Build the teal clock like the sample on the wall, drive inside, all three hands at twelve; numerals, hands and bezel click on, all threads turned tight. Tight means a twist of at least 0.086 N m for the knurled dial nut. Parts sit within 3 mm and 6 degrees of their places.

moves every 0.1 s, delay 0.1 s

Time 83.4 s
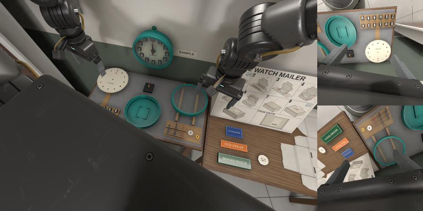C561 R549617321500600500415500552110e577502286 L432611354500600500415500552110e385507334 E531561

hold
R500502500 L500502500
R500507500e500507500 L500507500e500507500
R500515500e500515500 L500514500e500515499
R500522500e500522500 L500522500e500522500
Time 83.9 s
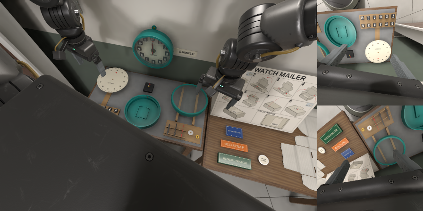C561 R549618321500600500415500552110e577503286 L432611354500600500415500552110e385508334 E531561

R500527500e500526501 L500527500e501525502
R500527500e500526502 L500528500e501526502
R500524500e500524501 L500524500e500524501
R500522500e500522500 L501521500e500522500
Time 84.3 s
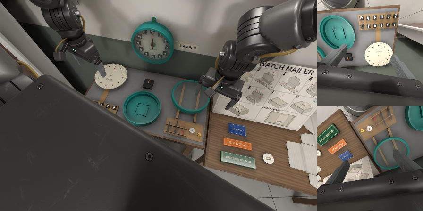C562 R549619321500600500415500552110e577504286 L432613354500600500415500552110e385508334 E531561

R500523499e500523500 L500522499e500523500
R501522499e500522500 L500522499e500523500
R501521500e500521499 L500521500e500521500
R500521500e500522500 L501522500e500522500
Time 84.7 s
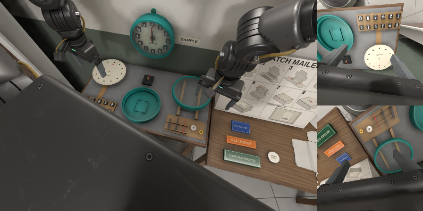C561 R549619321500600500415500552110e577504286 L432613354500600500415500552110e385508335 E531561

R500522500e500522500 L500522500e500522500
R500521500e500521500 L500521500e500521500
R500517500e500518498 L500517500e500518498
R500511499e500513497 L500511499e499514497
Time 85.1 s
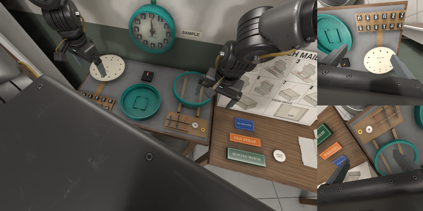C562 R549619321500600500415500552110e577503286 L432612354500600500415500552110e386508334 E531561

hold
hold
hold
hold
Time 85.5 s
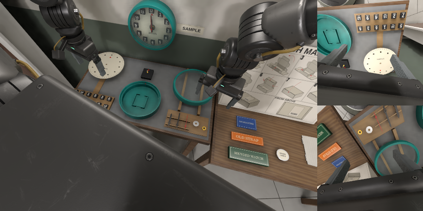C561 R549617321500600500415500552110e577502286 L432611354500600500415500552110e385507334 E531561

hold
L511501500500511500480
R500500500 L523501498500522500500
L535502497500534500500
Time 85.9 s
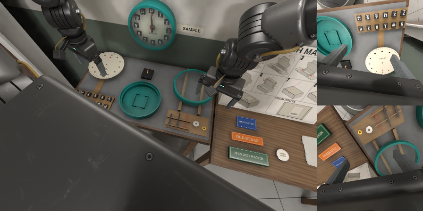C561 R549617321500600500415500552110e578502286 L436611354500600500423500563100e390506337 E531561

L541502497500540500500
L544503498500543500500
L544503497500543500500
L543503497500543499500
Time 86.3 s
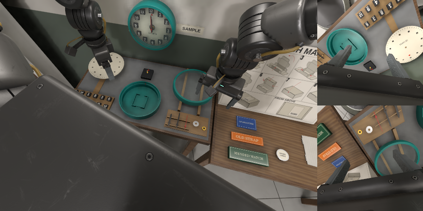C561 R549617321500600500415500552110e577502286 L450612353499600500462500593090e403502344 E531561

L543502497500544499500
L543502497500543499500e543499514
L544503497500544500500e540506515
L544503497500543500500e537512515
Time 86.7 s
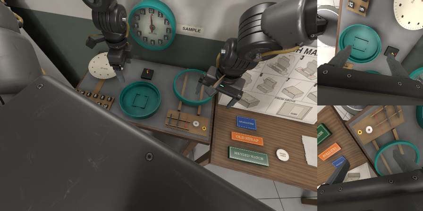C561 R549617321500600500415500552110e577502286 L470613352500600500529500596090e426500353 E531561

L543503498500543500500e535512513
L542502497500543499500e539507508
L543503497500544499500e538511508
L544502497500543500500e529525513
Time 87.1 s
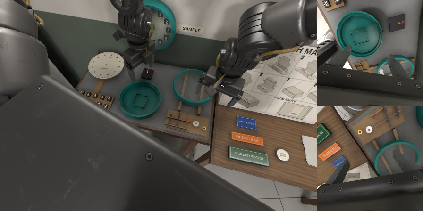C561 R549617321500600500415500552110e577502286 L487615350500600500578500562090e441504357 E531561

L541503497500541500500e520540517
L528502499500529499500e511532512
L511501500500514499500e503515505
hold
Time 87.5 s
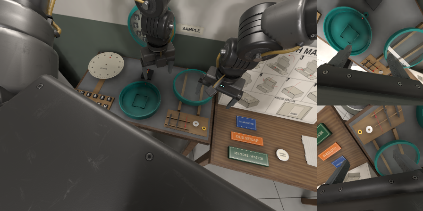C562 R549617321500600500415500552110e577502285 L499615350500600500597500526090e447515361 E531561

hold
hold
hold
hold
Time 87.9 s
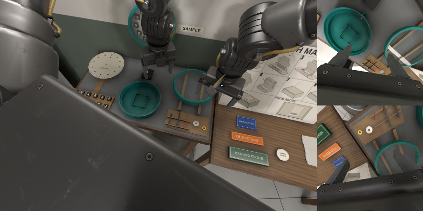C561 R549617321500600500415500552110e577502286 L499615350500600500597500526090e446515361 E531561

L500500500 B500500498
B500500492
B500500484
B500500475
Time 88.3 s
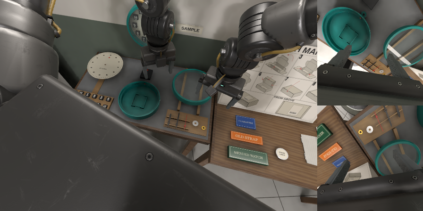C561 R549617321500600500415500552110e578502286 L499615350501600500597499526090e447515361 E531561

R502500499 B500500467
L502500500 B500500459
B500500452
B500500446
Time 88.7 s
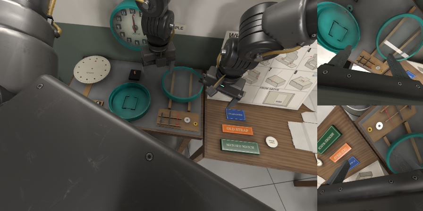C562 R549617321500600500415500552110e577502286 L499615350500600500597500526090e447515361 E531561

B500500439
R501500499 B500500433
L501499499 B500500429
B500500424
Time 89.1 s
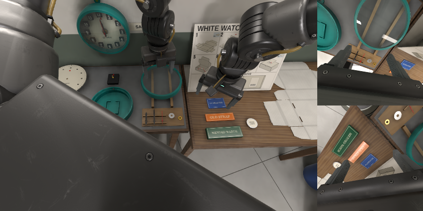C562 R549617321500600500415500552110e578502285 L499615350500600500597500526090e447515361 E531561

B500500422
B500500418
B500500417
B500500418
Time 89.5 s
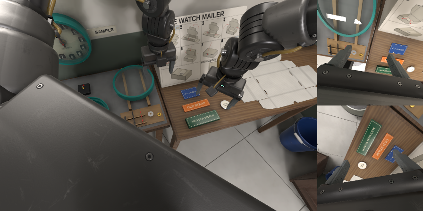C562 R549617321500600500415500552110e577502285 L499615350500600500597500526090e447515361 E531561

B500500418
B500500418
B500500420
B500500423
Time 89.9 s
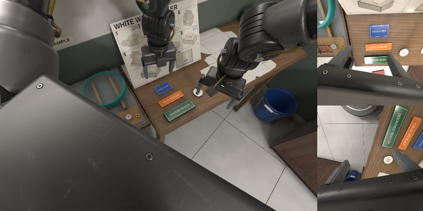C562 R549617321500600500415500552110e577502285 L499615350500600500597500526090e447515361 E531561

B500500427
B500500431
B500500438
B500500443
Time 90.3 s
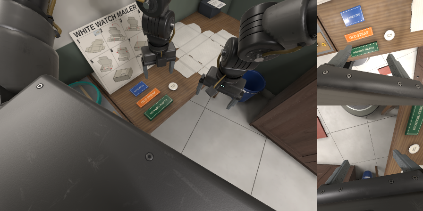C561 R549617321500600500415500552110e577502286 L499615350500600500597500526090e447515361 E531561

L499500500 B500500449
B500500456
B500500464
R499500501 B500500472
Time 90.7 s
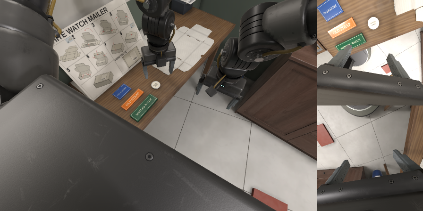C561 R549617321500600500415500552110e577502286 L499615350500600500597500526090e446515361 E531561

L499500500 B500500481
B500500489
R498500500 L498500500 B498500496
B489500500
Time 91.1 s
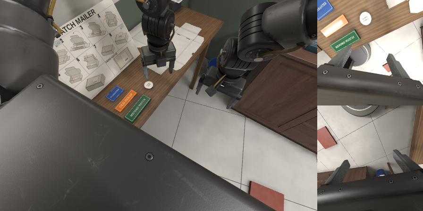C562 R549617321500600500415500552110e577502286 L499615350500600500597500526090e446515361 E531561

B475500501
B460500500
B449500500
B443500500
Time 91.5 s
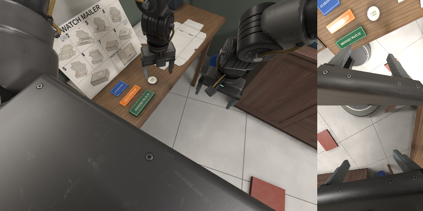C562 R549617321500600499415500552110e577502285 L498615349500600500597500526090e446515360 E531561

B442500500
R501500501 B444500500
B451500500
B462500500
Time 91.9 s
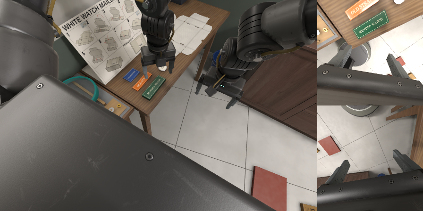C561 R549617321500600500415500552110e578502286 L499615350500600500597500526090e447515362 E531561

B475500500
hold
B499500503
B501500509
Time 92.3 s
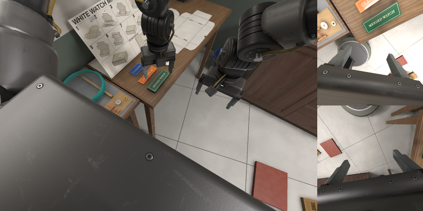C561 R549617321500600500415500552110e577502286 L499615350501600500597499526090e447515362 E531561

B500500516
B500500523
B500500529
B500500535
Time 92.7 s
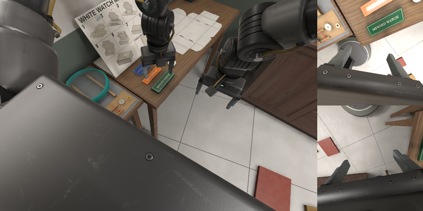C561 R549617321500600500415500552110e578502286 L499615350500600500597500526090e447515362 E531561

R500501501 L500501501 B500500541
B500500546
B500500551
R498499500 B500500556
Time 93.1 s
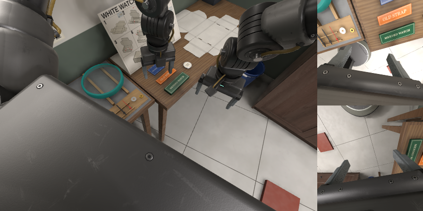C562 R549617321500600500415500552110e577502285 L498615350500600500597500526090e446515361 E531561

B500500562
L499500500500499500500 B500500566
B500500570
B500500573
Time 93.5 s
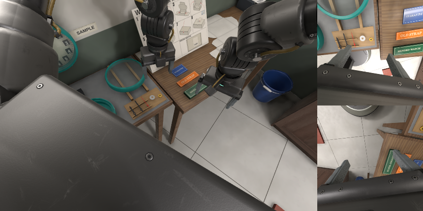C562 R548617321500600500415500552110e577502286 L498615350500600500596500527090e446515361 E531561

B500500576
R499499499 B500500579
B500500581
B500500582
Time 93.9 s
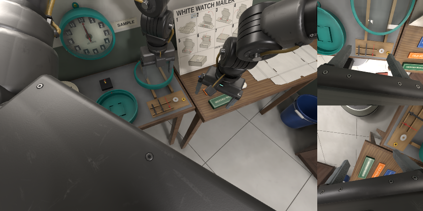C562 R548617321500600500415500552110e577502286 L498615350500600500596500527090e446515361 E531561

B500500584
B500500585
B500500586
B500500585
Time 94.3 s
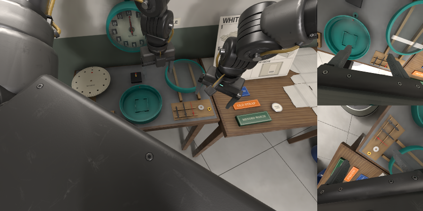C562 R548617321500600500415500552110e577502286 L498615350500600500596500527090e446515361 E531561

B500500585
B500500583
B500500581
B500500579
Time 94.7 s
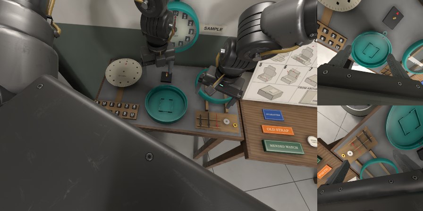C562 R548617321500600500415500552110e577502286 L498615350500600500596500527090e446515361 E531561

B500500577
B500500575
B500500570
B500500565
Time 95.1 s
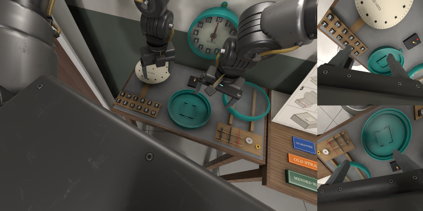C562 R548617321500600500415500552110e577502286 L498615350500600500596500527090e446515361 E531561

B500500561
R501500499 B500500557
B500500552
B500500547
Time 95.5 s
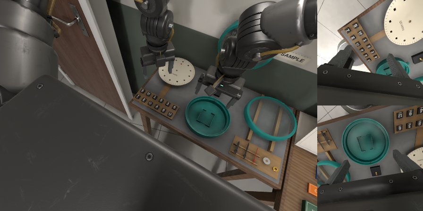C561 R548617321500600500415500552110e577502286 L498615350500600500596500527090e446515361 E531561

L501500500 B500500541
R501500499 B500500535
B500500529
L501499499 B500500523
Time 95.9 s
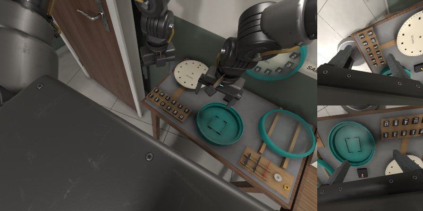C561 R549617321500600500415500552110e577502286 L498615350500600500596500527090e446515361 E531561

B500500516
R501500500 L502500500500501500500 B500500509
L502500500
hold
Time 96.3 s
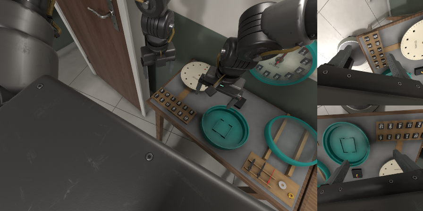C561 R549617321500600500415500552110e577502286 L499615350501600500597500526090e447515361 E531561

hold
hold
hold
E497499
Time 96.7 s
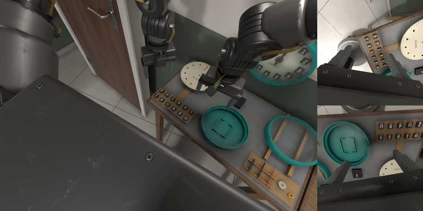C561 R549617321500600500415500552110e577502286 L499615350500600500597500526090e447515361 E531561

E478493
E448484
E417474
E399469
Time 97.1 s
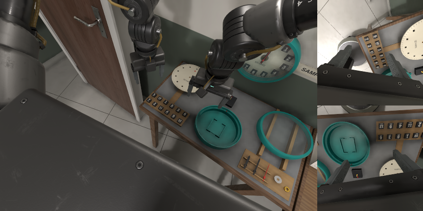C558 R533618327500600500407500537110e567503297 L479616347500600500591500542090e425516349 E521558

E401469
E426477
hold
hold
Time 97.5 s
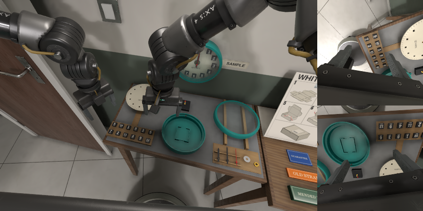C552 R498620331500600500400500502110e540505315 L440618331500600500570500571090e389518314 E501552

hold
hold
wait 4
L498499500
L495498501501499501500
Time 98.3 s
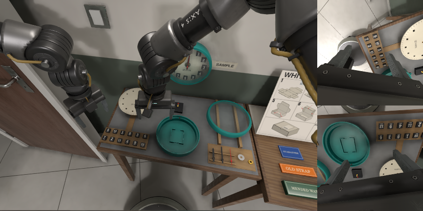C552 R495620331500600500400500500110e538505316 L438618330500600500569500572090e387518312 E500552

L490496502
L486494503501498502500
L481492504502498503500e496489492
L478491505503497504500e494485490
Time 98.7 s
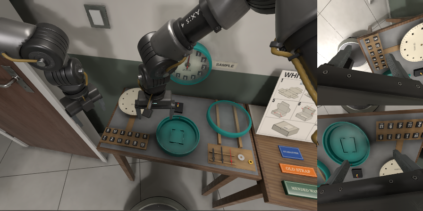C552 R495620331500600500400500500110e538505316 L434616330498600501567500574090e385516310 E500552

L474489504503497504500e492484487
L470487504503496504500e490485485
L466485503503495504500e488483482
L463484502503494505500e487483480
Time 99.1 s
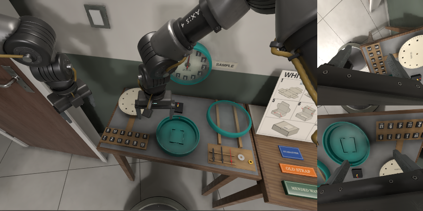C552 R495620331500600500400500500110e538505316 L422612332493600505564500577090e381509303 E500552

L461482501504494505500e486483477
L458481499504494505500e485482474
L457480496504493505500e484482472
L455480493503492504500e483483469
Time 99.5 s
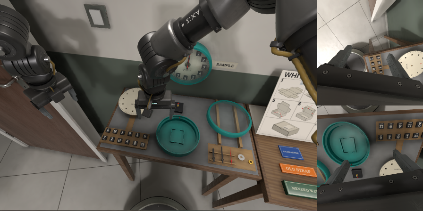C552 R495620331500600500400500500110e538505316 L406605332486599510557500582090e374502293 E500552

L454480490503491504500e482485466
L453481487503491503500e481487464
L455483484503491503500e481490463
L457484481503491502500e480492460
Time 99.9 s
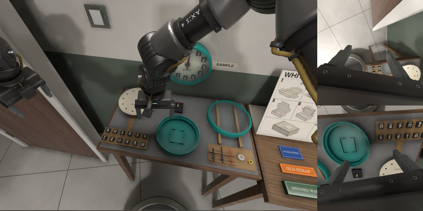C552 R496620331500600500400500500110e538505316 L388597328480597512547499588090e366497279 E500552

L459487477503491500500e480496458
L462491474502490499500e480499457
L466495472502491498500e481504458
L470499471502491497500e481508458
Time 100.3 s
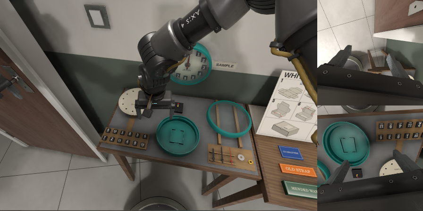C552 R496620331500600500400500500110e538505316 L372593319479597513535495594090e358497261 E500552

L475503471502492496500e481512459
L480508471501493494500e482517461
L486513472500494493500e482522463
L493517475500495492500e483526468
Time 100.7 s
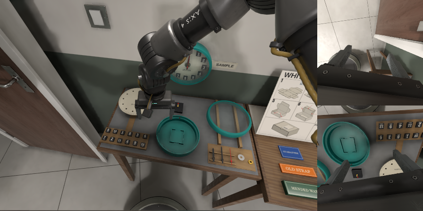C552 R495620331500600500400500500110e538505316 L363595308485598513525491596090e350504245 E500552

L499520478501497491500
L505522481501499490500e486532475
L511524484500500490500e486535479
L517525488500502489500e488537486
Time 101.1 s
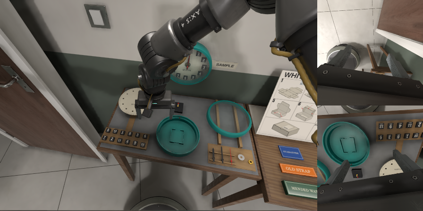C552 R496620331500600500400500500110e538505316 L363603299498599514520487597090e344517234 E500552

L522525492500504489500e489538490
L527524496500505489500e491538497
L531523500500507490500e491540502
L534520503501509490500e494538507
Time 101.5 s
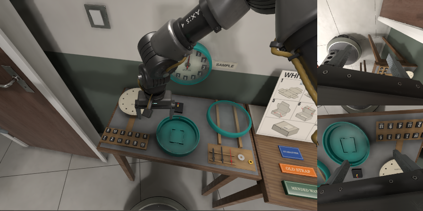C552 R496620331500600500400500500110e538505316 L372613296513598514522483596090e340532232 E500552

L536518505501511491500e496535513
L538515506501512492500e497532518
L538512508501513493500e498526521
L537508509501514494500
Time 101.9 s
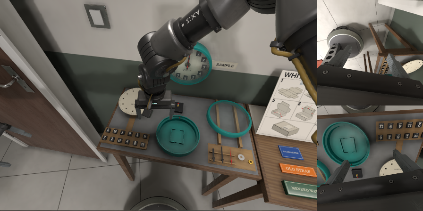C552 R496620331500600500400500500110e538505316 L386620298527596512535479591090e339545238 E500552

L535506508501514495500
Re501500500 L533503509502515496500e503514528
L531501509502515498500e503508531
L530499509502517499500e505502533
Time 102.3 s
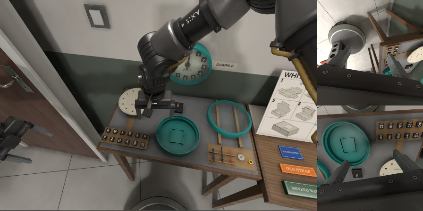C552 R496620331500600500400500500110e538505316 L399622301535593508549475583090e340551249 E500552

L527498508502517501500e506499535
L521497506502515502500e506496530
L517495506502514503500e507491528
L513494505502514504500e508488527
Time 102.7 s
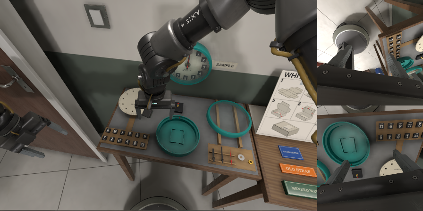C552 R495620331500600500400500500110e538505316 L409621304535594503567473569090e343550261 E500552

L509493505502513505500e508485525
L506493505502513506500e510483524
L503492504501511506500e510481521
L501492504501511507500e509479520
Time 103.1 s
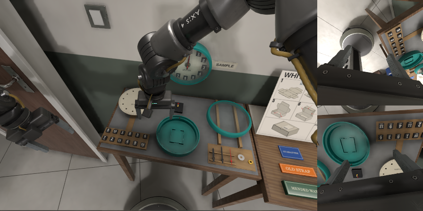C552 R496620331500600500400500500110e538506316 L413619307528596499580477555090e346543271 E500552

L498491504502510507500e509479516
L496491503502509507500e507479512
L495491503501507507500e507479511
L494492503501506507500e508479510
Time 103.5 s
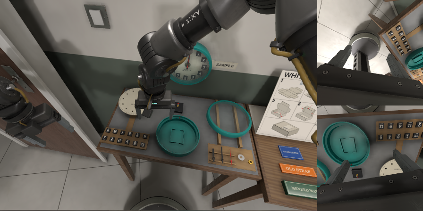C552 R495620331500600500400500500110e538505316 L412615308519598498589484543090e350535277 E500552

L493492503501506507500e507480508
L492492502501505506500e507481505
L492491502501505506500e506482504
L493492502501504505500e506484503
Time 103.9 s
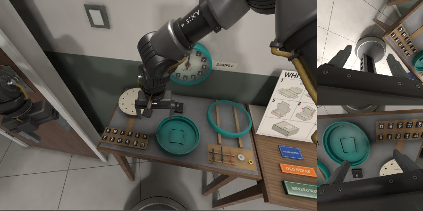C552 R495620331500600500400500500110e538505316 L409612309510600499593491536090e352527279 E500552

L494493501501503505500e505486503
L494494501501502504500e505488502
L494495501501502504500e503490501
L496496501e504493501
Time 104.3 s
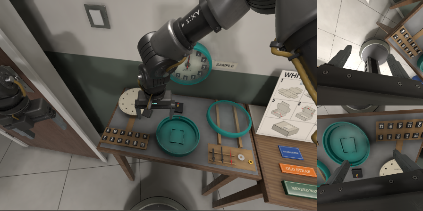C552 R496620331500600500400500500110e538506316 L406610310503600500595497532090e354522280 E500552

L497497500500501502500e503495501
hold
hold
L500500500
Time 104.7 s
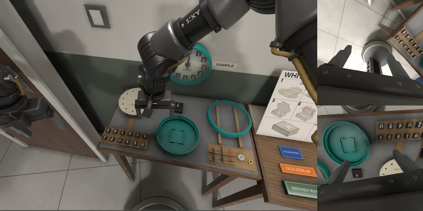C552 R495620331500600500400500500110e538505316 L405608310501600500595499531090e355521280 E500552

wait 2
R514500499500509500480e518504507 L514504505502502500482
R529500498500519500500e534505511 L529508512504503501500
R545500497500528500500e548504512 L545511518506505501500
R555500497500533500500e557506511 L554513522508506501500
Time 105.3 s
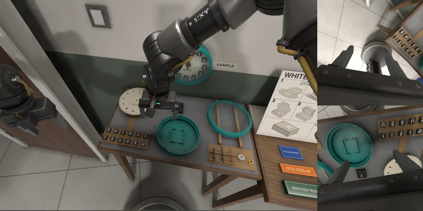C552 R503620331500600500401500516098e550507319 L412610313500600504596499528072e363519290 E500552

R558501495500536500500e566512511 L557514522508507501500
R557500495500537500500e567514507 L556514522508507500500
R556500495500537500500 L555515522508507500500
R557500495500537500500e562509494 L556515522509507500500
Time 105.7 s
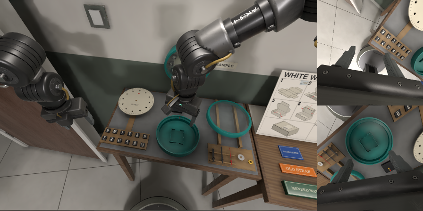C552 R525620329500600500421500562090e575511321 L433616322500599514598497519072e383519310 E500552

R557500495500537500500e562511490 L557515522509507500500
R558500495500537499500e561513487 L557514522509507500500
R558500495499537499500e562516483 L557514522509507500500
R557500495499537500500e559515478 L556514522509506501500
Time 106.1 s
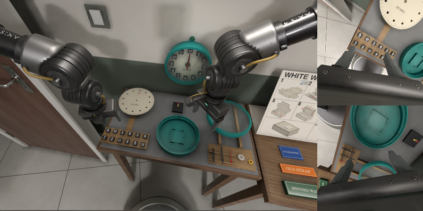C552 R548620327500600500462500592090e600516316 L456622330501597525600496509072e407524323 E500552

R554500496500535500500e553513475 L555515522508506501500
R548500496500532499500e548515475 L555514523508507500500
R537500496500524499500 L556514523509507500500
R524500498500516500500 L555514522509507500500
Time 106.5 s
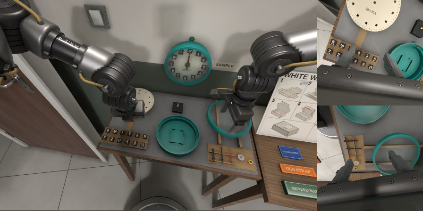C552 R568620326500600500508500600090e620522307 L478628339503593535600497500072e430530328 E500552

R512500499500508500500 L555514522509507501500e554517501
R504500500 L554514523509507501500e551517498
R500500500500500499500 L555514523509507500500e550516495
L554514524508506500500e545519493
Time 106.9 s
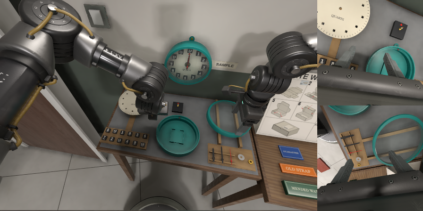C552 R573620325500600500518500598090e623522305 L501634348506589546599498490072e451537327 E500552

L547516525507506500500e535528495
L538519528506505500500e523536495
Re501501499 L525524531504503500500e510541496
R499499500 L514526532e506536497
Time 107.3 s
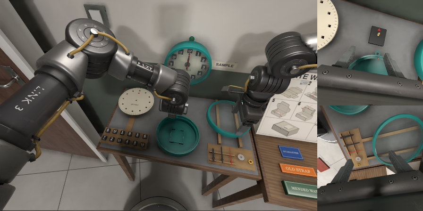C552 R573619325500600500518500598090e622521305 L519640358509585553598500483072e462549325 E500552

L505522528e503527497
L502518520e500521498
L500510512501500500500e498514499
hold
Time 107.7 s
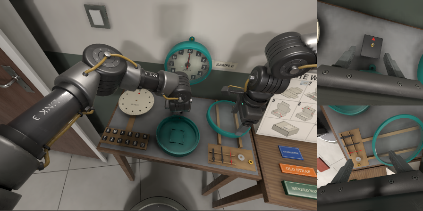C552 R573620325500600500518500598090e622522305 L523650367509584553598500482072e464559324 E500552

hold
hold
hold
hold
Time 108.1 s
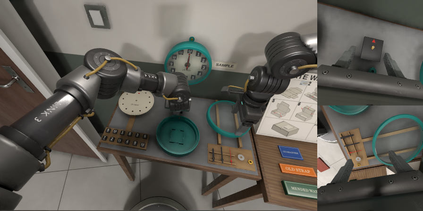C552 R573621325500600500518500598090e622523305 L522650368509584554598500482072e463560324 E500552

hold
hold
L499500500
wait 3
L504502505
L507505510
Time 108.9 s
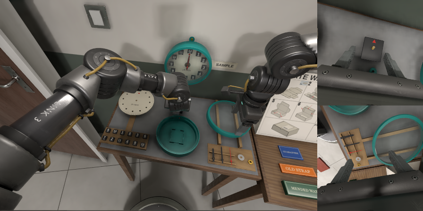C552 R573621325500600500518500598090e622523305 L523651369509584554598500482072e464560324 E500552

L507508511
L503509508
L501506504e498508499
L500502501
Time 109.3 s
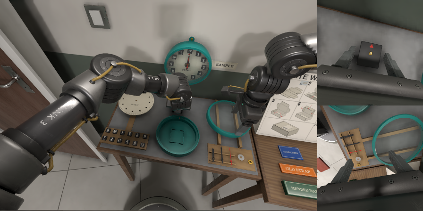C552 R573621325500600500518500598090e622523305 L524654372509584554598500482072e466563323 E500552

hold
hold
L500500500
L500500500500500500460
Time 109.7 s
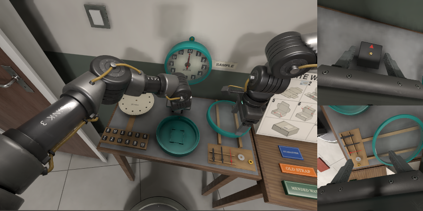C552 R573620325500600500518500598090e622522305 L524654372509584554598500482072e466564323 E500552

L499500500500500500460
L499500500500500500460
L500500500500500500460
L500500500500500500490
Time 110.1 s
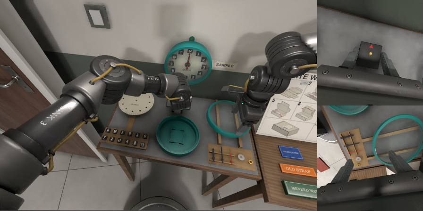C552 R573620325500600500518500598090e622522305 L524654372509584554598500482055e466564323 E500552

L500500500500500500490
L500500500500500500490
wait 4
L500489499
L499479496
L498470488
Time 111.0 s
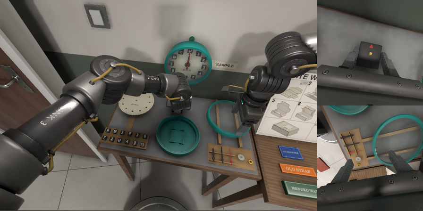C552 R573620325500600500518500598090e622522305 L524651372509584554598500482055e465561323 E500552

L497471477
L496479463
L494491453
L494499447
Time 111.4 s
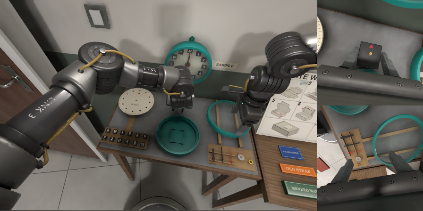C552 R573620325500600500518500598090e622522305 L523642361510584554598500482055e462555325 E500552

L493501446e507499498
L494500446e516494495
L494501449e525483493
L495506458e528483491
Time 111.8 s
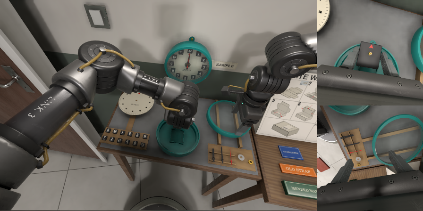C552 R573620325500600500518500598090e623522305 L521642340510584554598500482055e467553324 E500552

L496510471e522492492
L498514485
L499515494
L499511499
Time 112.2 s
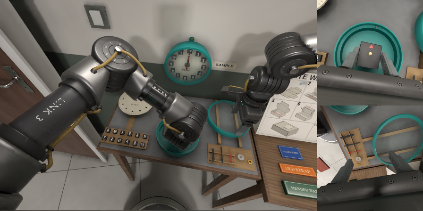C552 R573621325500600500518500598090e622523305 L519646331509584554598500482055e472553321 E500552

hold
hold
hold
hold
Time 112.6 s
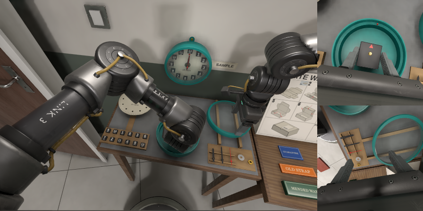C552 R573621325500600500518500598090e622523305 L519648330509584554598500482055e472554321 E500552

L501500499502500498500
L502500499503500495500
L503501498504500494500
L502501499504500494500
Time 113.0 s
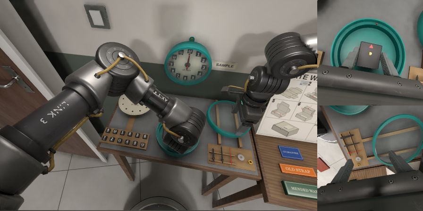C552 R573621325500600500518500598090e622523305 L520648330513582556598497483055e472555321 E500552

L502502499503501496500
L501504499502500498500
L500504499501500499500
L498503498
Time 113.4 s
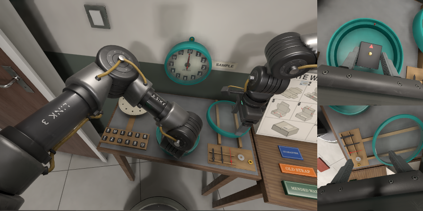C552 R573621325500600500518500598090e622523305 L521649330517579559598493482055e472557321 E500552

L498501499499500501500
L499501499498500502500
L500501500497500503500
L500502500497500504500
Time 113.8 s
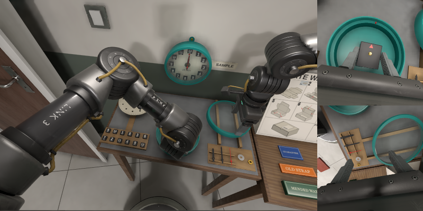C552 R573621325500600500518500598090e622523305 L520650329516580558598494482055e472557321 E500552

L500502500497500505500
L500502500497500505500
L500504500498500503500
L500506500
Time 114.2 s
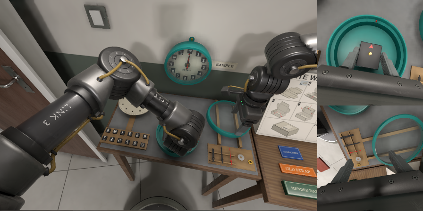C552 R573621325500600500518500598090e622523305 L520651330510583554598500482055e473557321 E500552

L500505500500500501500
hold
hold
hold
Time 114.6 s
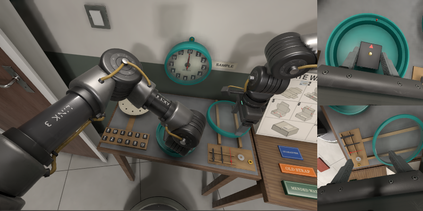C552 R573621325500600500518500598090e622523305 L520652330510583554598500482055e474558320 E500552

L500500500500500500500
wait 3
L500500500500500500511
hold
hold
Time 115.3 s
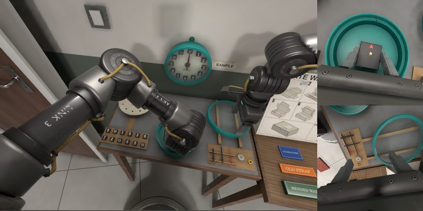C552 R573621325500600500518500598090e622523305 L520652330510583554598500482061e474558320 E500552

hold
L500495500
L500484500499500500500
L496473503499498500524
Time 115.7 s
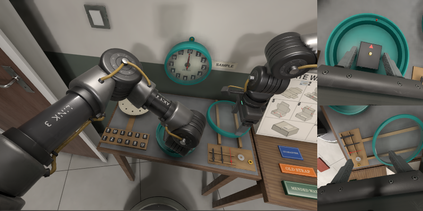C552 R573621325500600500518500598090e622523305 L520651330510584554598500482066e473556321 E500552

L488469509498494499500
R495501501500501501500 L477474517497489499500e484469508
R483503506501502502500 L465486526496483498500e475473509
R469505511501503503500 L457495532495479497500e467485512
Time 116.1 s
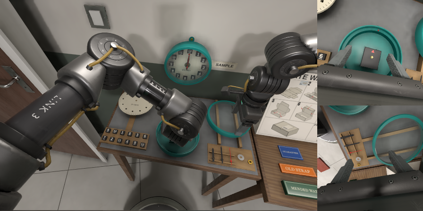C552 R572621326499600500519500598090e621523307 L514640334505585552600499493090e467545324 E500552

R456508515501504504500 L453500535494477496500e459494513
R448510517501505504500 L452500536494477496500e456496511
R445510518502505505500 L453499535494477497500e458500509
R445509518502505505500 L455498533494477497500e461501507
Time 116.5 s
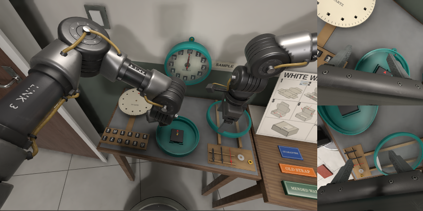C552 R557624331495600501523500597090e612525313 L498640346495589546598495520090e454543327 E500552

R446509517502505506500 L456499533494477497500e464501505
R447511517502505506500 L455500533494477497500e467501503
R446511518502505505500 L455500533494477497500e468501501
R446510519502505505500 L455499534494477496500e474503501
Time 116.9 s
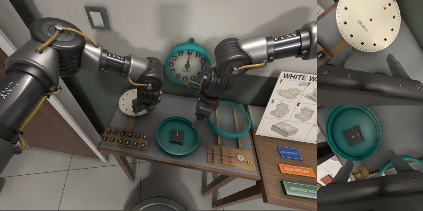C552 R533629339487599504531500595090e592532324 L478640361485593534584494554090e436545330 E500552

R447509521502505505500 L455498534494477496500e477502500
R451510523502504504500 L455499533494477497500
R454512528501503503500 L455499533494477497500
R458511532 L458499532495478497500
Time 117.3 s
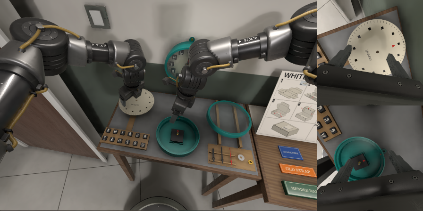C552 R512632347482598507537500593090e575537328 L460639375481596520562496578090e430546330 E500552

R460512537 L461501530495479497500
R463513537501500501500 L469503524496483498500
R467513535 L481508514498490499500
R474513528 L493509506
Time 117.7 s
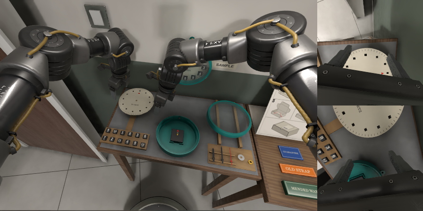C552 R496638361481598507538501593090e557544329 L446640386481598508540500592090e434551329 E500552

R485513518
R494512508 L500501500
R500507502
hold
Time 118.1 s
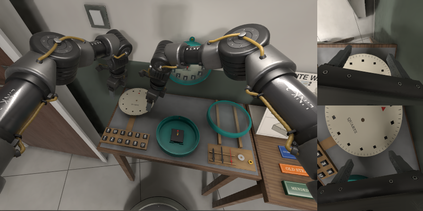C552 R491643368481598508538500593090e549548328 L445642386481598508538500592090e435552329 E500552

hold
R500500500
L500500500
R502506499 L502506500
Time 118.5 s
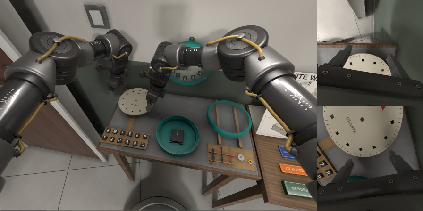C552 R491643368481598508538500593090e549549328 L445642386481598508539500592090e434552329 E500552

R504513499 L504514499
R504516499 L504518499
R502514500 L502516500
R499509500 L502509499
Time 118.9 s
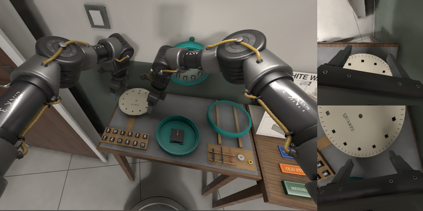C552 R491647368481598508538500593090e550551329 L446646386481598508539500592090e436556329 E500552

R496504501 L504503498
R495500502 L505500497
R494499502 L506500497
R494500502 L505500498
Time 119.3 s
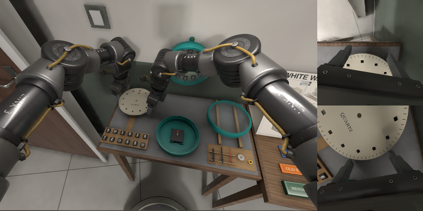C552 R490649368481598508538500593090e547553328 L448649386481598508539500592090e438557329 E500552

R494500503 L507500498
R493499503 L507501497
L508501497499501499500
hold
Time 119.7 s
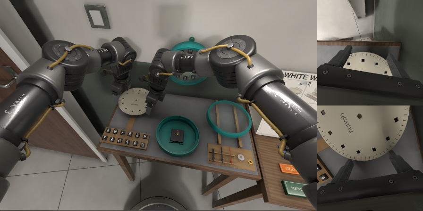C552 R490649369482598507538500592090e545554328 L448649386479597509537500593090e438557329 E500552

R493499502 L508501497
hold
hold
R494490501 L509492496
R496482499 L511484493
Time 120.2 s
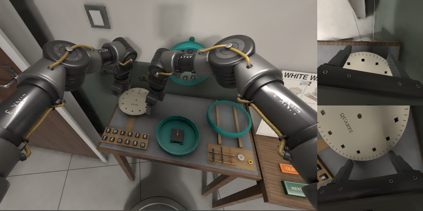C552 R490649368483598507538500592090e545553328 L448649386479597509537500593090e438557329 E500552

R504480492 L519483486
R514486483 L529488477e494482500
R523492474 L539494469e500484501
R529495469 L545497464e506483501
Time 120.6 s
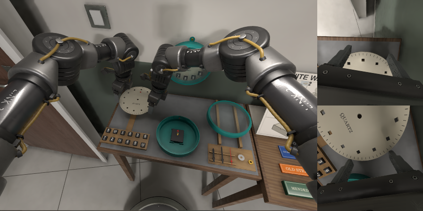C552 R496644363483598507538500592090e557547329 L454643380479597509537500593090e436550330 E500552

R532497466 L547500460e509487500
R532497466e547493498 L547500459e513490498
R531497466 L546500459
R531497466 L546499460e521490498
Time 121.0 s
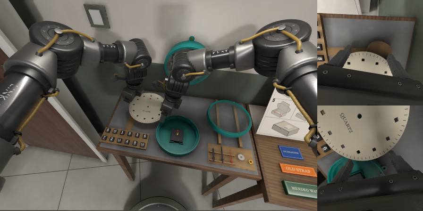C552 R510643349483598508538499592091e576544329 L468642366478597509537500593091e441546329 E500552

R532499465 L547501460e525493497
R533498465 L548500460e531488495
R533497466 L548500459499501497500e529492495
R532497466 L546500459
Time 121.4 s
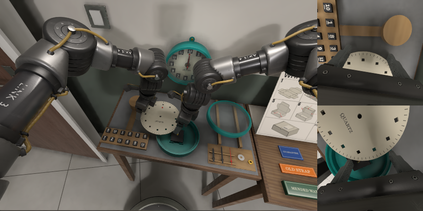C552 R526643335483598508538499592091e592544325 L483643352478597509537500593091e452543328 E500552

R530497467 L544500461
R526499471 L541501465
R516503481 L531505475
R506507491 L520508485
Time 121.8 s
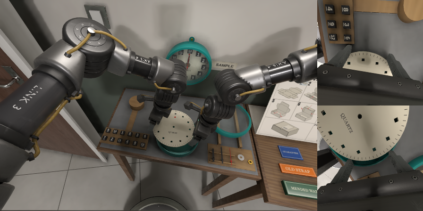C552 R539644322483598508538499592091e605545320 L497643339478597509537500593091e462545325 E500552

R497506498 L511507492
hold
hold
hold
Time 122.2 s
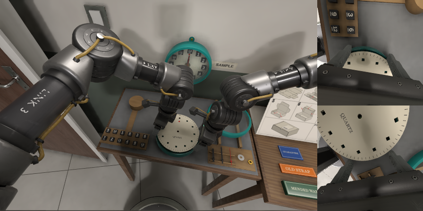C552 R541646320483598507538500592091e606546320 L499645337479597509537500593091e463546325 E500552

hold
L508500496
hold
hold
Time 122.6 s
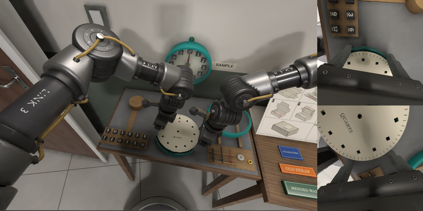C552 R541646320483598507538500592091e606546320 L499645337479597509537500593091e463546325 E500552

R493500503501499503500 L507502496
R493502503 L507504496
R493503503 L507505497
R493503503501499502500 L507505497
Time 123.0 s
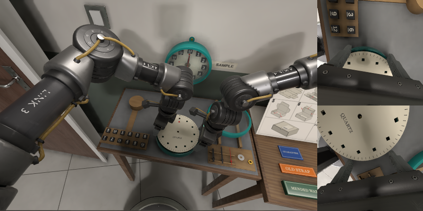C552 R541647321483598507538500593091e606547320 L499646337479597509536500593091e463547325 E500552

hold
hold
L507500496499501498500
hold
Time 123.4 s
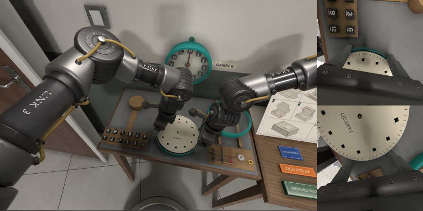C552 R541648321483598507538500593091e605548320 L499647337479597509536500593091e463548325 E500552

hold
hold
R493501503 L507502497
R493503503 L508504497
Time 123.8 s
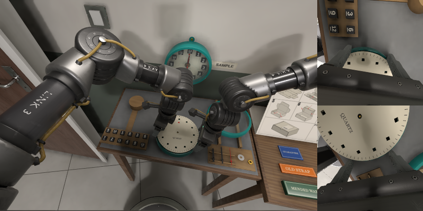C552 R541648321483598507537500593091e605548320 L499648337478597509536500593091e464548325 E500552

L508504496
hold
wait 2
R493498502
R493498501501500503500
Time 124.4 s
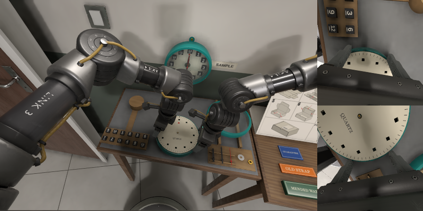C552 R541649321483598507537500593091e605549320 L499649337478597509536500593091e464549325 E500552

L508500496
R494499502
R495499501 L506500497
R497499501 L504500498
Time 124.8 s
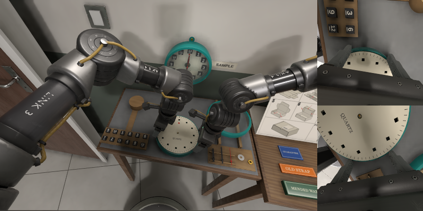C552 R541649320483598507538500593091e606549320 L499649337478597509536500593091e464549325 E500552

R498498500 L502500499
R500498500 L501500499
R500499500 L500499500
R501499499 L499499500
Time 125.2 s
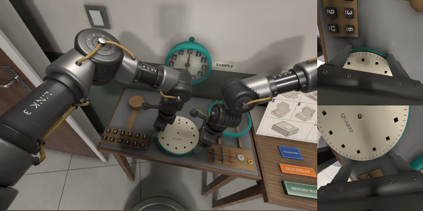C552 R542649320481598507537500593090e607549319 L499649337480598508537500593090e463549325 E500552

R502500499 L497500501
R504497498 L496498501
R505486498e505487498 L494486502
R506474497e507477496 L493474503e491476502
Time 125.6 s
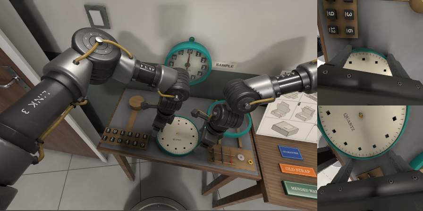C552 R543647320481598508537500593090e609548318 L498647337480598508537500593090e460547326 E500552

R507471497e508474494 L492471503e490470502
R507476496 L493476502e495470499
R505487498 L496486501
R502495499
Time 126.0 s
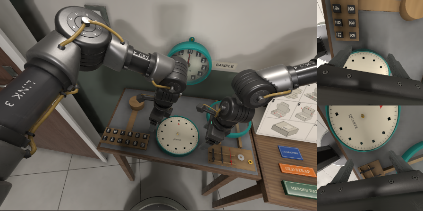C552 R545638319481598508537500593090e612540316 L495637339480598508537500593090e458537326 E500552

L500500500
hold
hold
B500500496
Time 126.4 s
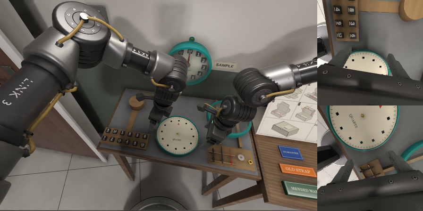C552 R545638319481598508537500593090e612539316 L495637339480598508537500593090e458536326 E500552

B500500482
L501500500 B500500464
B500500448
R503500499 B500500440
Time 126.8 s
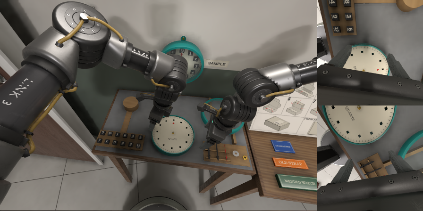C552 R546638319481598508537500593090e613539316 L495637339481598508537500593090e459537325 E500552

L502499499 B500500437
B500500442
L499500500 B500500454
B500500470
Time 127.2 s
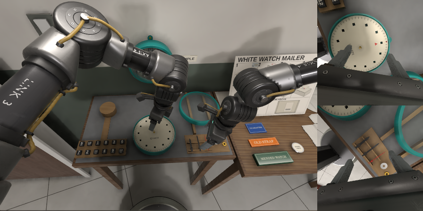C552 R546638319480598508537500593090e612539316 L495637339480598508537500593090e458537326 E500552

hold
R498500501 L497500501
hold
hold
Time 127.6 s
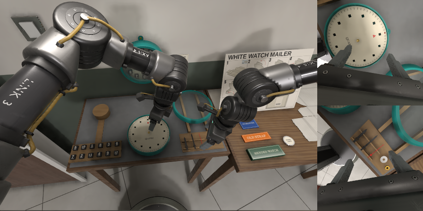C552 R546638319481598508537500593090e613539316 L495637339480598508537500593090e458537326 E500552

hold
hold
R504496506500494498460 L489500494499506499460
R508493512499488495460 L475501488498512499460
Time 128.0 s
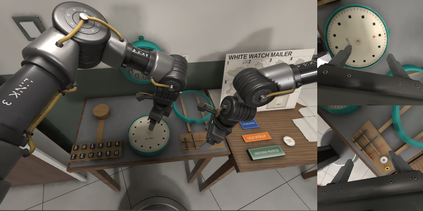C552 R546637319481598507535500594090e612539316 L494637338481598508539500592087e456536326 E500552

R512488520499481491460 L461502482497518498460
R514486523499477489460 L454503478496521497460
R516486524498477489466 L450502476496523497467
R515488522498480491500 L451502475496524497500e445493501
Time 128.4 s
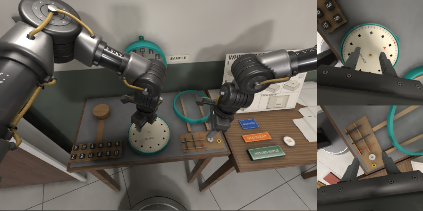C552 R552632328493600502507499600050e608532317 L477638330486599508563502578034e438534329 E500552

R511491517499484493500 L451503475496524497500e445494498
R508494511500489495500 L451503474495524497500e446497494
R504497505 L451503474495524498500
L451502475496524497500
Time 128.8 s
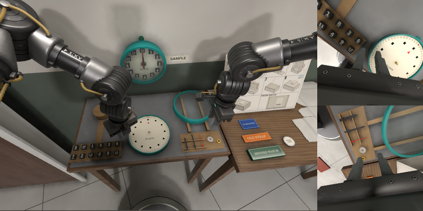C552 R555630333500600500490500600038e605528318 L458639320493600506585503552025e416532327 E500552

R500499500500500500500 L451502475496524497500e431514482
L451503475496523497500e432516477
L454503476496522498500e439514474
L459503479496520498500e444512471
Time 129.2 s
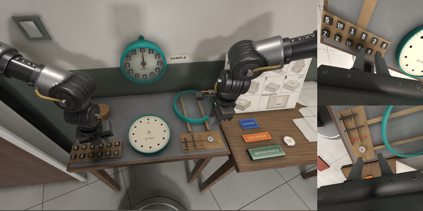C552 R555630333500600500490500600038e605528318 L439641310499600502597501523025e390537318 E500552

L473506486497514499500e461518478
L486509493499507500500
L496507498
R501501500
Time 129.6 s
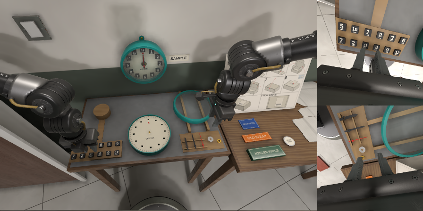C552 R555630333500600500490500600038e605528318 L431643306500600500600500510025e379543312 E500552

hold
hold
hold
L496508499
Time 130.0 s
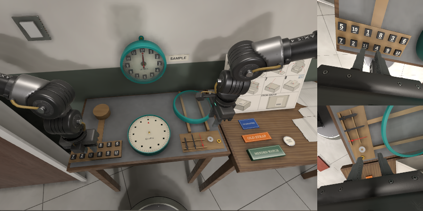C552 R555630333500600500490500600038e605528318 L431643306499600500600501510025e379543312 E500552

L493516499
L491521498
L491521498500499499500
L494518498
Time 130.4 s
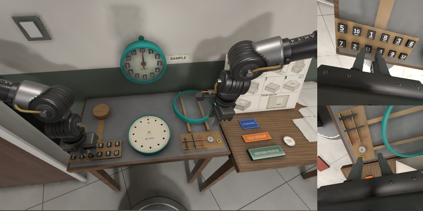C552 R555630333500600500490500600038e605528318 L428650306500600500599500510025e376549310 E500552

L497513499
L500507500
hold
hold
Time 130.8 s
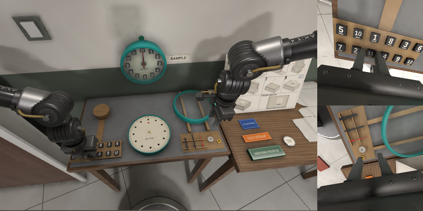C552 R555630333500600500490500600038e605528318 L427654306500600500599500511025e375552309 E500552

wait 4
L501499500
hold
hold
hold
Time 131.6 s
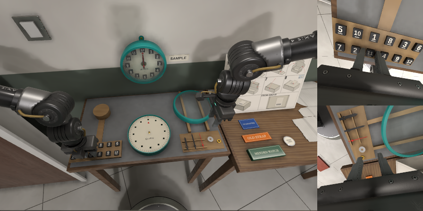C552 R555630333500600500490500600038e605528318 L427654306500600500599500511025e375552309 E500552

L500500500500500500475
hold
hold
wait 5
L501487500
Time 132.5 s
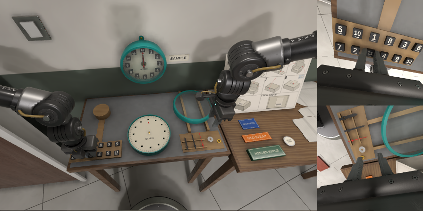C552 R555630333500600500490500600038e605528318 L427654306500600500599500511019e375552309 E500552

L503474501
L512470509
L523476518
L535486527
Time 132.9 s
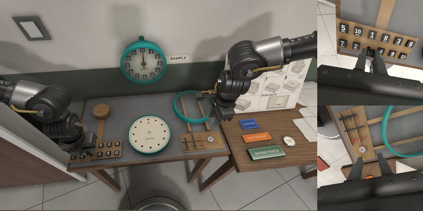C552 R555630333500600500490500600038e605528318 L430645308501600501599499511019e379544312 E500552

L542495533e543491526
L546500536
L546500536
L546499535
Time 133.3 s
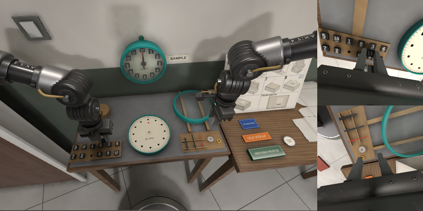C552 R555630333500600500490500600038e605528318 L447643321500600500599500511019e397542322 E500552

L545499535
L546500535
L545500535500501500500
L543501534e546500509
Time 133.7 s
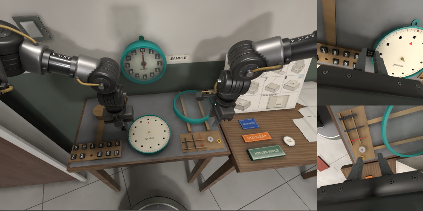C552 R555630333500600500490500600038e605528318 L465643335500600500599500511019e415543328 E500552

L538502530
L525506519
L511510508
L501509502
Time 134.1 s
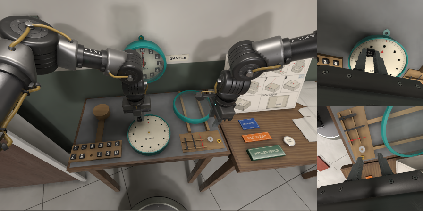C552 R555630333500600500490500600038e605528318 L477644345500600499599500510019e427544329 E500552

hold
hold
hold
hold
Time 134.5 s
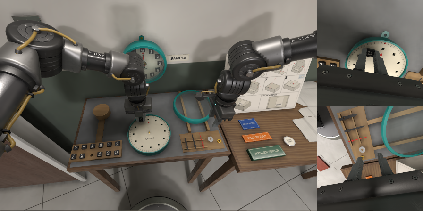C552 R555629333500600500490500600038e605528318 L478646345500600500599500510019e428546329 E500552

L499505500500499500500
L498510500
L498513500
L500513500
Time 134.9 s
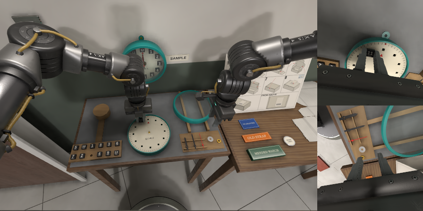C552 R555630333500600500490500600038e605528318 L478648345500600500599500511019e428548329 E500552

L500512499
L500513500
L500508500
L500503500
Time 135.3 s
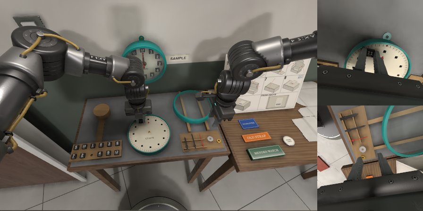C552 R555629333500600500490500600038e605528319 L477650346500600500599500511019e428549331 E500552

L500501500
hold
hold
hold
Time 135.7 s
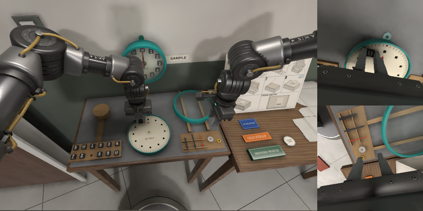C552 R555629333500600500490500600038e605528318 L477649345500600500599500511019e428549330 E500552

hold
L501501500500500500510
L501501500500500500505
hold
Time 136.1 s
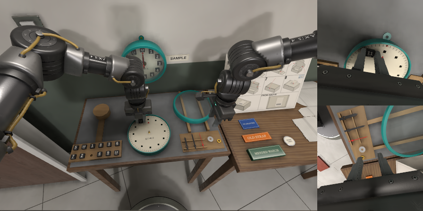C552 R555629333500600500490500600038e605528318 L478650345500600500599500511024e428549329 E500552

hold
L499494498
L497485496
L491482486
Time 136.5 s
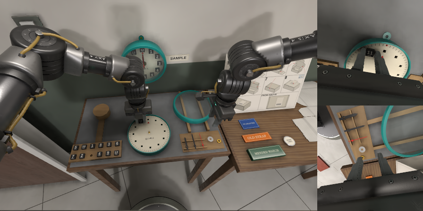C552 R555629333500600500490500600038e605528318 L477648345500600500599500511024e428548329 E500552

L481488471500500500503
L473495458e468493496
L470499453
L470500453
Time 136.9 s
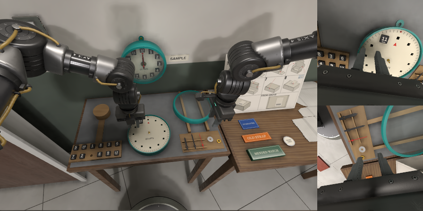C552 R555631333500600500490500600038e605529318 L468645331500600501599500511027e416545328 E500552

L470502453
L472501456
L474502459
L480505469e488503496
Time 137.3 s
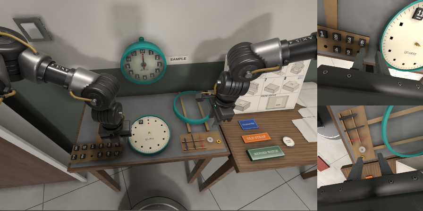C552 R555631333500600500490500600038e605529318 L457646313500600501599500511027e405547325 E500552

L489509483e494507499
L496510494e499507501
Le499505501
hold
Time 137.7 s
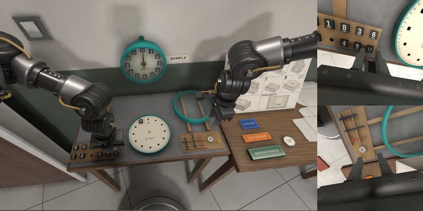C552 R555629333500600500490500600038e605528318 L454648308500600500599500511027e404548325 E500552

hold
hold
L500508499
L499515498
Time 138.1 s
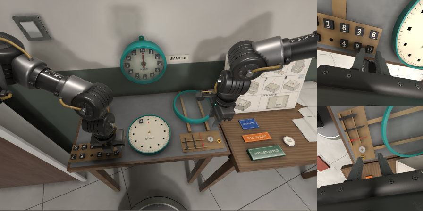C552 R555630333500600500490500600038e605528318 L454649309500600500599500511027e404549325 E500552

L499516498
L500512499
L500507500
hold
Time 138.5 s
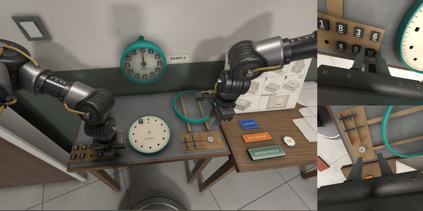C552 R555630333500600500490500600038e605528318 L454654308500600500599500511027e404554325 E500552

hold
hold
L500500500500500500473
hold
hold
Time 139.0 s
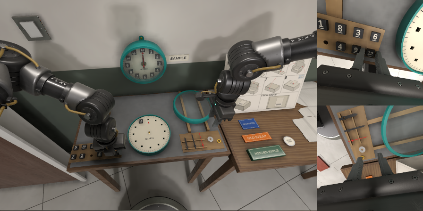C552 R555630333500600500490500600038e605528318 L454654308500600500599500511019e404554325 E500552

hold
hold
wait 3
L500486500
L502474502
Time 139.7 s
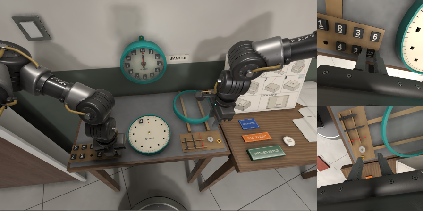C552 R555630333500600500490500600038e605528318 L454653308500600500599500511019e404553325 E500552

L510470512
L518477522
L527487534
L533495541
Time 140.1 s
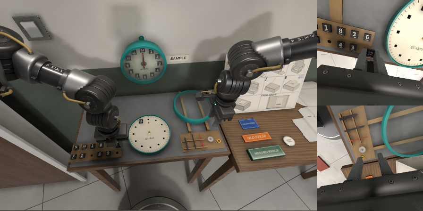C552 R555630333500600500490500600038e605528318 L460643316500600500599500511019e408544326 E500552

L536499544e533497507
Re499498500 L536500545e534497507
L535499545e535497506
L535499544
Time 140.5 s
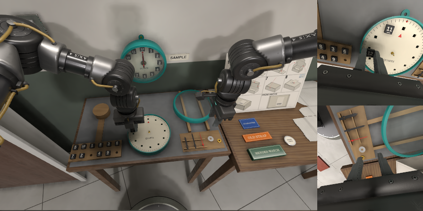C552 R555630333500600500490500600038e605528318 L474643334500600500599500511019e422544329 E500552

L533502541
L529503536
L519507524
L509511511
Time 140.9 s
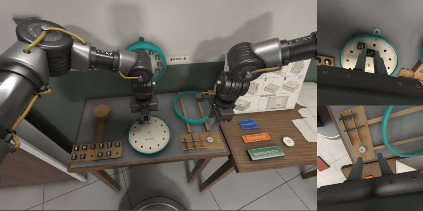C552 R555631333500600500490500600038e604528318 L485645348500600500599500511019e435546329 E500552

L502509502
hold
hold
hold
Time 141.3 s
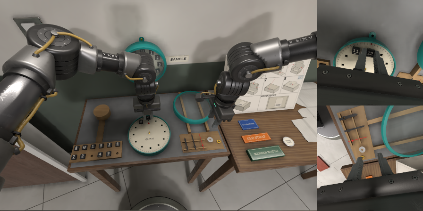C552 R555631333500600500490500600038e605528318 L486647349500600500599500511019e437548330 E500552

hold
L499505500
L499511500
L500514500
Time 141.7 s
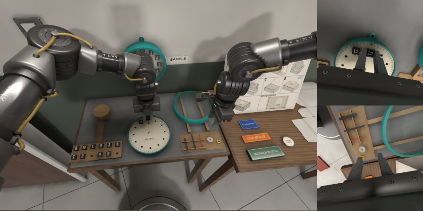C552 R555631333500600500490500600038e605528318 L486650349500600500599500511019e437550330 E500552

L500513501
L500512500
L500513500
L500508500
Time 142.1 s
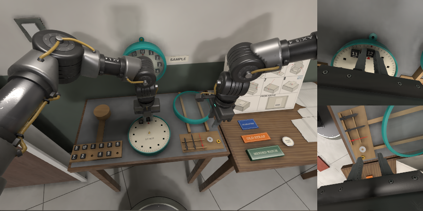C552 R555631333500600500490500600038e605529319 L486651350500600501599500511019e437551331 E500552

L500503500
L500502500
hold
hold
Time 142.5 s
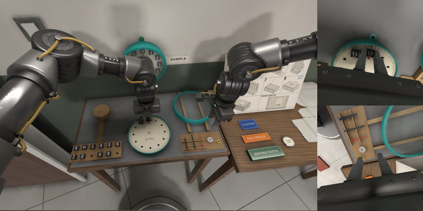C552 R555631333500600500490500600038e605528318 L486651349500600501599500511019e437551330 E500552

hold
hold
L500500501500500500500
hold
hold
hold
L500500500
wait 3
L500500500500500500510
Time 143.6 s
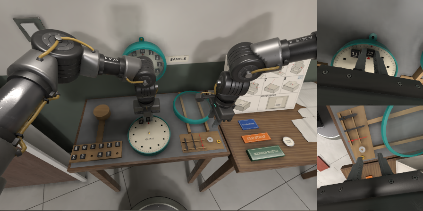C552 R555631333500600500490500600038e605528318 L486651349500600501599500511019e437551330 E500552

L500500500500500500505
hold
hold
hold
hold
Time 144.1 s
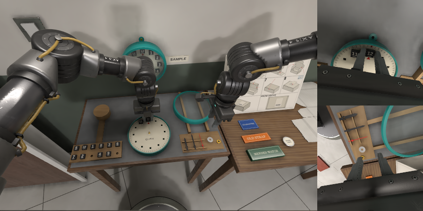C552 R555631333500600500490500600038e605528318 L486651349500600501599500511024e437551330 E500552

L499498499
L497489498499500500500
L491481495
L475485487500500500503
L460493478
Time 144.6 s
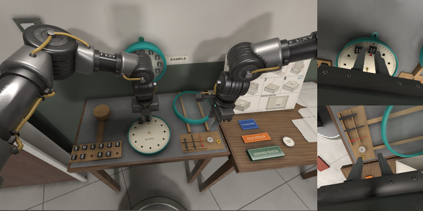C552 R555631333500600500490500600038e604528318 L482646346500600500599500511024e431547330 E500552

L451499473
L450500472
L450500472499500500500
L451500473e451495487
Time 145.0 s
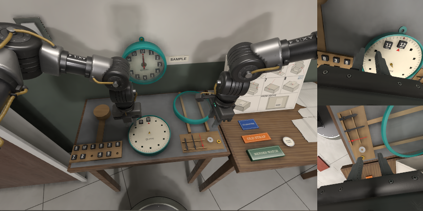C552 R555631333500600500490500600038e605528318 L463646336500600501599500511027e411546327 E500552

L450500472e451495484
L449500472e452496481
L449500472
L450500473
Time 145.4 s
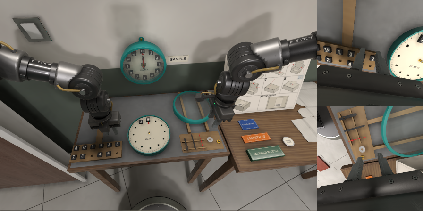C552 R555631333500600500490500600038e605528318 L442646325500600500599500511027e391545319 E500552

L454501474
L461503478
L475508486
L488511493
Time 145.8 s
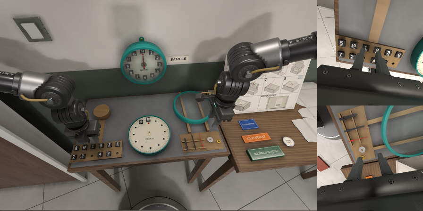C552 R555631333500600500490500600038e605528318 L427647316500600500599500511027e376546310 E500552

hold
L500503500
hold
hold
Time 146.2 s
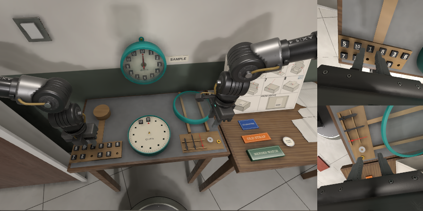C552 R555631333500600500490500600038e604528318 L426649316500600500599500511027e375548309 E500552

L500501500
L500507500
L501513500
L500515500
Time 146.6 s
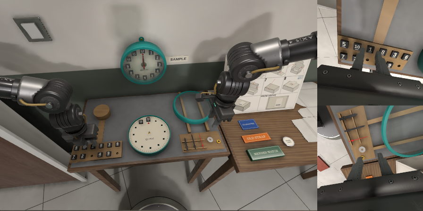C552 R555631333500600500490500600038e605528318 L426652316500600500599500511027e375549309 E500552

L500513500
L500508500
hold
hold
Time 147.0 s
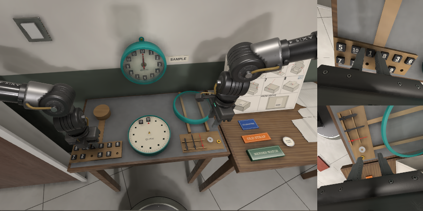C552 R555631333500600500490500600038e605528318 L426655316500600500599500511027e376552310 E500552

hold
L500499500500500500473
hold
hold
hold
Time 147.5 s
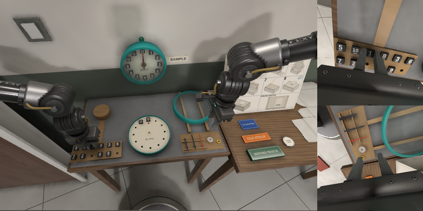C552 R555631333500600500490500600038e605528318 L426655316500600500599500511019e376552310 E500552

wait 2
L500486500e500488500
Re500500500 L503474501e501478501
Re500499500 L514470506e511476508
L527477512e524482517
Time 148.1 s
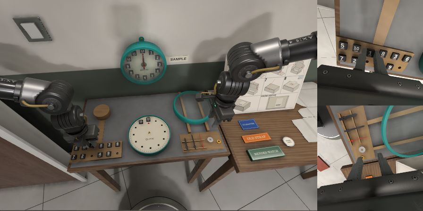C552 R555631333500600500490500600038e605528318 L427649316500600500599500511019e377546310 E500552

L541486518e538490525
L549495522e547496528
L552499524
L553500524
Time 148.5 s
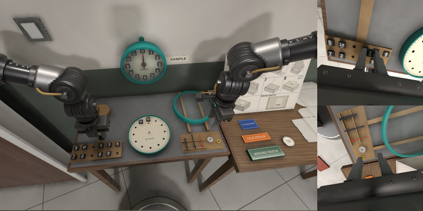C552 R555631333500600500490500600038e604528318 L443644323500600500599500511019e394543321 E500552

L553500524
L553500524
L553500524
L553500524e553501510
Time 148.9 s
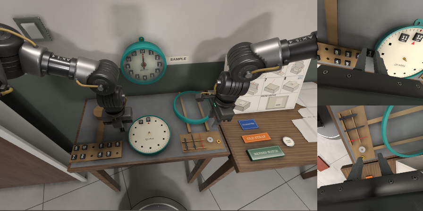C552 R555631333500600500490500600038e605528318 L464644333500600499599500511019e415545328 E500552

L552500524
L551499524
L549500522
L544502520
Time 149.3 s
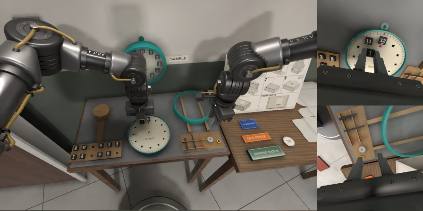C552 R555630333500600500490500600038e604528318 L485643343500600499599500511019e436546330 E500552

L528506513
L513510506
L503509501
hold
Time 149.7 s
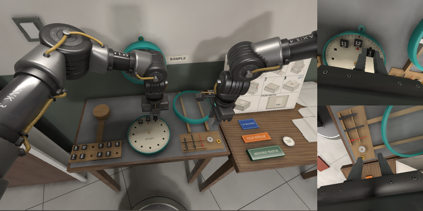C552 R555630333500600500490500600038e604528318 L495646347500600499599500511019e445549329 E500552

L499500500
hold
hold
L500505500
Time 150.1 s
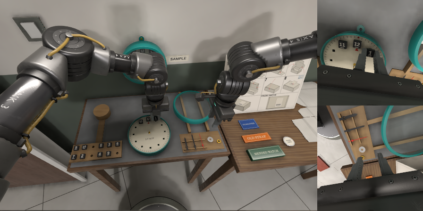C552 R555630333500600500490500600038e604528318 L495647347500600500599500511019e445549329 E500552

L499511500
L499514500
L500513500
L500512500
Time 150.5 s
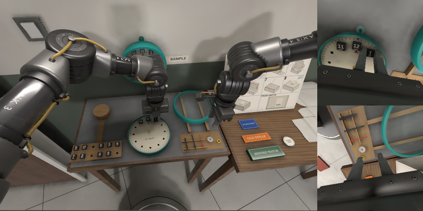C552 R555630333500600500490500600038e605528318 L495650347500600500599500511019e445552329 E500552

L500512500
L500508500
L500502500
L500501500
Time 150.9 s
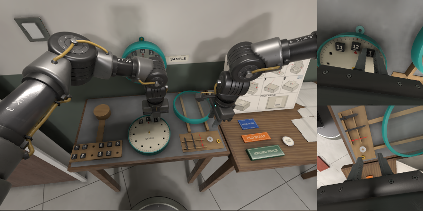C552 R555630333500600500490500600038e605528319 L495651348500600500599500511019e445552330 E500552

hold
hold
hold
hold
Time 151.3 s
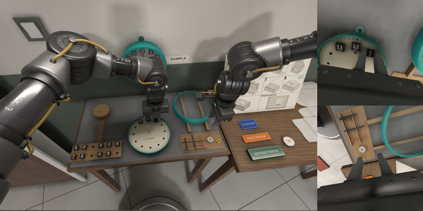C552 R555630333500600500490500600038e605528318 L495651347500600500599500511019e445552329 E500552

L500501500500500500510
L500501500500500500505
hold
hold
L499494499
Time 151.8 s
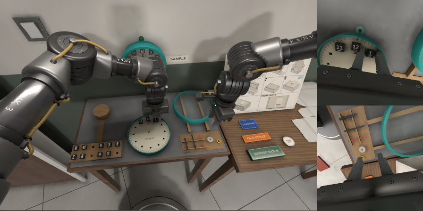C552 R555630333500600500490500600038e605528318 L495651347500600500599500511024e445552329 E500552

L495484498
Re501500500 L483480494e479482502
L465488486e462486503
L451496481e449490502
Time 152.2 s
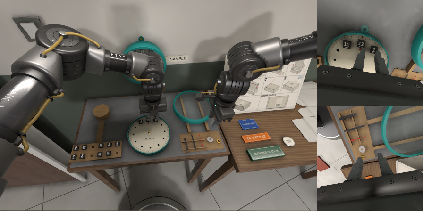C552 R555631333500600500490500600038e604528318 L488645345500600500599500511024e437547330 E500552

L445500479499500500503
L445500479
L446500479500500500500
L446500479
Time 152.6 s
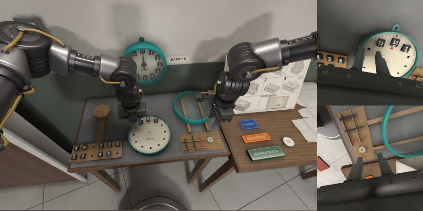C552 R555631333500600500490500600038e605528318 L467646336500600500599500511027e415546328 E500552

L446500479
L445501479e448497482
L445501479e449496479
L446500479e448497475
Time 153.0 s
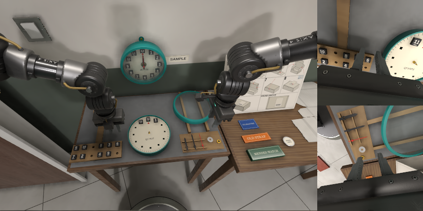C552 R555630333500600500490500600038e605528318 L445645328500600500599500511027e394544321 E500552

L446499479e450495472
L446501478
L447500479
L448500479
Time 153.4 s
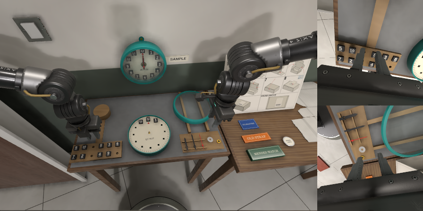C552 R555631333500600500490500600038e605528318 L424646320500600500599500511027e374543308 E500552

L452501481e456509458
Re501500500 L463505486e467512465
L478510491
L492510497
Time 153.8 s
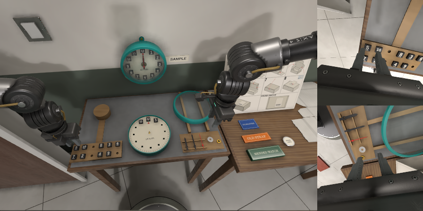C552 R555631333500600500490500600038e605528318 L409648314500600500599500511027e360547295 E500552

L498506500
hold
hold
hold
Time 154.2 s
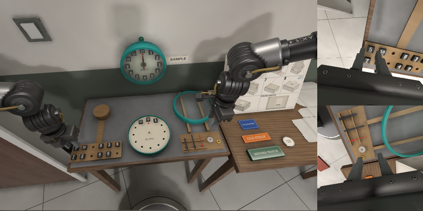C552 R555631333500600500490500600038e605528318 L408649314500600500599500511027e360548294 E500552

L501507500500502500500
L502514500500504500500
L502516500
L501513500500502500500
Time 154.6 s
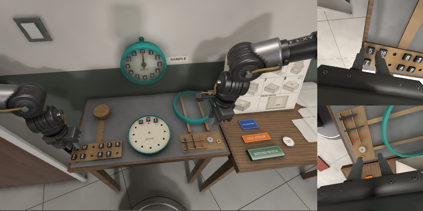C552 R555631333500600500490500600038e605528318 L409653314500600500600500507027e361551295 E500552

L500507500
hold
hold
L500500500500500500473
hold
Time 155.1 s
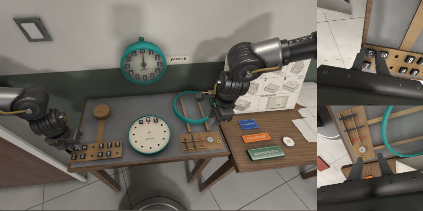C552 R555631333500600500490500600038e605528318 L409655314500600500600500506027e361552296 E500552

hold
hold
hold
hold
L501486500
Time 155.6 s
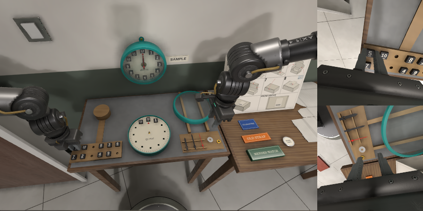C552 R555631333500600500490500600038e605528318 L409655314500600500600500506019e361552296 E500552

L504473500
L517469500500499500500
L532477500
L547487502e536491537
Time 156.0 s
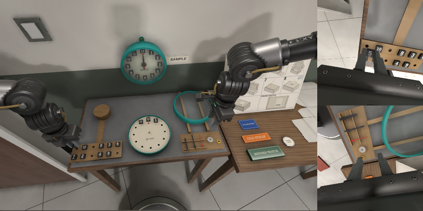C552 R555631333500600500490500600038e605528319 L415645314500600500600500507019e364547299 E500552

L555495502e547497543
L559499503500499500500e553500543
L559500501e556503539
L559500501500499499500e557503534
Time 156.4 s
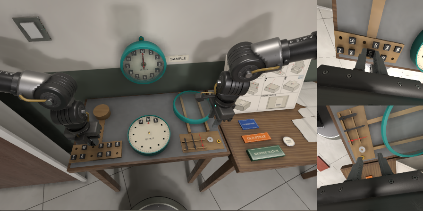C552 R555631333500600500490500600038e605528318 L437644315500600500600500508019e384546315 E500552

L560501501e560503530
L560500502500499500500
L559499502500499500500
L559500502
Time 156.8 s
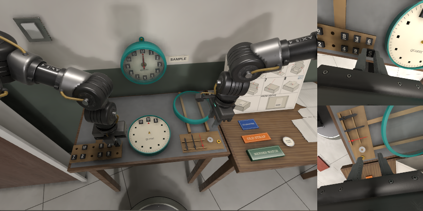C552 R555631333500600500490500600038e605528318 L461644315500600500600500509019e408547326 E500552

L559500501500499499500
L559500501
L558499502500499500500e559500505
L555500502
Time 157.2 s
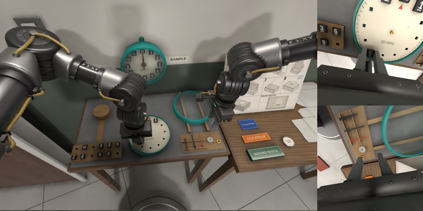C552 R555631333500600500490500600038e605528318 L485644316500600499599500511019e432549330 E500552

L549501501
L532507500
L516511500
L504509500
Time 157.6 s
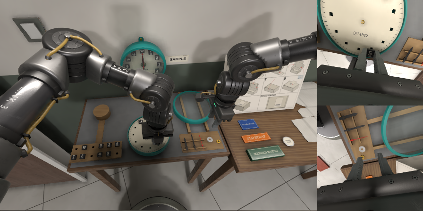C552 R555631333500600500490500600038e604528318 L498646316499600500599501511019e445551329 E500552

hold
L499500500
hold
hold
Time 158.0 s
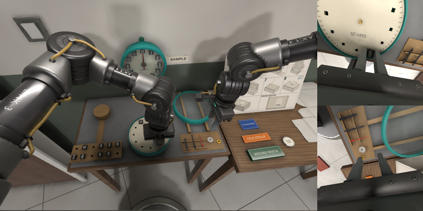C552 R555631333500600500490500600038e605528318 L499647316500600500599500511019e446552329 E500552

L499505500
L499511501
L500514500
L501513500
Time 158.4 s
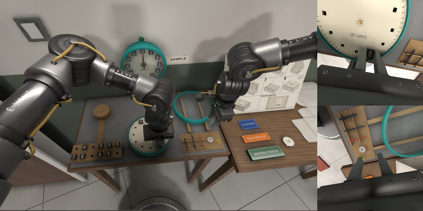C552 R555631333500600500490500600038e605528318 L499651316500600499599500511019e446554329 E500552

L500511500
L500513500
L500508500500499500500
L500502500
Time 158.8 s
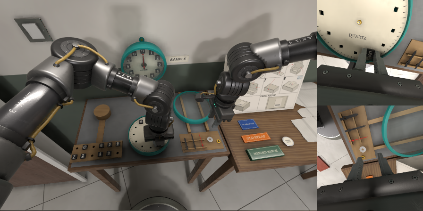C552 R555631333500600500490500600038e605529319 L499651317500600500599500511019e446555329 E500552

L500501500
hold
hold
hold
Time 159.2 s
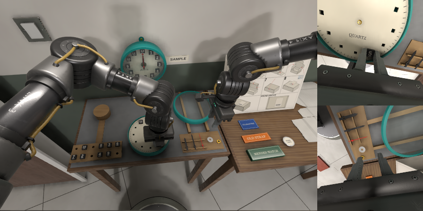C552 R555631333500600500490500600038e605528318 L499651317500600500599500512019e446555329 E500552

hold
L500501500500500500510
L500501500500500500505
hold
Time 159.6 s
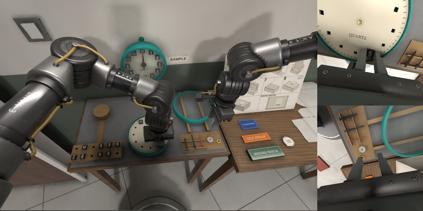C552 R555631333500600500490500600038e605528318 L499651317500600500599500512029e446555329 E500552

hold
hold
hold
L498494500
L495484500
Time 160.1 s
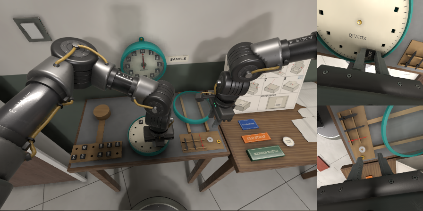C552 R555631333500600500490500600038e605528318 L499651316500600500599500512024e446555329 E500552

L483481501
L464488502500500500503e466487503
L449496502e451492502
L442500502e445494500
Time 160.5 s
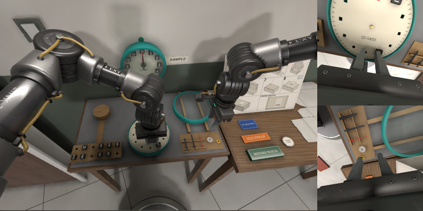C552 R555632333500600500490500600038e604529318 L486646317500600501599500512027e434550330 E500552

L441501502
L443499503
L446500502
L449502502500501500500
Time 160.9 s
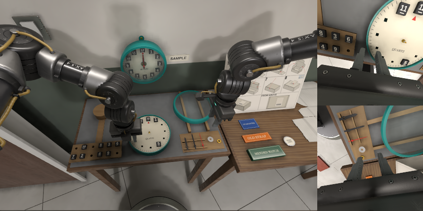C552 R555630333500600500490500600038e605528318 L464645318500600500599500512027e411547327 E500552

L460505501
L477509501
L492510500
hold
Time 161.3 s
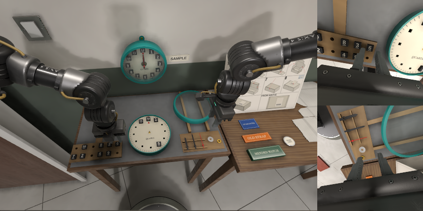C552 R555630333500600500490500600038e605528318 L453648319501600500599499511027e400550323 E500552

L501502500
hold
hold
L500507500
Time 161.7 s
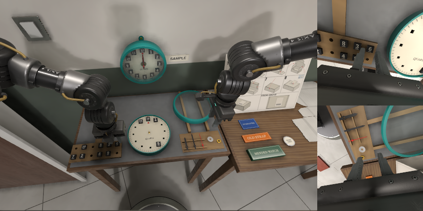C552 R555630333500600500490500600038e605528318 L453648319500600500599500511027e400550323 E500552

L500513500e504509500
L500516500e504510500
L500513501
L500508500
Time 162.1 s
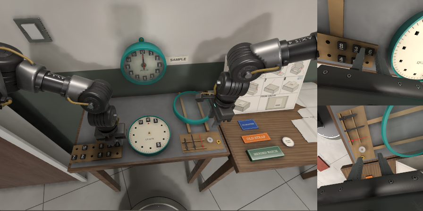C552 R555632333500600500490500600038e604529318 L453655319500600500599500511027e401555323 E500552

L500502500500500500500
hold
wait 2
L500500500500500500473
hold
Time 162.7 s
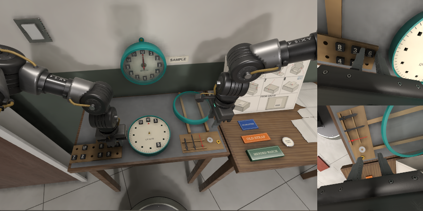C552 R555632333500600500490500600038e604529318 L453656319500600500599500511027e401556323 E500552

hold
hold
hold
hold
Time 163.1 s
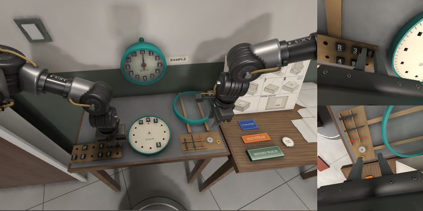C552 R555632333500600500490500600038e605529318 L453656319500600500599500511019e401556323 E500552

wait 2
L500487500
L502475499
L512471498
L525476496
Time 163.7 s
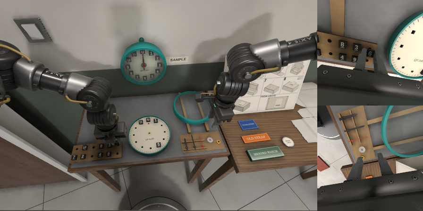C552 R555632333500600500490500600038e605529318 L455648318500600500599500511019e402550324 E500552

L540485494
L550494493
L554500492500499500500
L554500492e556502508
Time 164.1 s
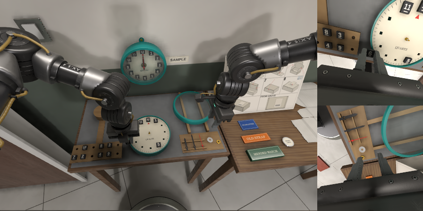C552 R555632333500600500490500600038e604529318 L473645316500600500599500511019e420549328 E500552

L549500492e551501504
L542502493e544503502
L527506496
L513510498
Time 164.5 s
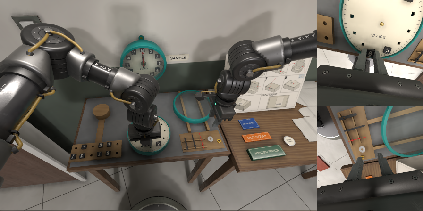C552 R555629333500600500490500600038e604527318 L489644313500600500599500511019e437548330 E500552

L503509500
hold
hold
hold
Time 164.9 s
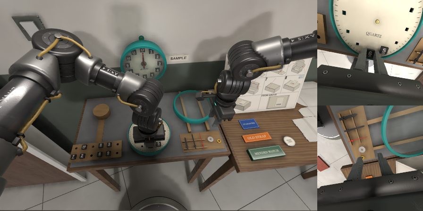C552 R555630333500600500490500600038e605528318 L490646313500600500599500512019e438550329 E500552

hold
L499505500
L499510500
L500513500
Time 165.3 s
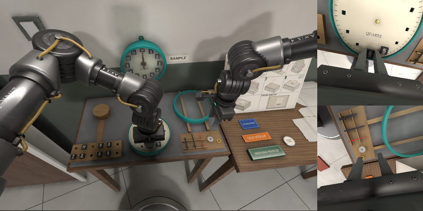C552 R555630333500600500490500600038e605528318 L490648313500600500599500512019e438552329 E500552

L500513500
L500512500
L500513500
L500508500
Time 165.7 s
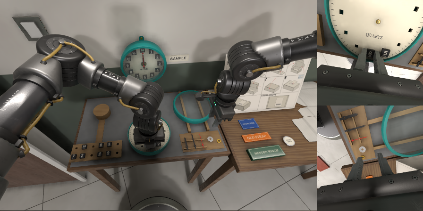C552 R555630333500600500490500600038e605528319 L490650314500600501599500511019e439554330 E500552

L500502500499500500500
L500501500
hold
hold
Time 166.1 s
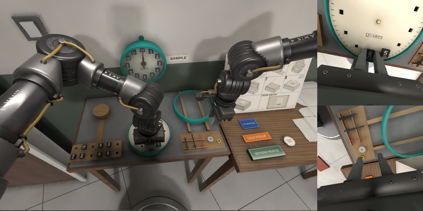C552 R555630333500600500490500600038e605528318 L490650313500600500599500511019e439553329 E500552

hold
hold
L500501500499500500510
L500501500500500500505
hold
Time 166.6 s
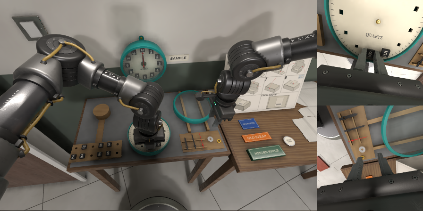C552 R555630333500600500490500600038e605528318 L490650313500600501599500511019e439554329 E500552

hold
L500500500499500500500
hold
L498494500
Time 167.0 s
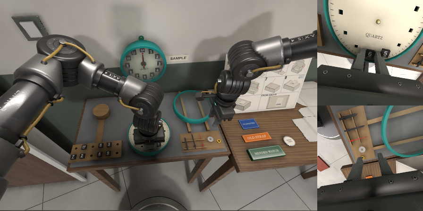C552 R555630333500600500490500600038e605528318 L490650313500600500599500511024e439554329 E500552

L494484499
L482481498500500500503
L463488495
L448496494
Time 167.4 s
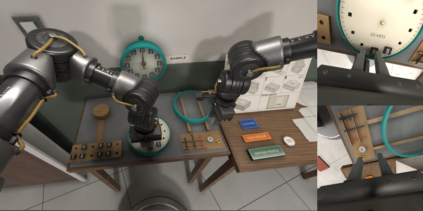C552 R555630333500600500490500600038e604528318 L483644312500600500599500511027e431549330 E500552

L441500493e444495495
L442500493
L443500493
L444500493
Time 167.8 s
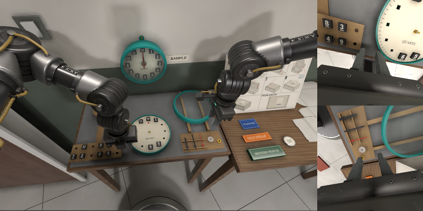C552 R555630333500600500490500600038e605528318 L460644310500600500599500511027e409548326 E500552

L443500493
L442500493
L442501493e440497468
L442501493e440497461
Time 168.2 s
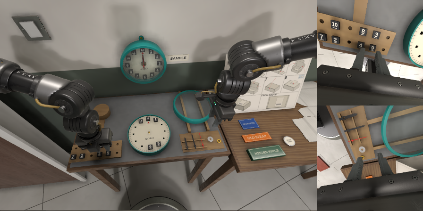C552 R555630333500600500490500600038e605528318 L437644307500600500599500511027e384548315 E500552

L443500493e442497457
L445500494e447497453
L448501494500501500500
L461505495
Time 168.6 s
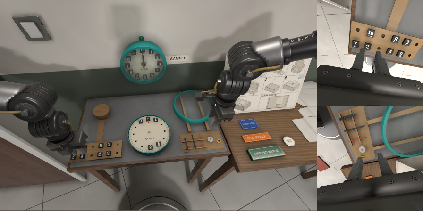C552 R555630333500600500490500600038e605528318 L415645305500600500599500511027e362547297 E500552

L477510497
L492510499500500501500
L498505500
hold
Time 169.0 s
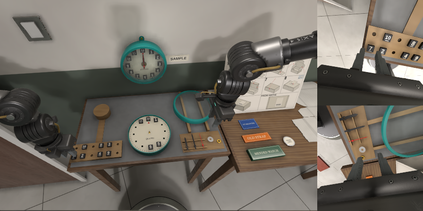C552 R555630333500600500490500600038e605528318 L409648304500600500599500510027e358549291 E500552

L500500500
hold
L500501500
L501507500
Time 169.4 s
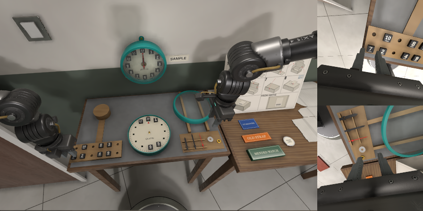C552 R555630333500600500490500600038e605528318 L409648304500600500599500510027e358549291 E500552

L501514500
L500516500
L500513500
L500507500
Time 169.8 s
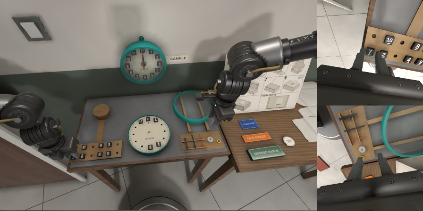C552 R555630333500600500490500600038e605528318 L409654304500600500599500511027e358553292 E500552

hold
L500500500
hold
hold
L500500500500500500473
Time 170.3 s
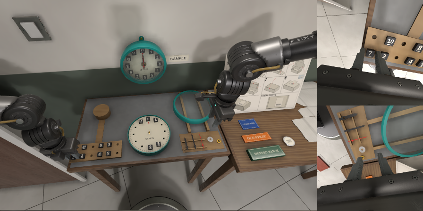C552 R555630333500600500490500600038e605528318 L409655304500600500599500511027e358554292 E500552

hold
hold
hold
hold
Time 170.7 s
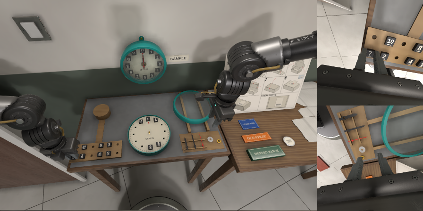C552 R555630333500600500490500600038e605528318 L409655304500600500599500511019e358554292 E500552

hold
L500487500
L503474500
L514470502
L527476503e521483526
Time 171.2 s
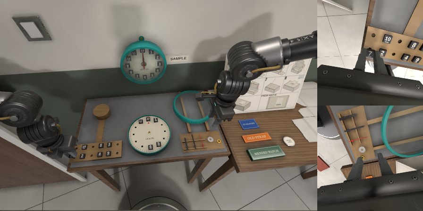C552 R555630333500600500490500600038e605528318 L411647304500600500599500511019e359549293 E500552

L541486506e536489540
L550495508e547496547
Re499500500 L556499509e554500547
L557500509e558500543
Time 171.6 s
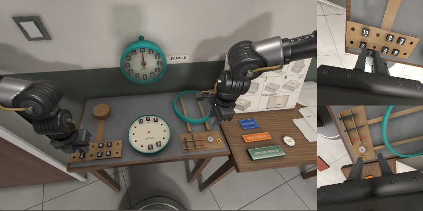C552 R555630333500600500490500600038e605528318 L429643307500600500599500510019e376546310 E500552

L556500507e559502537
L555500507e558502531
L555500508500499499500e559501526
L555500508
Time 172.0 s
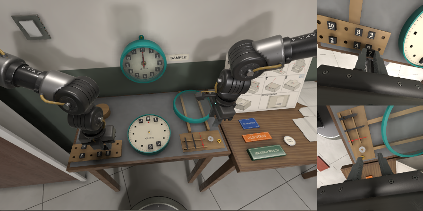C552 R555629333500600500490500600038e605527318 L452643310500600500599500511019e399546323 E500552

L555500508
L555499508
L551500508
L545502506
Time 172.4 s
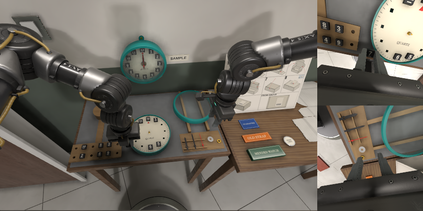C552 R555630333500600500490500600038e605527318 L473643313500600499599500511019e421547329 E500552

L529507504
L513510502
L502508501501500500500
hold
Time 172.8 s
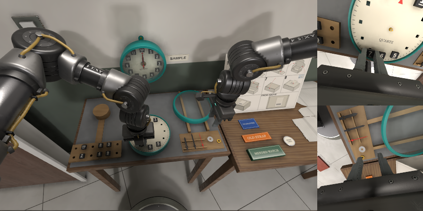C552 R555630333500600500490500600038e605527318 L481646315500600500599500511019e429550329 E500552

hold
hold
hold
L500505500
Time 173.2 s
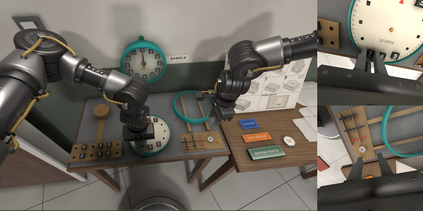C552 R555630333500600500490500600038e605527318 L481646314500600500599500511019e429550329 E500552

L500511500
L500514499
L500513500
L500512500
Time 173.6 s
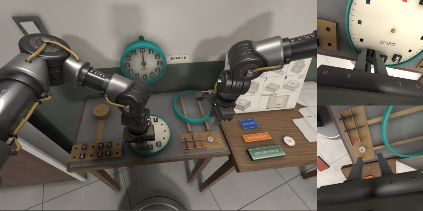C552 R555630333500600500490500600038e605527318 L481650315500600500599500511019e429553329 E500552

L500513500
L500508500
L500502500e502499500
L500501500e502498500
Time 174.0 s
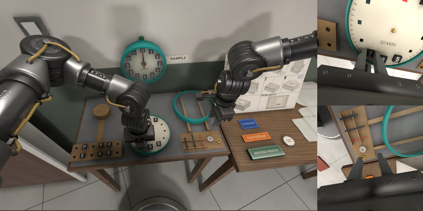C552 R555630333500600500490500600038e605528318 L481650315500600501599500511019e429553330 E500552

Le501499500
hold
hold
hold
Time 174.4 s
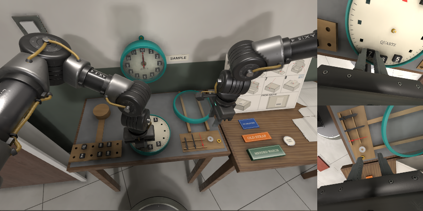C552 R555629333500600500490500600038e605527318 L481650315500600501599500511019e430553329 E500552

L500501500499500500510
L500501500499500500505
hold
hold
hold
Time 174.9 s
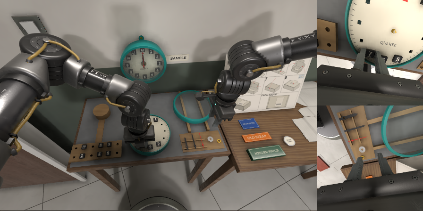C552 R555630333500600500490500600038e605527318 L481650314500600500599500511024e430553329 E500552

hold
L499494500500499500505
L497484500500498500500
L491481500500491500500
L480487501500480500500
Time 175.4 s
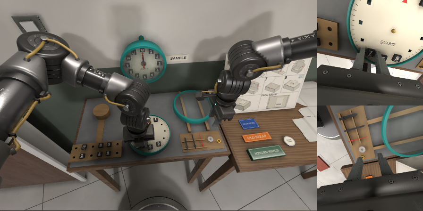C552 R555630333500600500490500600038e605527318 L480646314500600500599500514029e427549329 E500552

L471496501500472500500
L467500502500468500500
L466501501500467500500
Re500499500 L467500501500468500500e465498492
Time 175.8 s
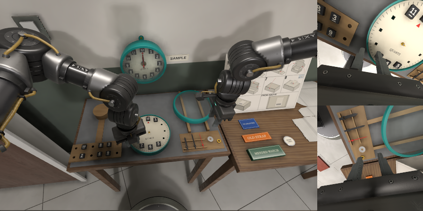C552 R555630333500600500490500600038e605527318 L469644315500600500586500550029e414550328 E500552

L467500501500468500500e466497491
L467500502500468500500
L467500502500468500500
L467500501500468500500
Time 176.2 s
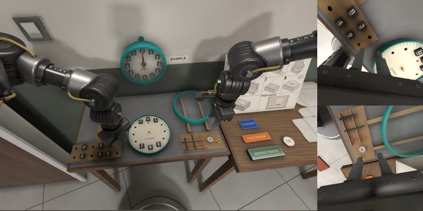C552 R555631333500600500490500600038e604528318 L456645316500600500556500583029e400550323 E500552

L467500501500468500500
L467500501500468500500
L468500501500469500500
L471501501500472501500
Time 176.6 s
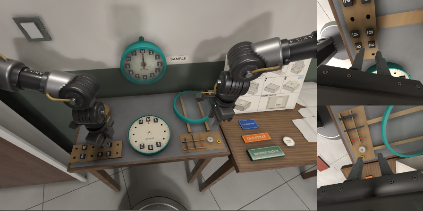C552 R555630333500600500490500600038e605528318 L443645316501600500515500599029e386550317 E500552

L478505501500478501500
L488510501500488500500e492504494
L496510501500495500500
L499505501
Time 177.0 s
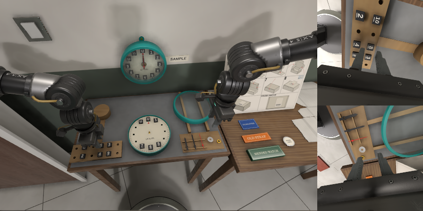C552 R555630333500600500490500600038e605528318 L435647317500600500490500599029e381551314 E500552

hold
L500500499
hold
L500501499
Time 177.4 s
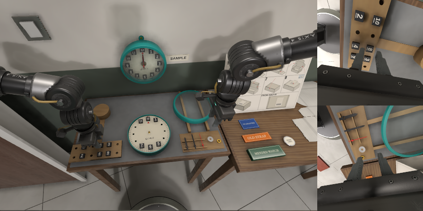C552 R555630333500600500490500600038e605527318 L435648317500600500489500599029e381551314 E500552

L501507500
L501514500
L500516500
L499513499
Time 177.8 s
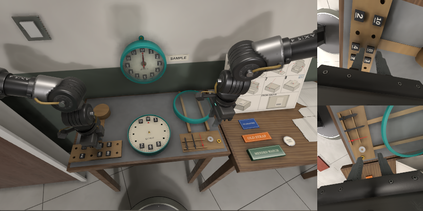C552 R555630333500600500490500600038e605527318 L435651317500600500489500599029e382554314 E500552

L500507499
hold
hold
hold
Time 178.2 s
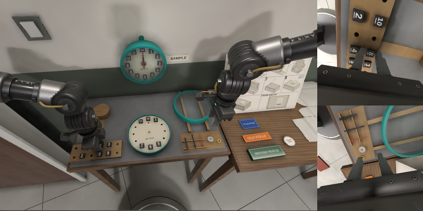C552 R555630333500600500490500600038e605527318 L435654316500600500489500599029e382556314 E500552

L499500500500500500471
hold
L500500500
hold
hold
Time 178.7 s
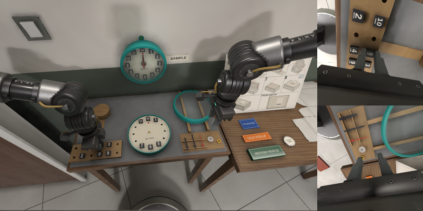C552 R555630333500600500490500600038e605527318 L435654316500600500489500599019e382556314 E500552

hold
hold
hold
L500487500
L503475500
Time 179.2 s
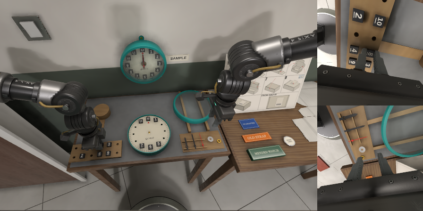C552 R555630333500600500490500600038e605527318 L435653316500600500489500599019e382555314 E500552

L513470501
L527476502
L541485504
L551494506e551494526
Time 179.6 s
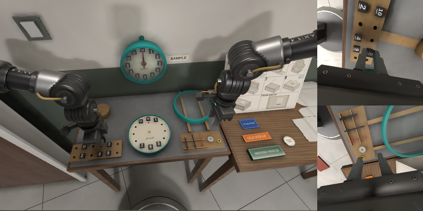C552 R555629333500600500490500600038e605527318 L445643317500600500489500599019e390549319 E500552

L555499506
L555500505
L552501504
L545502504500499499500
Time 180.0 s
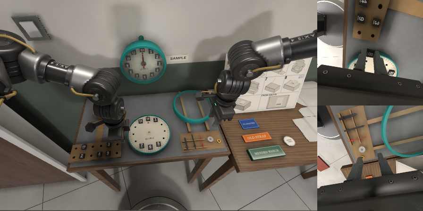C552 R555630333500600500490500600038e604527318 L466643320499600500489500599019e412549327 E500552

L529507502
L513511501
L503509500
hold
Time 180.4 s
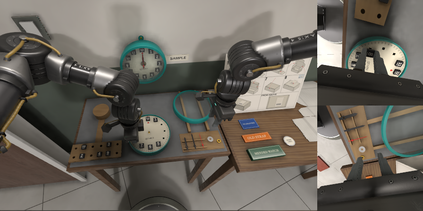C552 R555630333500600500490500600038e604527318 L474646320500600500488500599019e419552328 E500552

hold
hold
L499505500
L498510500
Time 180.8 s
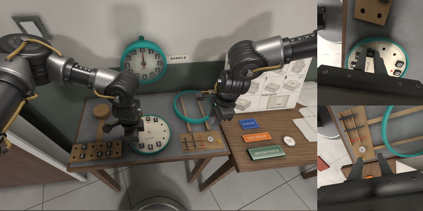C552 R555630333500600500490500600038e604527318 L474647320500600500488500599019e419553328 E500552

L498514500
L499513500
L500512500
L500513500
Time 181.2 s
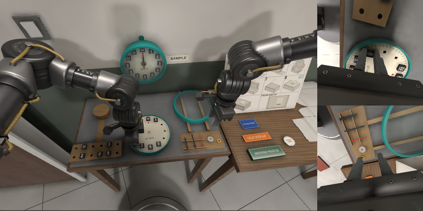C552 R555629333500600500490500600038e605527319 L473650321500600500488500599019e419556329 E500552

L500508500
L500502500e502499500
L500501500e502498500
Le501499500
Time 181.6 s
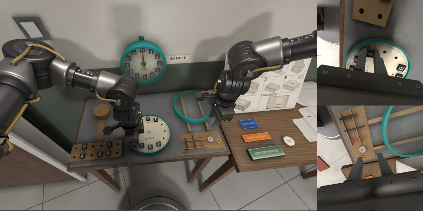C552 R555630333500600500490500600038e605528318 L473650320500600500488500599019e419555328 E500552

hold
hold
hold
L500501500500500500510
L500501500500500500505
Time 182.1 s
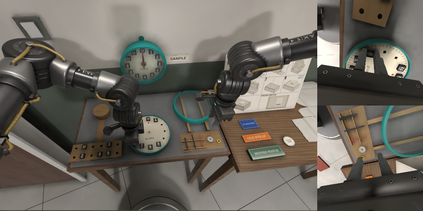C552 R555630333500600500490500600038e605528318 L473650320500600500488500599019e419555328 E500552

hold
hold
hold
hold
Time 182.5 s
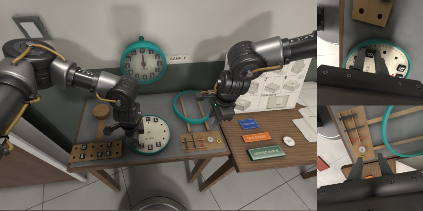C552 R555630333500600500490500600038e605528318 L473651320500600500488500599024e419555328 E500552

L499494499500500500505
L497485498
L487482494
L470487487
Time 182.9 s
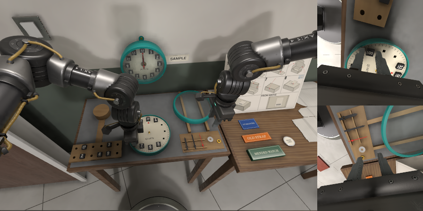C552 R555630333500600500490500600038e604528318 L471646319500600500488500599029e417552328 E500552

L456495481499501500500
L450499479
L453501479e456499485
L459502481e461498485
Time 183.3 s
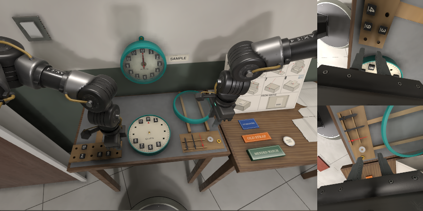C552 R555630333500600500490500600038e605527318 L454645311501600500489500599029e400551323 E500552

L470505486
L483509492
L493510497
L498506500
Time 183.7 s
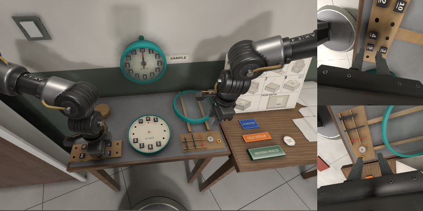C552 R555629333500600500490500600038e605527318 L445647308500600500489500599029e391553320 E500552

hold
hold
hold
L501507499
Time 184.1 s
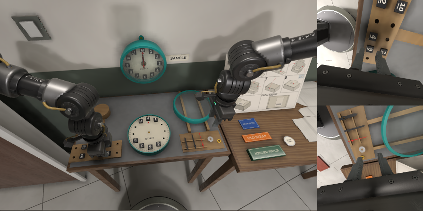C552 R555629333500600500490500600038e605527318 L445648308500600500489500599029e391553319 E500552

L501514499
L500516499
L500512500
L500507500
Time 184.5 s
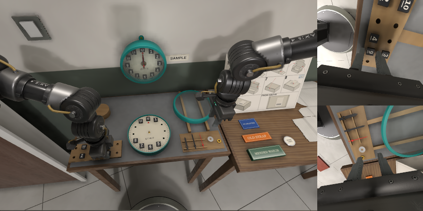C552 R555629333500600500490500600038e605527318 L445653307500600499489501599029e392558319 E500552

L500503500
hold
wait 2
L500500500501500500471
hold
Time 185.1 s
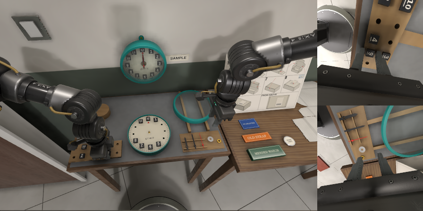C552 R555629333500600500490500600038e605527318 L445654308500600500489500599029e392558319 E500552

hold
hold
hold
hold
L501485500
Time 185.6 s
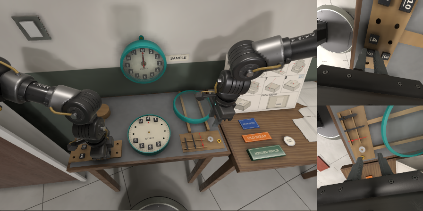C552 R555629333500600500490500600038e605527318 L445654308500600500489500599019e392558319 E500552

L503472502
L514470512
L526478521
L537488532
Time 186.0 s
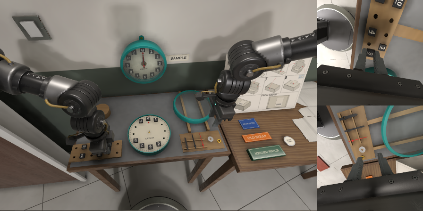C552 R555629333500600500490500600038e605527318 L450644312500600501489499599019e396550322 E500552

L543495537e542492516
L545500538
L540501534
L526506522
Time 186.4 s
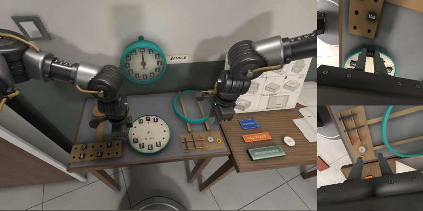C552 R555630333500600500490500600038e604527318 L465643324500600500489500599019e408548326 E500552

L512510510
L503510503
hold
hold
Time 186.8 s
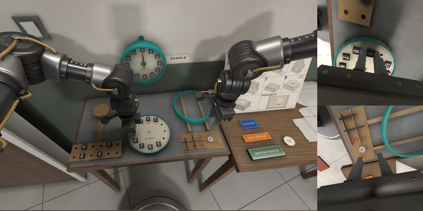C552 R555630333500600500490500600038e605527318 L470646329500600500489500599019e416551328 E500552

hold
L500505500
L500510500
L500513500
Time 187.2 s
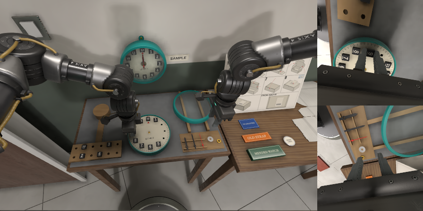C552 R555630333500600500490500600038e605527318 L470648329500600500489500599019e416553328 E500552

L500513500
L500512500
L500513500
L500508500
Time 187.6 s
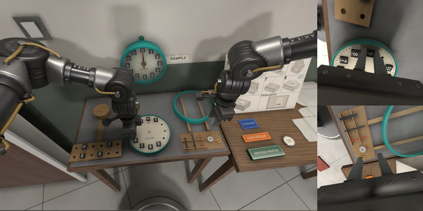C552 R555630333500600500490500600038e605528319 L470650330500600501489499599019e416555329 E500552

L500502500499500500500
L500501500
hold
hold
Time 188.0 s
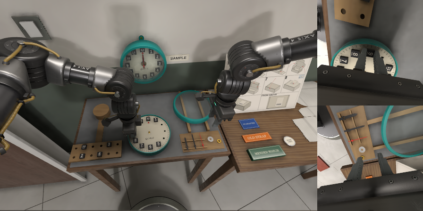C552 R555630333500600500490500600038e605527318 L470650329500600501489499599019e416554328 E500552

hold
hold
L500501500499500500510
L500501500499500500505
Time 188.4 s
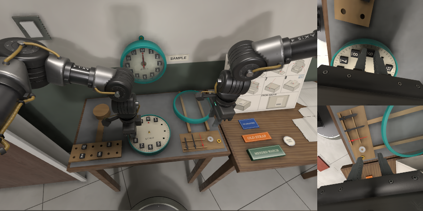C552 R555630333500600500490500600038e605527318 L470650329500600500489500599019e416554328 E500552

hold
L500500500500500500500
hold
hold
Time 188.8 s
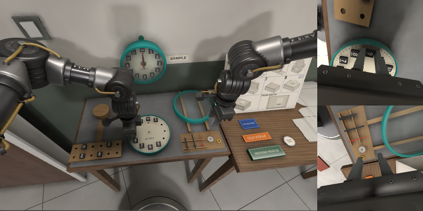C552 R555630333500600500490500600038e605527318 L470650329500600500489500599024e416554328 E500552

L499494499500500500505
L496484499e496485500
L484481496
L467488491
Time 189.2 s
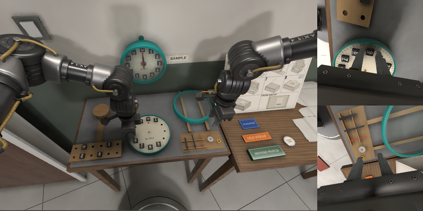C552 R555630333500600500490500600038e604527318 L468645328500600500489500599029e413550327 E500552

L453496486
L446500485
L445501486
L446500486e448497475
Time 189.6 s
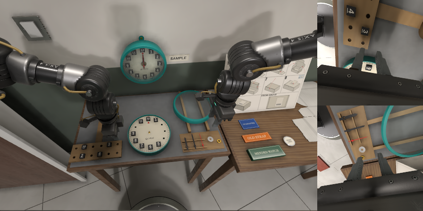C552 R555630333500600500490500600038e605527318 L448645323500600500489500599029e394549321 E500552

L447500486e450494472
L447500485
L448500486
L453502487
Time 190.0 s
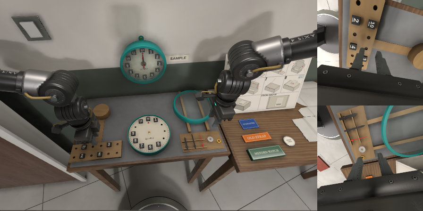C552 R555630333500600500490500600038e605527318 L427645317500600500489500599029e373548308 E500552

L465505490
L480510494
L493510498
hold
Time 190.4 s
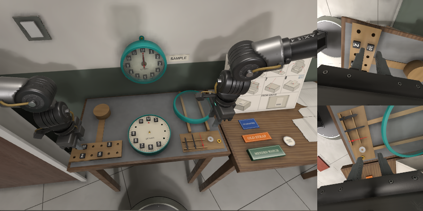C552 R555630333500600500490500600038e605527318 L417648315500600500489500599029e365550300 E500552

hold
hold
hold
L500507500
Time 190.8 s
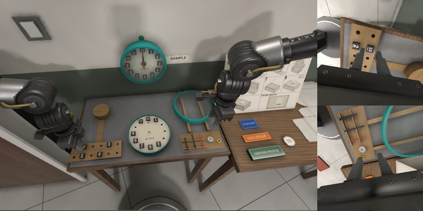C552 R555630333500600500490500600038e605527318 L417648315500600500489500599029e365550301 E500552

L500514500
L500516500
L500513500
hold
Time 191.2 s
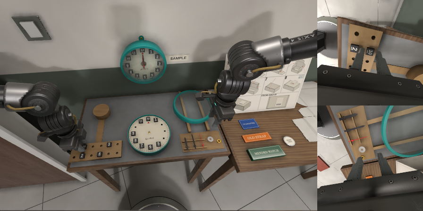C552 R555630333500600500490500600038e605527318 L417653315500600500489500599029e366554301 E500552

hold
hold
L500500500500500500471
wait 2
L500500500
hold
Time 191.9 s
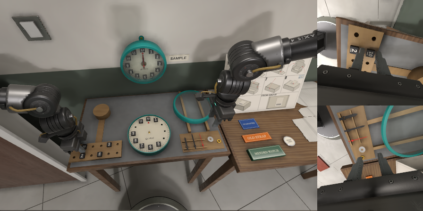C552 R555630333500600500490500600038e605527318 L417654315500600500489500599029e366555301 E500552

hold
hold
hold
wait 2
L500487500
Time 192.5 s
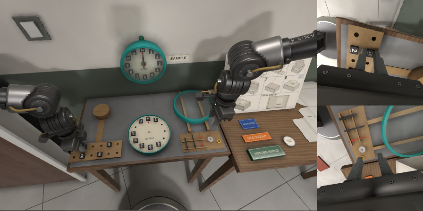C552 R555630333500600500490500600038e605527318 L417654315500600500489500599019e366555301 E500552

L502475501e499480501
L512471505
L524476510
L537485516
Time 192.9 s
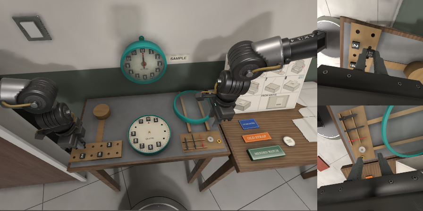C552 R555630333500600500490500600038e605528318 L420646316500600500489500599019e369548304 E500552

L545494520
L550499521
L551500521
L550500521e548500527
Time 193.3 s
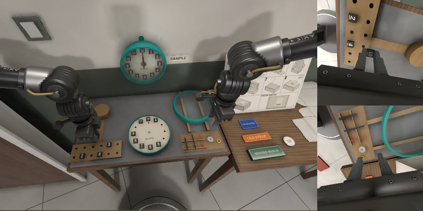C552 R555630333500600500490500600038e604527318 L438643323500600500489500599019e386548317 E500552

L550500521e549498524
L551500522
L550500521
L546501519
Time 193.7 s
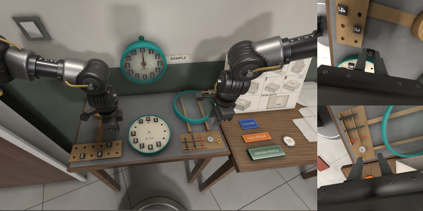C552 R555630333500600500490500600038e605527318 L458643332500600500489500599019e406548326 E500552

L540502517
L525506511
L512510505
L502508501
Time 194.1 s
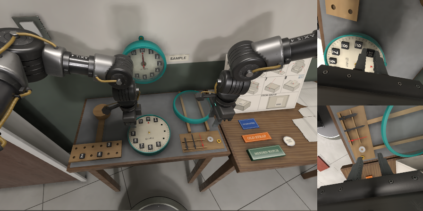C552 R555630333500600500490500600038e604527318 L471644338500600499489501599019e417549328 E500552

hold
L499500500
hold
hold
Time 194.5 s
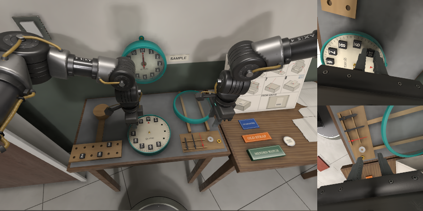C552 R555630333500600500490500600038e605527318 L472646338500600500489500599019e418551328 E500552

L500505500
L499511500
L499514500
L500513500
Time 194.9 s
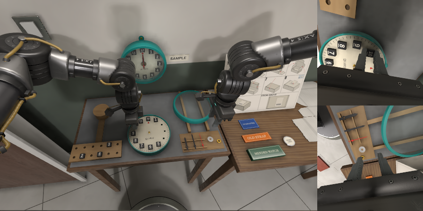C552 R555630333500600500490500600038e605527318 L472649338500600500489500599019e418553328 E500552

L501512500
L500513500
L500508500
L500503500
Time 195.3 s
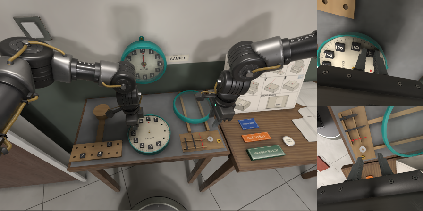C552 R555630333500600500490500600038e605528319 L472650339500600501489499599019e418554329 E500552

L500501500
hold
hold
hold
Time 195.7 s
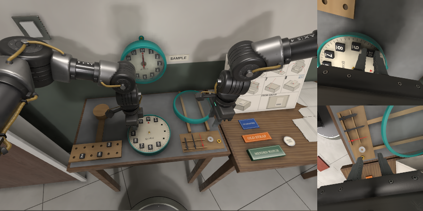C552 R555630333500600500490500600038e605527318 L472650338500600500490500599019e418554328 E500552

hold
L500501500500500500510
L500501500500500500505
hold
hold
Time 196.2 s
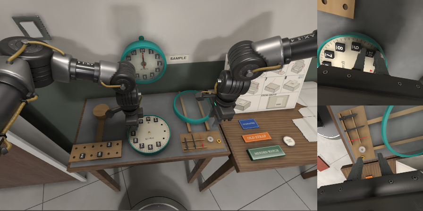C552 R555630333500600500490500600038e605527318 L471650338500600500490500599024e418554328 E500552

L498494498500500500505e498491500
L495484496
L483481489
L466488479
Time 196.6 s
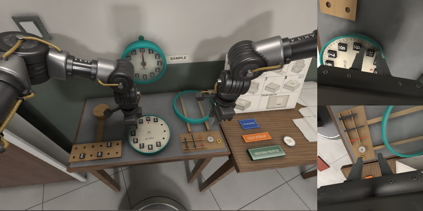C552 R555630333500600500490500600038e604527318 L469645336500600501490499599029e415549328 E500552

L452497470
L447500468
L447500468
L449500468499500500500e448499476
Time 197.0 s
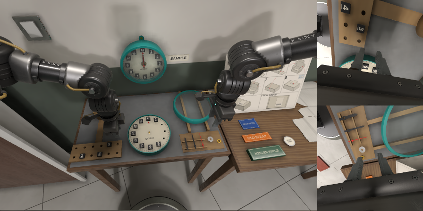C552 R555630333500600500490500600038e605527318 L449644324500600501489499599029e395549321 E500552

L449500467e449496473
L448500467
L449500468
L452501470
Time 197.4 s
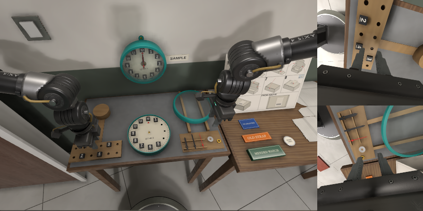C552 R555630333500600500490500600038e605527318 L429644311500600500489500599029e374548309 E500552

L463505476
L479510486
L492510495
L498506499
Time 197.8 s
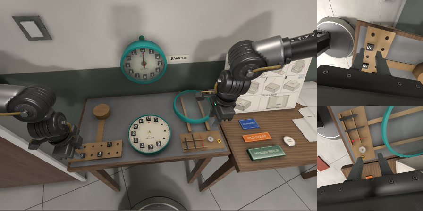C552 R555629333500600500490500600038e605527318 L418647305500600500490500599029e364551299 E500552

L500502500
hold
hold
L500507500
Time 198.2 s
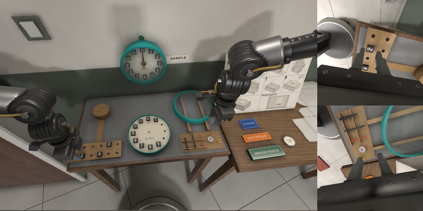C552 R555629333500600500490500600038e605527318 L418648305500600500490500599029e364551299 E500552

L500514500
L500516500
L500513500
L500507500
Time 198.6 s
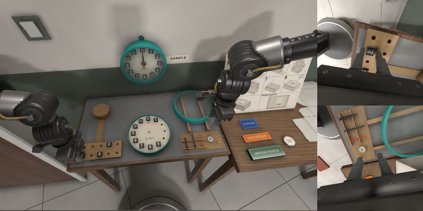C552 R555630333500600500490500600038e605527318 L418653305500600500489500599029e365555299 E500552

hold
hold
L500500500500500500471
hold
hold
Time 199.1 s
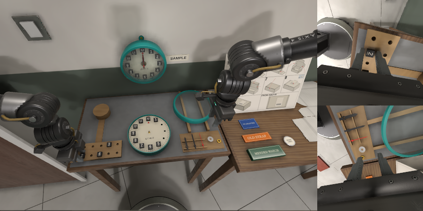C552 R555630333500600500490500600038e605527318 L418654305500600500490500599029e365556299 E500552

hold
hold
hold
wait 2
L501486500
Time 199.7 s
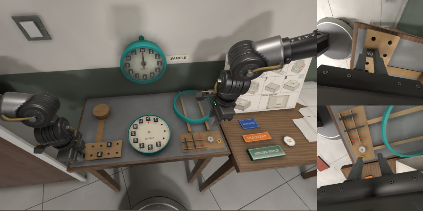C552 R555630333500600500490500600038e605527318 L418654305500600500490500599019e365556299 E500552

L504472501
L516469507e513476515
L530477513e528480529
L544488519
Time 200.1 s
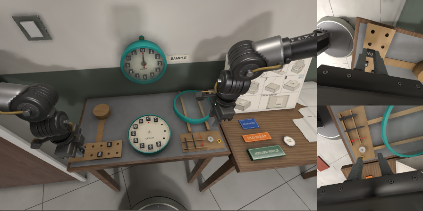C552 R555629333500600500490500600038e605527318 L424644308500600500489500599019e370548305 E500552

L552496522
L556500524
L556500524
L555500523
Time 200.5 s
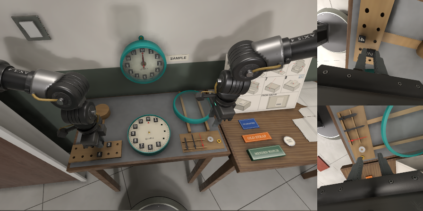C552 R555630333500600500490500600038e605527318 L445643316500600499489501599019e391548319 E500552

L555500523e554499523
L555500524e554498520
L556499524e555499516
L556499524e554501512
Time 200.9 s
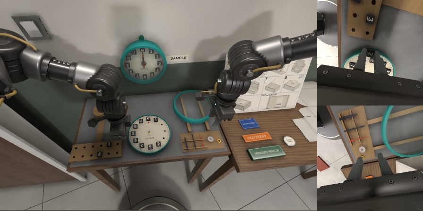C552 R555630333500600500490500600038e605527318 L467643326500600499489501599019e413548327 E500552

L555500524e554501509
L555500524
L555499524
L552500522
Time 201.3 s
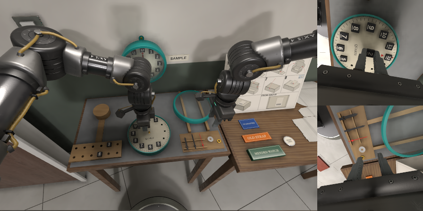C552 R555630333500600500490500600038e605527318 L489643335500600499490501599019e435549330 E500552

L546501520
L531507513
L514511507
L503509502
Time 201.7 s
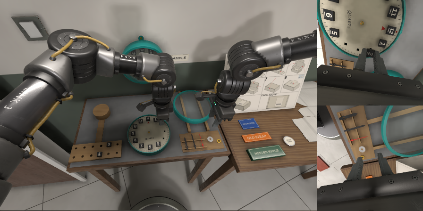C552 R555630333500600500490500600038e604527318 L502645341500600499489501599019e448551328 E500552

hold
hold
hold
hold
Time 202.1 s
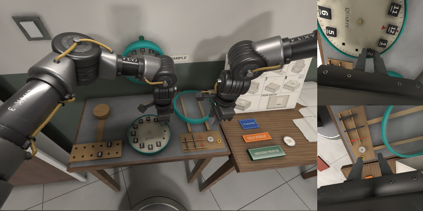C552 R555630333500600500490500600038e605527318 L503646341500600500490500599019e449552328 E500552

L500506500
L499511500
L499514500
L500513500
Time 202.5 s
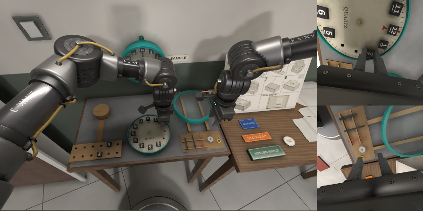C552 R555630333500600500490500600038e605527318 L503649341500600500489500599019e450554328 E500552

L501512500
L501513500
L500508500
L500503500
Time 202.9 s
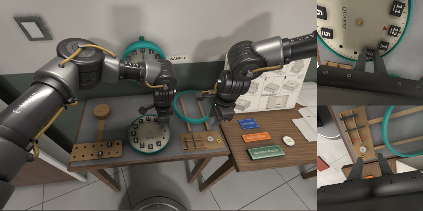C552 R555630333500600500490500600038e605528319 L503650342500600500489500599019e450555329 E500552

L500502500
hold
L500501500
hold
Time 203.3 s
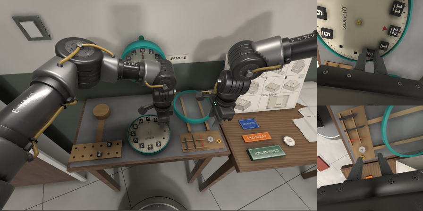C552 R555630333500600500490500600038e605527318 L503650342500600500489500599019e449555328 E500552

hold
L501501500500500500510
L501501500500500500505
hold
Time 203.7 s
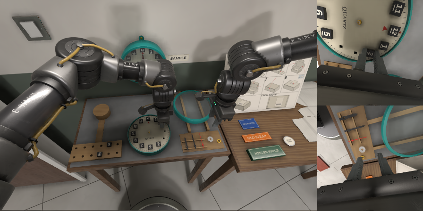C552 R555630333500600500490500600038e605527318 L503650342500600500489500599027e450555328 E500552

L500501500
hold
hold
L498494499500500500505
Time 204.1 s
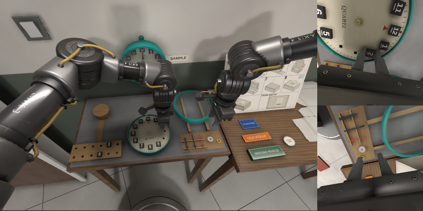C552 R555630333500600500490500600038e605527318 L503650341500600500489500599024e450555328 E500552

L496484498e495486502
L486481494e484484504
L470488488e467488504
L456496483
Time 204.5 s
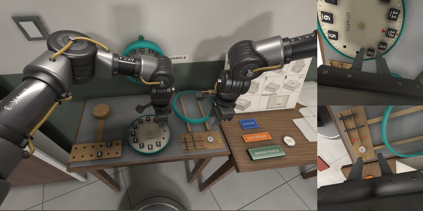C552 R555630333500600500490500600038e604527318 L497645339500600500489500599029e442550329 E500552

L451499481
L450500479
L450500479
L450500479
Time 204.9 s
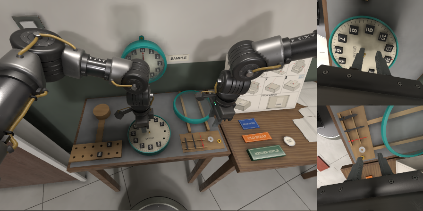C552 R555630333500600500490500600038e605527318 L478644331500600501490500599029e423550329 E500552

L450500479e453496492
L450500479
L450500480
L452501481
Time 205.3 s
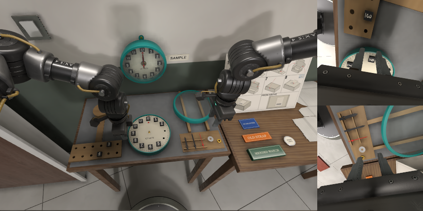C552 R555629333500600500490500600038e605527318 L458644323500600500489500599029e403548325 E500552

L457502483
L469505487
L483509493
L494510497
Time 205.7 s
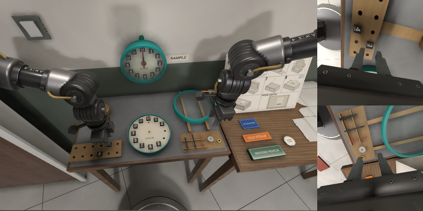C552 R555629333500600500490500600038e605527318 L445646318500600500490500599029e390550319 E500552

hold
hold
hold
hold
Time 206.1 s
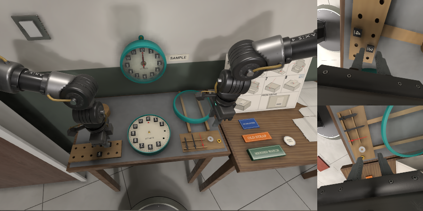C552 R555629333500600500490500600038e605527318 L444647317500600500490500599029e390551319 E500552

L500507500
L500514500
L500516500
L500513500e501508500
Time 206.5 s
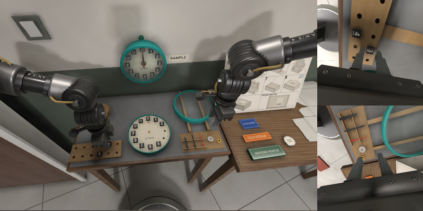C552 R555629333500600500490500600038e605527318 L444652317500600500489500599029e390555319 E500552

L500507500e502501501
L500503499e500501500
hold
hold
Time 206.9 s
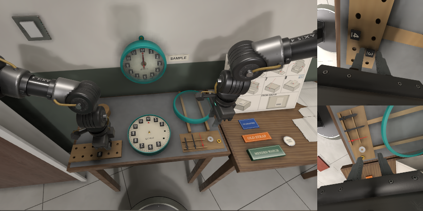C552 R555630333500600500490500600038e605527318 L444654318500600500489500599029e391556319 E500552

hold
L500500500500500500471
hold
hold
hold
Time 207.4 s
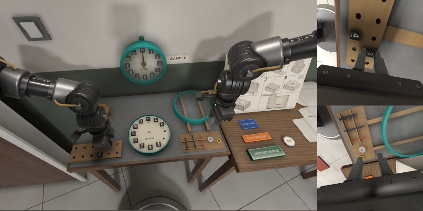C552 R555630333500600500490500600038e605527318 L444654318500600500489500599019e391556319 E500552

hold
hold
L500486500
L503473500
L515470503
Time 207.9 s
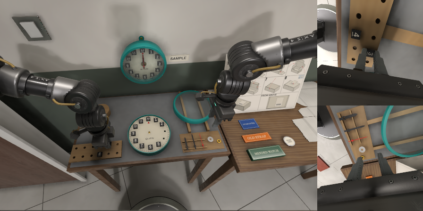C552 R555630333500600500490500600038e605527318 L445649318500600500489500599019e390553319 E500552

L529477506
L543487511e543489519
L552495513e552494520
L556499514
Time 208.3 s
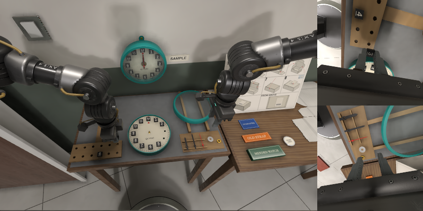C552 R555630333500600500490500600038e605527318 L459643321500600500489500599019e405548325 E500552

L556500514
L555500513
L556500513
L556500513
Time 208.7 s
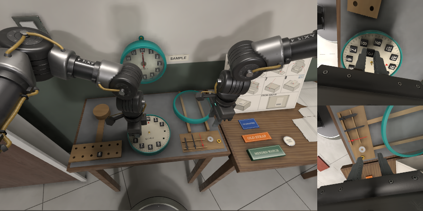C552 R555630333500600500490500600038e605527318 L482643327500600500489500599019e427549329 E500552

L555500514e553501500
L553500513e553497498
L546501511e549490495
L530506507e534494495
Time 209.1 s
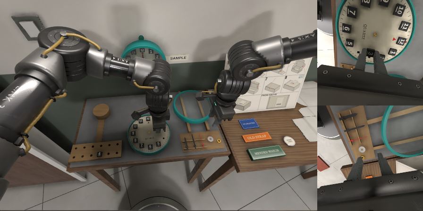C552 R555630333500600500490500600038e604527318 L503643332499600499489501599019e448548328 E500552

L513510504
L503509501
hold
hold
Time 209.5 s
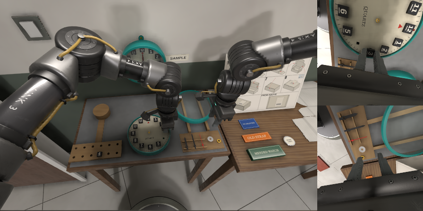C552 R555629333500600500490500600038e605527318 L506646333500600500490500599019e453549328 E500552

hold
hold
L500505500
L500511500
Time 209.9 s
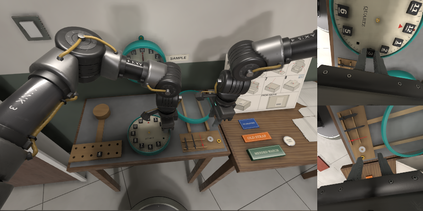C552 R555630333500600500490500600038e604527318 L506647333500600500489500599019e452549328 E500552

L500514500
L500513500
L500515500
L500518500
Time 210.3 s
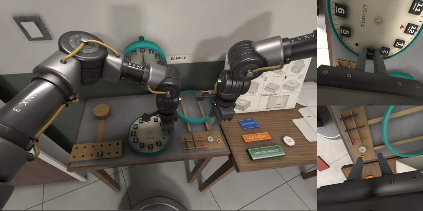C552 R555629333500600500490500600038e605527319 L507649334500600501489499599019e453551329 E500552

L500513500
L500505500
L500504500
hold
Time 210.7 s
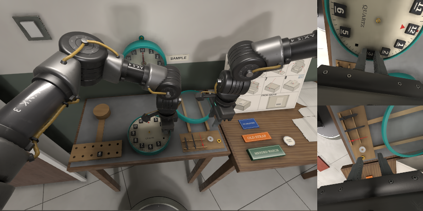C552 R555630333500600500490500600038e605527318 L506649333500600500490500599019e453551328 E500552

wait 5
L500503500
hold
L501503500
hold
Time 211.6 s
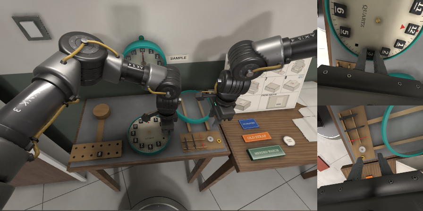C552 R555629333500600500490500600038e605527318 L506649333500600500489500599019e453551328 E500552

L500503499
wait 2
L499502499
hold
L498503500
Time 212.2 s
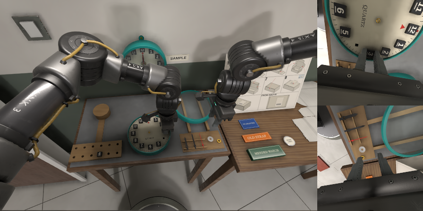C552 R555629333500600500490500600038e605527318 L506650333500600500489500599019e453552328 E500552

L500501501
L501501501
L501502500
L501503500
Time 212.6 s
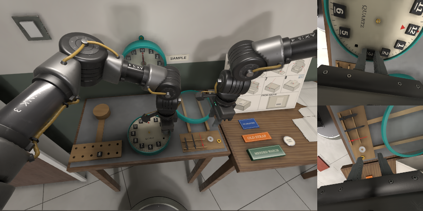C552 R555629333500600500490500600038e605527318 L506650333500600500489500599019e453552328 E500552

hold
L500504500499500500500
L500505500
hold
hold
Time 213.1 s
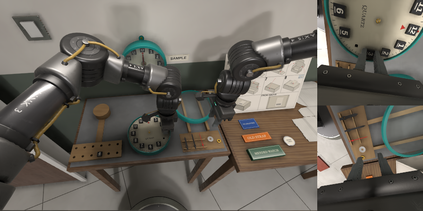C552 R555629333500600500490500600038e605527318 L506650333499600500489500599019e453552328 E500552

L500504499
L499504500499500500500
L500503500
hold
hold
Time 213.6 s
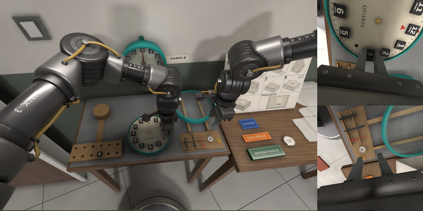C552 R555629333500600500490500600038e605527318 L506650333499600499489501599019e453552328 E500552

L501503499500500500500
L500503498
L499503499
hold
L498502499
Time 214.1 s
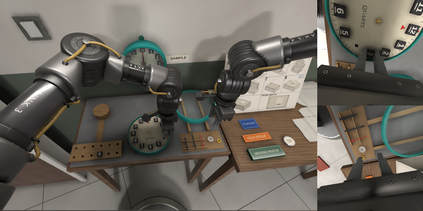C552 R555629333500600500490500600038e605527318 L506650333499600499489501599019e453552328 E500552

L498503500
L498503501
L499503502
L500503502
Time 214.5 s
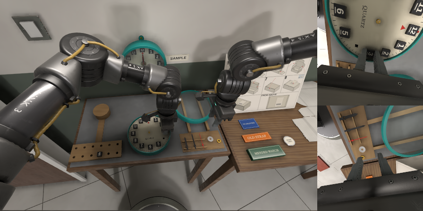C552 R555629333500600500490500600038e605527318 L506650333499600499489501599019e453552328 E500552

L500503502
L501503502
hold
L502503501
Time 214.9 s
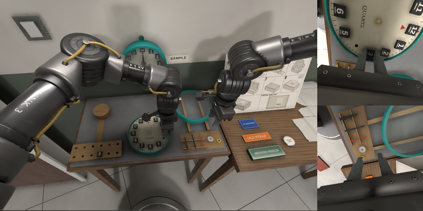C552 R555629333500600500490500600038e605527318 L506650333499600499489501599019e454552328 E500552

hold
L503503500
L503502499
L502503499
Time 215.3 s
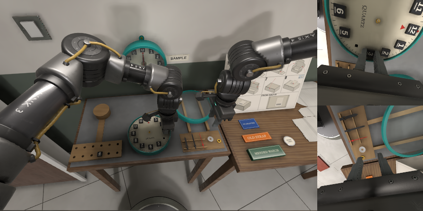C552 R555629333500600500490500600038e605527318 L506650333498600499489501599019e455552328 E500552

L502502498
L502502497
L502503496
L501503497
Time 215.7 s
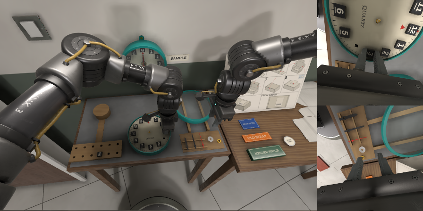C552 R555629333500600500490500600038e605527318 L506650333498600500489500599019e454552327 E500552

L500502497
L499502496
L499503497
L499503499
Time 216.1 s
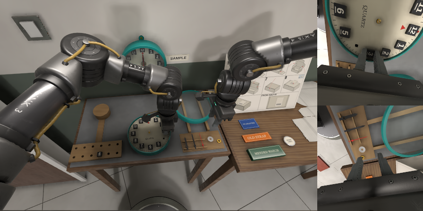C552 R555630333500600500490500600038e605527318 L506650332499600500489500599019e453552328 E500552

L499503500
L498503501
L498503502
L499503503
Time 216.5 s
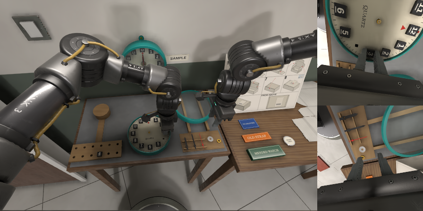C552 R555629333500600500490500600038e604527318 L506650333499600499489501599019e453552328 E500552

L499503503
L500503503
L500503503
L501503503
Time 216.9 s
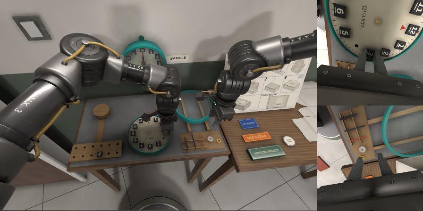C552 R555629333500600500490500600038e605527318 L506650333499600499489501599019e453552328 E500552

L501503502
L502503502
L502503501
hold
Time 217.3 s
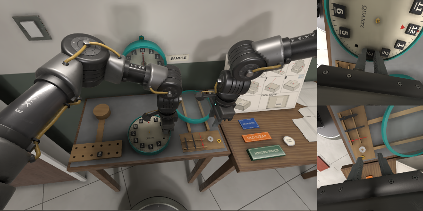C552 R555629333500600500490500600038e605527318 L506650333498600498489501599019e454552328 E500552

L503503500
L503503499
hold
L503502498
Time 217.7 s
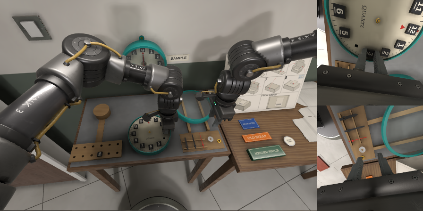C552 R555629333500600500490500600038e605527318 L507650333498600499489501599019e455552327 E500552

L502502497
hold
L501503497
L500503498
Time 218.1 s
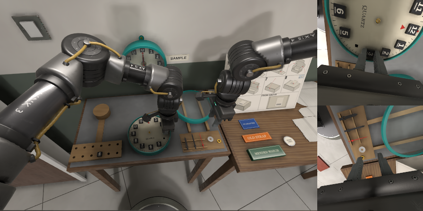C552 R555629333500600500490500600038e605527318 L506650333498600500489500599019e454552327 E500552

hold
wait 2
L500502498
L499503498499502500500
hold
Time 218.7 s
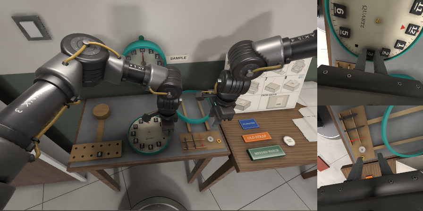C552 R555629333500600500490500600038e605527318 L506650333499600499490500599019e454552327 E500552

L499503499499499500500
L499503499500497500500
L499503499500497500500
L499503499499500500500
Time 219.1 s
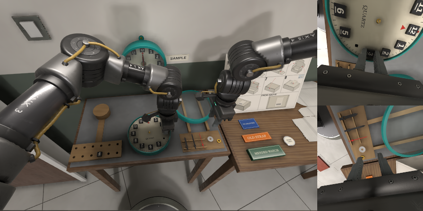C552 R555629333500600500490500600038e605527318 L506650333499600500488500599019e453552328 E500552

L498503499499503500500
hold
L499503500500500500500
L499503499500497500500
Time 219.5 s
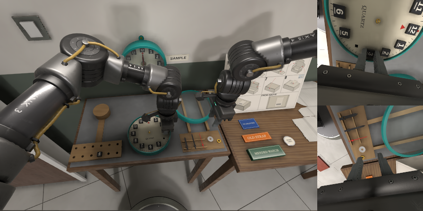C552 R555629333500600500490500600038e604527318 L506650333499600499490501600019e453552328 E500552

L498503499
hold
L498503500499503500500
hold
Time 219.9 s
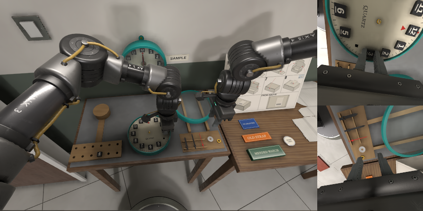C552 R555629333500600500490500600038e604527318 L506650333499600499489501599019e453553328 E500552

hold
L497503500500498501500
L497503501500496501500
L498503501500498500500
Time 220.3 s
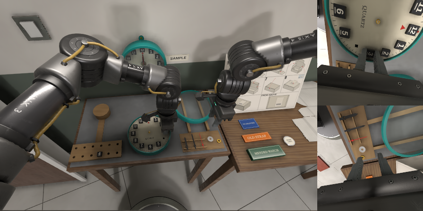C552 R555629333500600500490500600038e604527318 L506650333499600499489501599019e453553328 E500552

L499503501500502500500
L499503501500504500500
hold
L500503502500499500500
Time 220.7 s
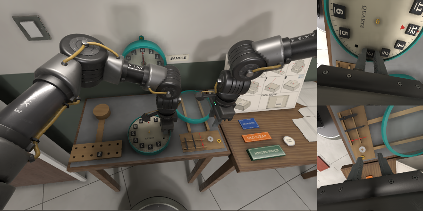C552 R555629333500600500490500600038e605527318 L506650333499600499491501600019e453553328 E500552

L501503501500496500500
hold
L500503499500501500500
L500503499500504500500
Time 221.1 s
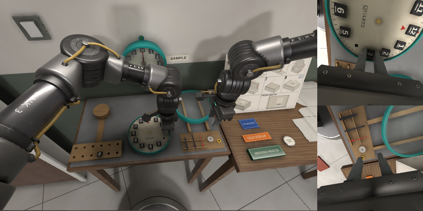C552 R555629333500600500490500600038e605527318 L506650333499600499488501599019e453553328 E500552

hold
L500503498500499500500
L499503497500497500500
L499503498499497500500
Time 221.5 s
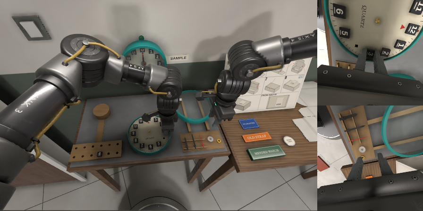C552 R555629333500600500490500600038e605527318 L506650333499600500489500599019e453553328 E500552

L498503499499500500500
L498503499499503500500
L497503500
hold
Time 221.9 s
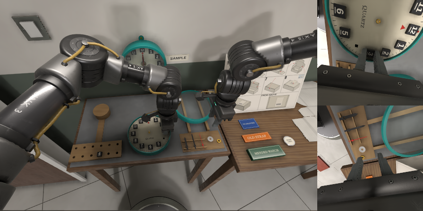C552 R555629333500600500490500600038e605527318 L506650333499600499491501600019e453553328 E500552

L497503501500497500500
L498503502
hold
L499503502500502501500
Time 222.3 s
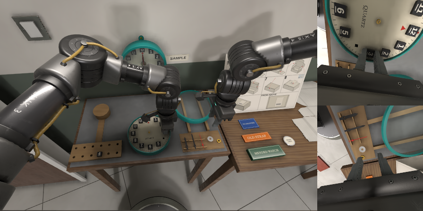C552 R555629333500600500490500600038e605527318 L506650333500600499488501599019e452553328 E500552

L499504502500503501500
L500503502
L501503502500498500500
L501503502500496500500
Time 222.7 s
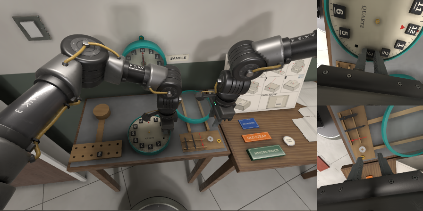C552 R555629333500600500490500600038e605527318 L506650333499600499490501599019e453553328 E500552

hold
L501503500501501499500
L501503500501504499500
L502503499
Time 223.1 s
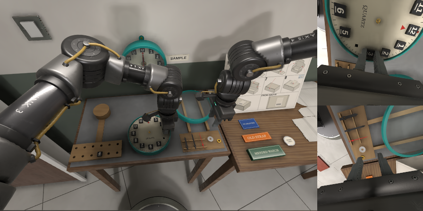C552 R555629333500600500490500600038e605527318 L506650333499600499490501599019e453553328 E500552

L501503499499499500500
L501503498499497500500
L501503497500497499500
L501503496500500499500
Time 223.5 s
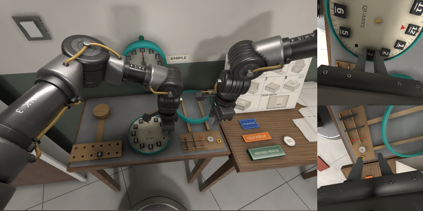C552 R555629333500600500490500600038e605527318 L506650333498600499488501599019e454553327 E500552

L500503497499503499500
L499503497499504500500
L498503497499501500500
L498503497499497500500
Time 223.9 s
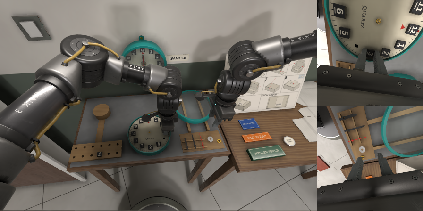C552 R555629333500600500490500600038e605527318 L506650332499600500491500600019e453553328 E500552

L498503499499496500500
L498503500499499500500
L497503500500503500500
L497503500500504500500
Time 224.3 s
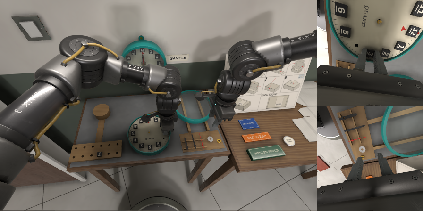C552 R555629333500600500490500600038e604527318 L506650333499600499489501599019e452553328 E500552

L497503502500501500500
L497503503499497501500
L498503503500496501500
L498503502500498501500
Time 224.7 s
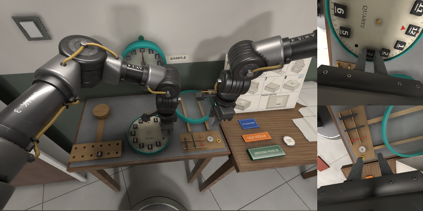C552 R555629333500600500490500600038e604527318 L506650333499600499488501599019e452554328 E500552

L498503502500502500500
L499503502500504500500
hold
L499503502501498501500
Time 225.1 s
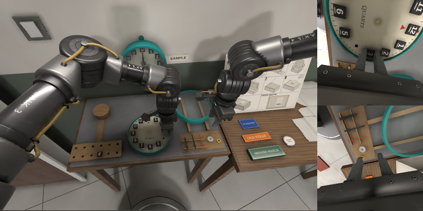C552 R555629333500600500490500600038e605527318 L506650333499600498491502600019e453553328 E500552

L500503501501496500500
hold
L499503502500501500500
L499503501500503500500
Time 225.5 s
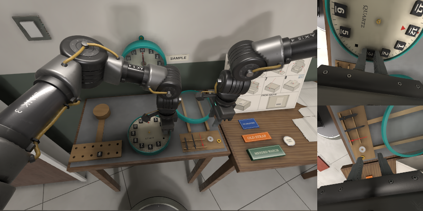C552 R555629333500600500490500600038e605527318 L506650333499600499489501599019e453554328 E500552

L500503501
L500503501500500500500
L500503501500497500500
L500503500
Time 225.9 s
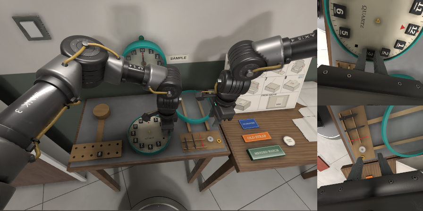C552 R555629333500600500490500600038e605527318 L506650333499600499489501599019e453554328 E500552

L500503500500500500500
L500503501500503500500
hold
L499503500
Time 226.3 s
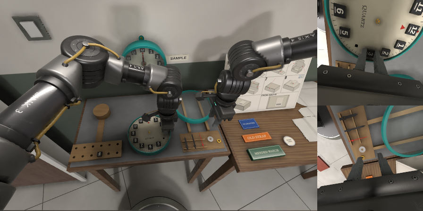C552 R555629333500600500490500600038e605527318 L506650333499600499491501600019e453553328 E500552

L500503500500497499500
L500503501
hold
L500503501500502500500
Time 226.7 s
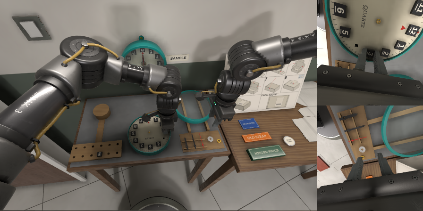C552 R555629333500600500490500600038e605527318 L506650333499600499488501599019e453554328 E500552

L501503500500503500500
hold
L501503501500498500500
L501503500500496500500
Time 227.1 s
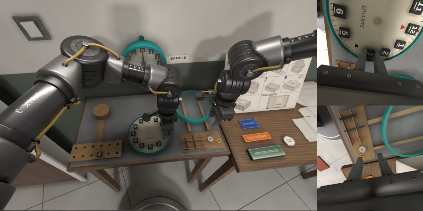C552 R555629333500600500490500600038e605527318 L506650333499600499490501599019e453554328 E500552

L501502499500498500500
hold
L501502499500501499500
hold
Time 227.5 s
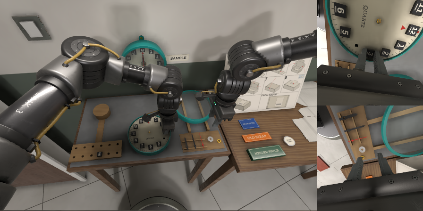C552 R555629333500600500490500600038e605527318 L506650333499600499488501599019e453554327 E500552

hold
L501500500
L501501499500501500500
L501503499
L501504499
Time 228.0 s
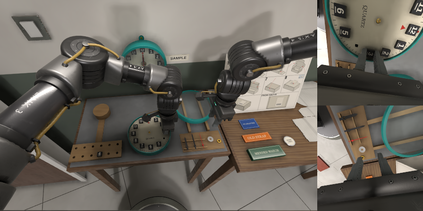C552 R555629333500600500490500600038e605527318 L506650333499600500489500599019e453554327 E500552

hold
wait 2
L501509499
L501513499
L501516499
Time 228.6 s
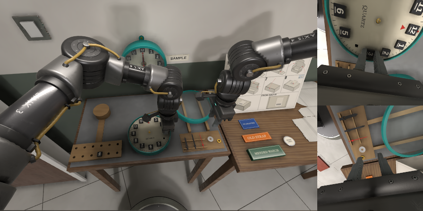C552 R555629333500600500490500600038e605527318 L507650333499600500489500599019e454554328 E500552

L501517499
L501512499
L501506499
L501505499
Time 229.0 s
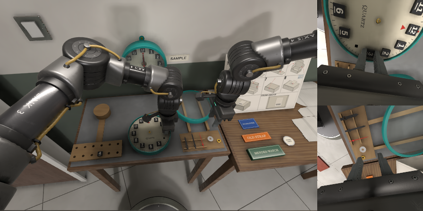C552 R555629333500600500490500600038e605527319 L507650334499600500489499599019e454554328 E500552

hold
hold
hold
hold
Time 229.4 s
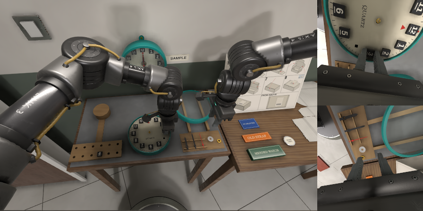C552 R555629333500600500490500600038e605527318 L506650333499600500489500599019e453554328 E500552

L501504499
hold
hold
L500500500500500500500
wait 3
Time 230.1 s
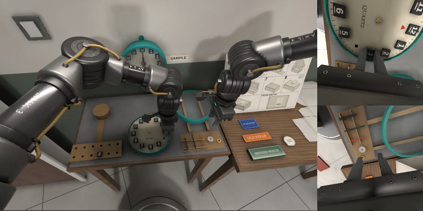C552 R555629333500600500490500600038e605527318 L506650333499600500489500599019e453554327 E500552

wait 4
L500500500500500500510
L500500500500500500505
hold
hold
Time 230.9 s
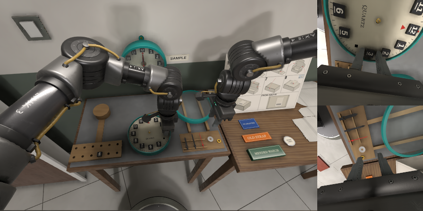C552 R555629333500600500490500600038e605527318 L506650333499600500489500599026e453554327 E500552

hold
hold
L499498499500500500505
L498490498499500500500
L493484497
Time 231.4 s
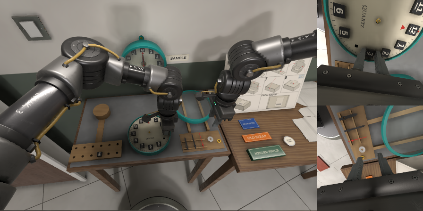C552 R555629333500600500490500600038e605527318 L506650333499600500489500599029e452553328 E500552

L478486491
L461492485
L450497482
L448499482
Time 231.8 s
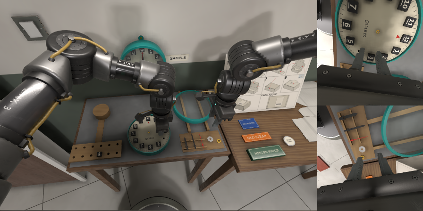C552 R555630333500600500490500600038e604527318 L495645329499600500489500599029e439551329 E500552

L449500481499500500500e452498500
L450500481e452497497
L449499481e453496495
L448499481
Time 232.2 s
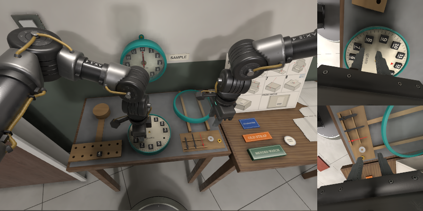C552 R555629333500600500490500600038e605527318 L475644321499600499489501599029e419549328 E500552

L448500480
L449499481
L449499481
L450500481
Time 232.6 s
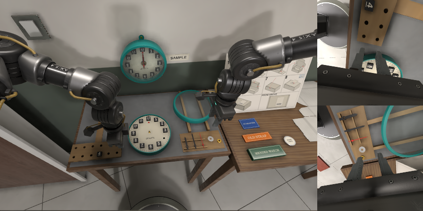C552 R555629333500600500490500600038e605527318 L455644313499600499489501599029e399549323 E500552

L454501483e455498479
L461503486
L475507491
L489510495
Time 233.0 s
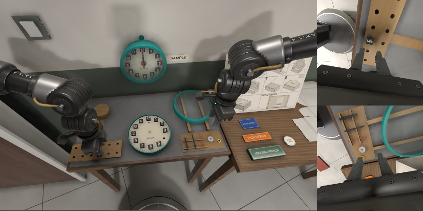C552 R555629333500600500490500600038e605527318 L438645307499600499489501599029e384550315 E500552

L498508499
hold
hold
hold
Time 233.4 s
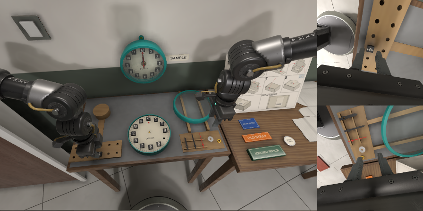C552 R555629333500600500490500600038e605527318 L436647307499600499489501599029e383552315 E500552

L500501499
L500507500
L500514500
L499516499
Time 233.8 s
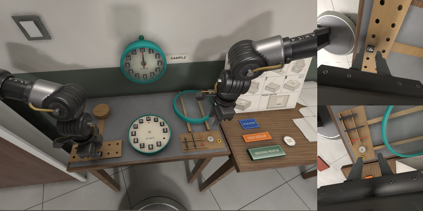C552 R555629333500600500490500600038e605527318 L436649307499600499489501599029e383554315 E500552

L499513499
L500507499
hold
hold
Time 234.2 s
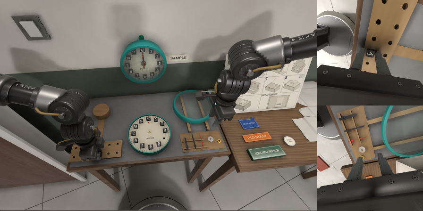C552 R555629333500600500490500600038e605527318 L436653306499600499489501599029e384557315 E500552

L500500500
hold
L500500500500500500471
hold
hold
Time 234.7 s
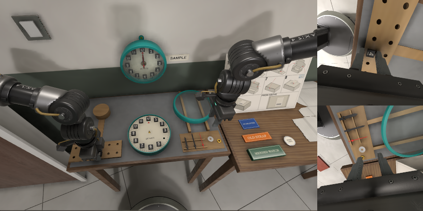C552 R555629333500600500490500600038e605527318 L436654306499600499489501599023e384557315 E500552

L500500500
hold
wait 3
L500487500
L503475501
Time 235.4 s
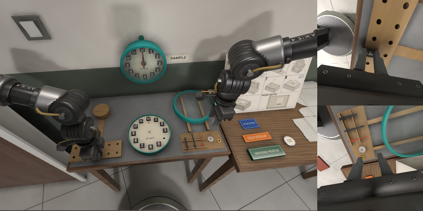C552 R555629333500600500490500600038e605527318 L436653306499600499489501599019e383556315 E500552

L513470503
L525476506500500500500
L539486510e539486523
L548495512e550493524
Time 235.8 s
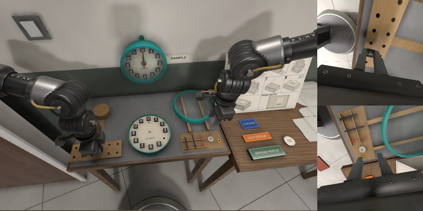C552 R555629333500600500490500600038e605527318 L441644308499600499489501599019e388550318 E500552

L553500513e555499522
L554501513e555501518
L554501513
L553500513
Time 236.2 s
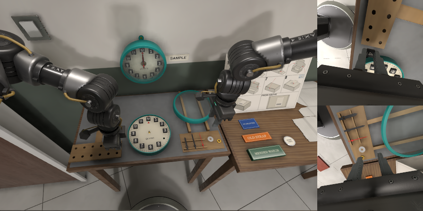C552 R555629333500600500490500600038e605527318 L463643313499600499489501599019e414548327 E500552

L553500513e553491508
L553500513e555490504
L554500513e553492502
L553501512
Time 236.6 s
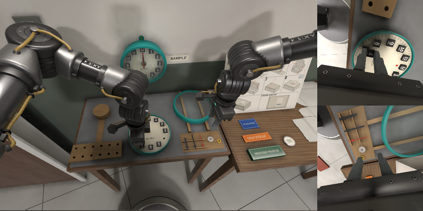C552 R555630333500600500490500600038e605527318 L485643318498600499489501599019e436546330 E500552

L548501512
L541503510
L527507507
L513510503
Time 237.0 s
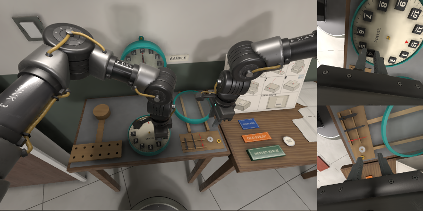C552 R555630333500600500490500600038e604527318 L503644323499600499489501599019e451548328 E500552

L503508501
hold
hold
hold
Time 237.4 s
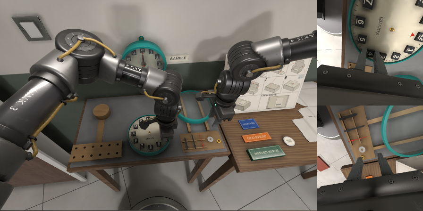C552 R555630333500600500490500600038e605527318 L505647323499600499489501599019e452550328 E500552

hold
L499505500
L499510500
L499513500
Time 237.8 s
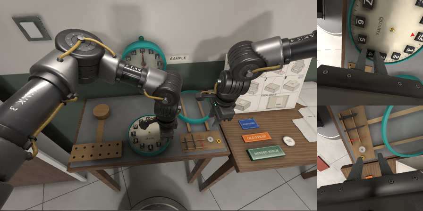C552 R555630333500600500490500600038e604528318 L505648323499600499489501599019e452551328 E500552

L500512500
L500513500
L500514500
L500510500500500499500
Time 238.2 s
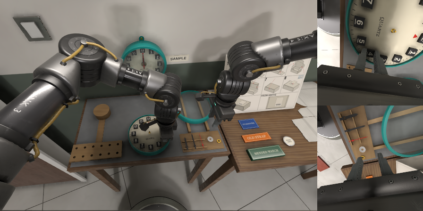C552 R555630333500600500490500600038e605528319 L505650324499600500489500599019e452553329 E500552

L500504500
L500503500
hold
L500502499
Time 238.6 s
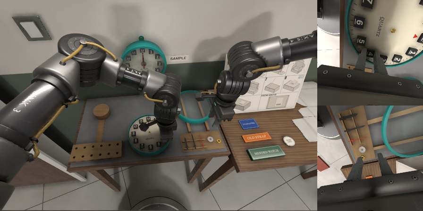C552 R555630333500600500490500600038e605527318 L505650323499600500489500599019e452552328 E500552

hold
hold
L500500501500500500500
hold
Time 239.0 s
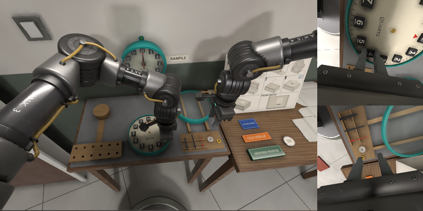C552 R555630333500600500490500600038e605527318 L505650324499600500489500599019e452553328 E500552

hold
L500500500
L500500500500500500510
L500500500500500500506
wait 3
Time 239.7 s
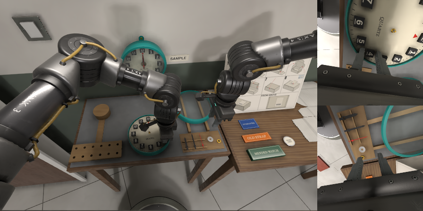C552 R555630333500600500490500600038e605527318 L505650324499600500489500599024e452553328 E500552

R501508495 L500490499
R503520488 L499477499499500500540
R505532481500499500500 L487471501499500500540
R506537479e509536501 L469474503500500500540
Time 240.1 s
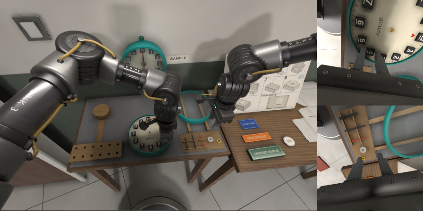C552 R556635330500600500490500600038e606533319 L504644323499600499489501599030e449548328 E500552

R504534484500499500500e509538500 L452481505500501500540
R501526491e505529500 L443486506500501500538
R500514497e499514501 L441489506
R500506499 L441490506
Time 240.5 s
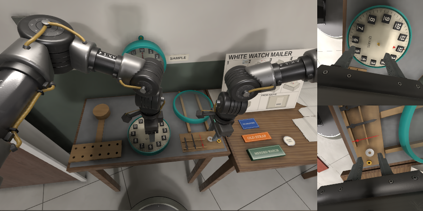C552 R557647325500600500489500599038e608544319 L485637325499600500490500599087e428541329 E500552

L441489506e442487491
L441490506e442487487
L440489506e441487483
L441489506e443488480
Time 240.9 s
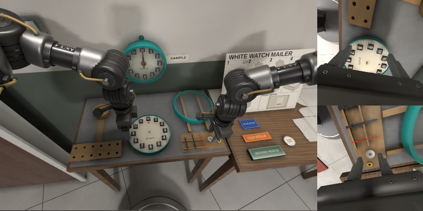C552 R557647324500600500489500599038e608544319 L462632328500600500490500599089e405536324 E500552

L443490506
L446491506
L456492505
L469494503
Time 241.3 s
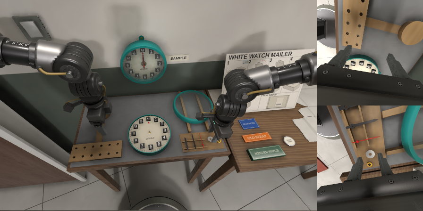C552 R558648324500600500489500599038e608544319 L440629330499600499490501599089e386534315 E500552

L484497502500501500500
L494499501
hold
hold
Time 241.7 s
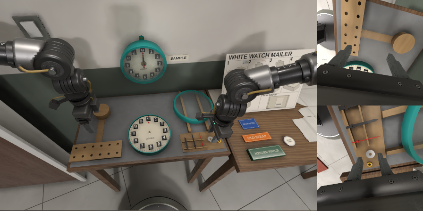C552 R558648324500600500489500599038e608544319 L433627331500600499491501600089e382533313 E500552

hold
R500508500
R500515500
R500518500
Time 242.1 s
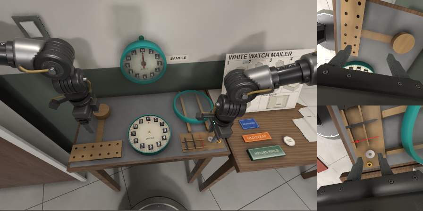C552 R558650325500600500489500599038e608546319 L433628331500600499491501600089e382533313 E500552

R500515500
R500509500
hold
hold
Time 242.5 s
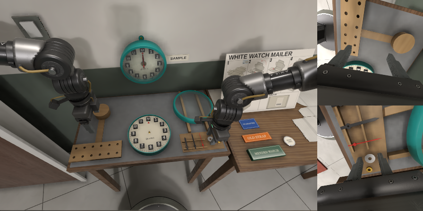C552 R557655325500600500489500599038e607549319 L433628331500600499491501600089e382533313 E500552

hold
R500500500500500500462
hold
hold
hold
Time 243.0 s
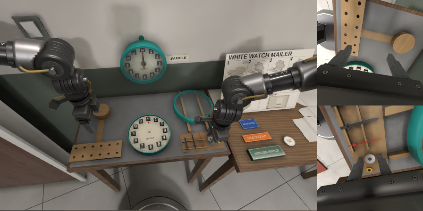C552 R557655325500600500489500599025e607550319 L433628331500600499491501600089e382533313 E500552

hold
hold
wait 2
R500487500
R498474500
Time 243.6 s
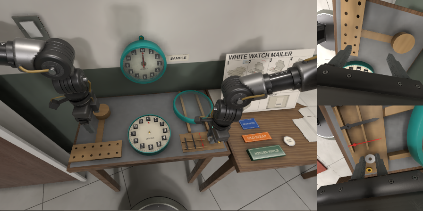C552 R558653325500600500489500599025e607549319 L433628331500600499491501600089e382533313 E500552

R490468501
R478471501
R463482503e464484515
R452493504e454493518
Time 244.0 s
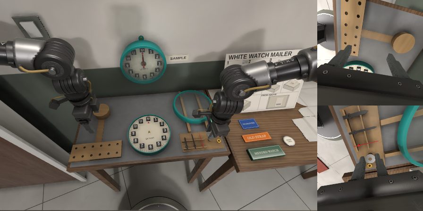C552 R549643325500600500489500599025e601541322 L433628331499600499491501600089e382533313 E500552

R447500505
R445501505
R445499505
R445500504
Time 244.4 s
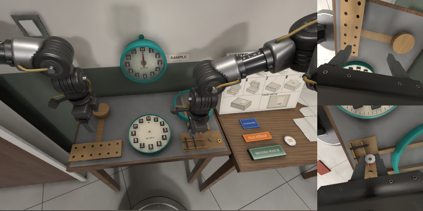C552 R528641327500600500489500599025e580541328 L433627331500600499491501600089e382533313 E500552

R446500504
R445500505
R445500505
R446500505
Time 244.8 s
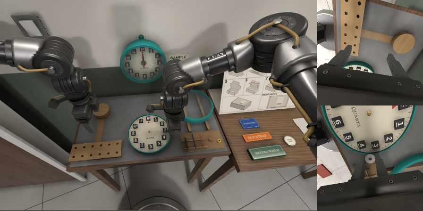C552 R507641329500600499489501599025e560543329 L434627331500600499491501600089e382533313 E500552

R450500504
R456501503
R472505502
R487509501
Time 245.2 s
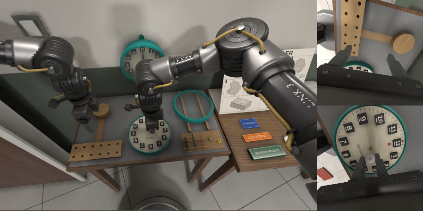C552 R489642330500600500489501599025e543545327 L434627331500600499491501600089e382533313 E500552

R497507501
hold
R500500500
hold
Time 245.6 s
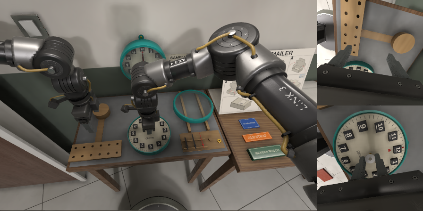C552 R488644331500600500489500599025e542546327 L433627331499600499491501600089e382533313 E500552

hold
R500504500
R499508501
R499510501
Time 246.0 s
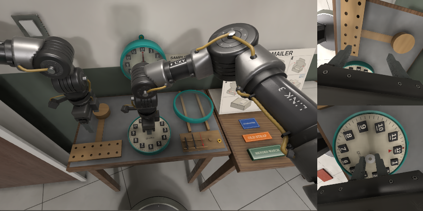C552 R488646331500600500489500599025e541547327 L433627331500600499491501600089e382533313 E500552

R499509500
R500508499
R500507500
R501505500
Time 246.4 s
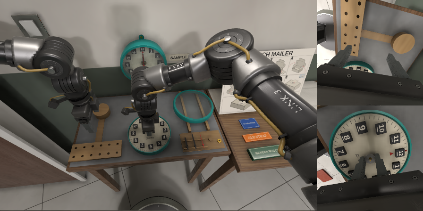C552 R488649331500600500489500599025e541550327 L433627331500600499491501600089e382533313 E500552

hold
hold
R500500500
hold
R500500500500500500510
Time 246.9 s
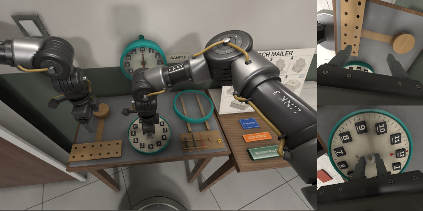C552 R488649331500600500489500599025e541550327 L433627331500600499491501600089e382533313 E500552

R500500500500500500508
hold
hold
R502494500500500500496
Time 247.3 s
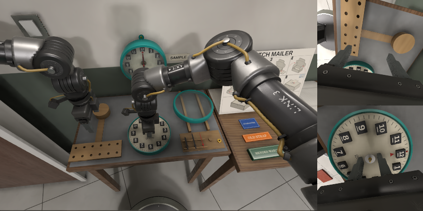C552 R488650331500600500489500599035e541550327 L433627331500600499491501600089e382533313 E500552

R504483499
R517479499
R536486497
R552495496
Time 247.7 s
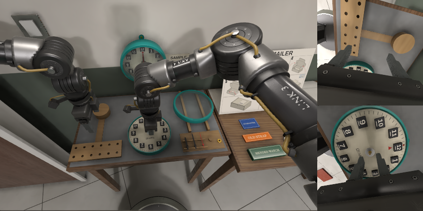C552 R495644330500600500489500599031e549545328 L434627331500600499491501600089e382533313 E500552

R558499496
R559500496
R558500496
R557500496
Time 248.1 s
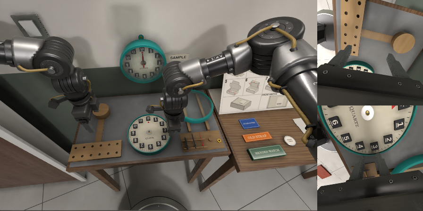C552 R517643329500600500489500599031e571544329 L433627331500600499491501600089e382533313 E500552

R557500496
R558500496e551492489
R558500496e552492486
R558500496e553494482
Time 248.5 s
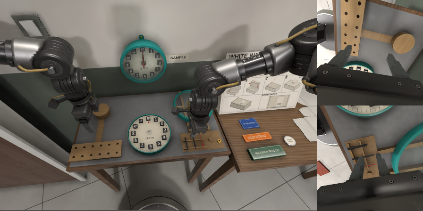C552 R540644327500600500489500599031e592542325 L433627331500600499491501600089e382533313 E500552

R557500496e554498478
R554501496
R549503496
R537508497
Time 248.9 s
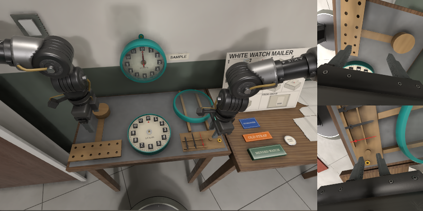C552 R562643326500600500489500599031e612541316 L433626331500600499491501600089e382532313 E500552

R520512498
R506512500
hold
hold
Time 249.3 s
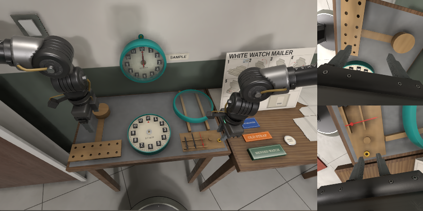C552 R567647325500600500489500599031e617544313 L433626331500600499491501600089e382532312 E500552

hold
hold
R500508495
R500516491
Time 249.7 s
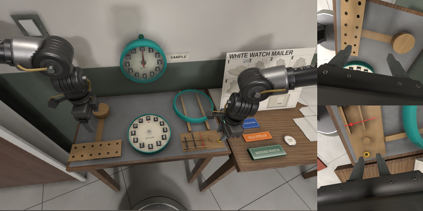C552 R567648325500600500489500599031e616544314 L433626331500600499491501600089e382532313 E500552

R500519491
R500515496
R500509499
hold
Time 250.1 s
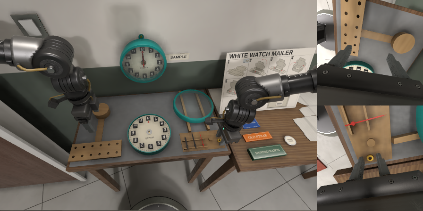C552 R567654323500600500489500599031e616549314 L433626331500600499491501600089e382532313 E500552

hold
hold
R500500499500501500469
hold
hold
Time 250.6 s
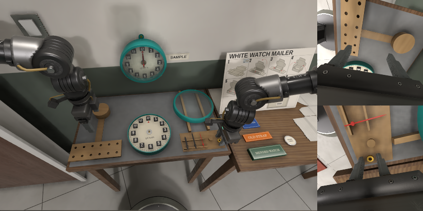C552 R567654323500600500490500599021e616550314 L433626331500600499491501600089e382532313 E500552

hold
hold
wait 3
R500487500
R499473501500499500500
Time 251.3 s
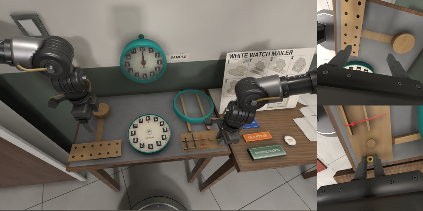C552 R567654323500600500490500599017e616549314 L433626331500600499491501600089e382532313 E500552

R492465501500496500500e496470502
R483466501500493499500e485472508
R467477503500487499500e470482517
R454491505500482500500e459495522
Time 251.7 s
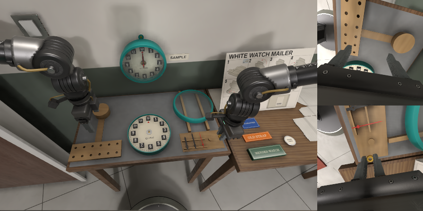C552 R563642323500600500483500599017e611539317 L433626331499600499491501600089e382533313 E500552

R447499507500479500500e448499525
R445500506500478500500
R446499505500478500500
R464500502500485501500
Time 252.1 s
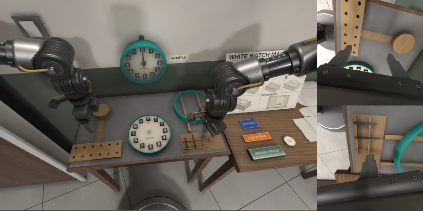C552 R542642325501600500456500590000e591540325 L433627331499600499491501600089e382533313 E500552

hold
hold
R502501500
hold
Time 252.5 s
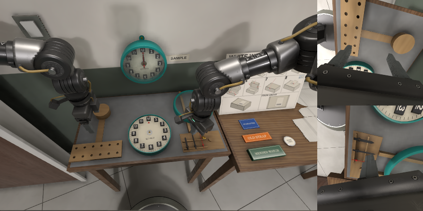C552 R536642326500600500448500585000e588540326 L433627331499600499491501600089e382533313 E500552

hold
R506503500500506500531
R515506500500512500500
R522508500500517500500
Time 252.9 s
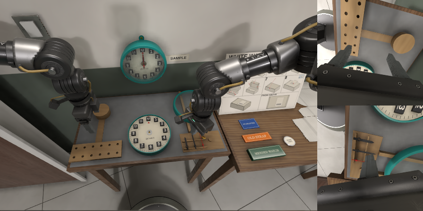C552 R538642326500600500452500588005e591541326 L434628331500600499491501600089e382533313 E500552

R523509501500519500500
R522509501500520500500
R521509500500519500500
R517507500500515500500
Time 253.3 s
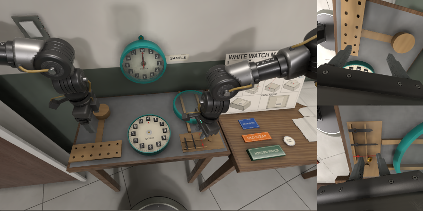C552 R546646326500600500476500597031e599545323 L433627331500600499491501600089e382533313 E500552

R513505500500511500500
R508503500500506500500
R503501500
hold
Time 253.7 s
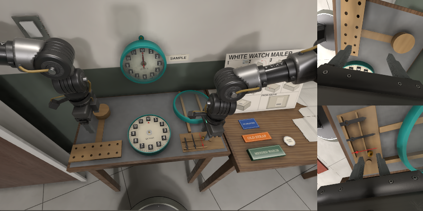C552 R551648326500600500489500599031e602546322 L433627331499600499491501600089e382533313 E500552

hold
hold
R500499499500508500492
R499499497500516500500
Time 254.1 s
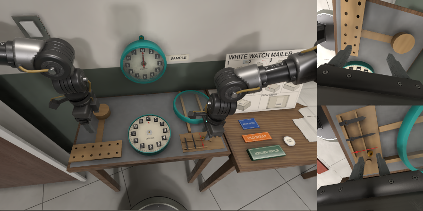C552 R551648326500600500490500599031e602546322 L433627331500600499491501600089e382533313 E500552

R498499496500522500500
R498499496500523500500
R498499496500524499500e497499501 Le500499500
R498499496500524499500e497499501
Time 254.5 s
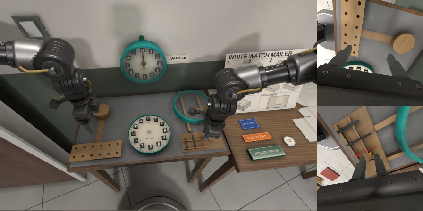C552 R550647325500600500519500598023e602547322 L433627331500600499491501600089e382533313 E500552

R498499496500524500500e497501501
R498499496500524500500e500502500 Le500499500
R498499496500524500500e500502501
R498499496500524500500e500502501
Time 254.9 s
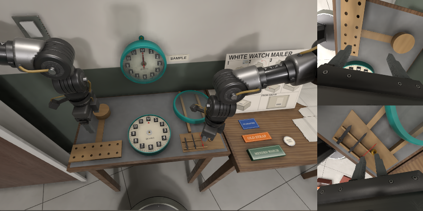C552 R549647323500600500551500586023e601548322 L433628331500600499491501600089e382533313 E500552

R498498496500524500500e500501501
R498499495500524500500e499501501
R498499495500524500500
R498499496500524500500
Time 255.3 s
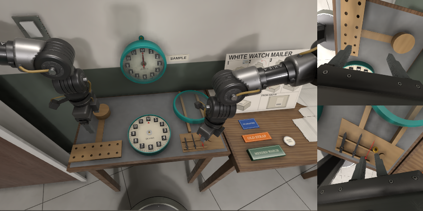C552 R548647322500600500576500565023e601548322 L433627331500600499491501600089e382533313 E500552

R499499496500524500500
R499499496500524500500
R498499496500524500500
R498499496500524500500
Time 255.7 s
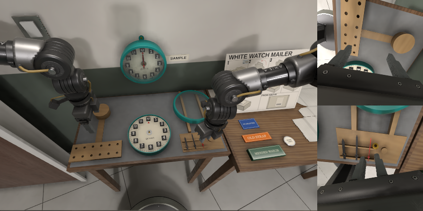C552 R548646320500600500593500536023e601549322 L433627331500600499491501600089e382533313 E500552

R498499496500520499500
R499499497500515499500
R499499499500508500500
hold
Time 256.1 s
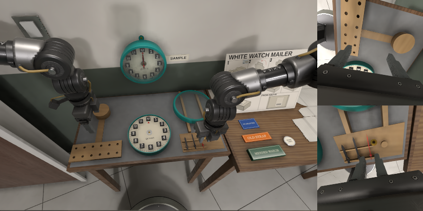C552 R547646319501600500599499512023e601549322 L433627331500600499491501600089e382533313 E500552

R500500500
hold
hold
R500509500
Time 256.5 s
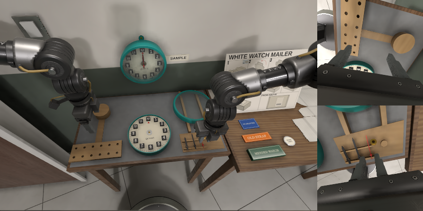C552 R547646319500600500599500511023e601550322 L433627331500600499491501600089e382533313 E500552

R501518499
R501522499
R501519500
R501511500501500500500
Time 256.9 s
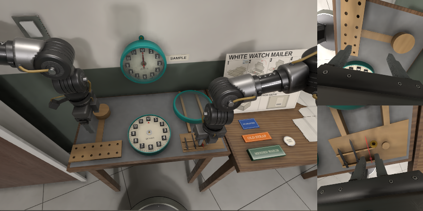C552 R547653319500600499599500511023e601556322 L433627331500600499491501600089e382533313 E500552

hold
hold
hold
R500500500
R500500500500500500477
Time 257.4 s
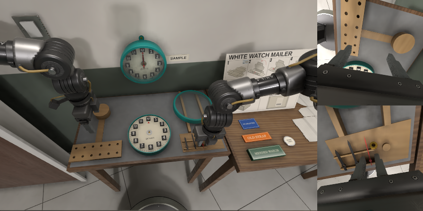C552 R548654319500600500599500511023e601556322 L433627331500600499491501600089e382533313 E500552

hold
hold
hold
hold
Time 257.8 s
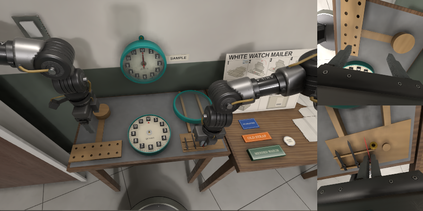C552 R548654319500600500599500511006e601556322 L433627331500600499491501600089e382533313 E500552

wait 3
R499499500500499500500
R498498500
R497497500500498500500e495496502
R497498499500497500500e496496502
R496499499500496500500e496498502
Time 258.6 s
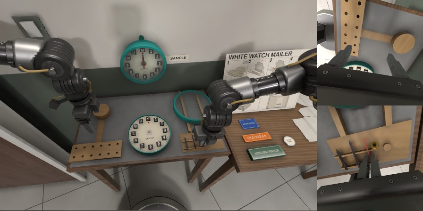C552 R547654319500600500599500513006e599555322 L433627331500600499491501600089e382533313 E500552

R497500500500496500500e495498502
R498502500e498501501
R499503500500498500500e499503500
Re499502500
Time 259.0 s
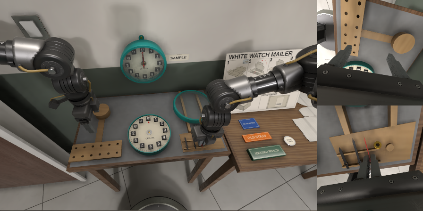C552 R546654319500600500599500517006e598555323 L434627331500600499491501600089e382533313 E500552

hold
hold
hold
R500500500500500500510
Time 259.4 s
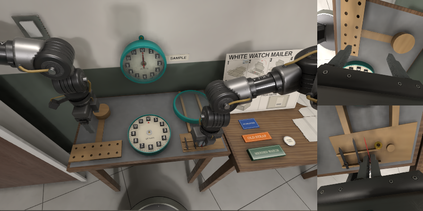C552 R546654319500600500598500518006e598555323 L433627331500600499491501600089e382533313 E500552

R500500500500500500509
hold
hold
R500499500
R500493500
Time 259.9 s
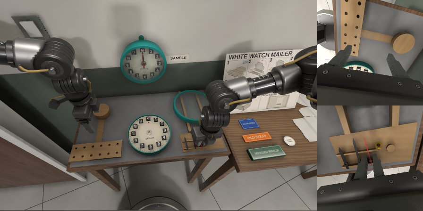C552 R545654319500600500598500518015e598555323 L433627331500600499491501600089e382533313 E500552

R500487501500501500500
R502487505500503500500
R505492510500504500507
R508497516500505500500
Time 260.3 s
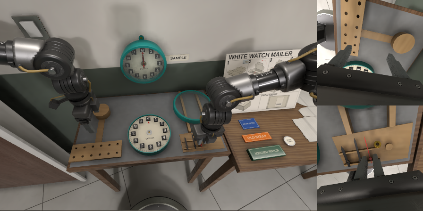C552 R546650320500600500599500516015e599552323 L434627331500600499491501600089e382533313 E500552

R510500519500504500500
R509501518500503500500
R507501515
R504500508
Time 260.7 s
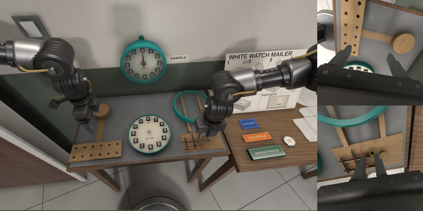C552 R549650327500600500599500511022e602552321 L433627331499600499491501600089e382533313 E500552

R502500503
hold
hold
R500501500
R499503500
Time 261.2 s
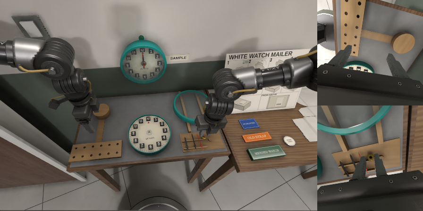C552 R550650328500600500599500510022e603552321 L433627331500600499491501600089e382533313 E500552

R499505500
R500506500
R501505500
R500505500
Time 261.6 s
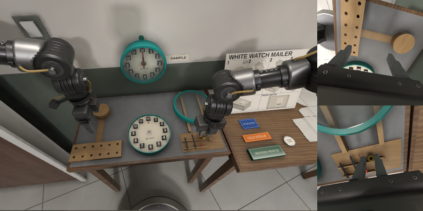C552 R550652328500600500599500510022e602553321 L433627331500600499491501600089e382533313 E500552

R500505500
R500505500
R500504500
hold
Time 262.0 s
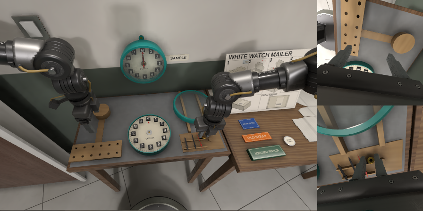C552 R550654328500600500599500511022e602555321 L433627331500600499491501600089e382533313 E500552

hold
hold
R500500500500500500478
hold
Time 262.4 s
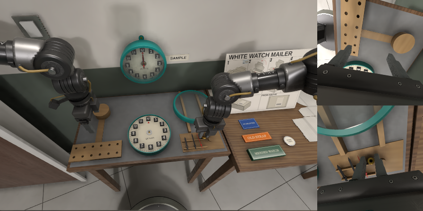C552 R550655329500600500599500511020e602555321 L433627331500600499491501600089e382533313 E500552

hold
hold
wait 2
R500493501
R501487502502500501500
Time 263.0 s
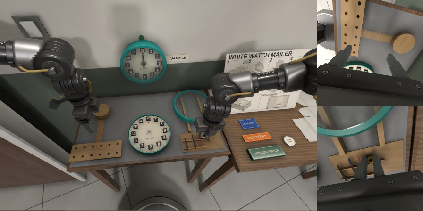C552 R550654329500600500599500511016e602554321 L433627331500600499491501600089e382533313 E500552

R506487501506500501500
R512494499510500501500
R516499499513500501500
R517501499514500502500
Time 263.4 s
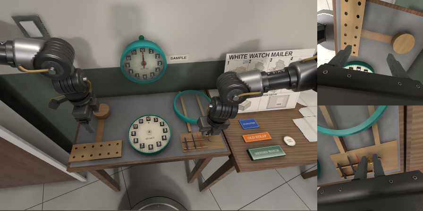C552 R554651329499599512599500510016e608553319 L434627331500600499491501600089e382533313 E500552

R516501499515500502500e521504487
R516500499515500502500
R516500499515500501500
R516501498514500501500
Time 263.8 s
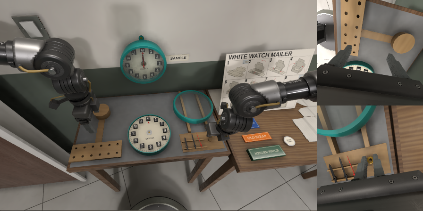C552 R560651329497595532599500510016e617555313 L434627331500600499491501600089e382533313 E500552

R515502498513499501500
R513503499512500502500
R509506499508500501500
R504509499
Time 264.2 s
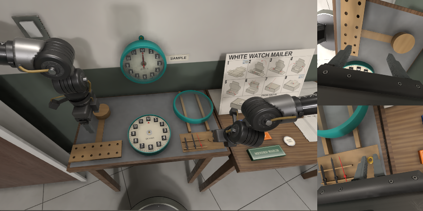C552 R565652328495589546599500510016e626561305 L433627331500600499491501600089e382533313 E500552

R500507500
hold
hold
hold
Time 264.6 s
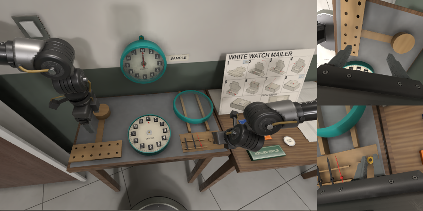C552 R566654328495588547599500511016e627563304 L433627331500600499491501600089e382533313 E500552

hold
R501501500
R500502500
R500503500
hold
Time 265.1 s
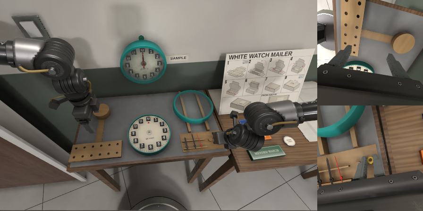C552 R566655328495588547599500511016e627564304 L433627331500600499491501600089e382533313 E500552

R500502500
R500500500
hold
hold
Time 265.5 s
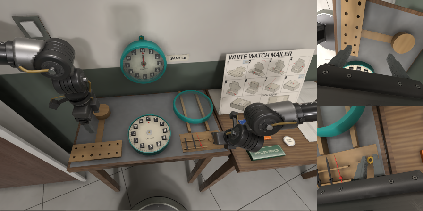C552 R566655328495588547599500511016e627564304 L433627331500600499491501600089e382533313 E500552

hold
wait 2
R500500500500500500510
R500500500500500500508
hold
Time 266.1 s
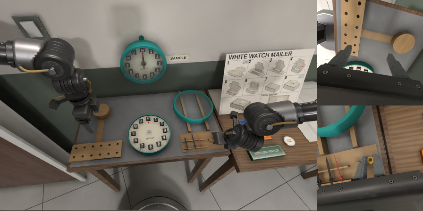C552 R566655328495588547599500511017e627564304 L433627331500600499491501600089e382533313 E500552

hold
R500495499500500500507
R500486499500499500500
R500484500499494499500
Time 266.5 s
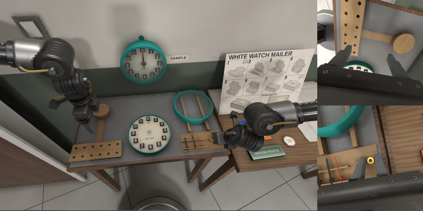C552 R566654328495588547599500511030e627562304 L433627331499600499491501600089e382533313 E500552

R499489500497487497500
R499495500496481495500
R499498499495478494500
R499500499495477493500
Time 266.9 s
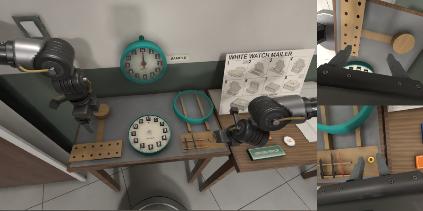C552 R565650328491590542595496530031e630559302 L433627331500600499491501600089e382533313 E500552

R499500499495477493500
R499499499495477494500
R499499499494477494500e498491503
R500499499494477494500
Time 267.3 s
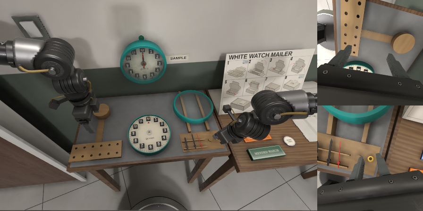C552 R565649328488594532581491559031e630556302 L434627331500600499491501600089e382533313 E500552

R500499500495476494500
R500500499495477494500
R500500499495477493500
R500499498495477493500e489490511
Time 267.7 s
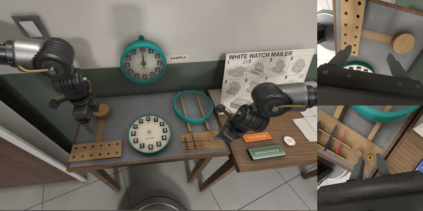C552 R565649327487597521557490582031e627553305 L433627331499600499491501600089e382533313 E500552

R500499499495477494500
R501499499494477494500
R501500499494477493500
R501499499495477493500
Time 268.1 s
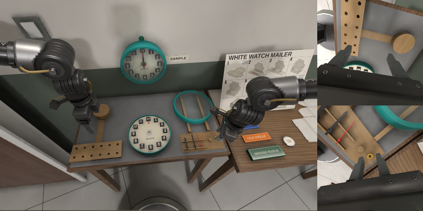C552 R565650327491599510527493596031e623550309 L433628331500600499491501600089e382533313 E500552

R501499500495477494500
R501499500495479495500
R501499500496483495500
R501499499498489497500
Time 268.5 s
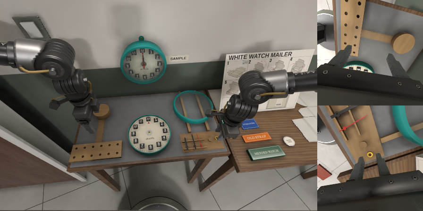C552 R566649327498600501496499600031e617549313 L433628331500600499491501600089e382533313 E500552

hold
hold
R500500500500500500500
hold
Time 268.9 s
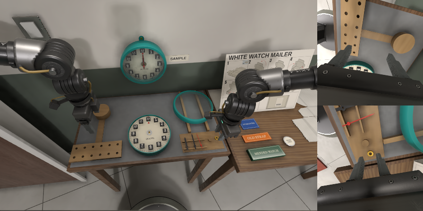C552 R566649327499600500489500599031e617548314 L433628331499600499491501600089e382533313 E500552

R500501500
R500508500
R499516500e496507503
R499519500e493509504
R500515501e494508503
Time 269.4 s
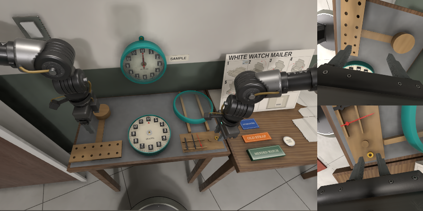C552 R566653327500600500489500599031e615550315 L433628331500600499491501600089e382533313 E500552

R500508501e497506501
Re499503500
hold
hold
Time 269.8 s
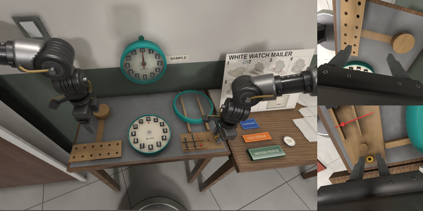C552 R566656327500600500489500599031e615552315 L433628331500600499491501600089e382533313 E500552

hold
R500500500500500500469
hold
hold
hold
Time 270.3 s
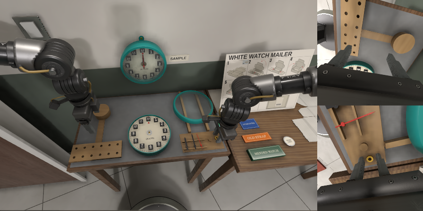C552 R566656327500600500489500599016e615552315 L433628331500600499491501600089e382533313 E500552

hold
hold
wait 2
R500485500
R498471500500499500500
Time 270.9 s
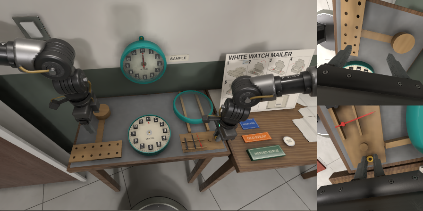C552 R566655327500600500489500599016e615551315 L433628331500600499491501600089e382533313 E500552

R489464500500496500500
R477468500500491499500
R460479502500484499500
R447491504500478500500
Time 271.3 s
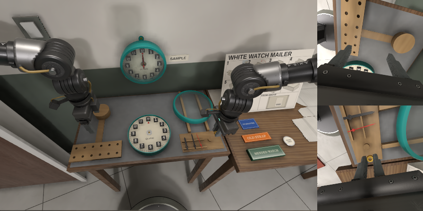C552 R557642328500600501478499597016e609543318 L433628331499600499491501600089e382533313 E500552

R440500504499476500500
R439501503500475500500
R439500502500475500500
R439499502500475501500e440499513
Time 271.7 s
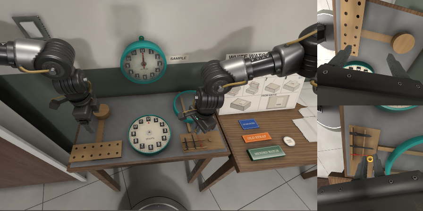C552 R534642328500600500446500584016e586543327 L433628331499600499491501600089e382533313 E500552

R440499503500476501500e441497509
R441500504500476500500
R440500503500476500500
R440500503500476500500
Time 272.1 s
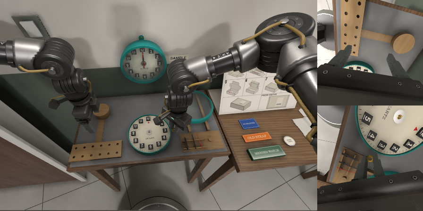C552 R510642330501600499421501562016e562542329 L434627331499600499491501600089e382533313 E500552

R442500503501477501500
R448501502501479501500
R465505501500485501500
R483509501500492500500
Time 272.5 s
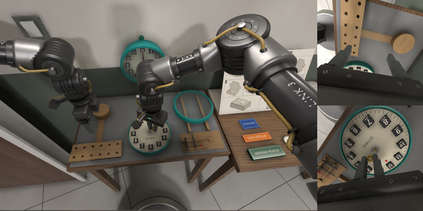C552 R490643331500600500407500537016e543543327 L434627331500600499491501600089e382533313 E500552

R496507501
R499503500
hold
hold
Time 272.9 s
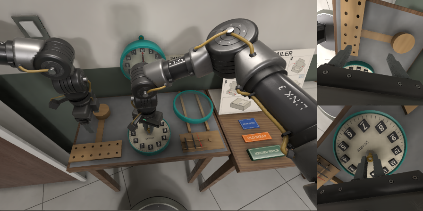C552 R488644331500600500406500535016e540544327 L433627331499600499491501600089e382533313 E500552

hold
R500505500
R501510500
R500512500
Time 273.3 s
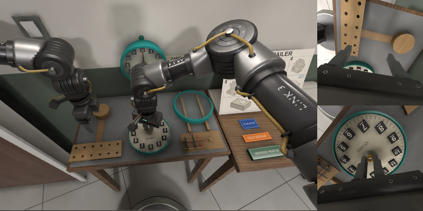C552 R488646331500600500406500535016e540546327 L433627331500600499491501600089e382533313 E500552

R500510500
hold
R500502500
hold
hold
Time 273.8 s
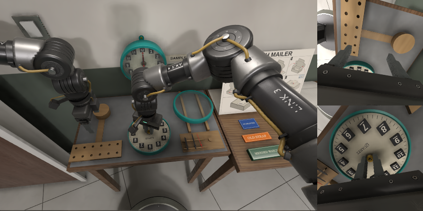C552 R488649331500600500406500535016e540548327 L433627331500600499491501600089e382533313 E500552

R500501500500521500500
R500501500500543500500
R500501500501555500500
R500501500501557500500
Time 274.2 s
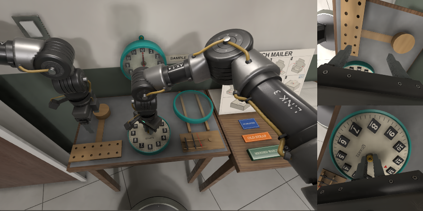C552 R488649331500600500431500573016e541551327 L433627331500600499491501600089e382533313 E500552

R500501500500557500500
R500501500500557501500e504512501
R500501500500556500500e501504500
R500501500500556500500
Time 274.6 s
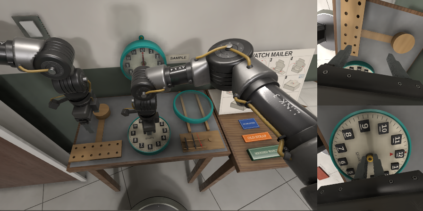C552 R488649331500600500502500600016e543555327 L433627331500600499491501600089e382533313 E500552

R500501499500557500500e500502500
R500501499501556500500
R500501499500556500500e499498500
R500501499500556500500
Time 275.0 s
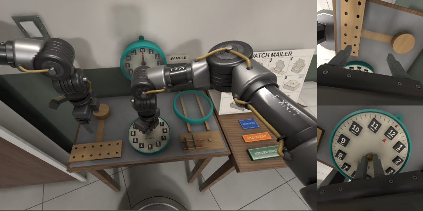C552 R488649331500600500571500570016e543556327 L433628331500600499491501600089e382533313 E500552

R501501499500556500500e500496500
R501501499500556500500
R500501499500556500500e499499500
R500501499500556500500e499502500
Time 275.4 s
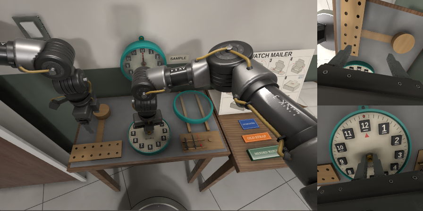C552 R488649331500600500600500500016e543556327 L434628331500600499491501600089e382533313 E500552

R500501499500556500500e499499500
R500501499500556500500e500502500
R500501499500556500500e499499500
R500501499500556500500e499502500
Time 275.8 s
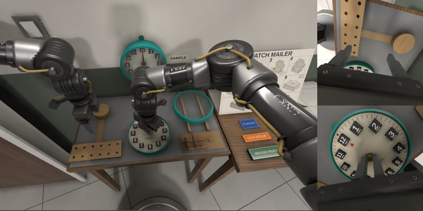C552 R488649331500600500572500431016e543556327 L433627331500600499491501600089e382533313 E500552

R500501500500556500500e498500500
R500501500500557500500e499502500
R500501500500557500500e498500500
R500501500500556500500e500501500
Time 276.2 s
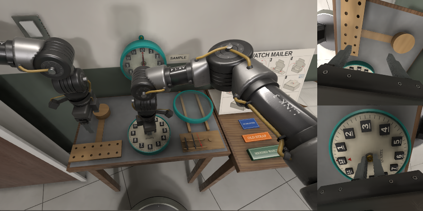C552 R488649331500600500503500400016e543556327 L433627331500600499491501600089e382533313 E500552

R500501500500556500500e499498500
R500501500500556500500
R500500500500556500500e501502500
R500500500500553500500e500501500
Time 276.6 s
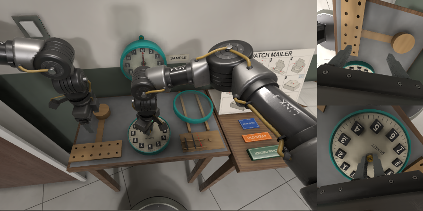C552 R488649331500600500440500420016e543556327 L433627331500600499491501600089e382533313 E500552

R500500500500535500500
R500500500500515500500
hold
hold
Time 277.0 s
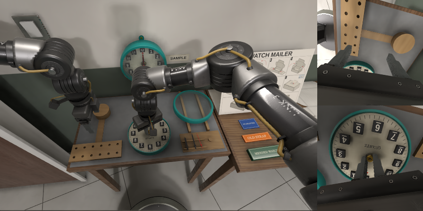C552 R488649331500600500413500450016e543557327 L433627331500600499491501600089e382533313 E500552

R500500500500500500510
R500500500500500500508
hold
hold
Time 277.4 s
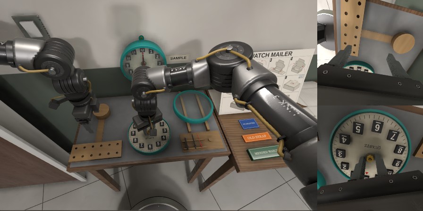C552 R488649331500600500413500450024e543557327 L434627331500600499491501600089e382533313 E500552

R500500500500496500500
R500500500500478500500
R500500500500459500500e495488500
R500500500500447500500
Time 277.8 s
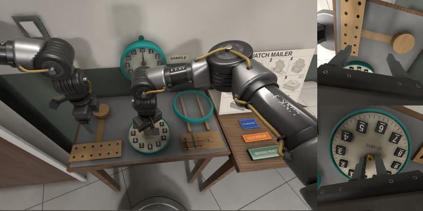C552 R488649331500600500430500428024e543555327 L433627331500600499491501600089e382533313 E500552

R500500500500444500500
R500500499500443500500
R500499500500444500500e492482499
R500499500500444500500
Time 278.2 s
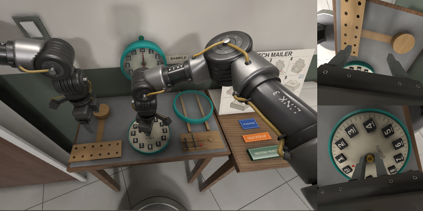C552 R488649331500600500500500400024e540549327 L433628331500600499491501600089e382533313 E500552

R500499500500444500500
R500500499500444500500
R501500500500444500500e499494500
R500500500500444500500e503501502
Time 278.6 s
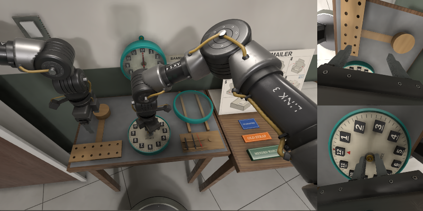C552 R488649331500600500569500428024e538544326 L434628331500600499491501600089e382533313 E500552

R500500500500444500500
R500500501500444500500e501499501
R500499500500444500500
R500500500500444500500e502501501
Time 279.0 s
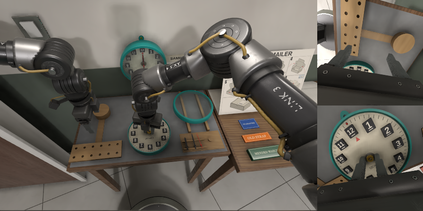C552 R488649331500600500600500497024e538544326 L433628331500600499491501600089e382533313 E500552

R500500500500444500500e502502501
R500500500499444500500e502502501
R501500500500444500500e501502500
R500500500500444500500e500501500
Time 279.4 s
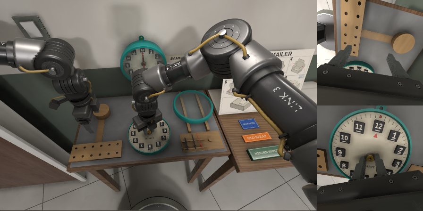C552 R488649331500600500574500568024e538544326 L433627331500600499491501600089e382533313 E500552

R500500499500444500500e500501500
R500500500500444500500
R501500500500444500500e500498500
R500499500500444500500e502501501
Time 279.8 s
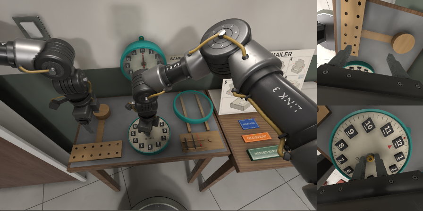C552 R488650331500600500515500599024e538544326 L433628331500600499491501600089e382533313 E500552

R500500499500444500500e500500500
R500500500500444500500e500501500
R500500500500444500500e500500500
R500500500500444500500e502501501
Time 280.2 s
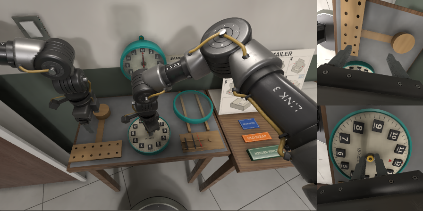C552 R488649331500600500434500575024e538544326 L433627331500600499491501600089e382533313 E500552

R501500500500447500500
R500500500500465500500
R500500500500485500500
hold
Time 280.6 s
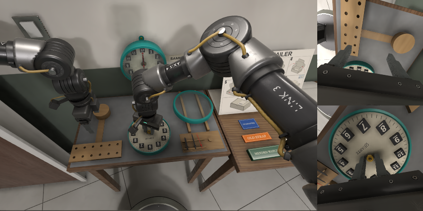C552 R488649331500600500406500534024e537543326 L433628331500600499491501600089e382533313 E500552

R500500500500500500476
hold
hold
hold
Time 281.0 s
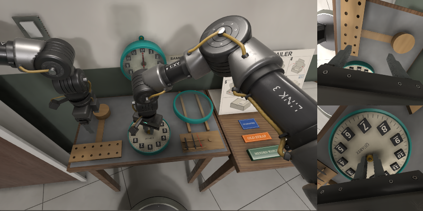C552 R488649331500600500406500534016e537543326 L433628331500600499491501600089e382533313 E500552

R500499499500504500500
R500500499500522500500
R500500500500542500500
R500500500500554500500
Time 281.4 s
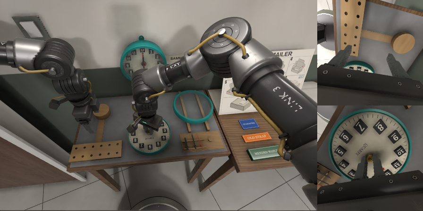C552 R488649331500600500419500559016e538545326 L434628331500600499491501600089e382533313 E500552

R500500500500557500500
R500500499500557500500
R500500499500556500500
R500500499500557501500
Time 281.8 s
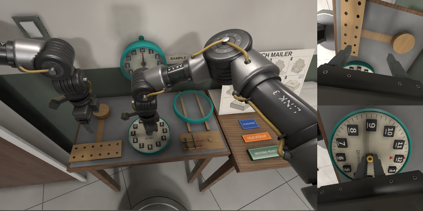C552 R488649331500600500474500597016e540550327 L433628331500600499491501600089e382533313 E500552

R500500500500557501500
R500500500500557500500
R500500500500557500500e501506500
R500500500500557500500
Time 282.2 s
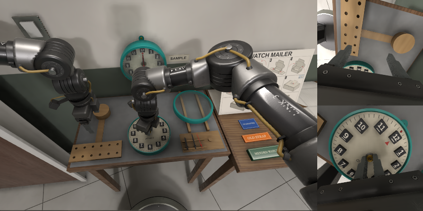C552 R488649331500600500559500581016e543556327 L433628331500600499491501600089e382533313 E500552

R500500500500557500500e500497500
R500500500500557500500
R500500500500557500500e499496500
R500500500500557500500
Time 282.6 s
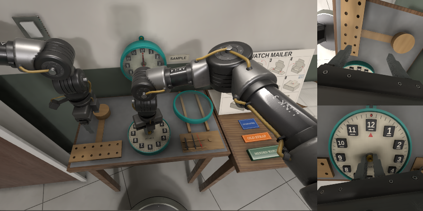C552 R488650331500600500599500516016e543557327 L433628331500600499491501600089e382533313 E500552

R500500500500557500500e500497500
R500500500500557500500
R500500500500557500500e499498500
R500500500500557500500
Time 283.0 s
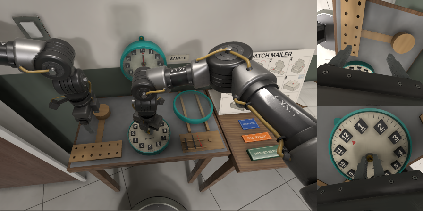C552 R488650331500600500581500442016e544557327 L433628331500600499491501600089e382533313 E500552

R500500500500557500500e499496500
R500500500500558500500e500498500
R500500499500557500500e499496500
R500500499500558500500e501501500
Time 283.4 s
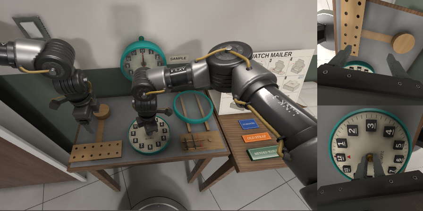C552 R488650331500600500516500401016e543557327 L433628331500600499491501600089e382533313 E500552

R500500500500557500500e500498500
R500500500500557500500e500501500
R500500500500557500500e499500500
R500500499500557500500
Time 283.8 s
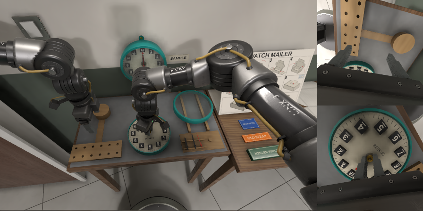C552 R488649331500600500442500419016e543556327 L433628331500600499491501600089e382533313 E500552

R500500499500554500500
R501500499500535500500
R501500500500515500500e501501500
hold
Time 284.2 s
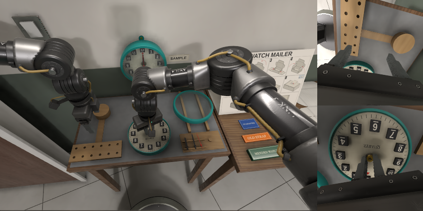C552 R488650331500600500409500458016e544559327 L433628331500600499491501600089e382533313 E500552

hold
hold
R500500500500500500510
R500500500500500500508
hold
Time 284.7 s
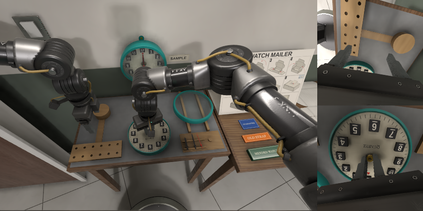C552 R488650331500600500409500458025e544559327 L433628331500600499491501600089e382533313 E500552

hold
R500500499500488500500
R500500499500467500500
R500500500500451500500
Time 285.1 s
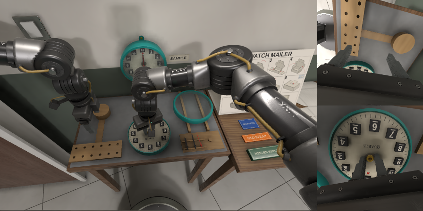C552 R488650331500600500414500449024e544558327 L433628331500600499491501600089e382533313 E500552

R500499500500444500500e493484501
R500499500500443500500
R500499500500443500500
R500499500500443500500
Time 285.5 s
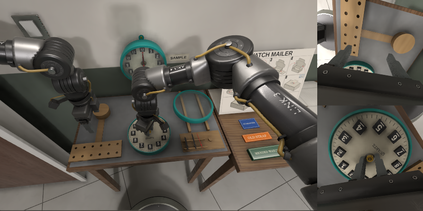C552 R488649331500600500473500404024e542551327 L434627331500600499491501600089e382532313 E500552

R500500500500443500500e492483499
R500500500500443500500
R500499500500443500500
R500500500500443500500e494490498
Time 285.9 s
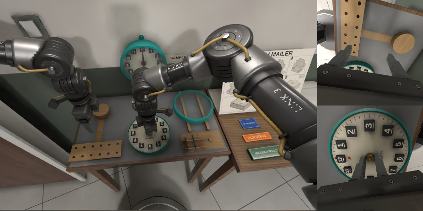C552 R488649331500600500549500413024e539545326 L433627331500600499491501600089e382533313 E500552

R501500500500443500500e497494499
R501500500500443500500e500500500
R501499500500443500500e502501501
R500500500500444500500e501500501
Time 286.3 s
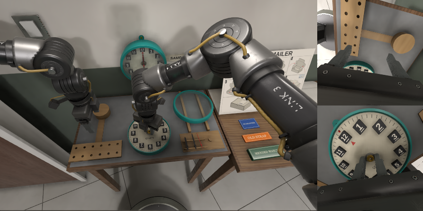C552 R488649331500600500596500473024e538544326 L433627331500600499491501600089e382533313 E500552

R500500500500443500500e500501500
R500500500500443500500
R500499500500443500500e500499500
R500499500500443500500e500501500
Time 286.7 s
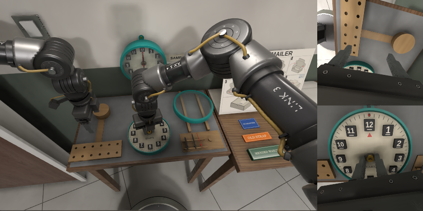C552 R488649331500600500587500549024e538543326 L434627331500600499491501600089e382532313 E500552

R500500499500444500500e502503501
R501500500500443500500e500499500
R500500500500443500500e501498501
R500499500500443500500e500498500
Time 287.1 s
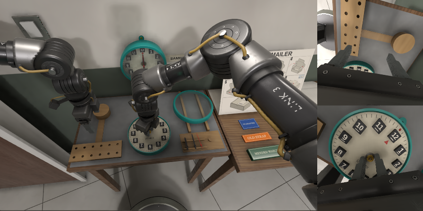C552 R488649331500600500528500596024e538544326 L433627331500600499491501600089e382533313 E500552

R500500500500443500500e500500500
R500500500500443500500e502501501
R500499500500443500500e500499500
R500500500499442500500e501499501
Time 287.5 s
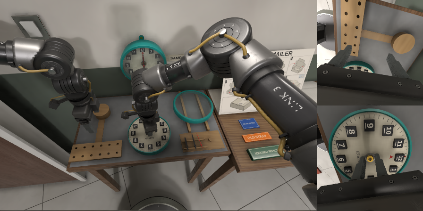C552 R488649331500600500452500588024e538544326 L434627331500600499491501600089e382533313 E500552

R500500500500442500500
R500500500500455500500
R500499500500475500500
hold
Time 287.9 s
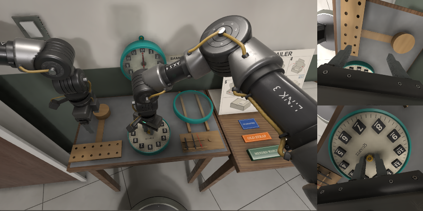C552 R488649331500600500407500538024e537542325 L433628331500600499491501600089e382533313 E500552

hold
R500500500500501500476
hold
hold
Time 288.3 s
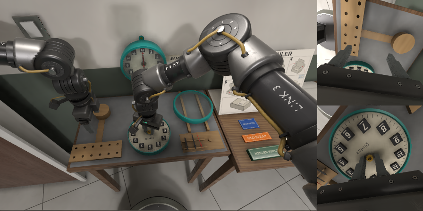C552 R488649331500600500406500535021e536542325 L433628331500600499491501600089e382533313 E500552

hold
hold
hold
R500500499500512500500
R500500499500532500500
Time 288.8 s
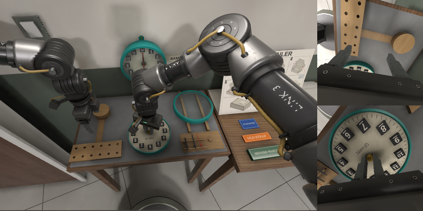C552 R488649331500600500407500536016e537542325 L433628331500600499491501600089e382533313 E500552

R500500500500549500500
R500500500500556500500
R500500500500557500500
R500500499500557500500
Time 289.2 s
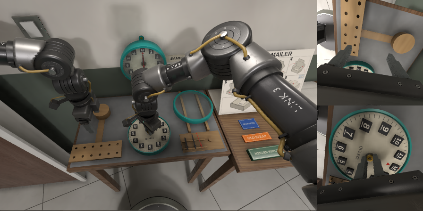C552 R488649331500600500449500586016e540548327 L433628331500600499491501600089e382533313 E500552

R500500499500557500500
R500500500500557500500
R500500500500557500500
R500500500500557500500
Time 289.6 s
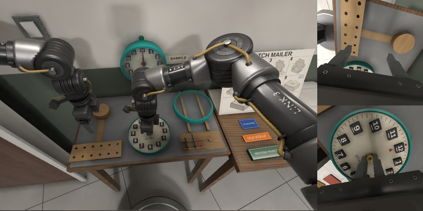C552 R488649331500600500524500597016e543554327 L433628331500600499491501600089e382533313 E500552

R500500499500557500500e503506500
R500500500500557500500
R500500500500557500500e500497500
R500500500500557500500
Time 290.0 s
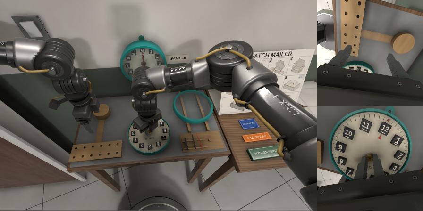C552 R488649331500600500586500552016e544557327 L433628331500600499491501600089e382533313 E500552

R500500500500557500500e499497500
R500500500500557500500
R500500500500557500500e499498500
R500500500500557500500e500501500
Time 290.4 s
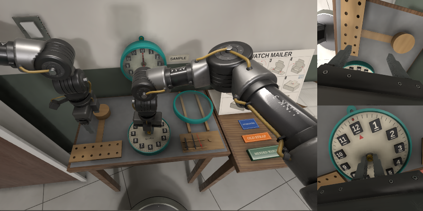C552 R488650331500600500597500476016e544557327 L433628331500600499491501600089e382533313 E500552

R500500500500558499500e497498500
R501500500500558499500e499501500
R501501500500557500500e500497500
R500501500500557500500
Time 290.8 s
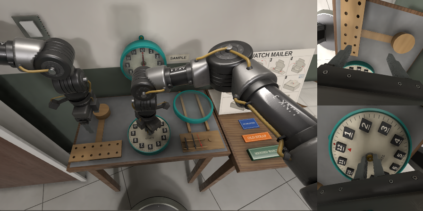C552 R488649331500600500551500414016e544556327 L434627331500600499491501600089e382533313 E500552

R500501500500557500500e498499500
R500501499500557500500
R500501500500557500500e500497500
R500501500500557500500
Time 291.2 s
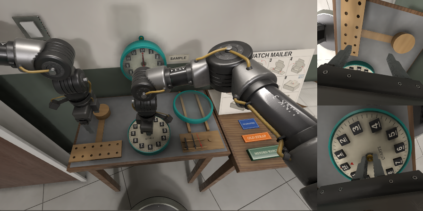C552 R488649331500600500476500403016e543556327 L433627331500600499491501600089e382533313 E500552

R501501500500557500500e500501500
R501501499500557500500e501503500
R500501499500545500500
R500501499500524500500
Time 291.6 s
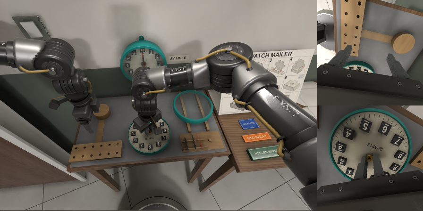C552 R488650331500600500415500448016e544558327 L433628331500600499491501600089e382533313 E500552

hold
hold
hold
R500501499500500500510
R500501499500500500508
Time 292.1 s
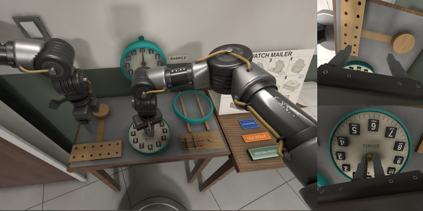C552 R488650331500600500409500459016e544558327 L433628331500600499491501600089e382533313 E500552

hold
R500500500
R500499500500488500500
R500499500500468500500e495489501
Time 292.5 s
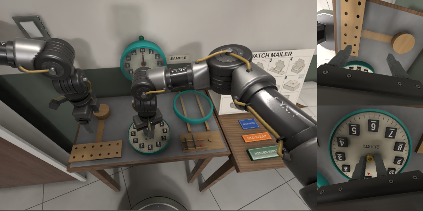C552 R488650331500600500409500459024e544558327 L433628331500600499491501600089e382533313 E500552

R500500500500452500500
R500500500500445500500
R500499500500445500500
R500500500500445500500e493484499
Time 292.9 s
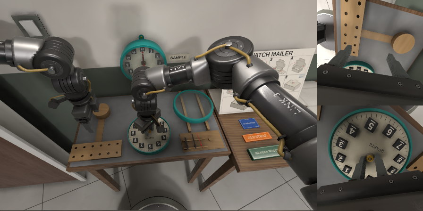C552 R488649331500600500452500412024e542552327 L434627331500600499491501600089e382532313 E500552

R500500500500445500500
R500500500500445500500
R500500500500445500500e492483498
R500500500500445500500e493487498
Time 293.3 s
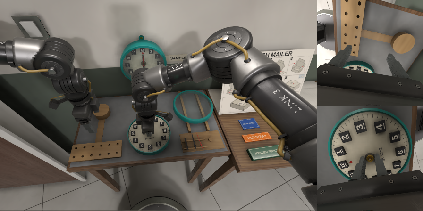C552 R488649331500600500526500403024e539546326 L433627331500600499491501600089e382533313 E500552

R500499499500445500500e497494499
R500500499500445500500e501500501
R501500500500444500500
R501500501500445500500e500499500
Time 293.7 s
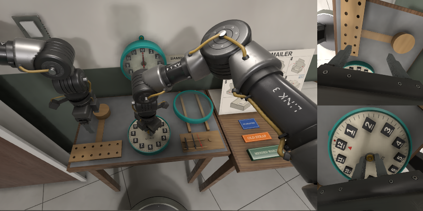C552 R488650331500600500585500448024e538544326 L434628331500600499491501600089e382533313 E500552

R500500500500445500500e500500500
R499500500500445500500e503503502
R500499500500456500500
R501500500500476500500
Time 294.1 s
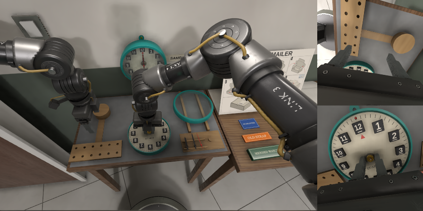C552 R488650331500600500598500520024e538544326 L434627331500600499491501600089e382533313 E500552

hold
hold
R500500500500500500476
hold
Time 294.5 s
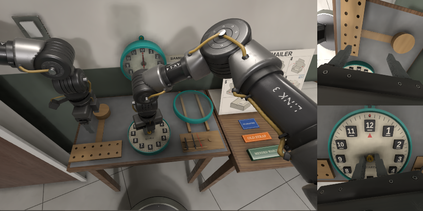C552 R488650331500600500595500532024e538544326 L433628331500600499491501600089e382533313 E500552

hold
hold
R500500500500512500500
R500500500500533500500
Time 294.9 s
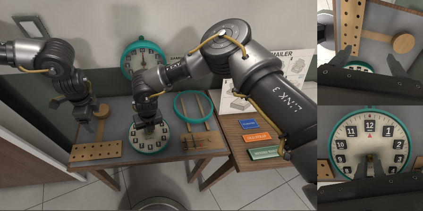C552 R488650331500600500595500531016e538544326 L433628331500600499491501600089e382533313 E500552

R500500500500549500500
R500500499500555500500
R500500499500556500500
R500500500500556500500
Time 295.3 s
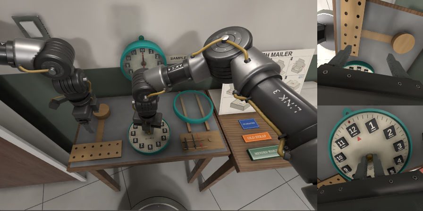C552 R488650331500600500595500468016e541551327 L433628331500600499491501600089e382533313 E500552

R500500500500556500500e503513501
R500500500500556500500
R500500499500544500500
R500500499500523500500
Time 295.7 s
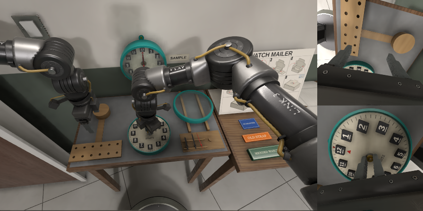C552 R488649331500600500546500411016e543556327 L433627331500600499491501600089e382533313 E500552

hold
R500500500500501500500
hold
R500500500500501500500
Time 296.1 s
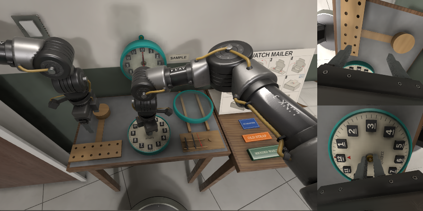C552 R488649331500600500534500406016e543556327 L433627331500600499491501600089e382533313 E500552

R500500500500507500500
R500500500500515500500
R500500500500519500500e499499500
R500500500500519500500e498494500
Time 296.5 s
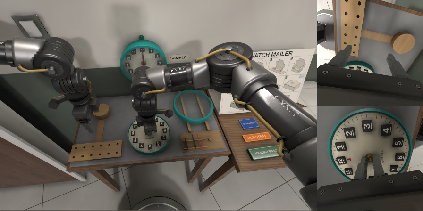C552 R488649331500600500518500402016e543557327 L433627331500600499491501600089e382533313 E500552

R500500500500519500500
R500500500500520500500
R500500500500520500500
R500500500500520500500e500501500
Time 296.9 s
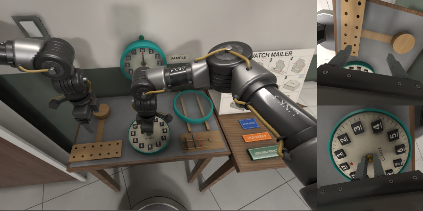C552 R488650331500600500491500400016e543557327 L433627331500600499491501600089e382533313 E500552

R500500500500519500500
R500500500500519500500e499495500
R500500500500520500500
R500500500500520500500
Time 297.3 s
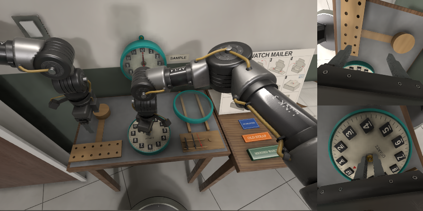C552 R488650331500600500465500406016e543556327 L433627331500600499491501600089e382533313 E500552

R500500500500520500500e500502500
R500500500500519500500e500498500
R500500500500500500500e500500500
hold
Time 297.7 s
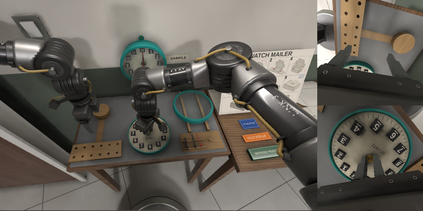C552 R488650331500600500448500414016e543557327 L433627331500600499491501600089e382533313 E500552

hold
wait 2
R500500500500499500510
R500500500500499500508
hold
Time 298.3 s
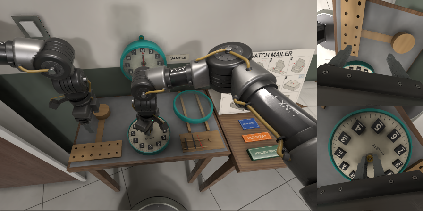C552 R488650331500600500453500412016e543557327 L433627331500600499491501600089e382533313 E500552

hold
hold
R501492499
R501481499500499500500e500479502
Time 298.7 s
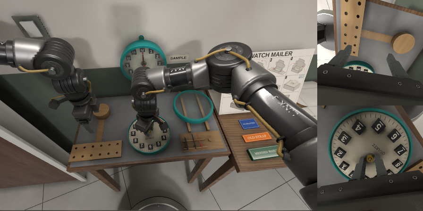C552 R488650331500600500453500412024e543556327 L433627331500600499491501600089e382533313 E500552

R506478498500491500500e504472503
R514486495500478500500e511477504
R521494493500469500500e518484505
R523499492500466500500
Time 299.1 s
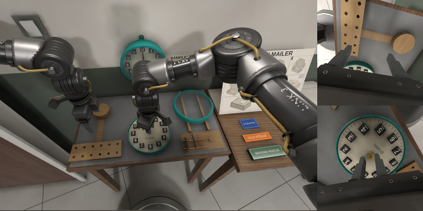C552 R492643330500600500471500404024e547547328 L434627331500600499491501600089e382533313 E500552

R523500493500465500500
R523500492499465500500
R522499492499465500500e520496502
R523500492500465500500
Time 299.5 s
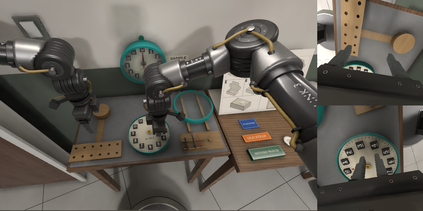C552 R500643327500600500518500402024e555545329 L433628331500600499491501600089e382533313 E500552

R524501492500464500500
R524500492500465500500
R522500492500465500500
R522499492500465500500
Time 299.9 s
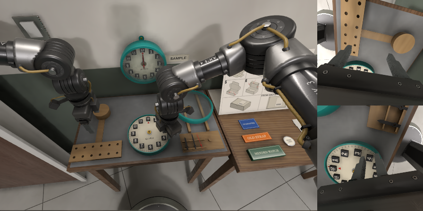C552 R510643323500600500563500422024e563543329 L433628331500600499491501600089e382533313 E500552

R522499493500465500500
R523500492500465500500e517491499
R523501492500464500500e515492498
R523500492500465500500e517493498
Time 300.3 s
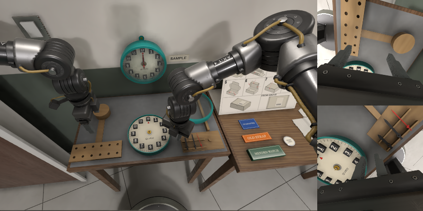C552 R519643320500600500592500461024e570540329 L433628331500600499491501600089e382533313 E500552

R522500492499467499500e516496498
R520501494500469500500e515496498
R515505495500477500500
R508509497500488500500
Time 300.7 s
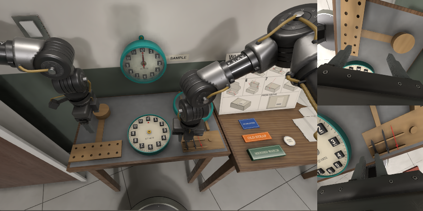C552 R527643318500600500600500504024e576538328 L433627331500600499491501600089e382533313 E500552

R503510499500495500500
hold
hold
R500500499
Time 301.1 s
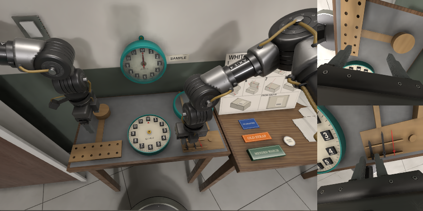C552 R528646317500600500599500512024e576540328 L433628331500600499491501600089e382533313 E500552

hold
R500502499
R502511500500501500500
R504519499
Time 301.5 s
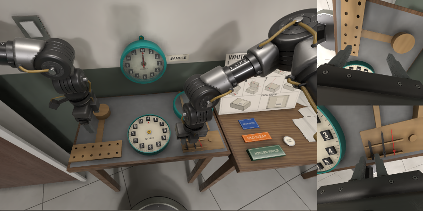C552 R528647317500600500599500512024e576542329 L433628331500600499491501600089e382533313 E500552

R504520499
R502516500
R501509500
hold
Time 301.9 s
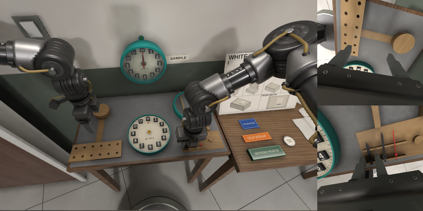C552 R530654317500600500599500511024e577547329 L433627331499600499491501600089e382533313 E500552

hold
hold
R500500500500500500476
hold
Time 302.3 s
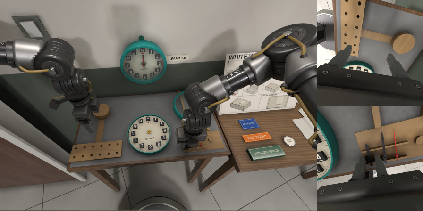C552 R530655317500600500599500511020e577548329 L433628331500600499491501600089e382533313 E500552

hold
hold
hold
hold
R500487500
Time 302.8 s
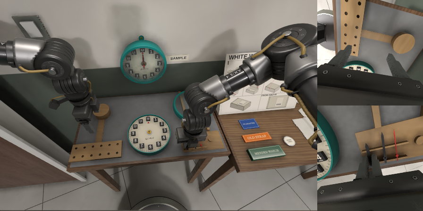C552 R530655317500600500599500511010e577548329 L433628331500600499491501600089e382533313 E500552

R499475501
R492468503
R483471506
R469480511e471482501
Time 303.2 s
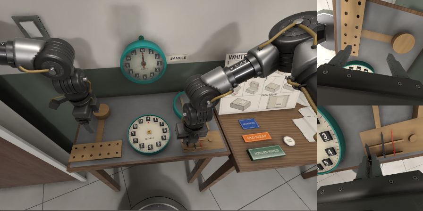C552 R526644318500600500599500511010e575539329 L433627331499600499491501600089e382533313 E500552

R457491515
R450498518
R450501518
R450500518500500500500
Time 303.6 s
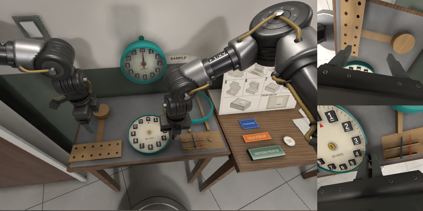C552 R509642324500600500599500511010e559538329 L434628331500600499491501600089e382533313 E500552

R451500517
R455501516
R462503513
R475506509
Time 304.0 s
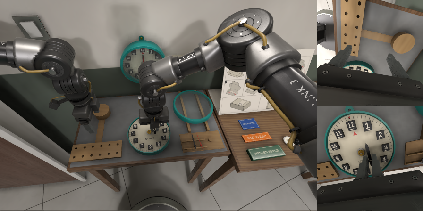C552 R491642331501600499599499511010e543541327 L434628331500600499491501600089e382533313 E500552

R489509504e487505497
R498507501
hold
R500500500
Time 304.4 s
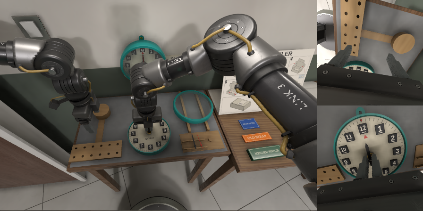C552 R488645332500600500599500511010e539542326 L433627331499600499491501600089e382533313 E500552

R500500500500499500500
hold
hold
hold
R500506500
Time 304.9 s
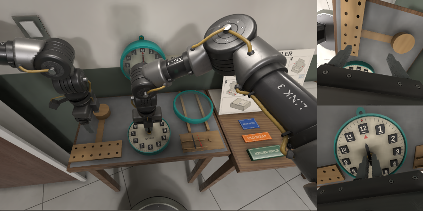C552 R488645332500600500599500512010e539542326 L433627331500600499491501600089e382533313 E500552

R500512500
R500515500
R501512500
R501507501
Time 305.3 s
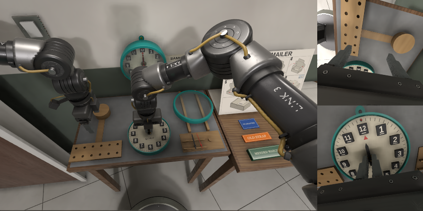C552 R487648332500600500599500512010e538545327 L433627331500600500491500600089e382533313 E500552

R501505501
R501504501
hold
hold
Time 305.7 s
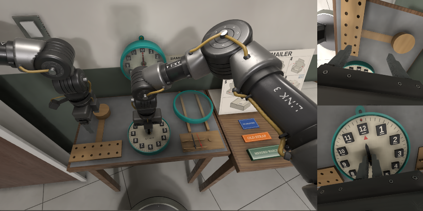C552 R488648332500600500599500512010e538545326 L433628331500600499491501600089e382533313 E500552

hold
R501501501
R501499501
R501500501
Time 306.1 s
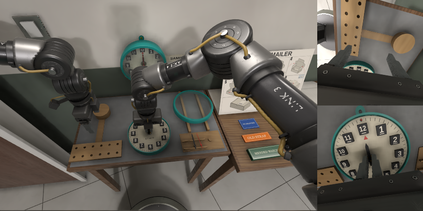C552 R488648332500600500599500512010e539545326 L434627331500600499491501600089e382533313 E500552

R501502500
hold
hold
hold
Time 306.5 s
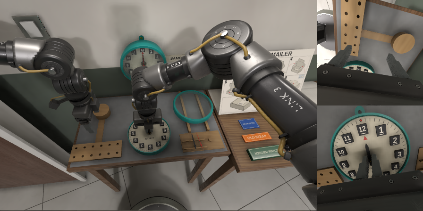C552 R488648332500600500599500512010e539545326 L433627331500600499491501600089e382533313 E500552

R500504500
R500507500
R500505500
R500502500
R500501500
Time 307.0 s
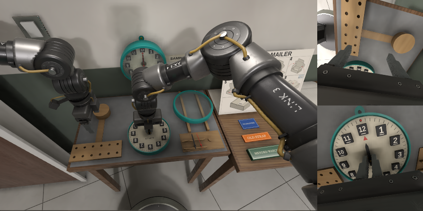C552 R488649333500600500599500512010e538545326 L433627331500600499491500600089e382533313 E500552

hold
hold
hold
R500501500500500500510
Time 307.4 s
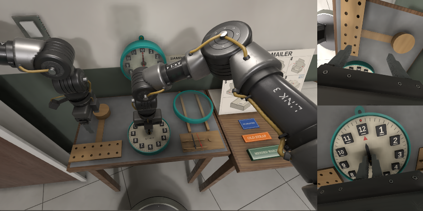C552 R488649332500600500599500512010e538545326 L433627331500600499491501600089e382533313 E500552

R500501500500500500508
hold
hold
R501494499500500500505
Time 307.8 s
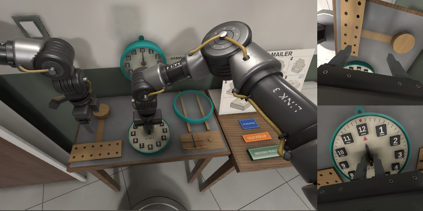C552 R488649332500600500599500512018e538545326 L433627331500600499491501600089e382533313 E500552

R503484499
R514480496
R531486491
R545495487
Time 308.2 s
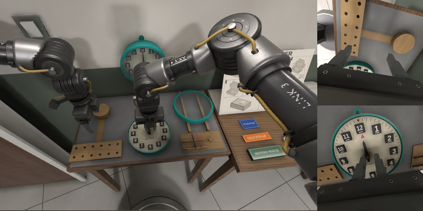C552 R493643331500600500599500512023e545541327 L434628331500600499491501600089e382533313 E500552

R552499486e546492506
R553500485e545491503
R552500485
R552500485
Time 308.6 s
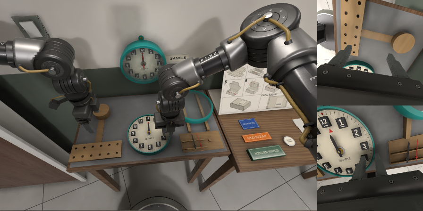C552 R514642325500600500599500512023e563537329 L433627331500600499491501600089e382533313 E500552

R552499486
R550501486
R545502487
R533505490
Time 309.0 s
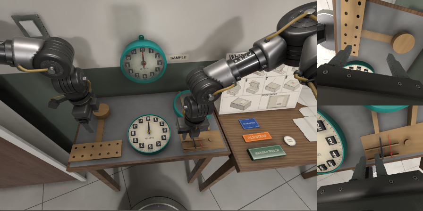C552 R533643319500600500599500512023e582537327 L433627331500600499491501600089e382533313 E500552

R519509494
R507510498
hold
hold
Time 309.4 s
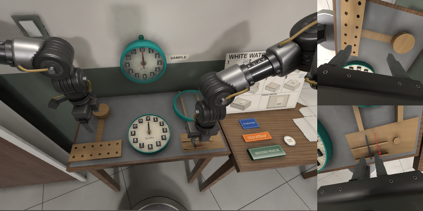C552 R539646318500600500599500512023e587539326 L433627331500600499491501600089e382533313 E500552

hold
hold
R500509500500501500500
R500518500
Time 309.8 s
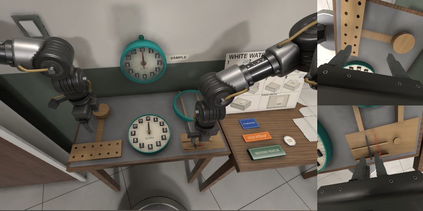C552 R539646318500600500599500511023e587540327 L433627331500600499491501600089e382533313 E500552

R500522499500501500500
R500518499e503522500
R501511499e506518499
hold
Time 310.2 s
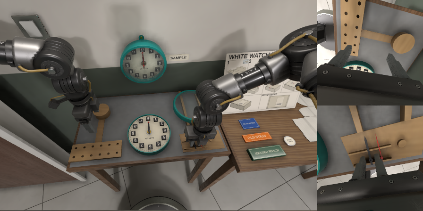C552 R539654318500600500599500511023e587549327 L433627331500600499491501600089e382533313 E500552

R500500500
hold
hold
hold
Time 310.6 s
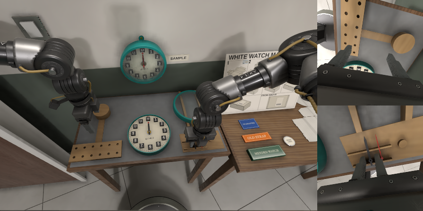C552 R539654318500600500599500511023e588550327 L434628331500600499491501600089e382533313 E500552

R500500500500500500477
hold
hold
hold
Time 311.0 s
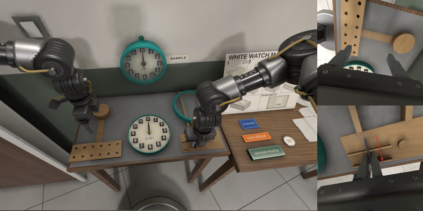C552 R538655318500600500599500511009e587550327 L433628331500600499491501600089e382533313 E500552

hold
hold
R500485500
R498472500
R488467503
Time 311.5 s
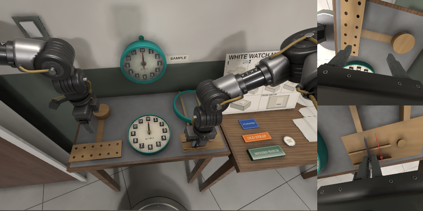C552 R538649318500600500599500511009e588545326 L433628331499600499491501600089e382533313 E500552

R475472507
R460483511
R449493515e451493507
R444500516
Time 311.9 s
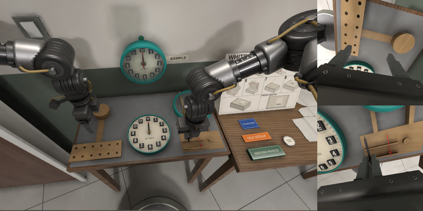C552 R524642322500600500599500510009e575539329 L433628331499600499491501600089e382533313 E500552

R443500517
R444500516
R444500516
R447500515
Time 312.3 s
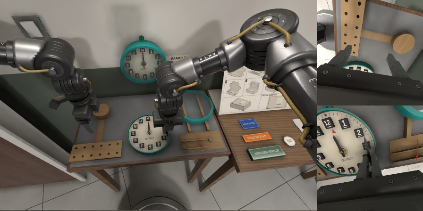C552 R502642328501600499599499511009e554541329 L433627331499600499491501600089e382533313 E500552

R451501513
R468506508
R485511504
R497509502
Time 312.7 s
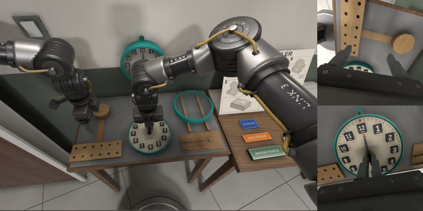C552 R488644332501600500599499511009e541544327 L434628331500600499491501600089e383533313 E500552

hold
hold
hold
hold
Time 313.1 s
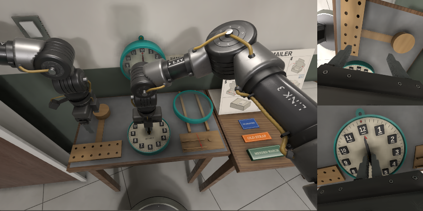C552 R488645332500600500599500511009e540545327 L433627331500600499491501600089e382533313 E500552

R500505500500499500500
R500510500
R500512499
R500510500
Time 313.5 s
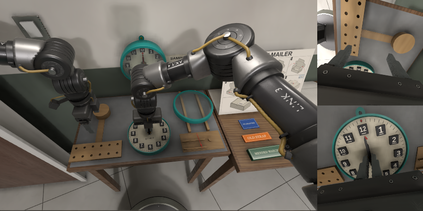C552 R488648332500600500599500511009e540547327 L433627331500600499491501600089e382533313 E500552

R500505500
R500502500
R500501500
hold
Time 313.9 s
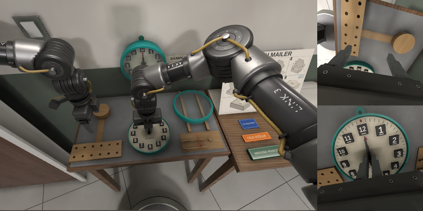C552 R488648332500600500599500511009e540547327 L433628331500600499491501600089e382533313 E500552

hold
hold
R500501500500500500510
R500501500500500500508
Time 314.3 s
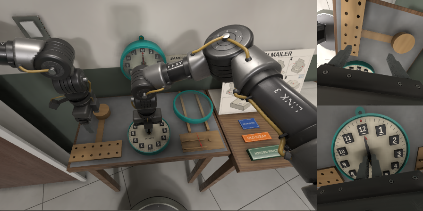C552 R488648332500600500599500511009e540547327 L433627331500600499491501600089e382533313 E500552

hold
hold
hold
hold
R503495499500500500506
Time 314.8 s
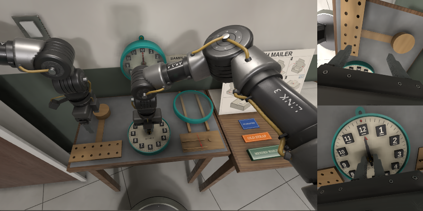C552 R488648332500600500599500511017e540548327 L433627331500600499491501600089e382533313 E500552

R507485498e508484502
R519482496
R538489491
R552497487
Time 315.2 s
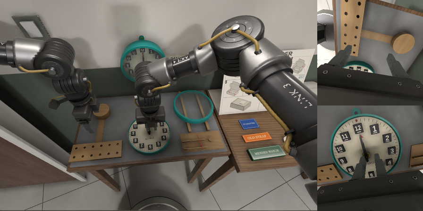C552 R495643331500600500599500511023e548542328 L434628331500600499491501600089e383533313 E500552

R558500487
R558500487
R557500486
R556500486e551496496
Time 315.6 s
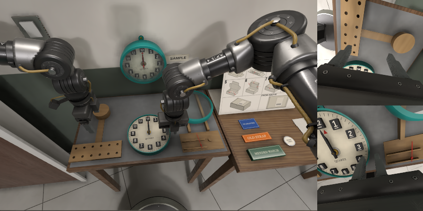C552 R518643325500600500599500511023e569541329 L433627331500600499491501600089e382533313 E500552

R556500486500501500500e552494493
R555500487
R552501487
R540504490
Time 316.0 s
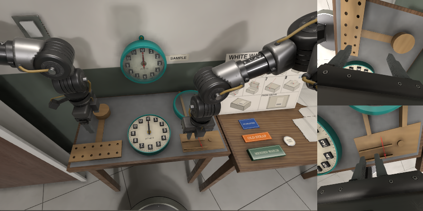C552 R539643320500600501599500511023e590539326 L433627331500600499491501600089e382533313 E500552

R523509495
R509510498
hold
hold
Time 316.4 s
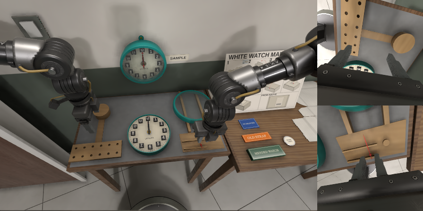C552 R546646319500600500599500510023e596542324 L433627331500600499491501600089e382533313 E500552

hold
hold
R500510500500496500500
R499519500500493500500
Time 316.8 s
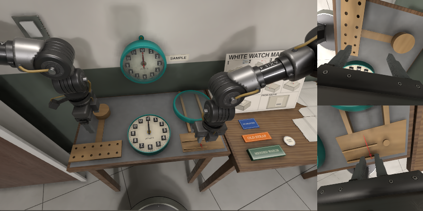C552 R546647319500600500599500512023e596543324 L433627331500600499491501600089e382533313 E500552

R499522500500493500500
R500518501500496500500
R500511500
hold
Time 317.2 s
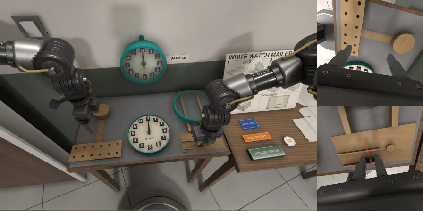C552 R545654319500600500598500519023e595549324 L433627331500600499491501600089e382533313 E500552

hold
hold
R500500500500500500477
hold
hold
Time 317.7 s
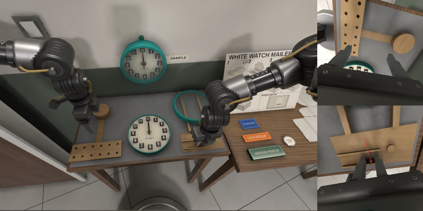C552 R545654319500600500598500519021e595549324 L433627331500600499491501600089e382533313 E500552

hold
hold
hold
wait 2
R500486500e499486500
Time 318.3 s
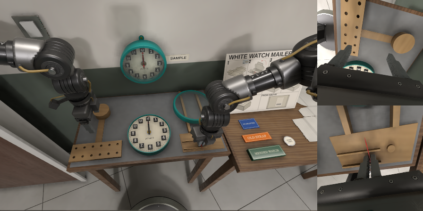C552 R545654319500600500598500519006e595549324 L433627331500600499491501600089e382533313 E500552

R499474500e498475500
R490468502
R479471504
R464482508500501500500
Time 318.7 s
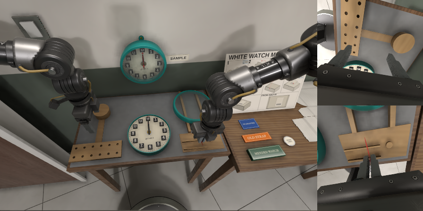C552 R542644320500600500598500519006e591540325 L433627331499600499491501600089e382533313 E500552

R452493512500502500500
R446499513500503500500
R445500513
R446500512500502500500e447502504
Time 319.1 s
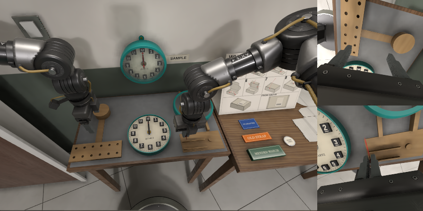C552 R522642324500600500599500516006e573540329 L434628331500600499491501600089e382533313 E500552

R447500512500502500500
R446500513500502500500
R447500513500502501500
R450501512501502501500
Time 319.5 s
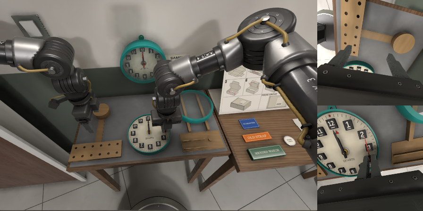C552 R501642329500600499599500513006e553541329 L434627331500600499491501600089e382533313 E500552

R456501510501502500500
R471505506
R486509503
R497508501
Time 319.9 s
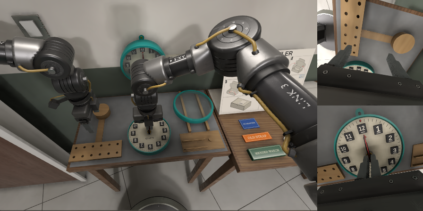C552 R488643332501600500599499511006e541544327 L434627331500600499491501600089e382533313 E500552

hold
hold
hold
hold
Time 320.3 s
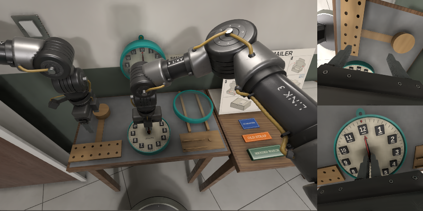C552 R488644332500600500599500511006e540545327 L433627331500600499491501600089e382533313 E500552

R500504500
R500509500500499501500
R500511500
R500508500
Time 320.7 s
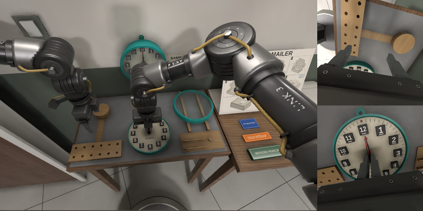C552 R488646332500600500599500512006e540546327 L433627331500600499491501600089e382533313 E500552

R500504500
R500502500
R500501500
hold
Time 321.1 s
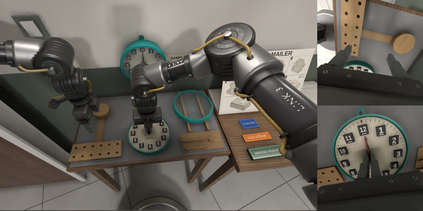C552 R488646332500600500599500512006e540546327 L433627331500600499491501600089e382533313 E500552

hold
R500501500500500500510
R500501500500500500509
hold
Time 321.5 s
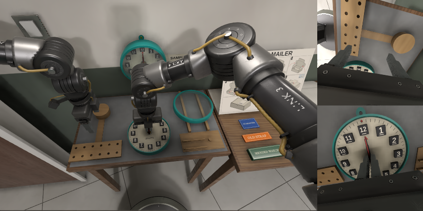C552 R488646332500600500599500512007e540546327 L433627331500600499491501600089e382533313 E500552

hold
R500498500
R501486500
R503475501500499499540
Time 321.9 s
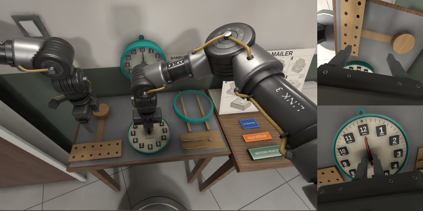C552 R488645332500600500599500512015e541545327 L433627331500600499491501600089e382533313 E500552

R517476508498491498540e510475501
R533484515497482496540 L502500501
R546493522496475495540 L514502505500500498500
R550498523495473494540 L529504511500500495500
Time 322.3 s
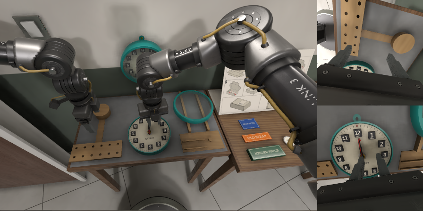C552 R499638338505600497595496532045e547537328 L435628332500600499491501600089e383533314 E500552

R553500525494472493540 L544505517501500493500
R553500525495472493540 L552506521501500492500
R553499525495471494533e518496502 L556506521501500491500e532511517
R553499526495471494500e520502502 L557506522501500490500e531511516
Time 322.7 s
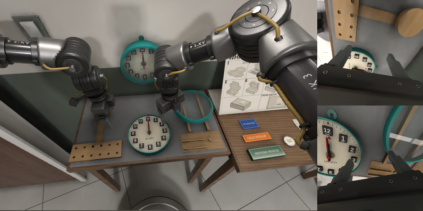C552 R519638347515599494574492566102e554534328 L454630339511599500491501600089e394538320 E500552

R552499525495471494500e518504502 L556506522502500490500e531512514
R552500525495472493500e517505502 L556506523502500490500
R552499525495472493500e517503501 L556506522501500491500
R552500526495471493500e516505501 L556507523501500492500
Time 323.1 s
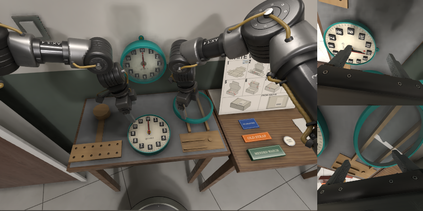C552 R540638358526596495543493590107e561536329 L477633348524597501491501600089e408543326 E500552

R552499527495471494500e516502500 L555508523501500494500
R552499526495471494500e519503500 L554508524501500495500
R548499524496474494500e518504500 L553509524
R542501521496477495500e518507500 L552510525
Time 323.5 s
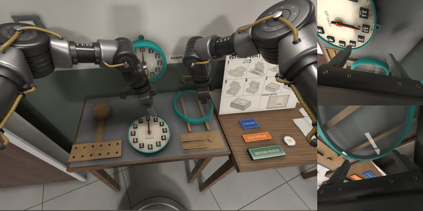C552 R561638368534594501505498600107e568537329 L498636358530595502491501600089e426548329 E500552

R530506515497484496500e515511500 L549511524
R518509507499492498500e510511500 L543510521
R506507502e505507500 L529512514
R501502500 L513512507
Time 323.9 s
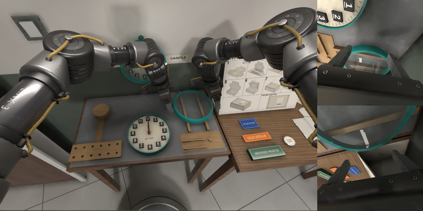C552 R569640372537593503490500600107e572540329 L515640366530595501491501600089e448552328 E500552

L503508503
hold
hold
hold
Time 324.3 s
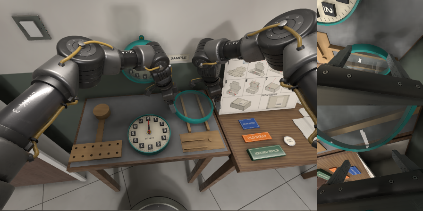C552 R569640372537593504490500600107e572541329 L517643366530595502491501600089e451554328 E500552

R500508500 L499507500
R499515500 L498514500
R499519500 L498518500
R499515501 L500515501
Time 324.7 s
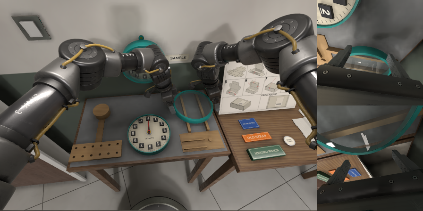C552 R569645372537593504491500600107e571544329 L516647367530595502491501600089e451557328 E500552

R497510500e499512501 L503509501
R495503500e499508500 L505503500
R494500499e500507500 L506500500
R494499499e498503500 L506499500
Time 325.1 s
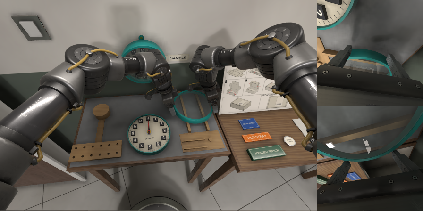C552 R567648372537593504490500600107e570548329 L517649367530595502491501600090e453559327 E500552

R493500499e496501501 L505500501
R492500500 L507500500
R491500499 L508500499
hold
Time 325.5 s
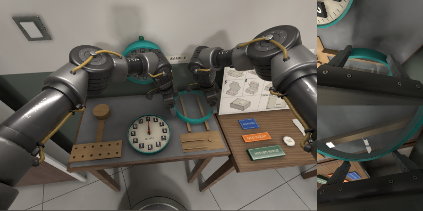C552 R567648372539592504491500600107e569549330 L518650367529596502491501600090e455559327 E500552

L509500499501500498500
hold
hold
R490489499 L508488499
R489479498 L507478498
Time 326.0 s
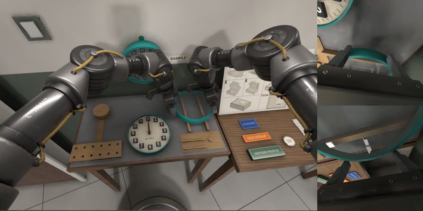C552 R567647372539592503491500600107e569548329 L518649367528596502491501600090e455558326 E500552

R483474495 L501472495
R475479488 L493477488
R462487479 L480485479
R452495473e481490500 L470493472
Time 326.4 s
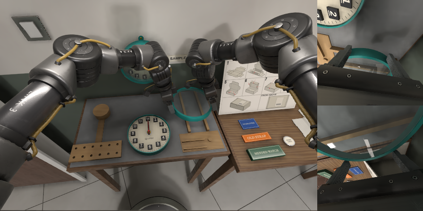C552 R561639368539592504491500600108e568542329 L512641363528596503490500600090e444552329 E500552

R447499469e474489499 L464497469e443497502
R446499468e471490499 L463497467e444496499
R446499467500498503500e466488497 L464497466499500497500
R447500467e465490496 L464497466
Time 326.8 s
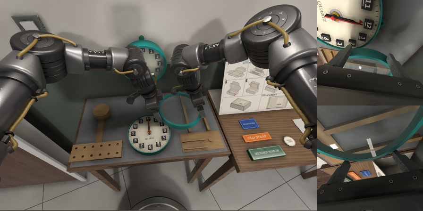C552 R544638356540592504491500600108e558538329 L495640351528596504490499599090e422550329 E500552

R446500467e466495496 L464497467
R446499467e464494494 L464497468
R446500467e461495492 L464498468
R447501467e460497490 L464498468
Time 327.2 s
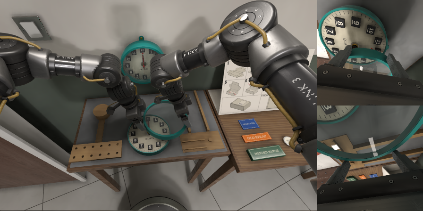C552 R526639343540592504490500600108e543536326 L477641338527596503489499599090e403550324 E500552

R451501470e467501491 L468498471
R458503474 L475501475
R470507483 L487506484
R481510492 L498509492
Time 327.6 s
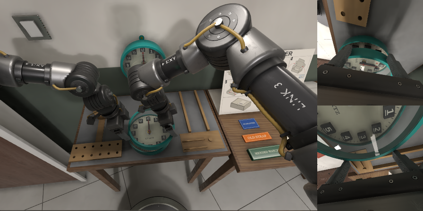C552 R513640334540592504490500600108e532538324 L464642329528596504489499599090e389551319 E500552

R489508497
L508501499
hold
L508498499
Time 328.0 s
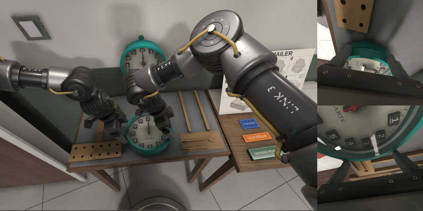C552 R512642333540592504490501599108e531539323 L463644328528596503489500599090e388552318 E500552

hold
R492500499
hold
R491502499 L509500500
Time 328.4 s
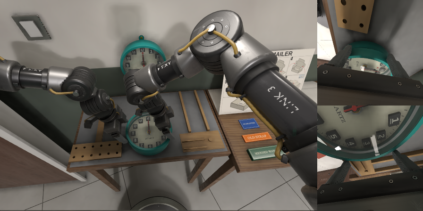C552 R512642333540592504490501599108e531539323 L463644328528596503489500599090e388552318 E500552

R490504499 L510503500
R489506498 L511505500
R488507498 L512505500
R488507498 L512504500500501496500
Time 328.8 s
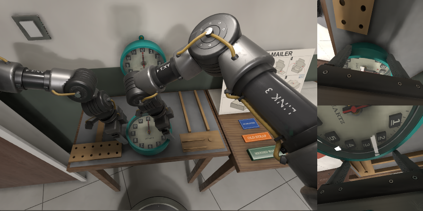C552 R512644333540591504490500599108e530541323 L463646328527596503489500599090e389554318 E500552

R488507498 L513503500
R488506498 L512504500
R488509498 L512506500
R489508498 L512505500
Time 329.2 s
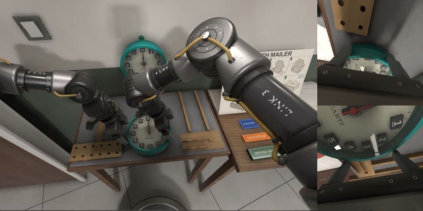C552 R512645334541591504490500599108e530542324 L463647329527596503489499599090e389555319 E500552

R490504499 L511502500
R491502499 L510499501
hold
hold
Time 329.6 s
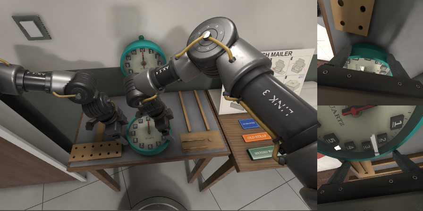C552 R512645334540592504490500599108e530542323 L463647328527596504489499599090e388555318 E500552

hold
R494502499 L507499500
R497502499 L504499500
R499502500 L501499500
R502502500 L498499499
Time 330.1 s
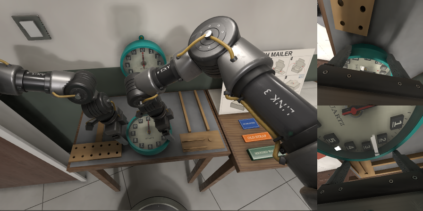C552 R512645333539592504490500599108e531542324 L463647328529596503489500599090e387556317 E500552

R505502500 L496499499
R507500500 L494498499
R511490501 L490490499
R513479502 L487479498
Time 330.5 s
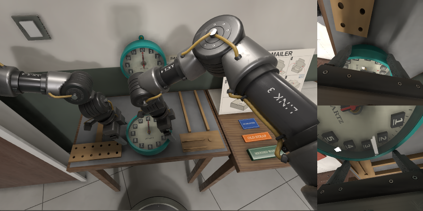C552 R514645333537593504489500599107e535540325 L461646328530595503490500599089e384555315 E500552

R515469501 L485469498e484475491
R516463501e512482501 L485463498e485470490
R516462502e513461496 L485463498
R516467502e511458493 L485466498
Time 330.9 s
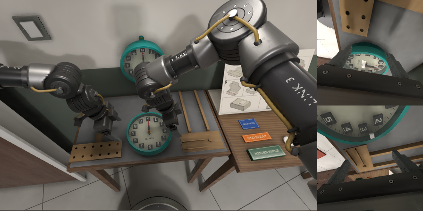C552 R520633334538593504489500599107e542530325 L455634327530595503490500599089e378545311 E500552

R516473502 L485474499
R514483500 L486483498
R509492501 L492492499
R504498501 L497497500
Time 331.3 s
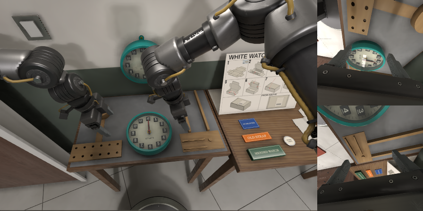C552 R526623335537593504489500599107e547520324 L450625327531595503490500599089e373539307 E500552

hold
hold
hold
hold
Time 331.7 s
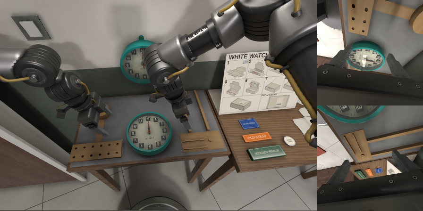C552 R526623335537593504489500599107e547519324 L449624326530595503490500599089e373539307 E500552

hold
hold
hold
L500500500
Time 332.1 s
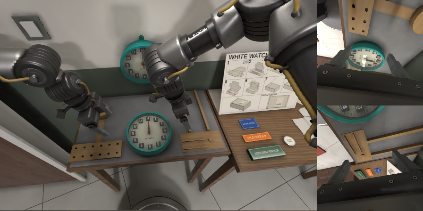C552 R526623335537593504489500599107e547520324 L449624326530595503490500599089e373539307 E500552

hold
hold
hold
hold
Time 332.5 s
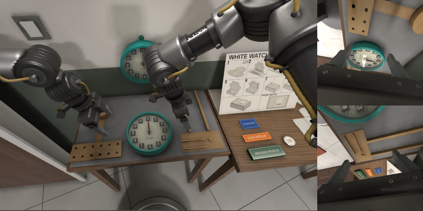C552 R526623335537593504489500599107e547520324 L449624327530595503490500599089e373539307 E500552

done
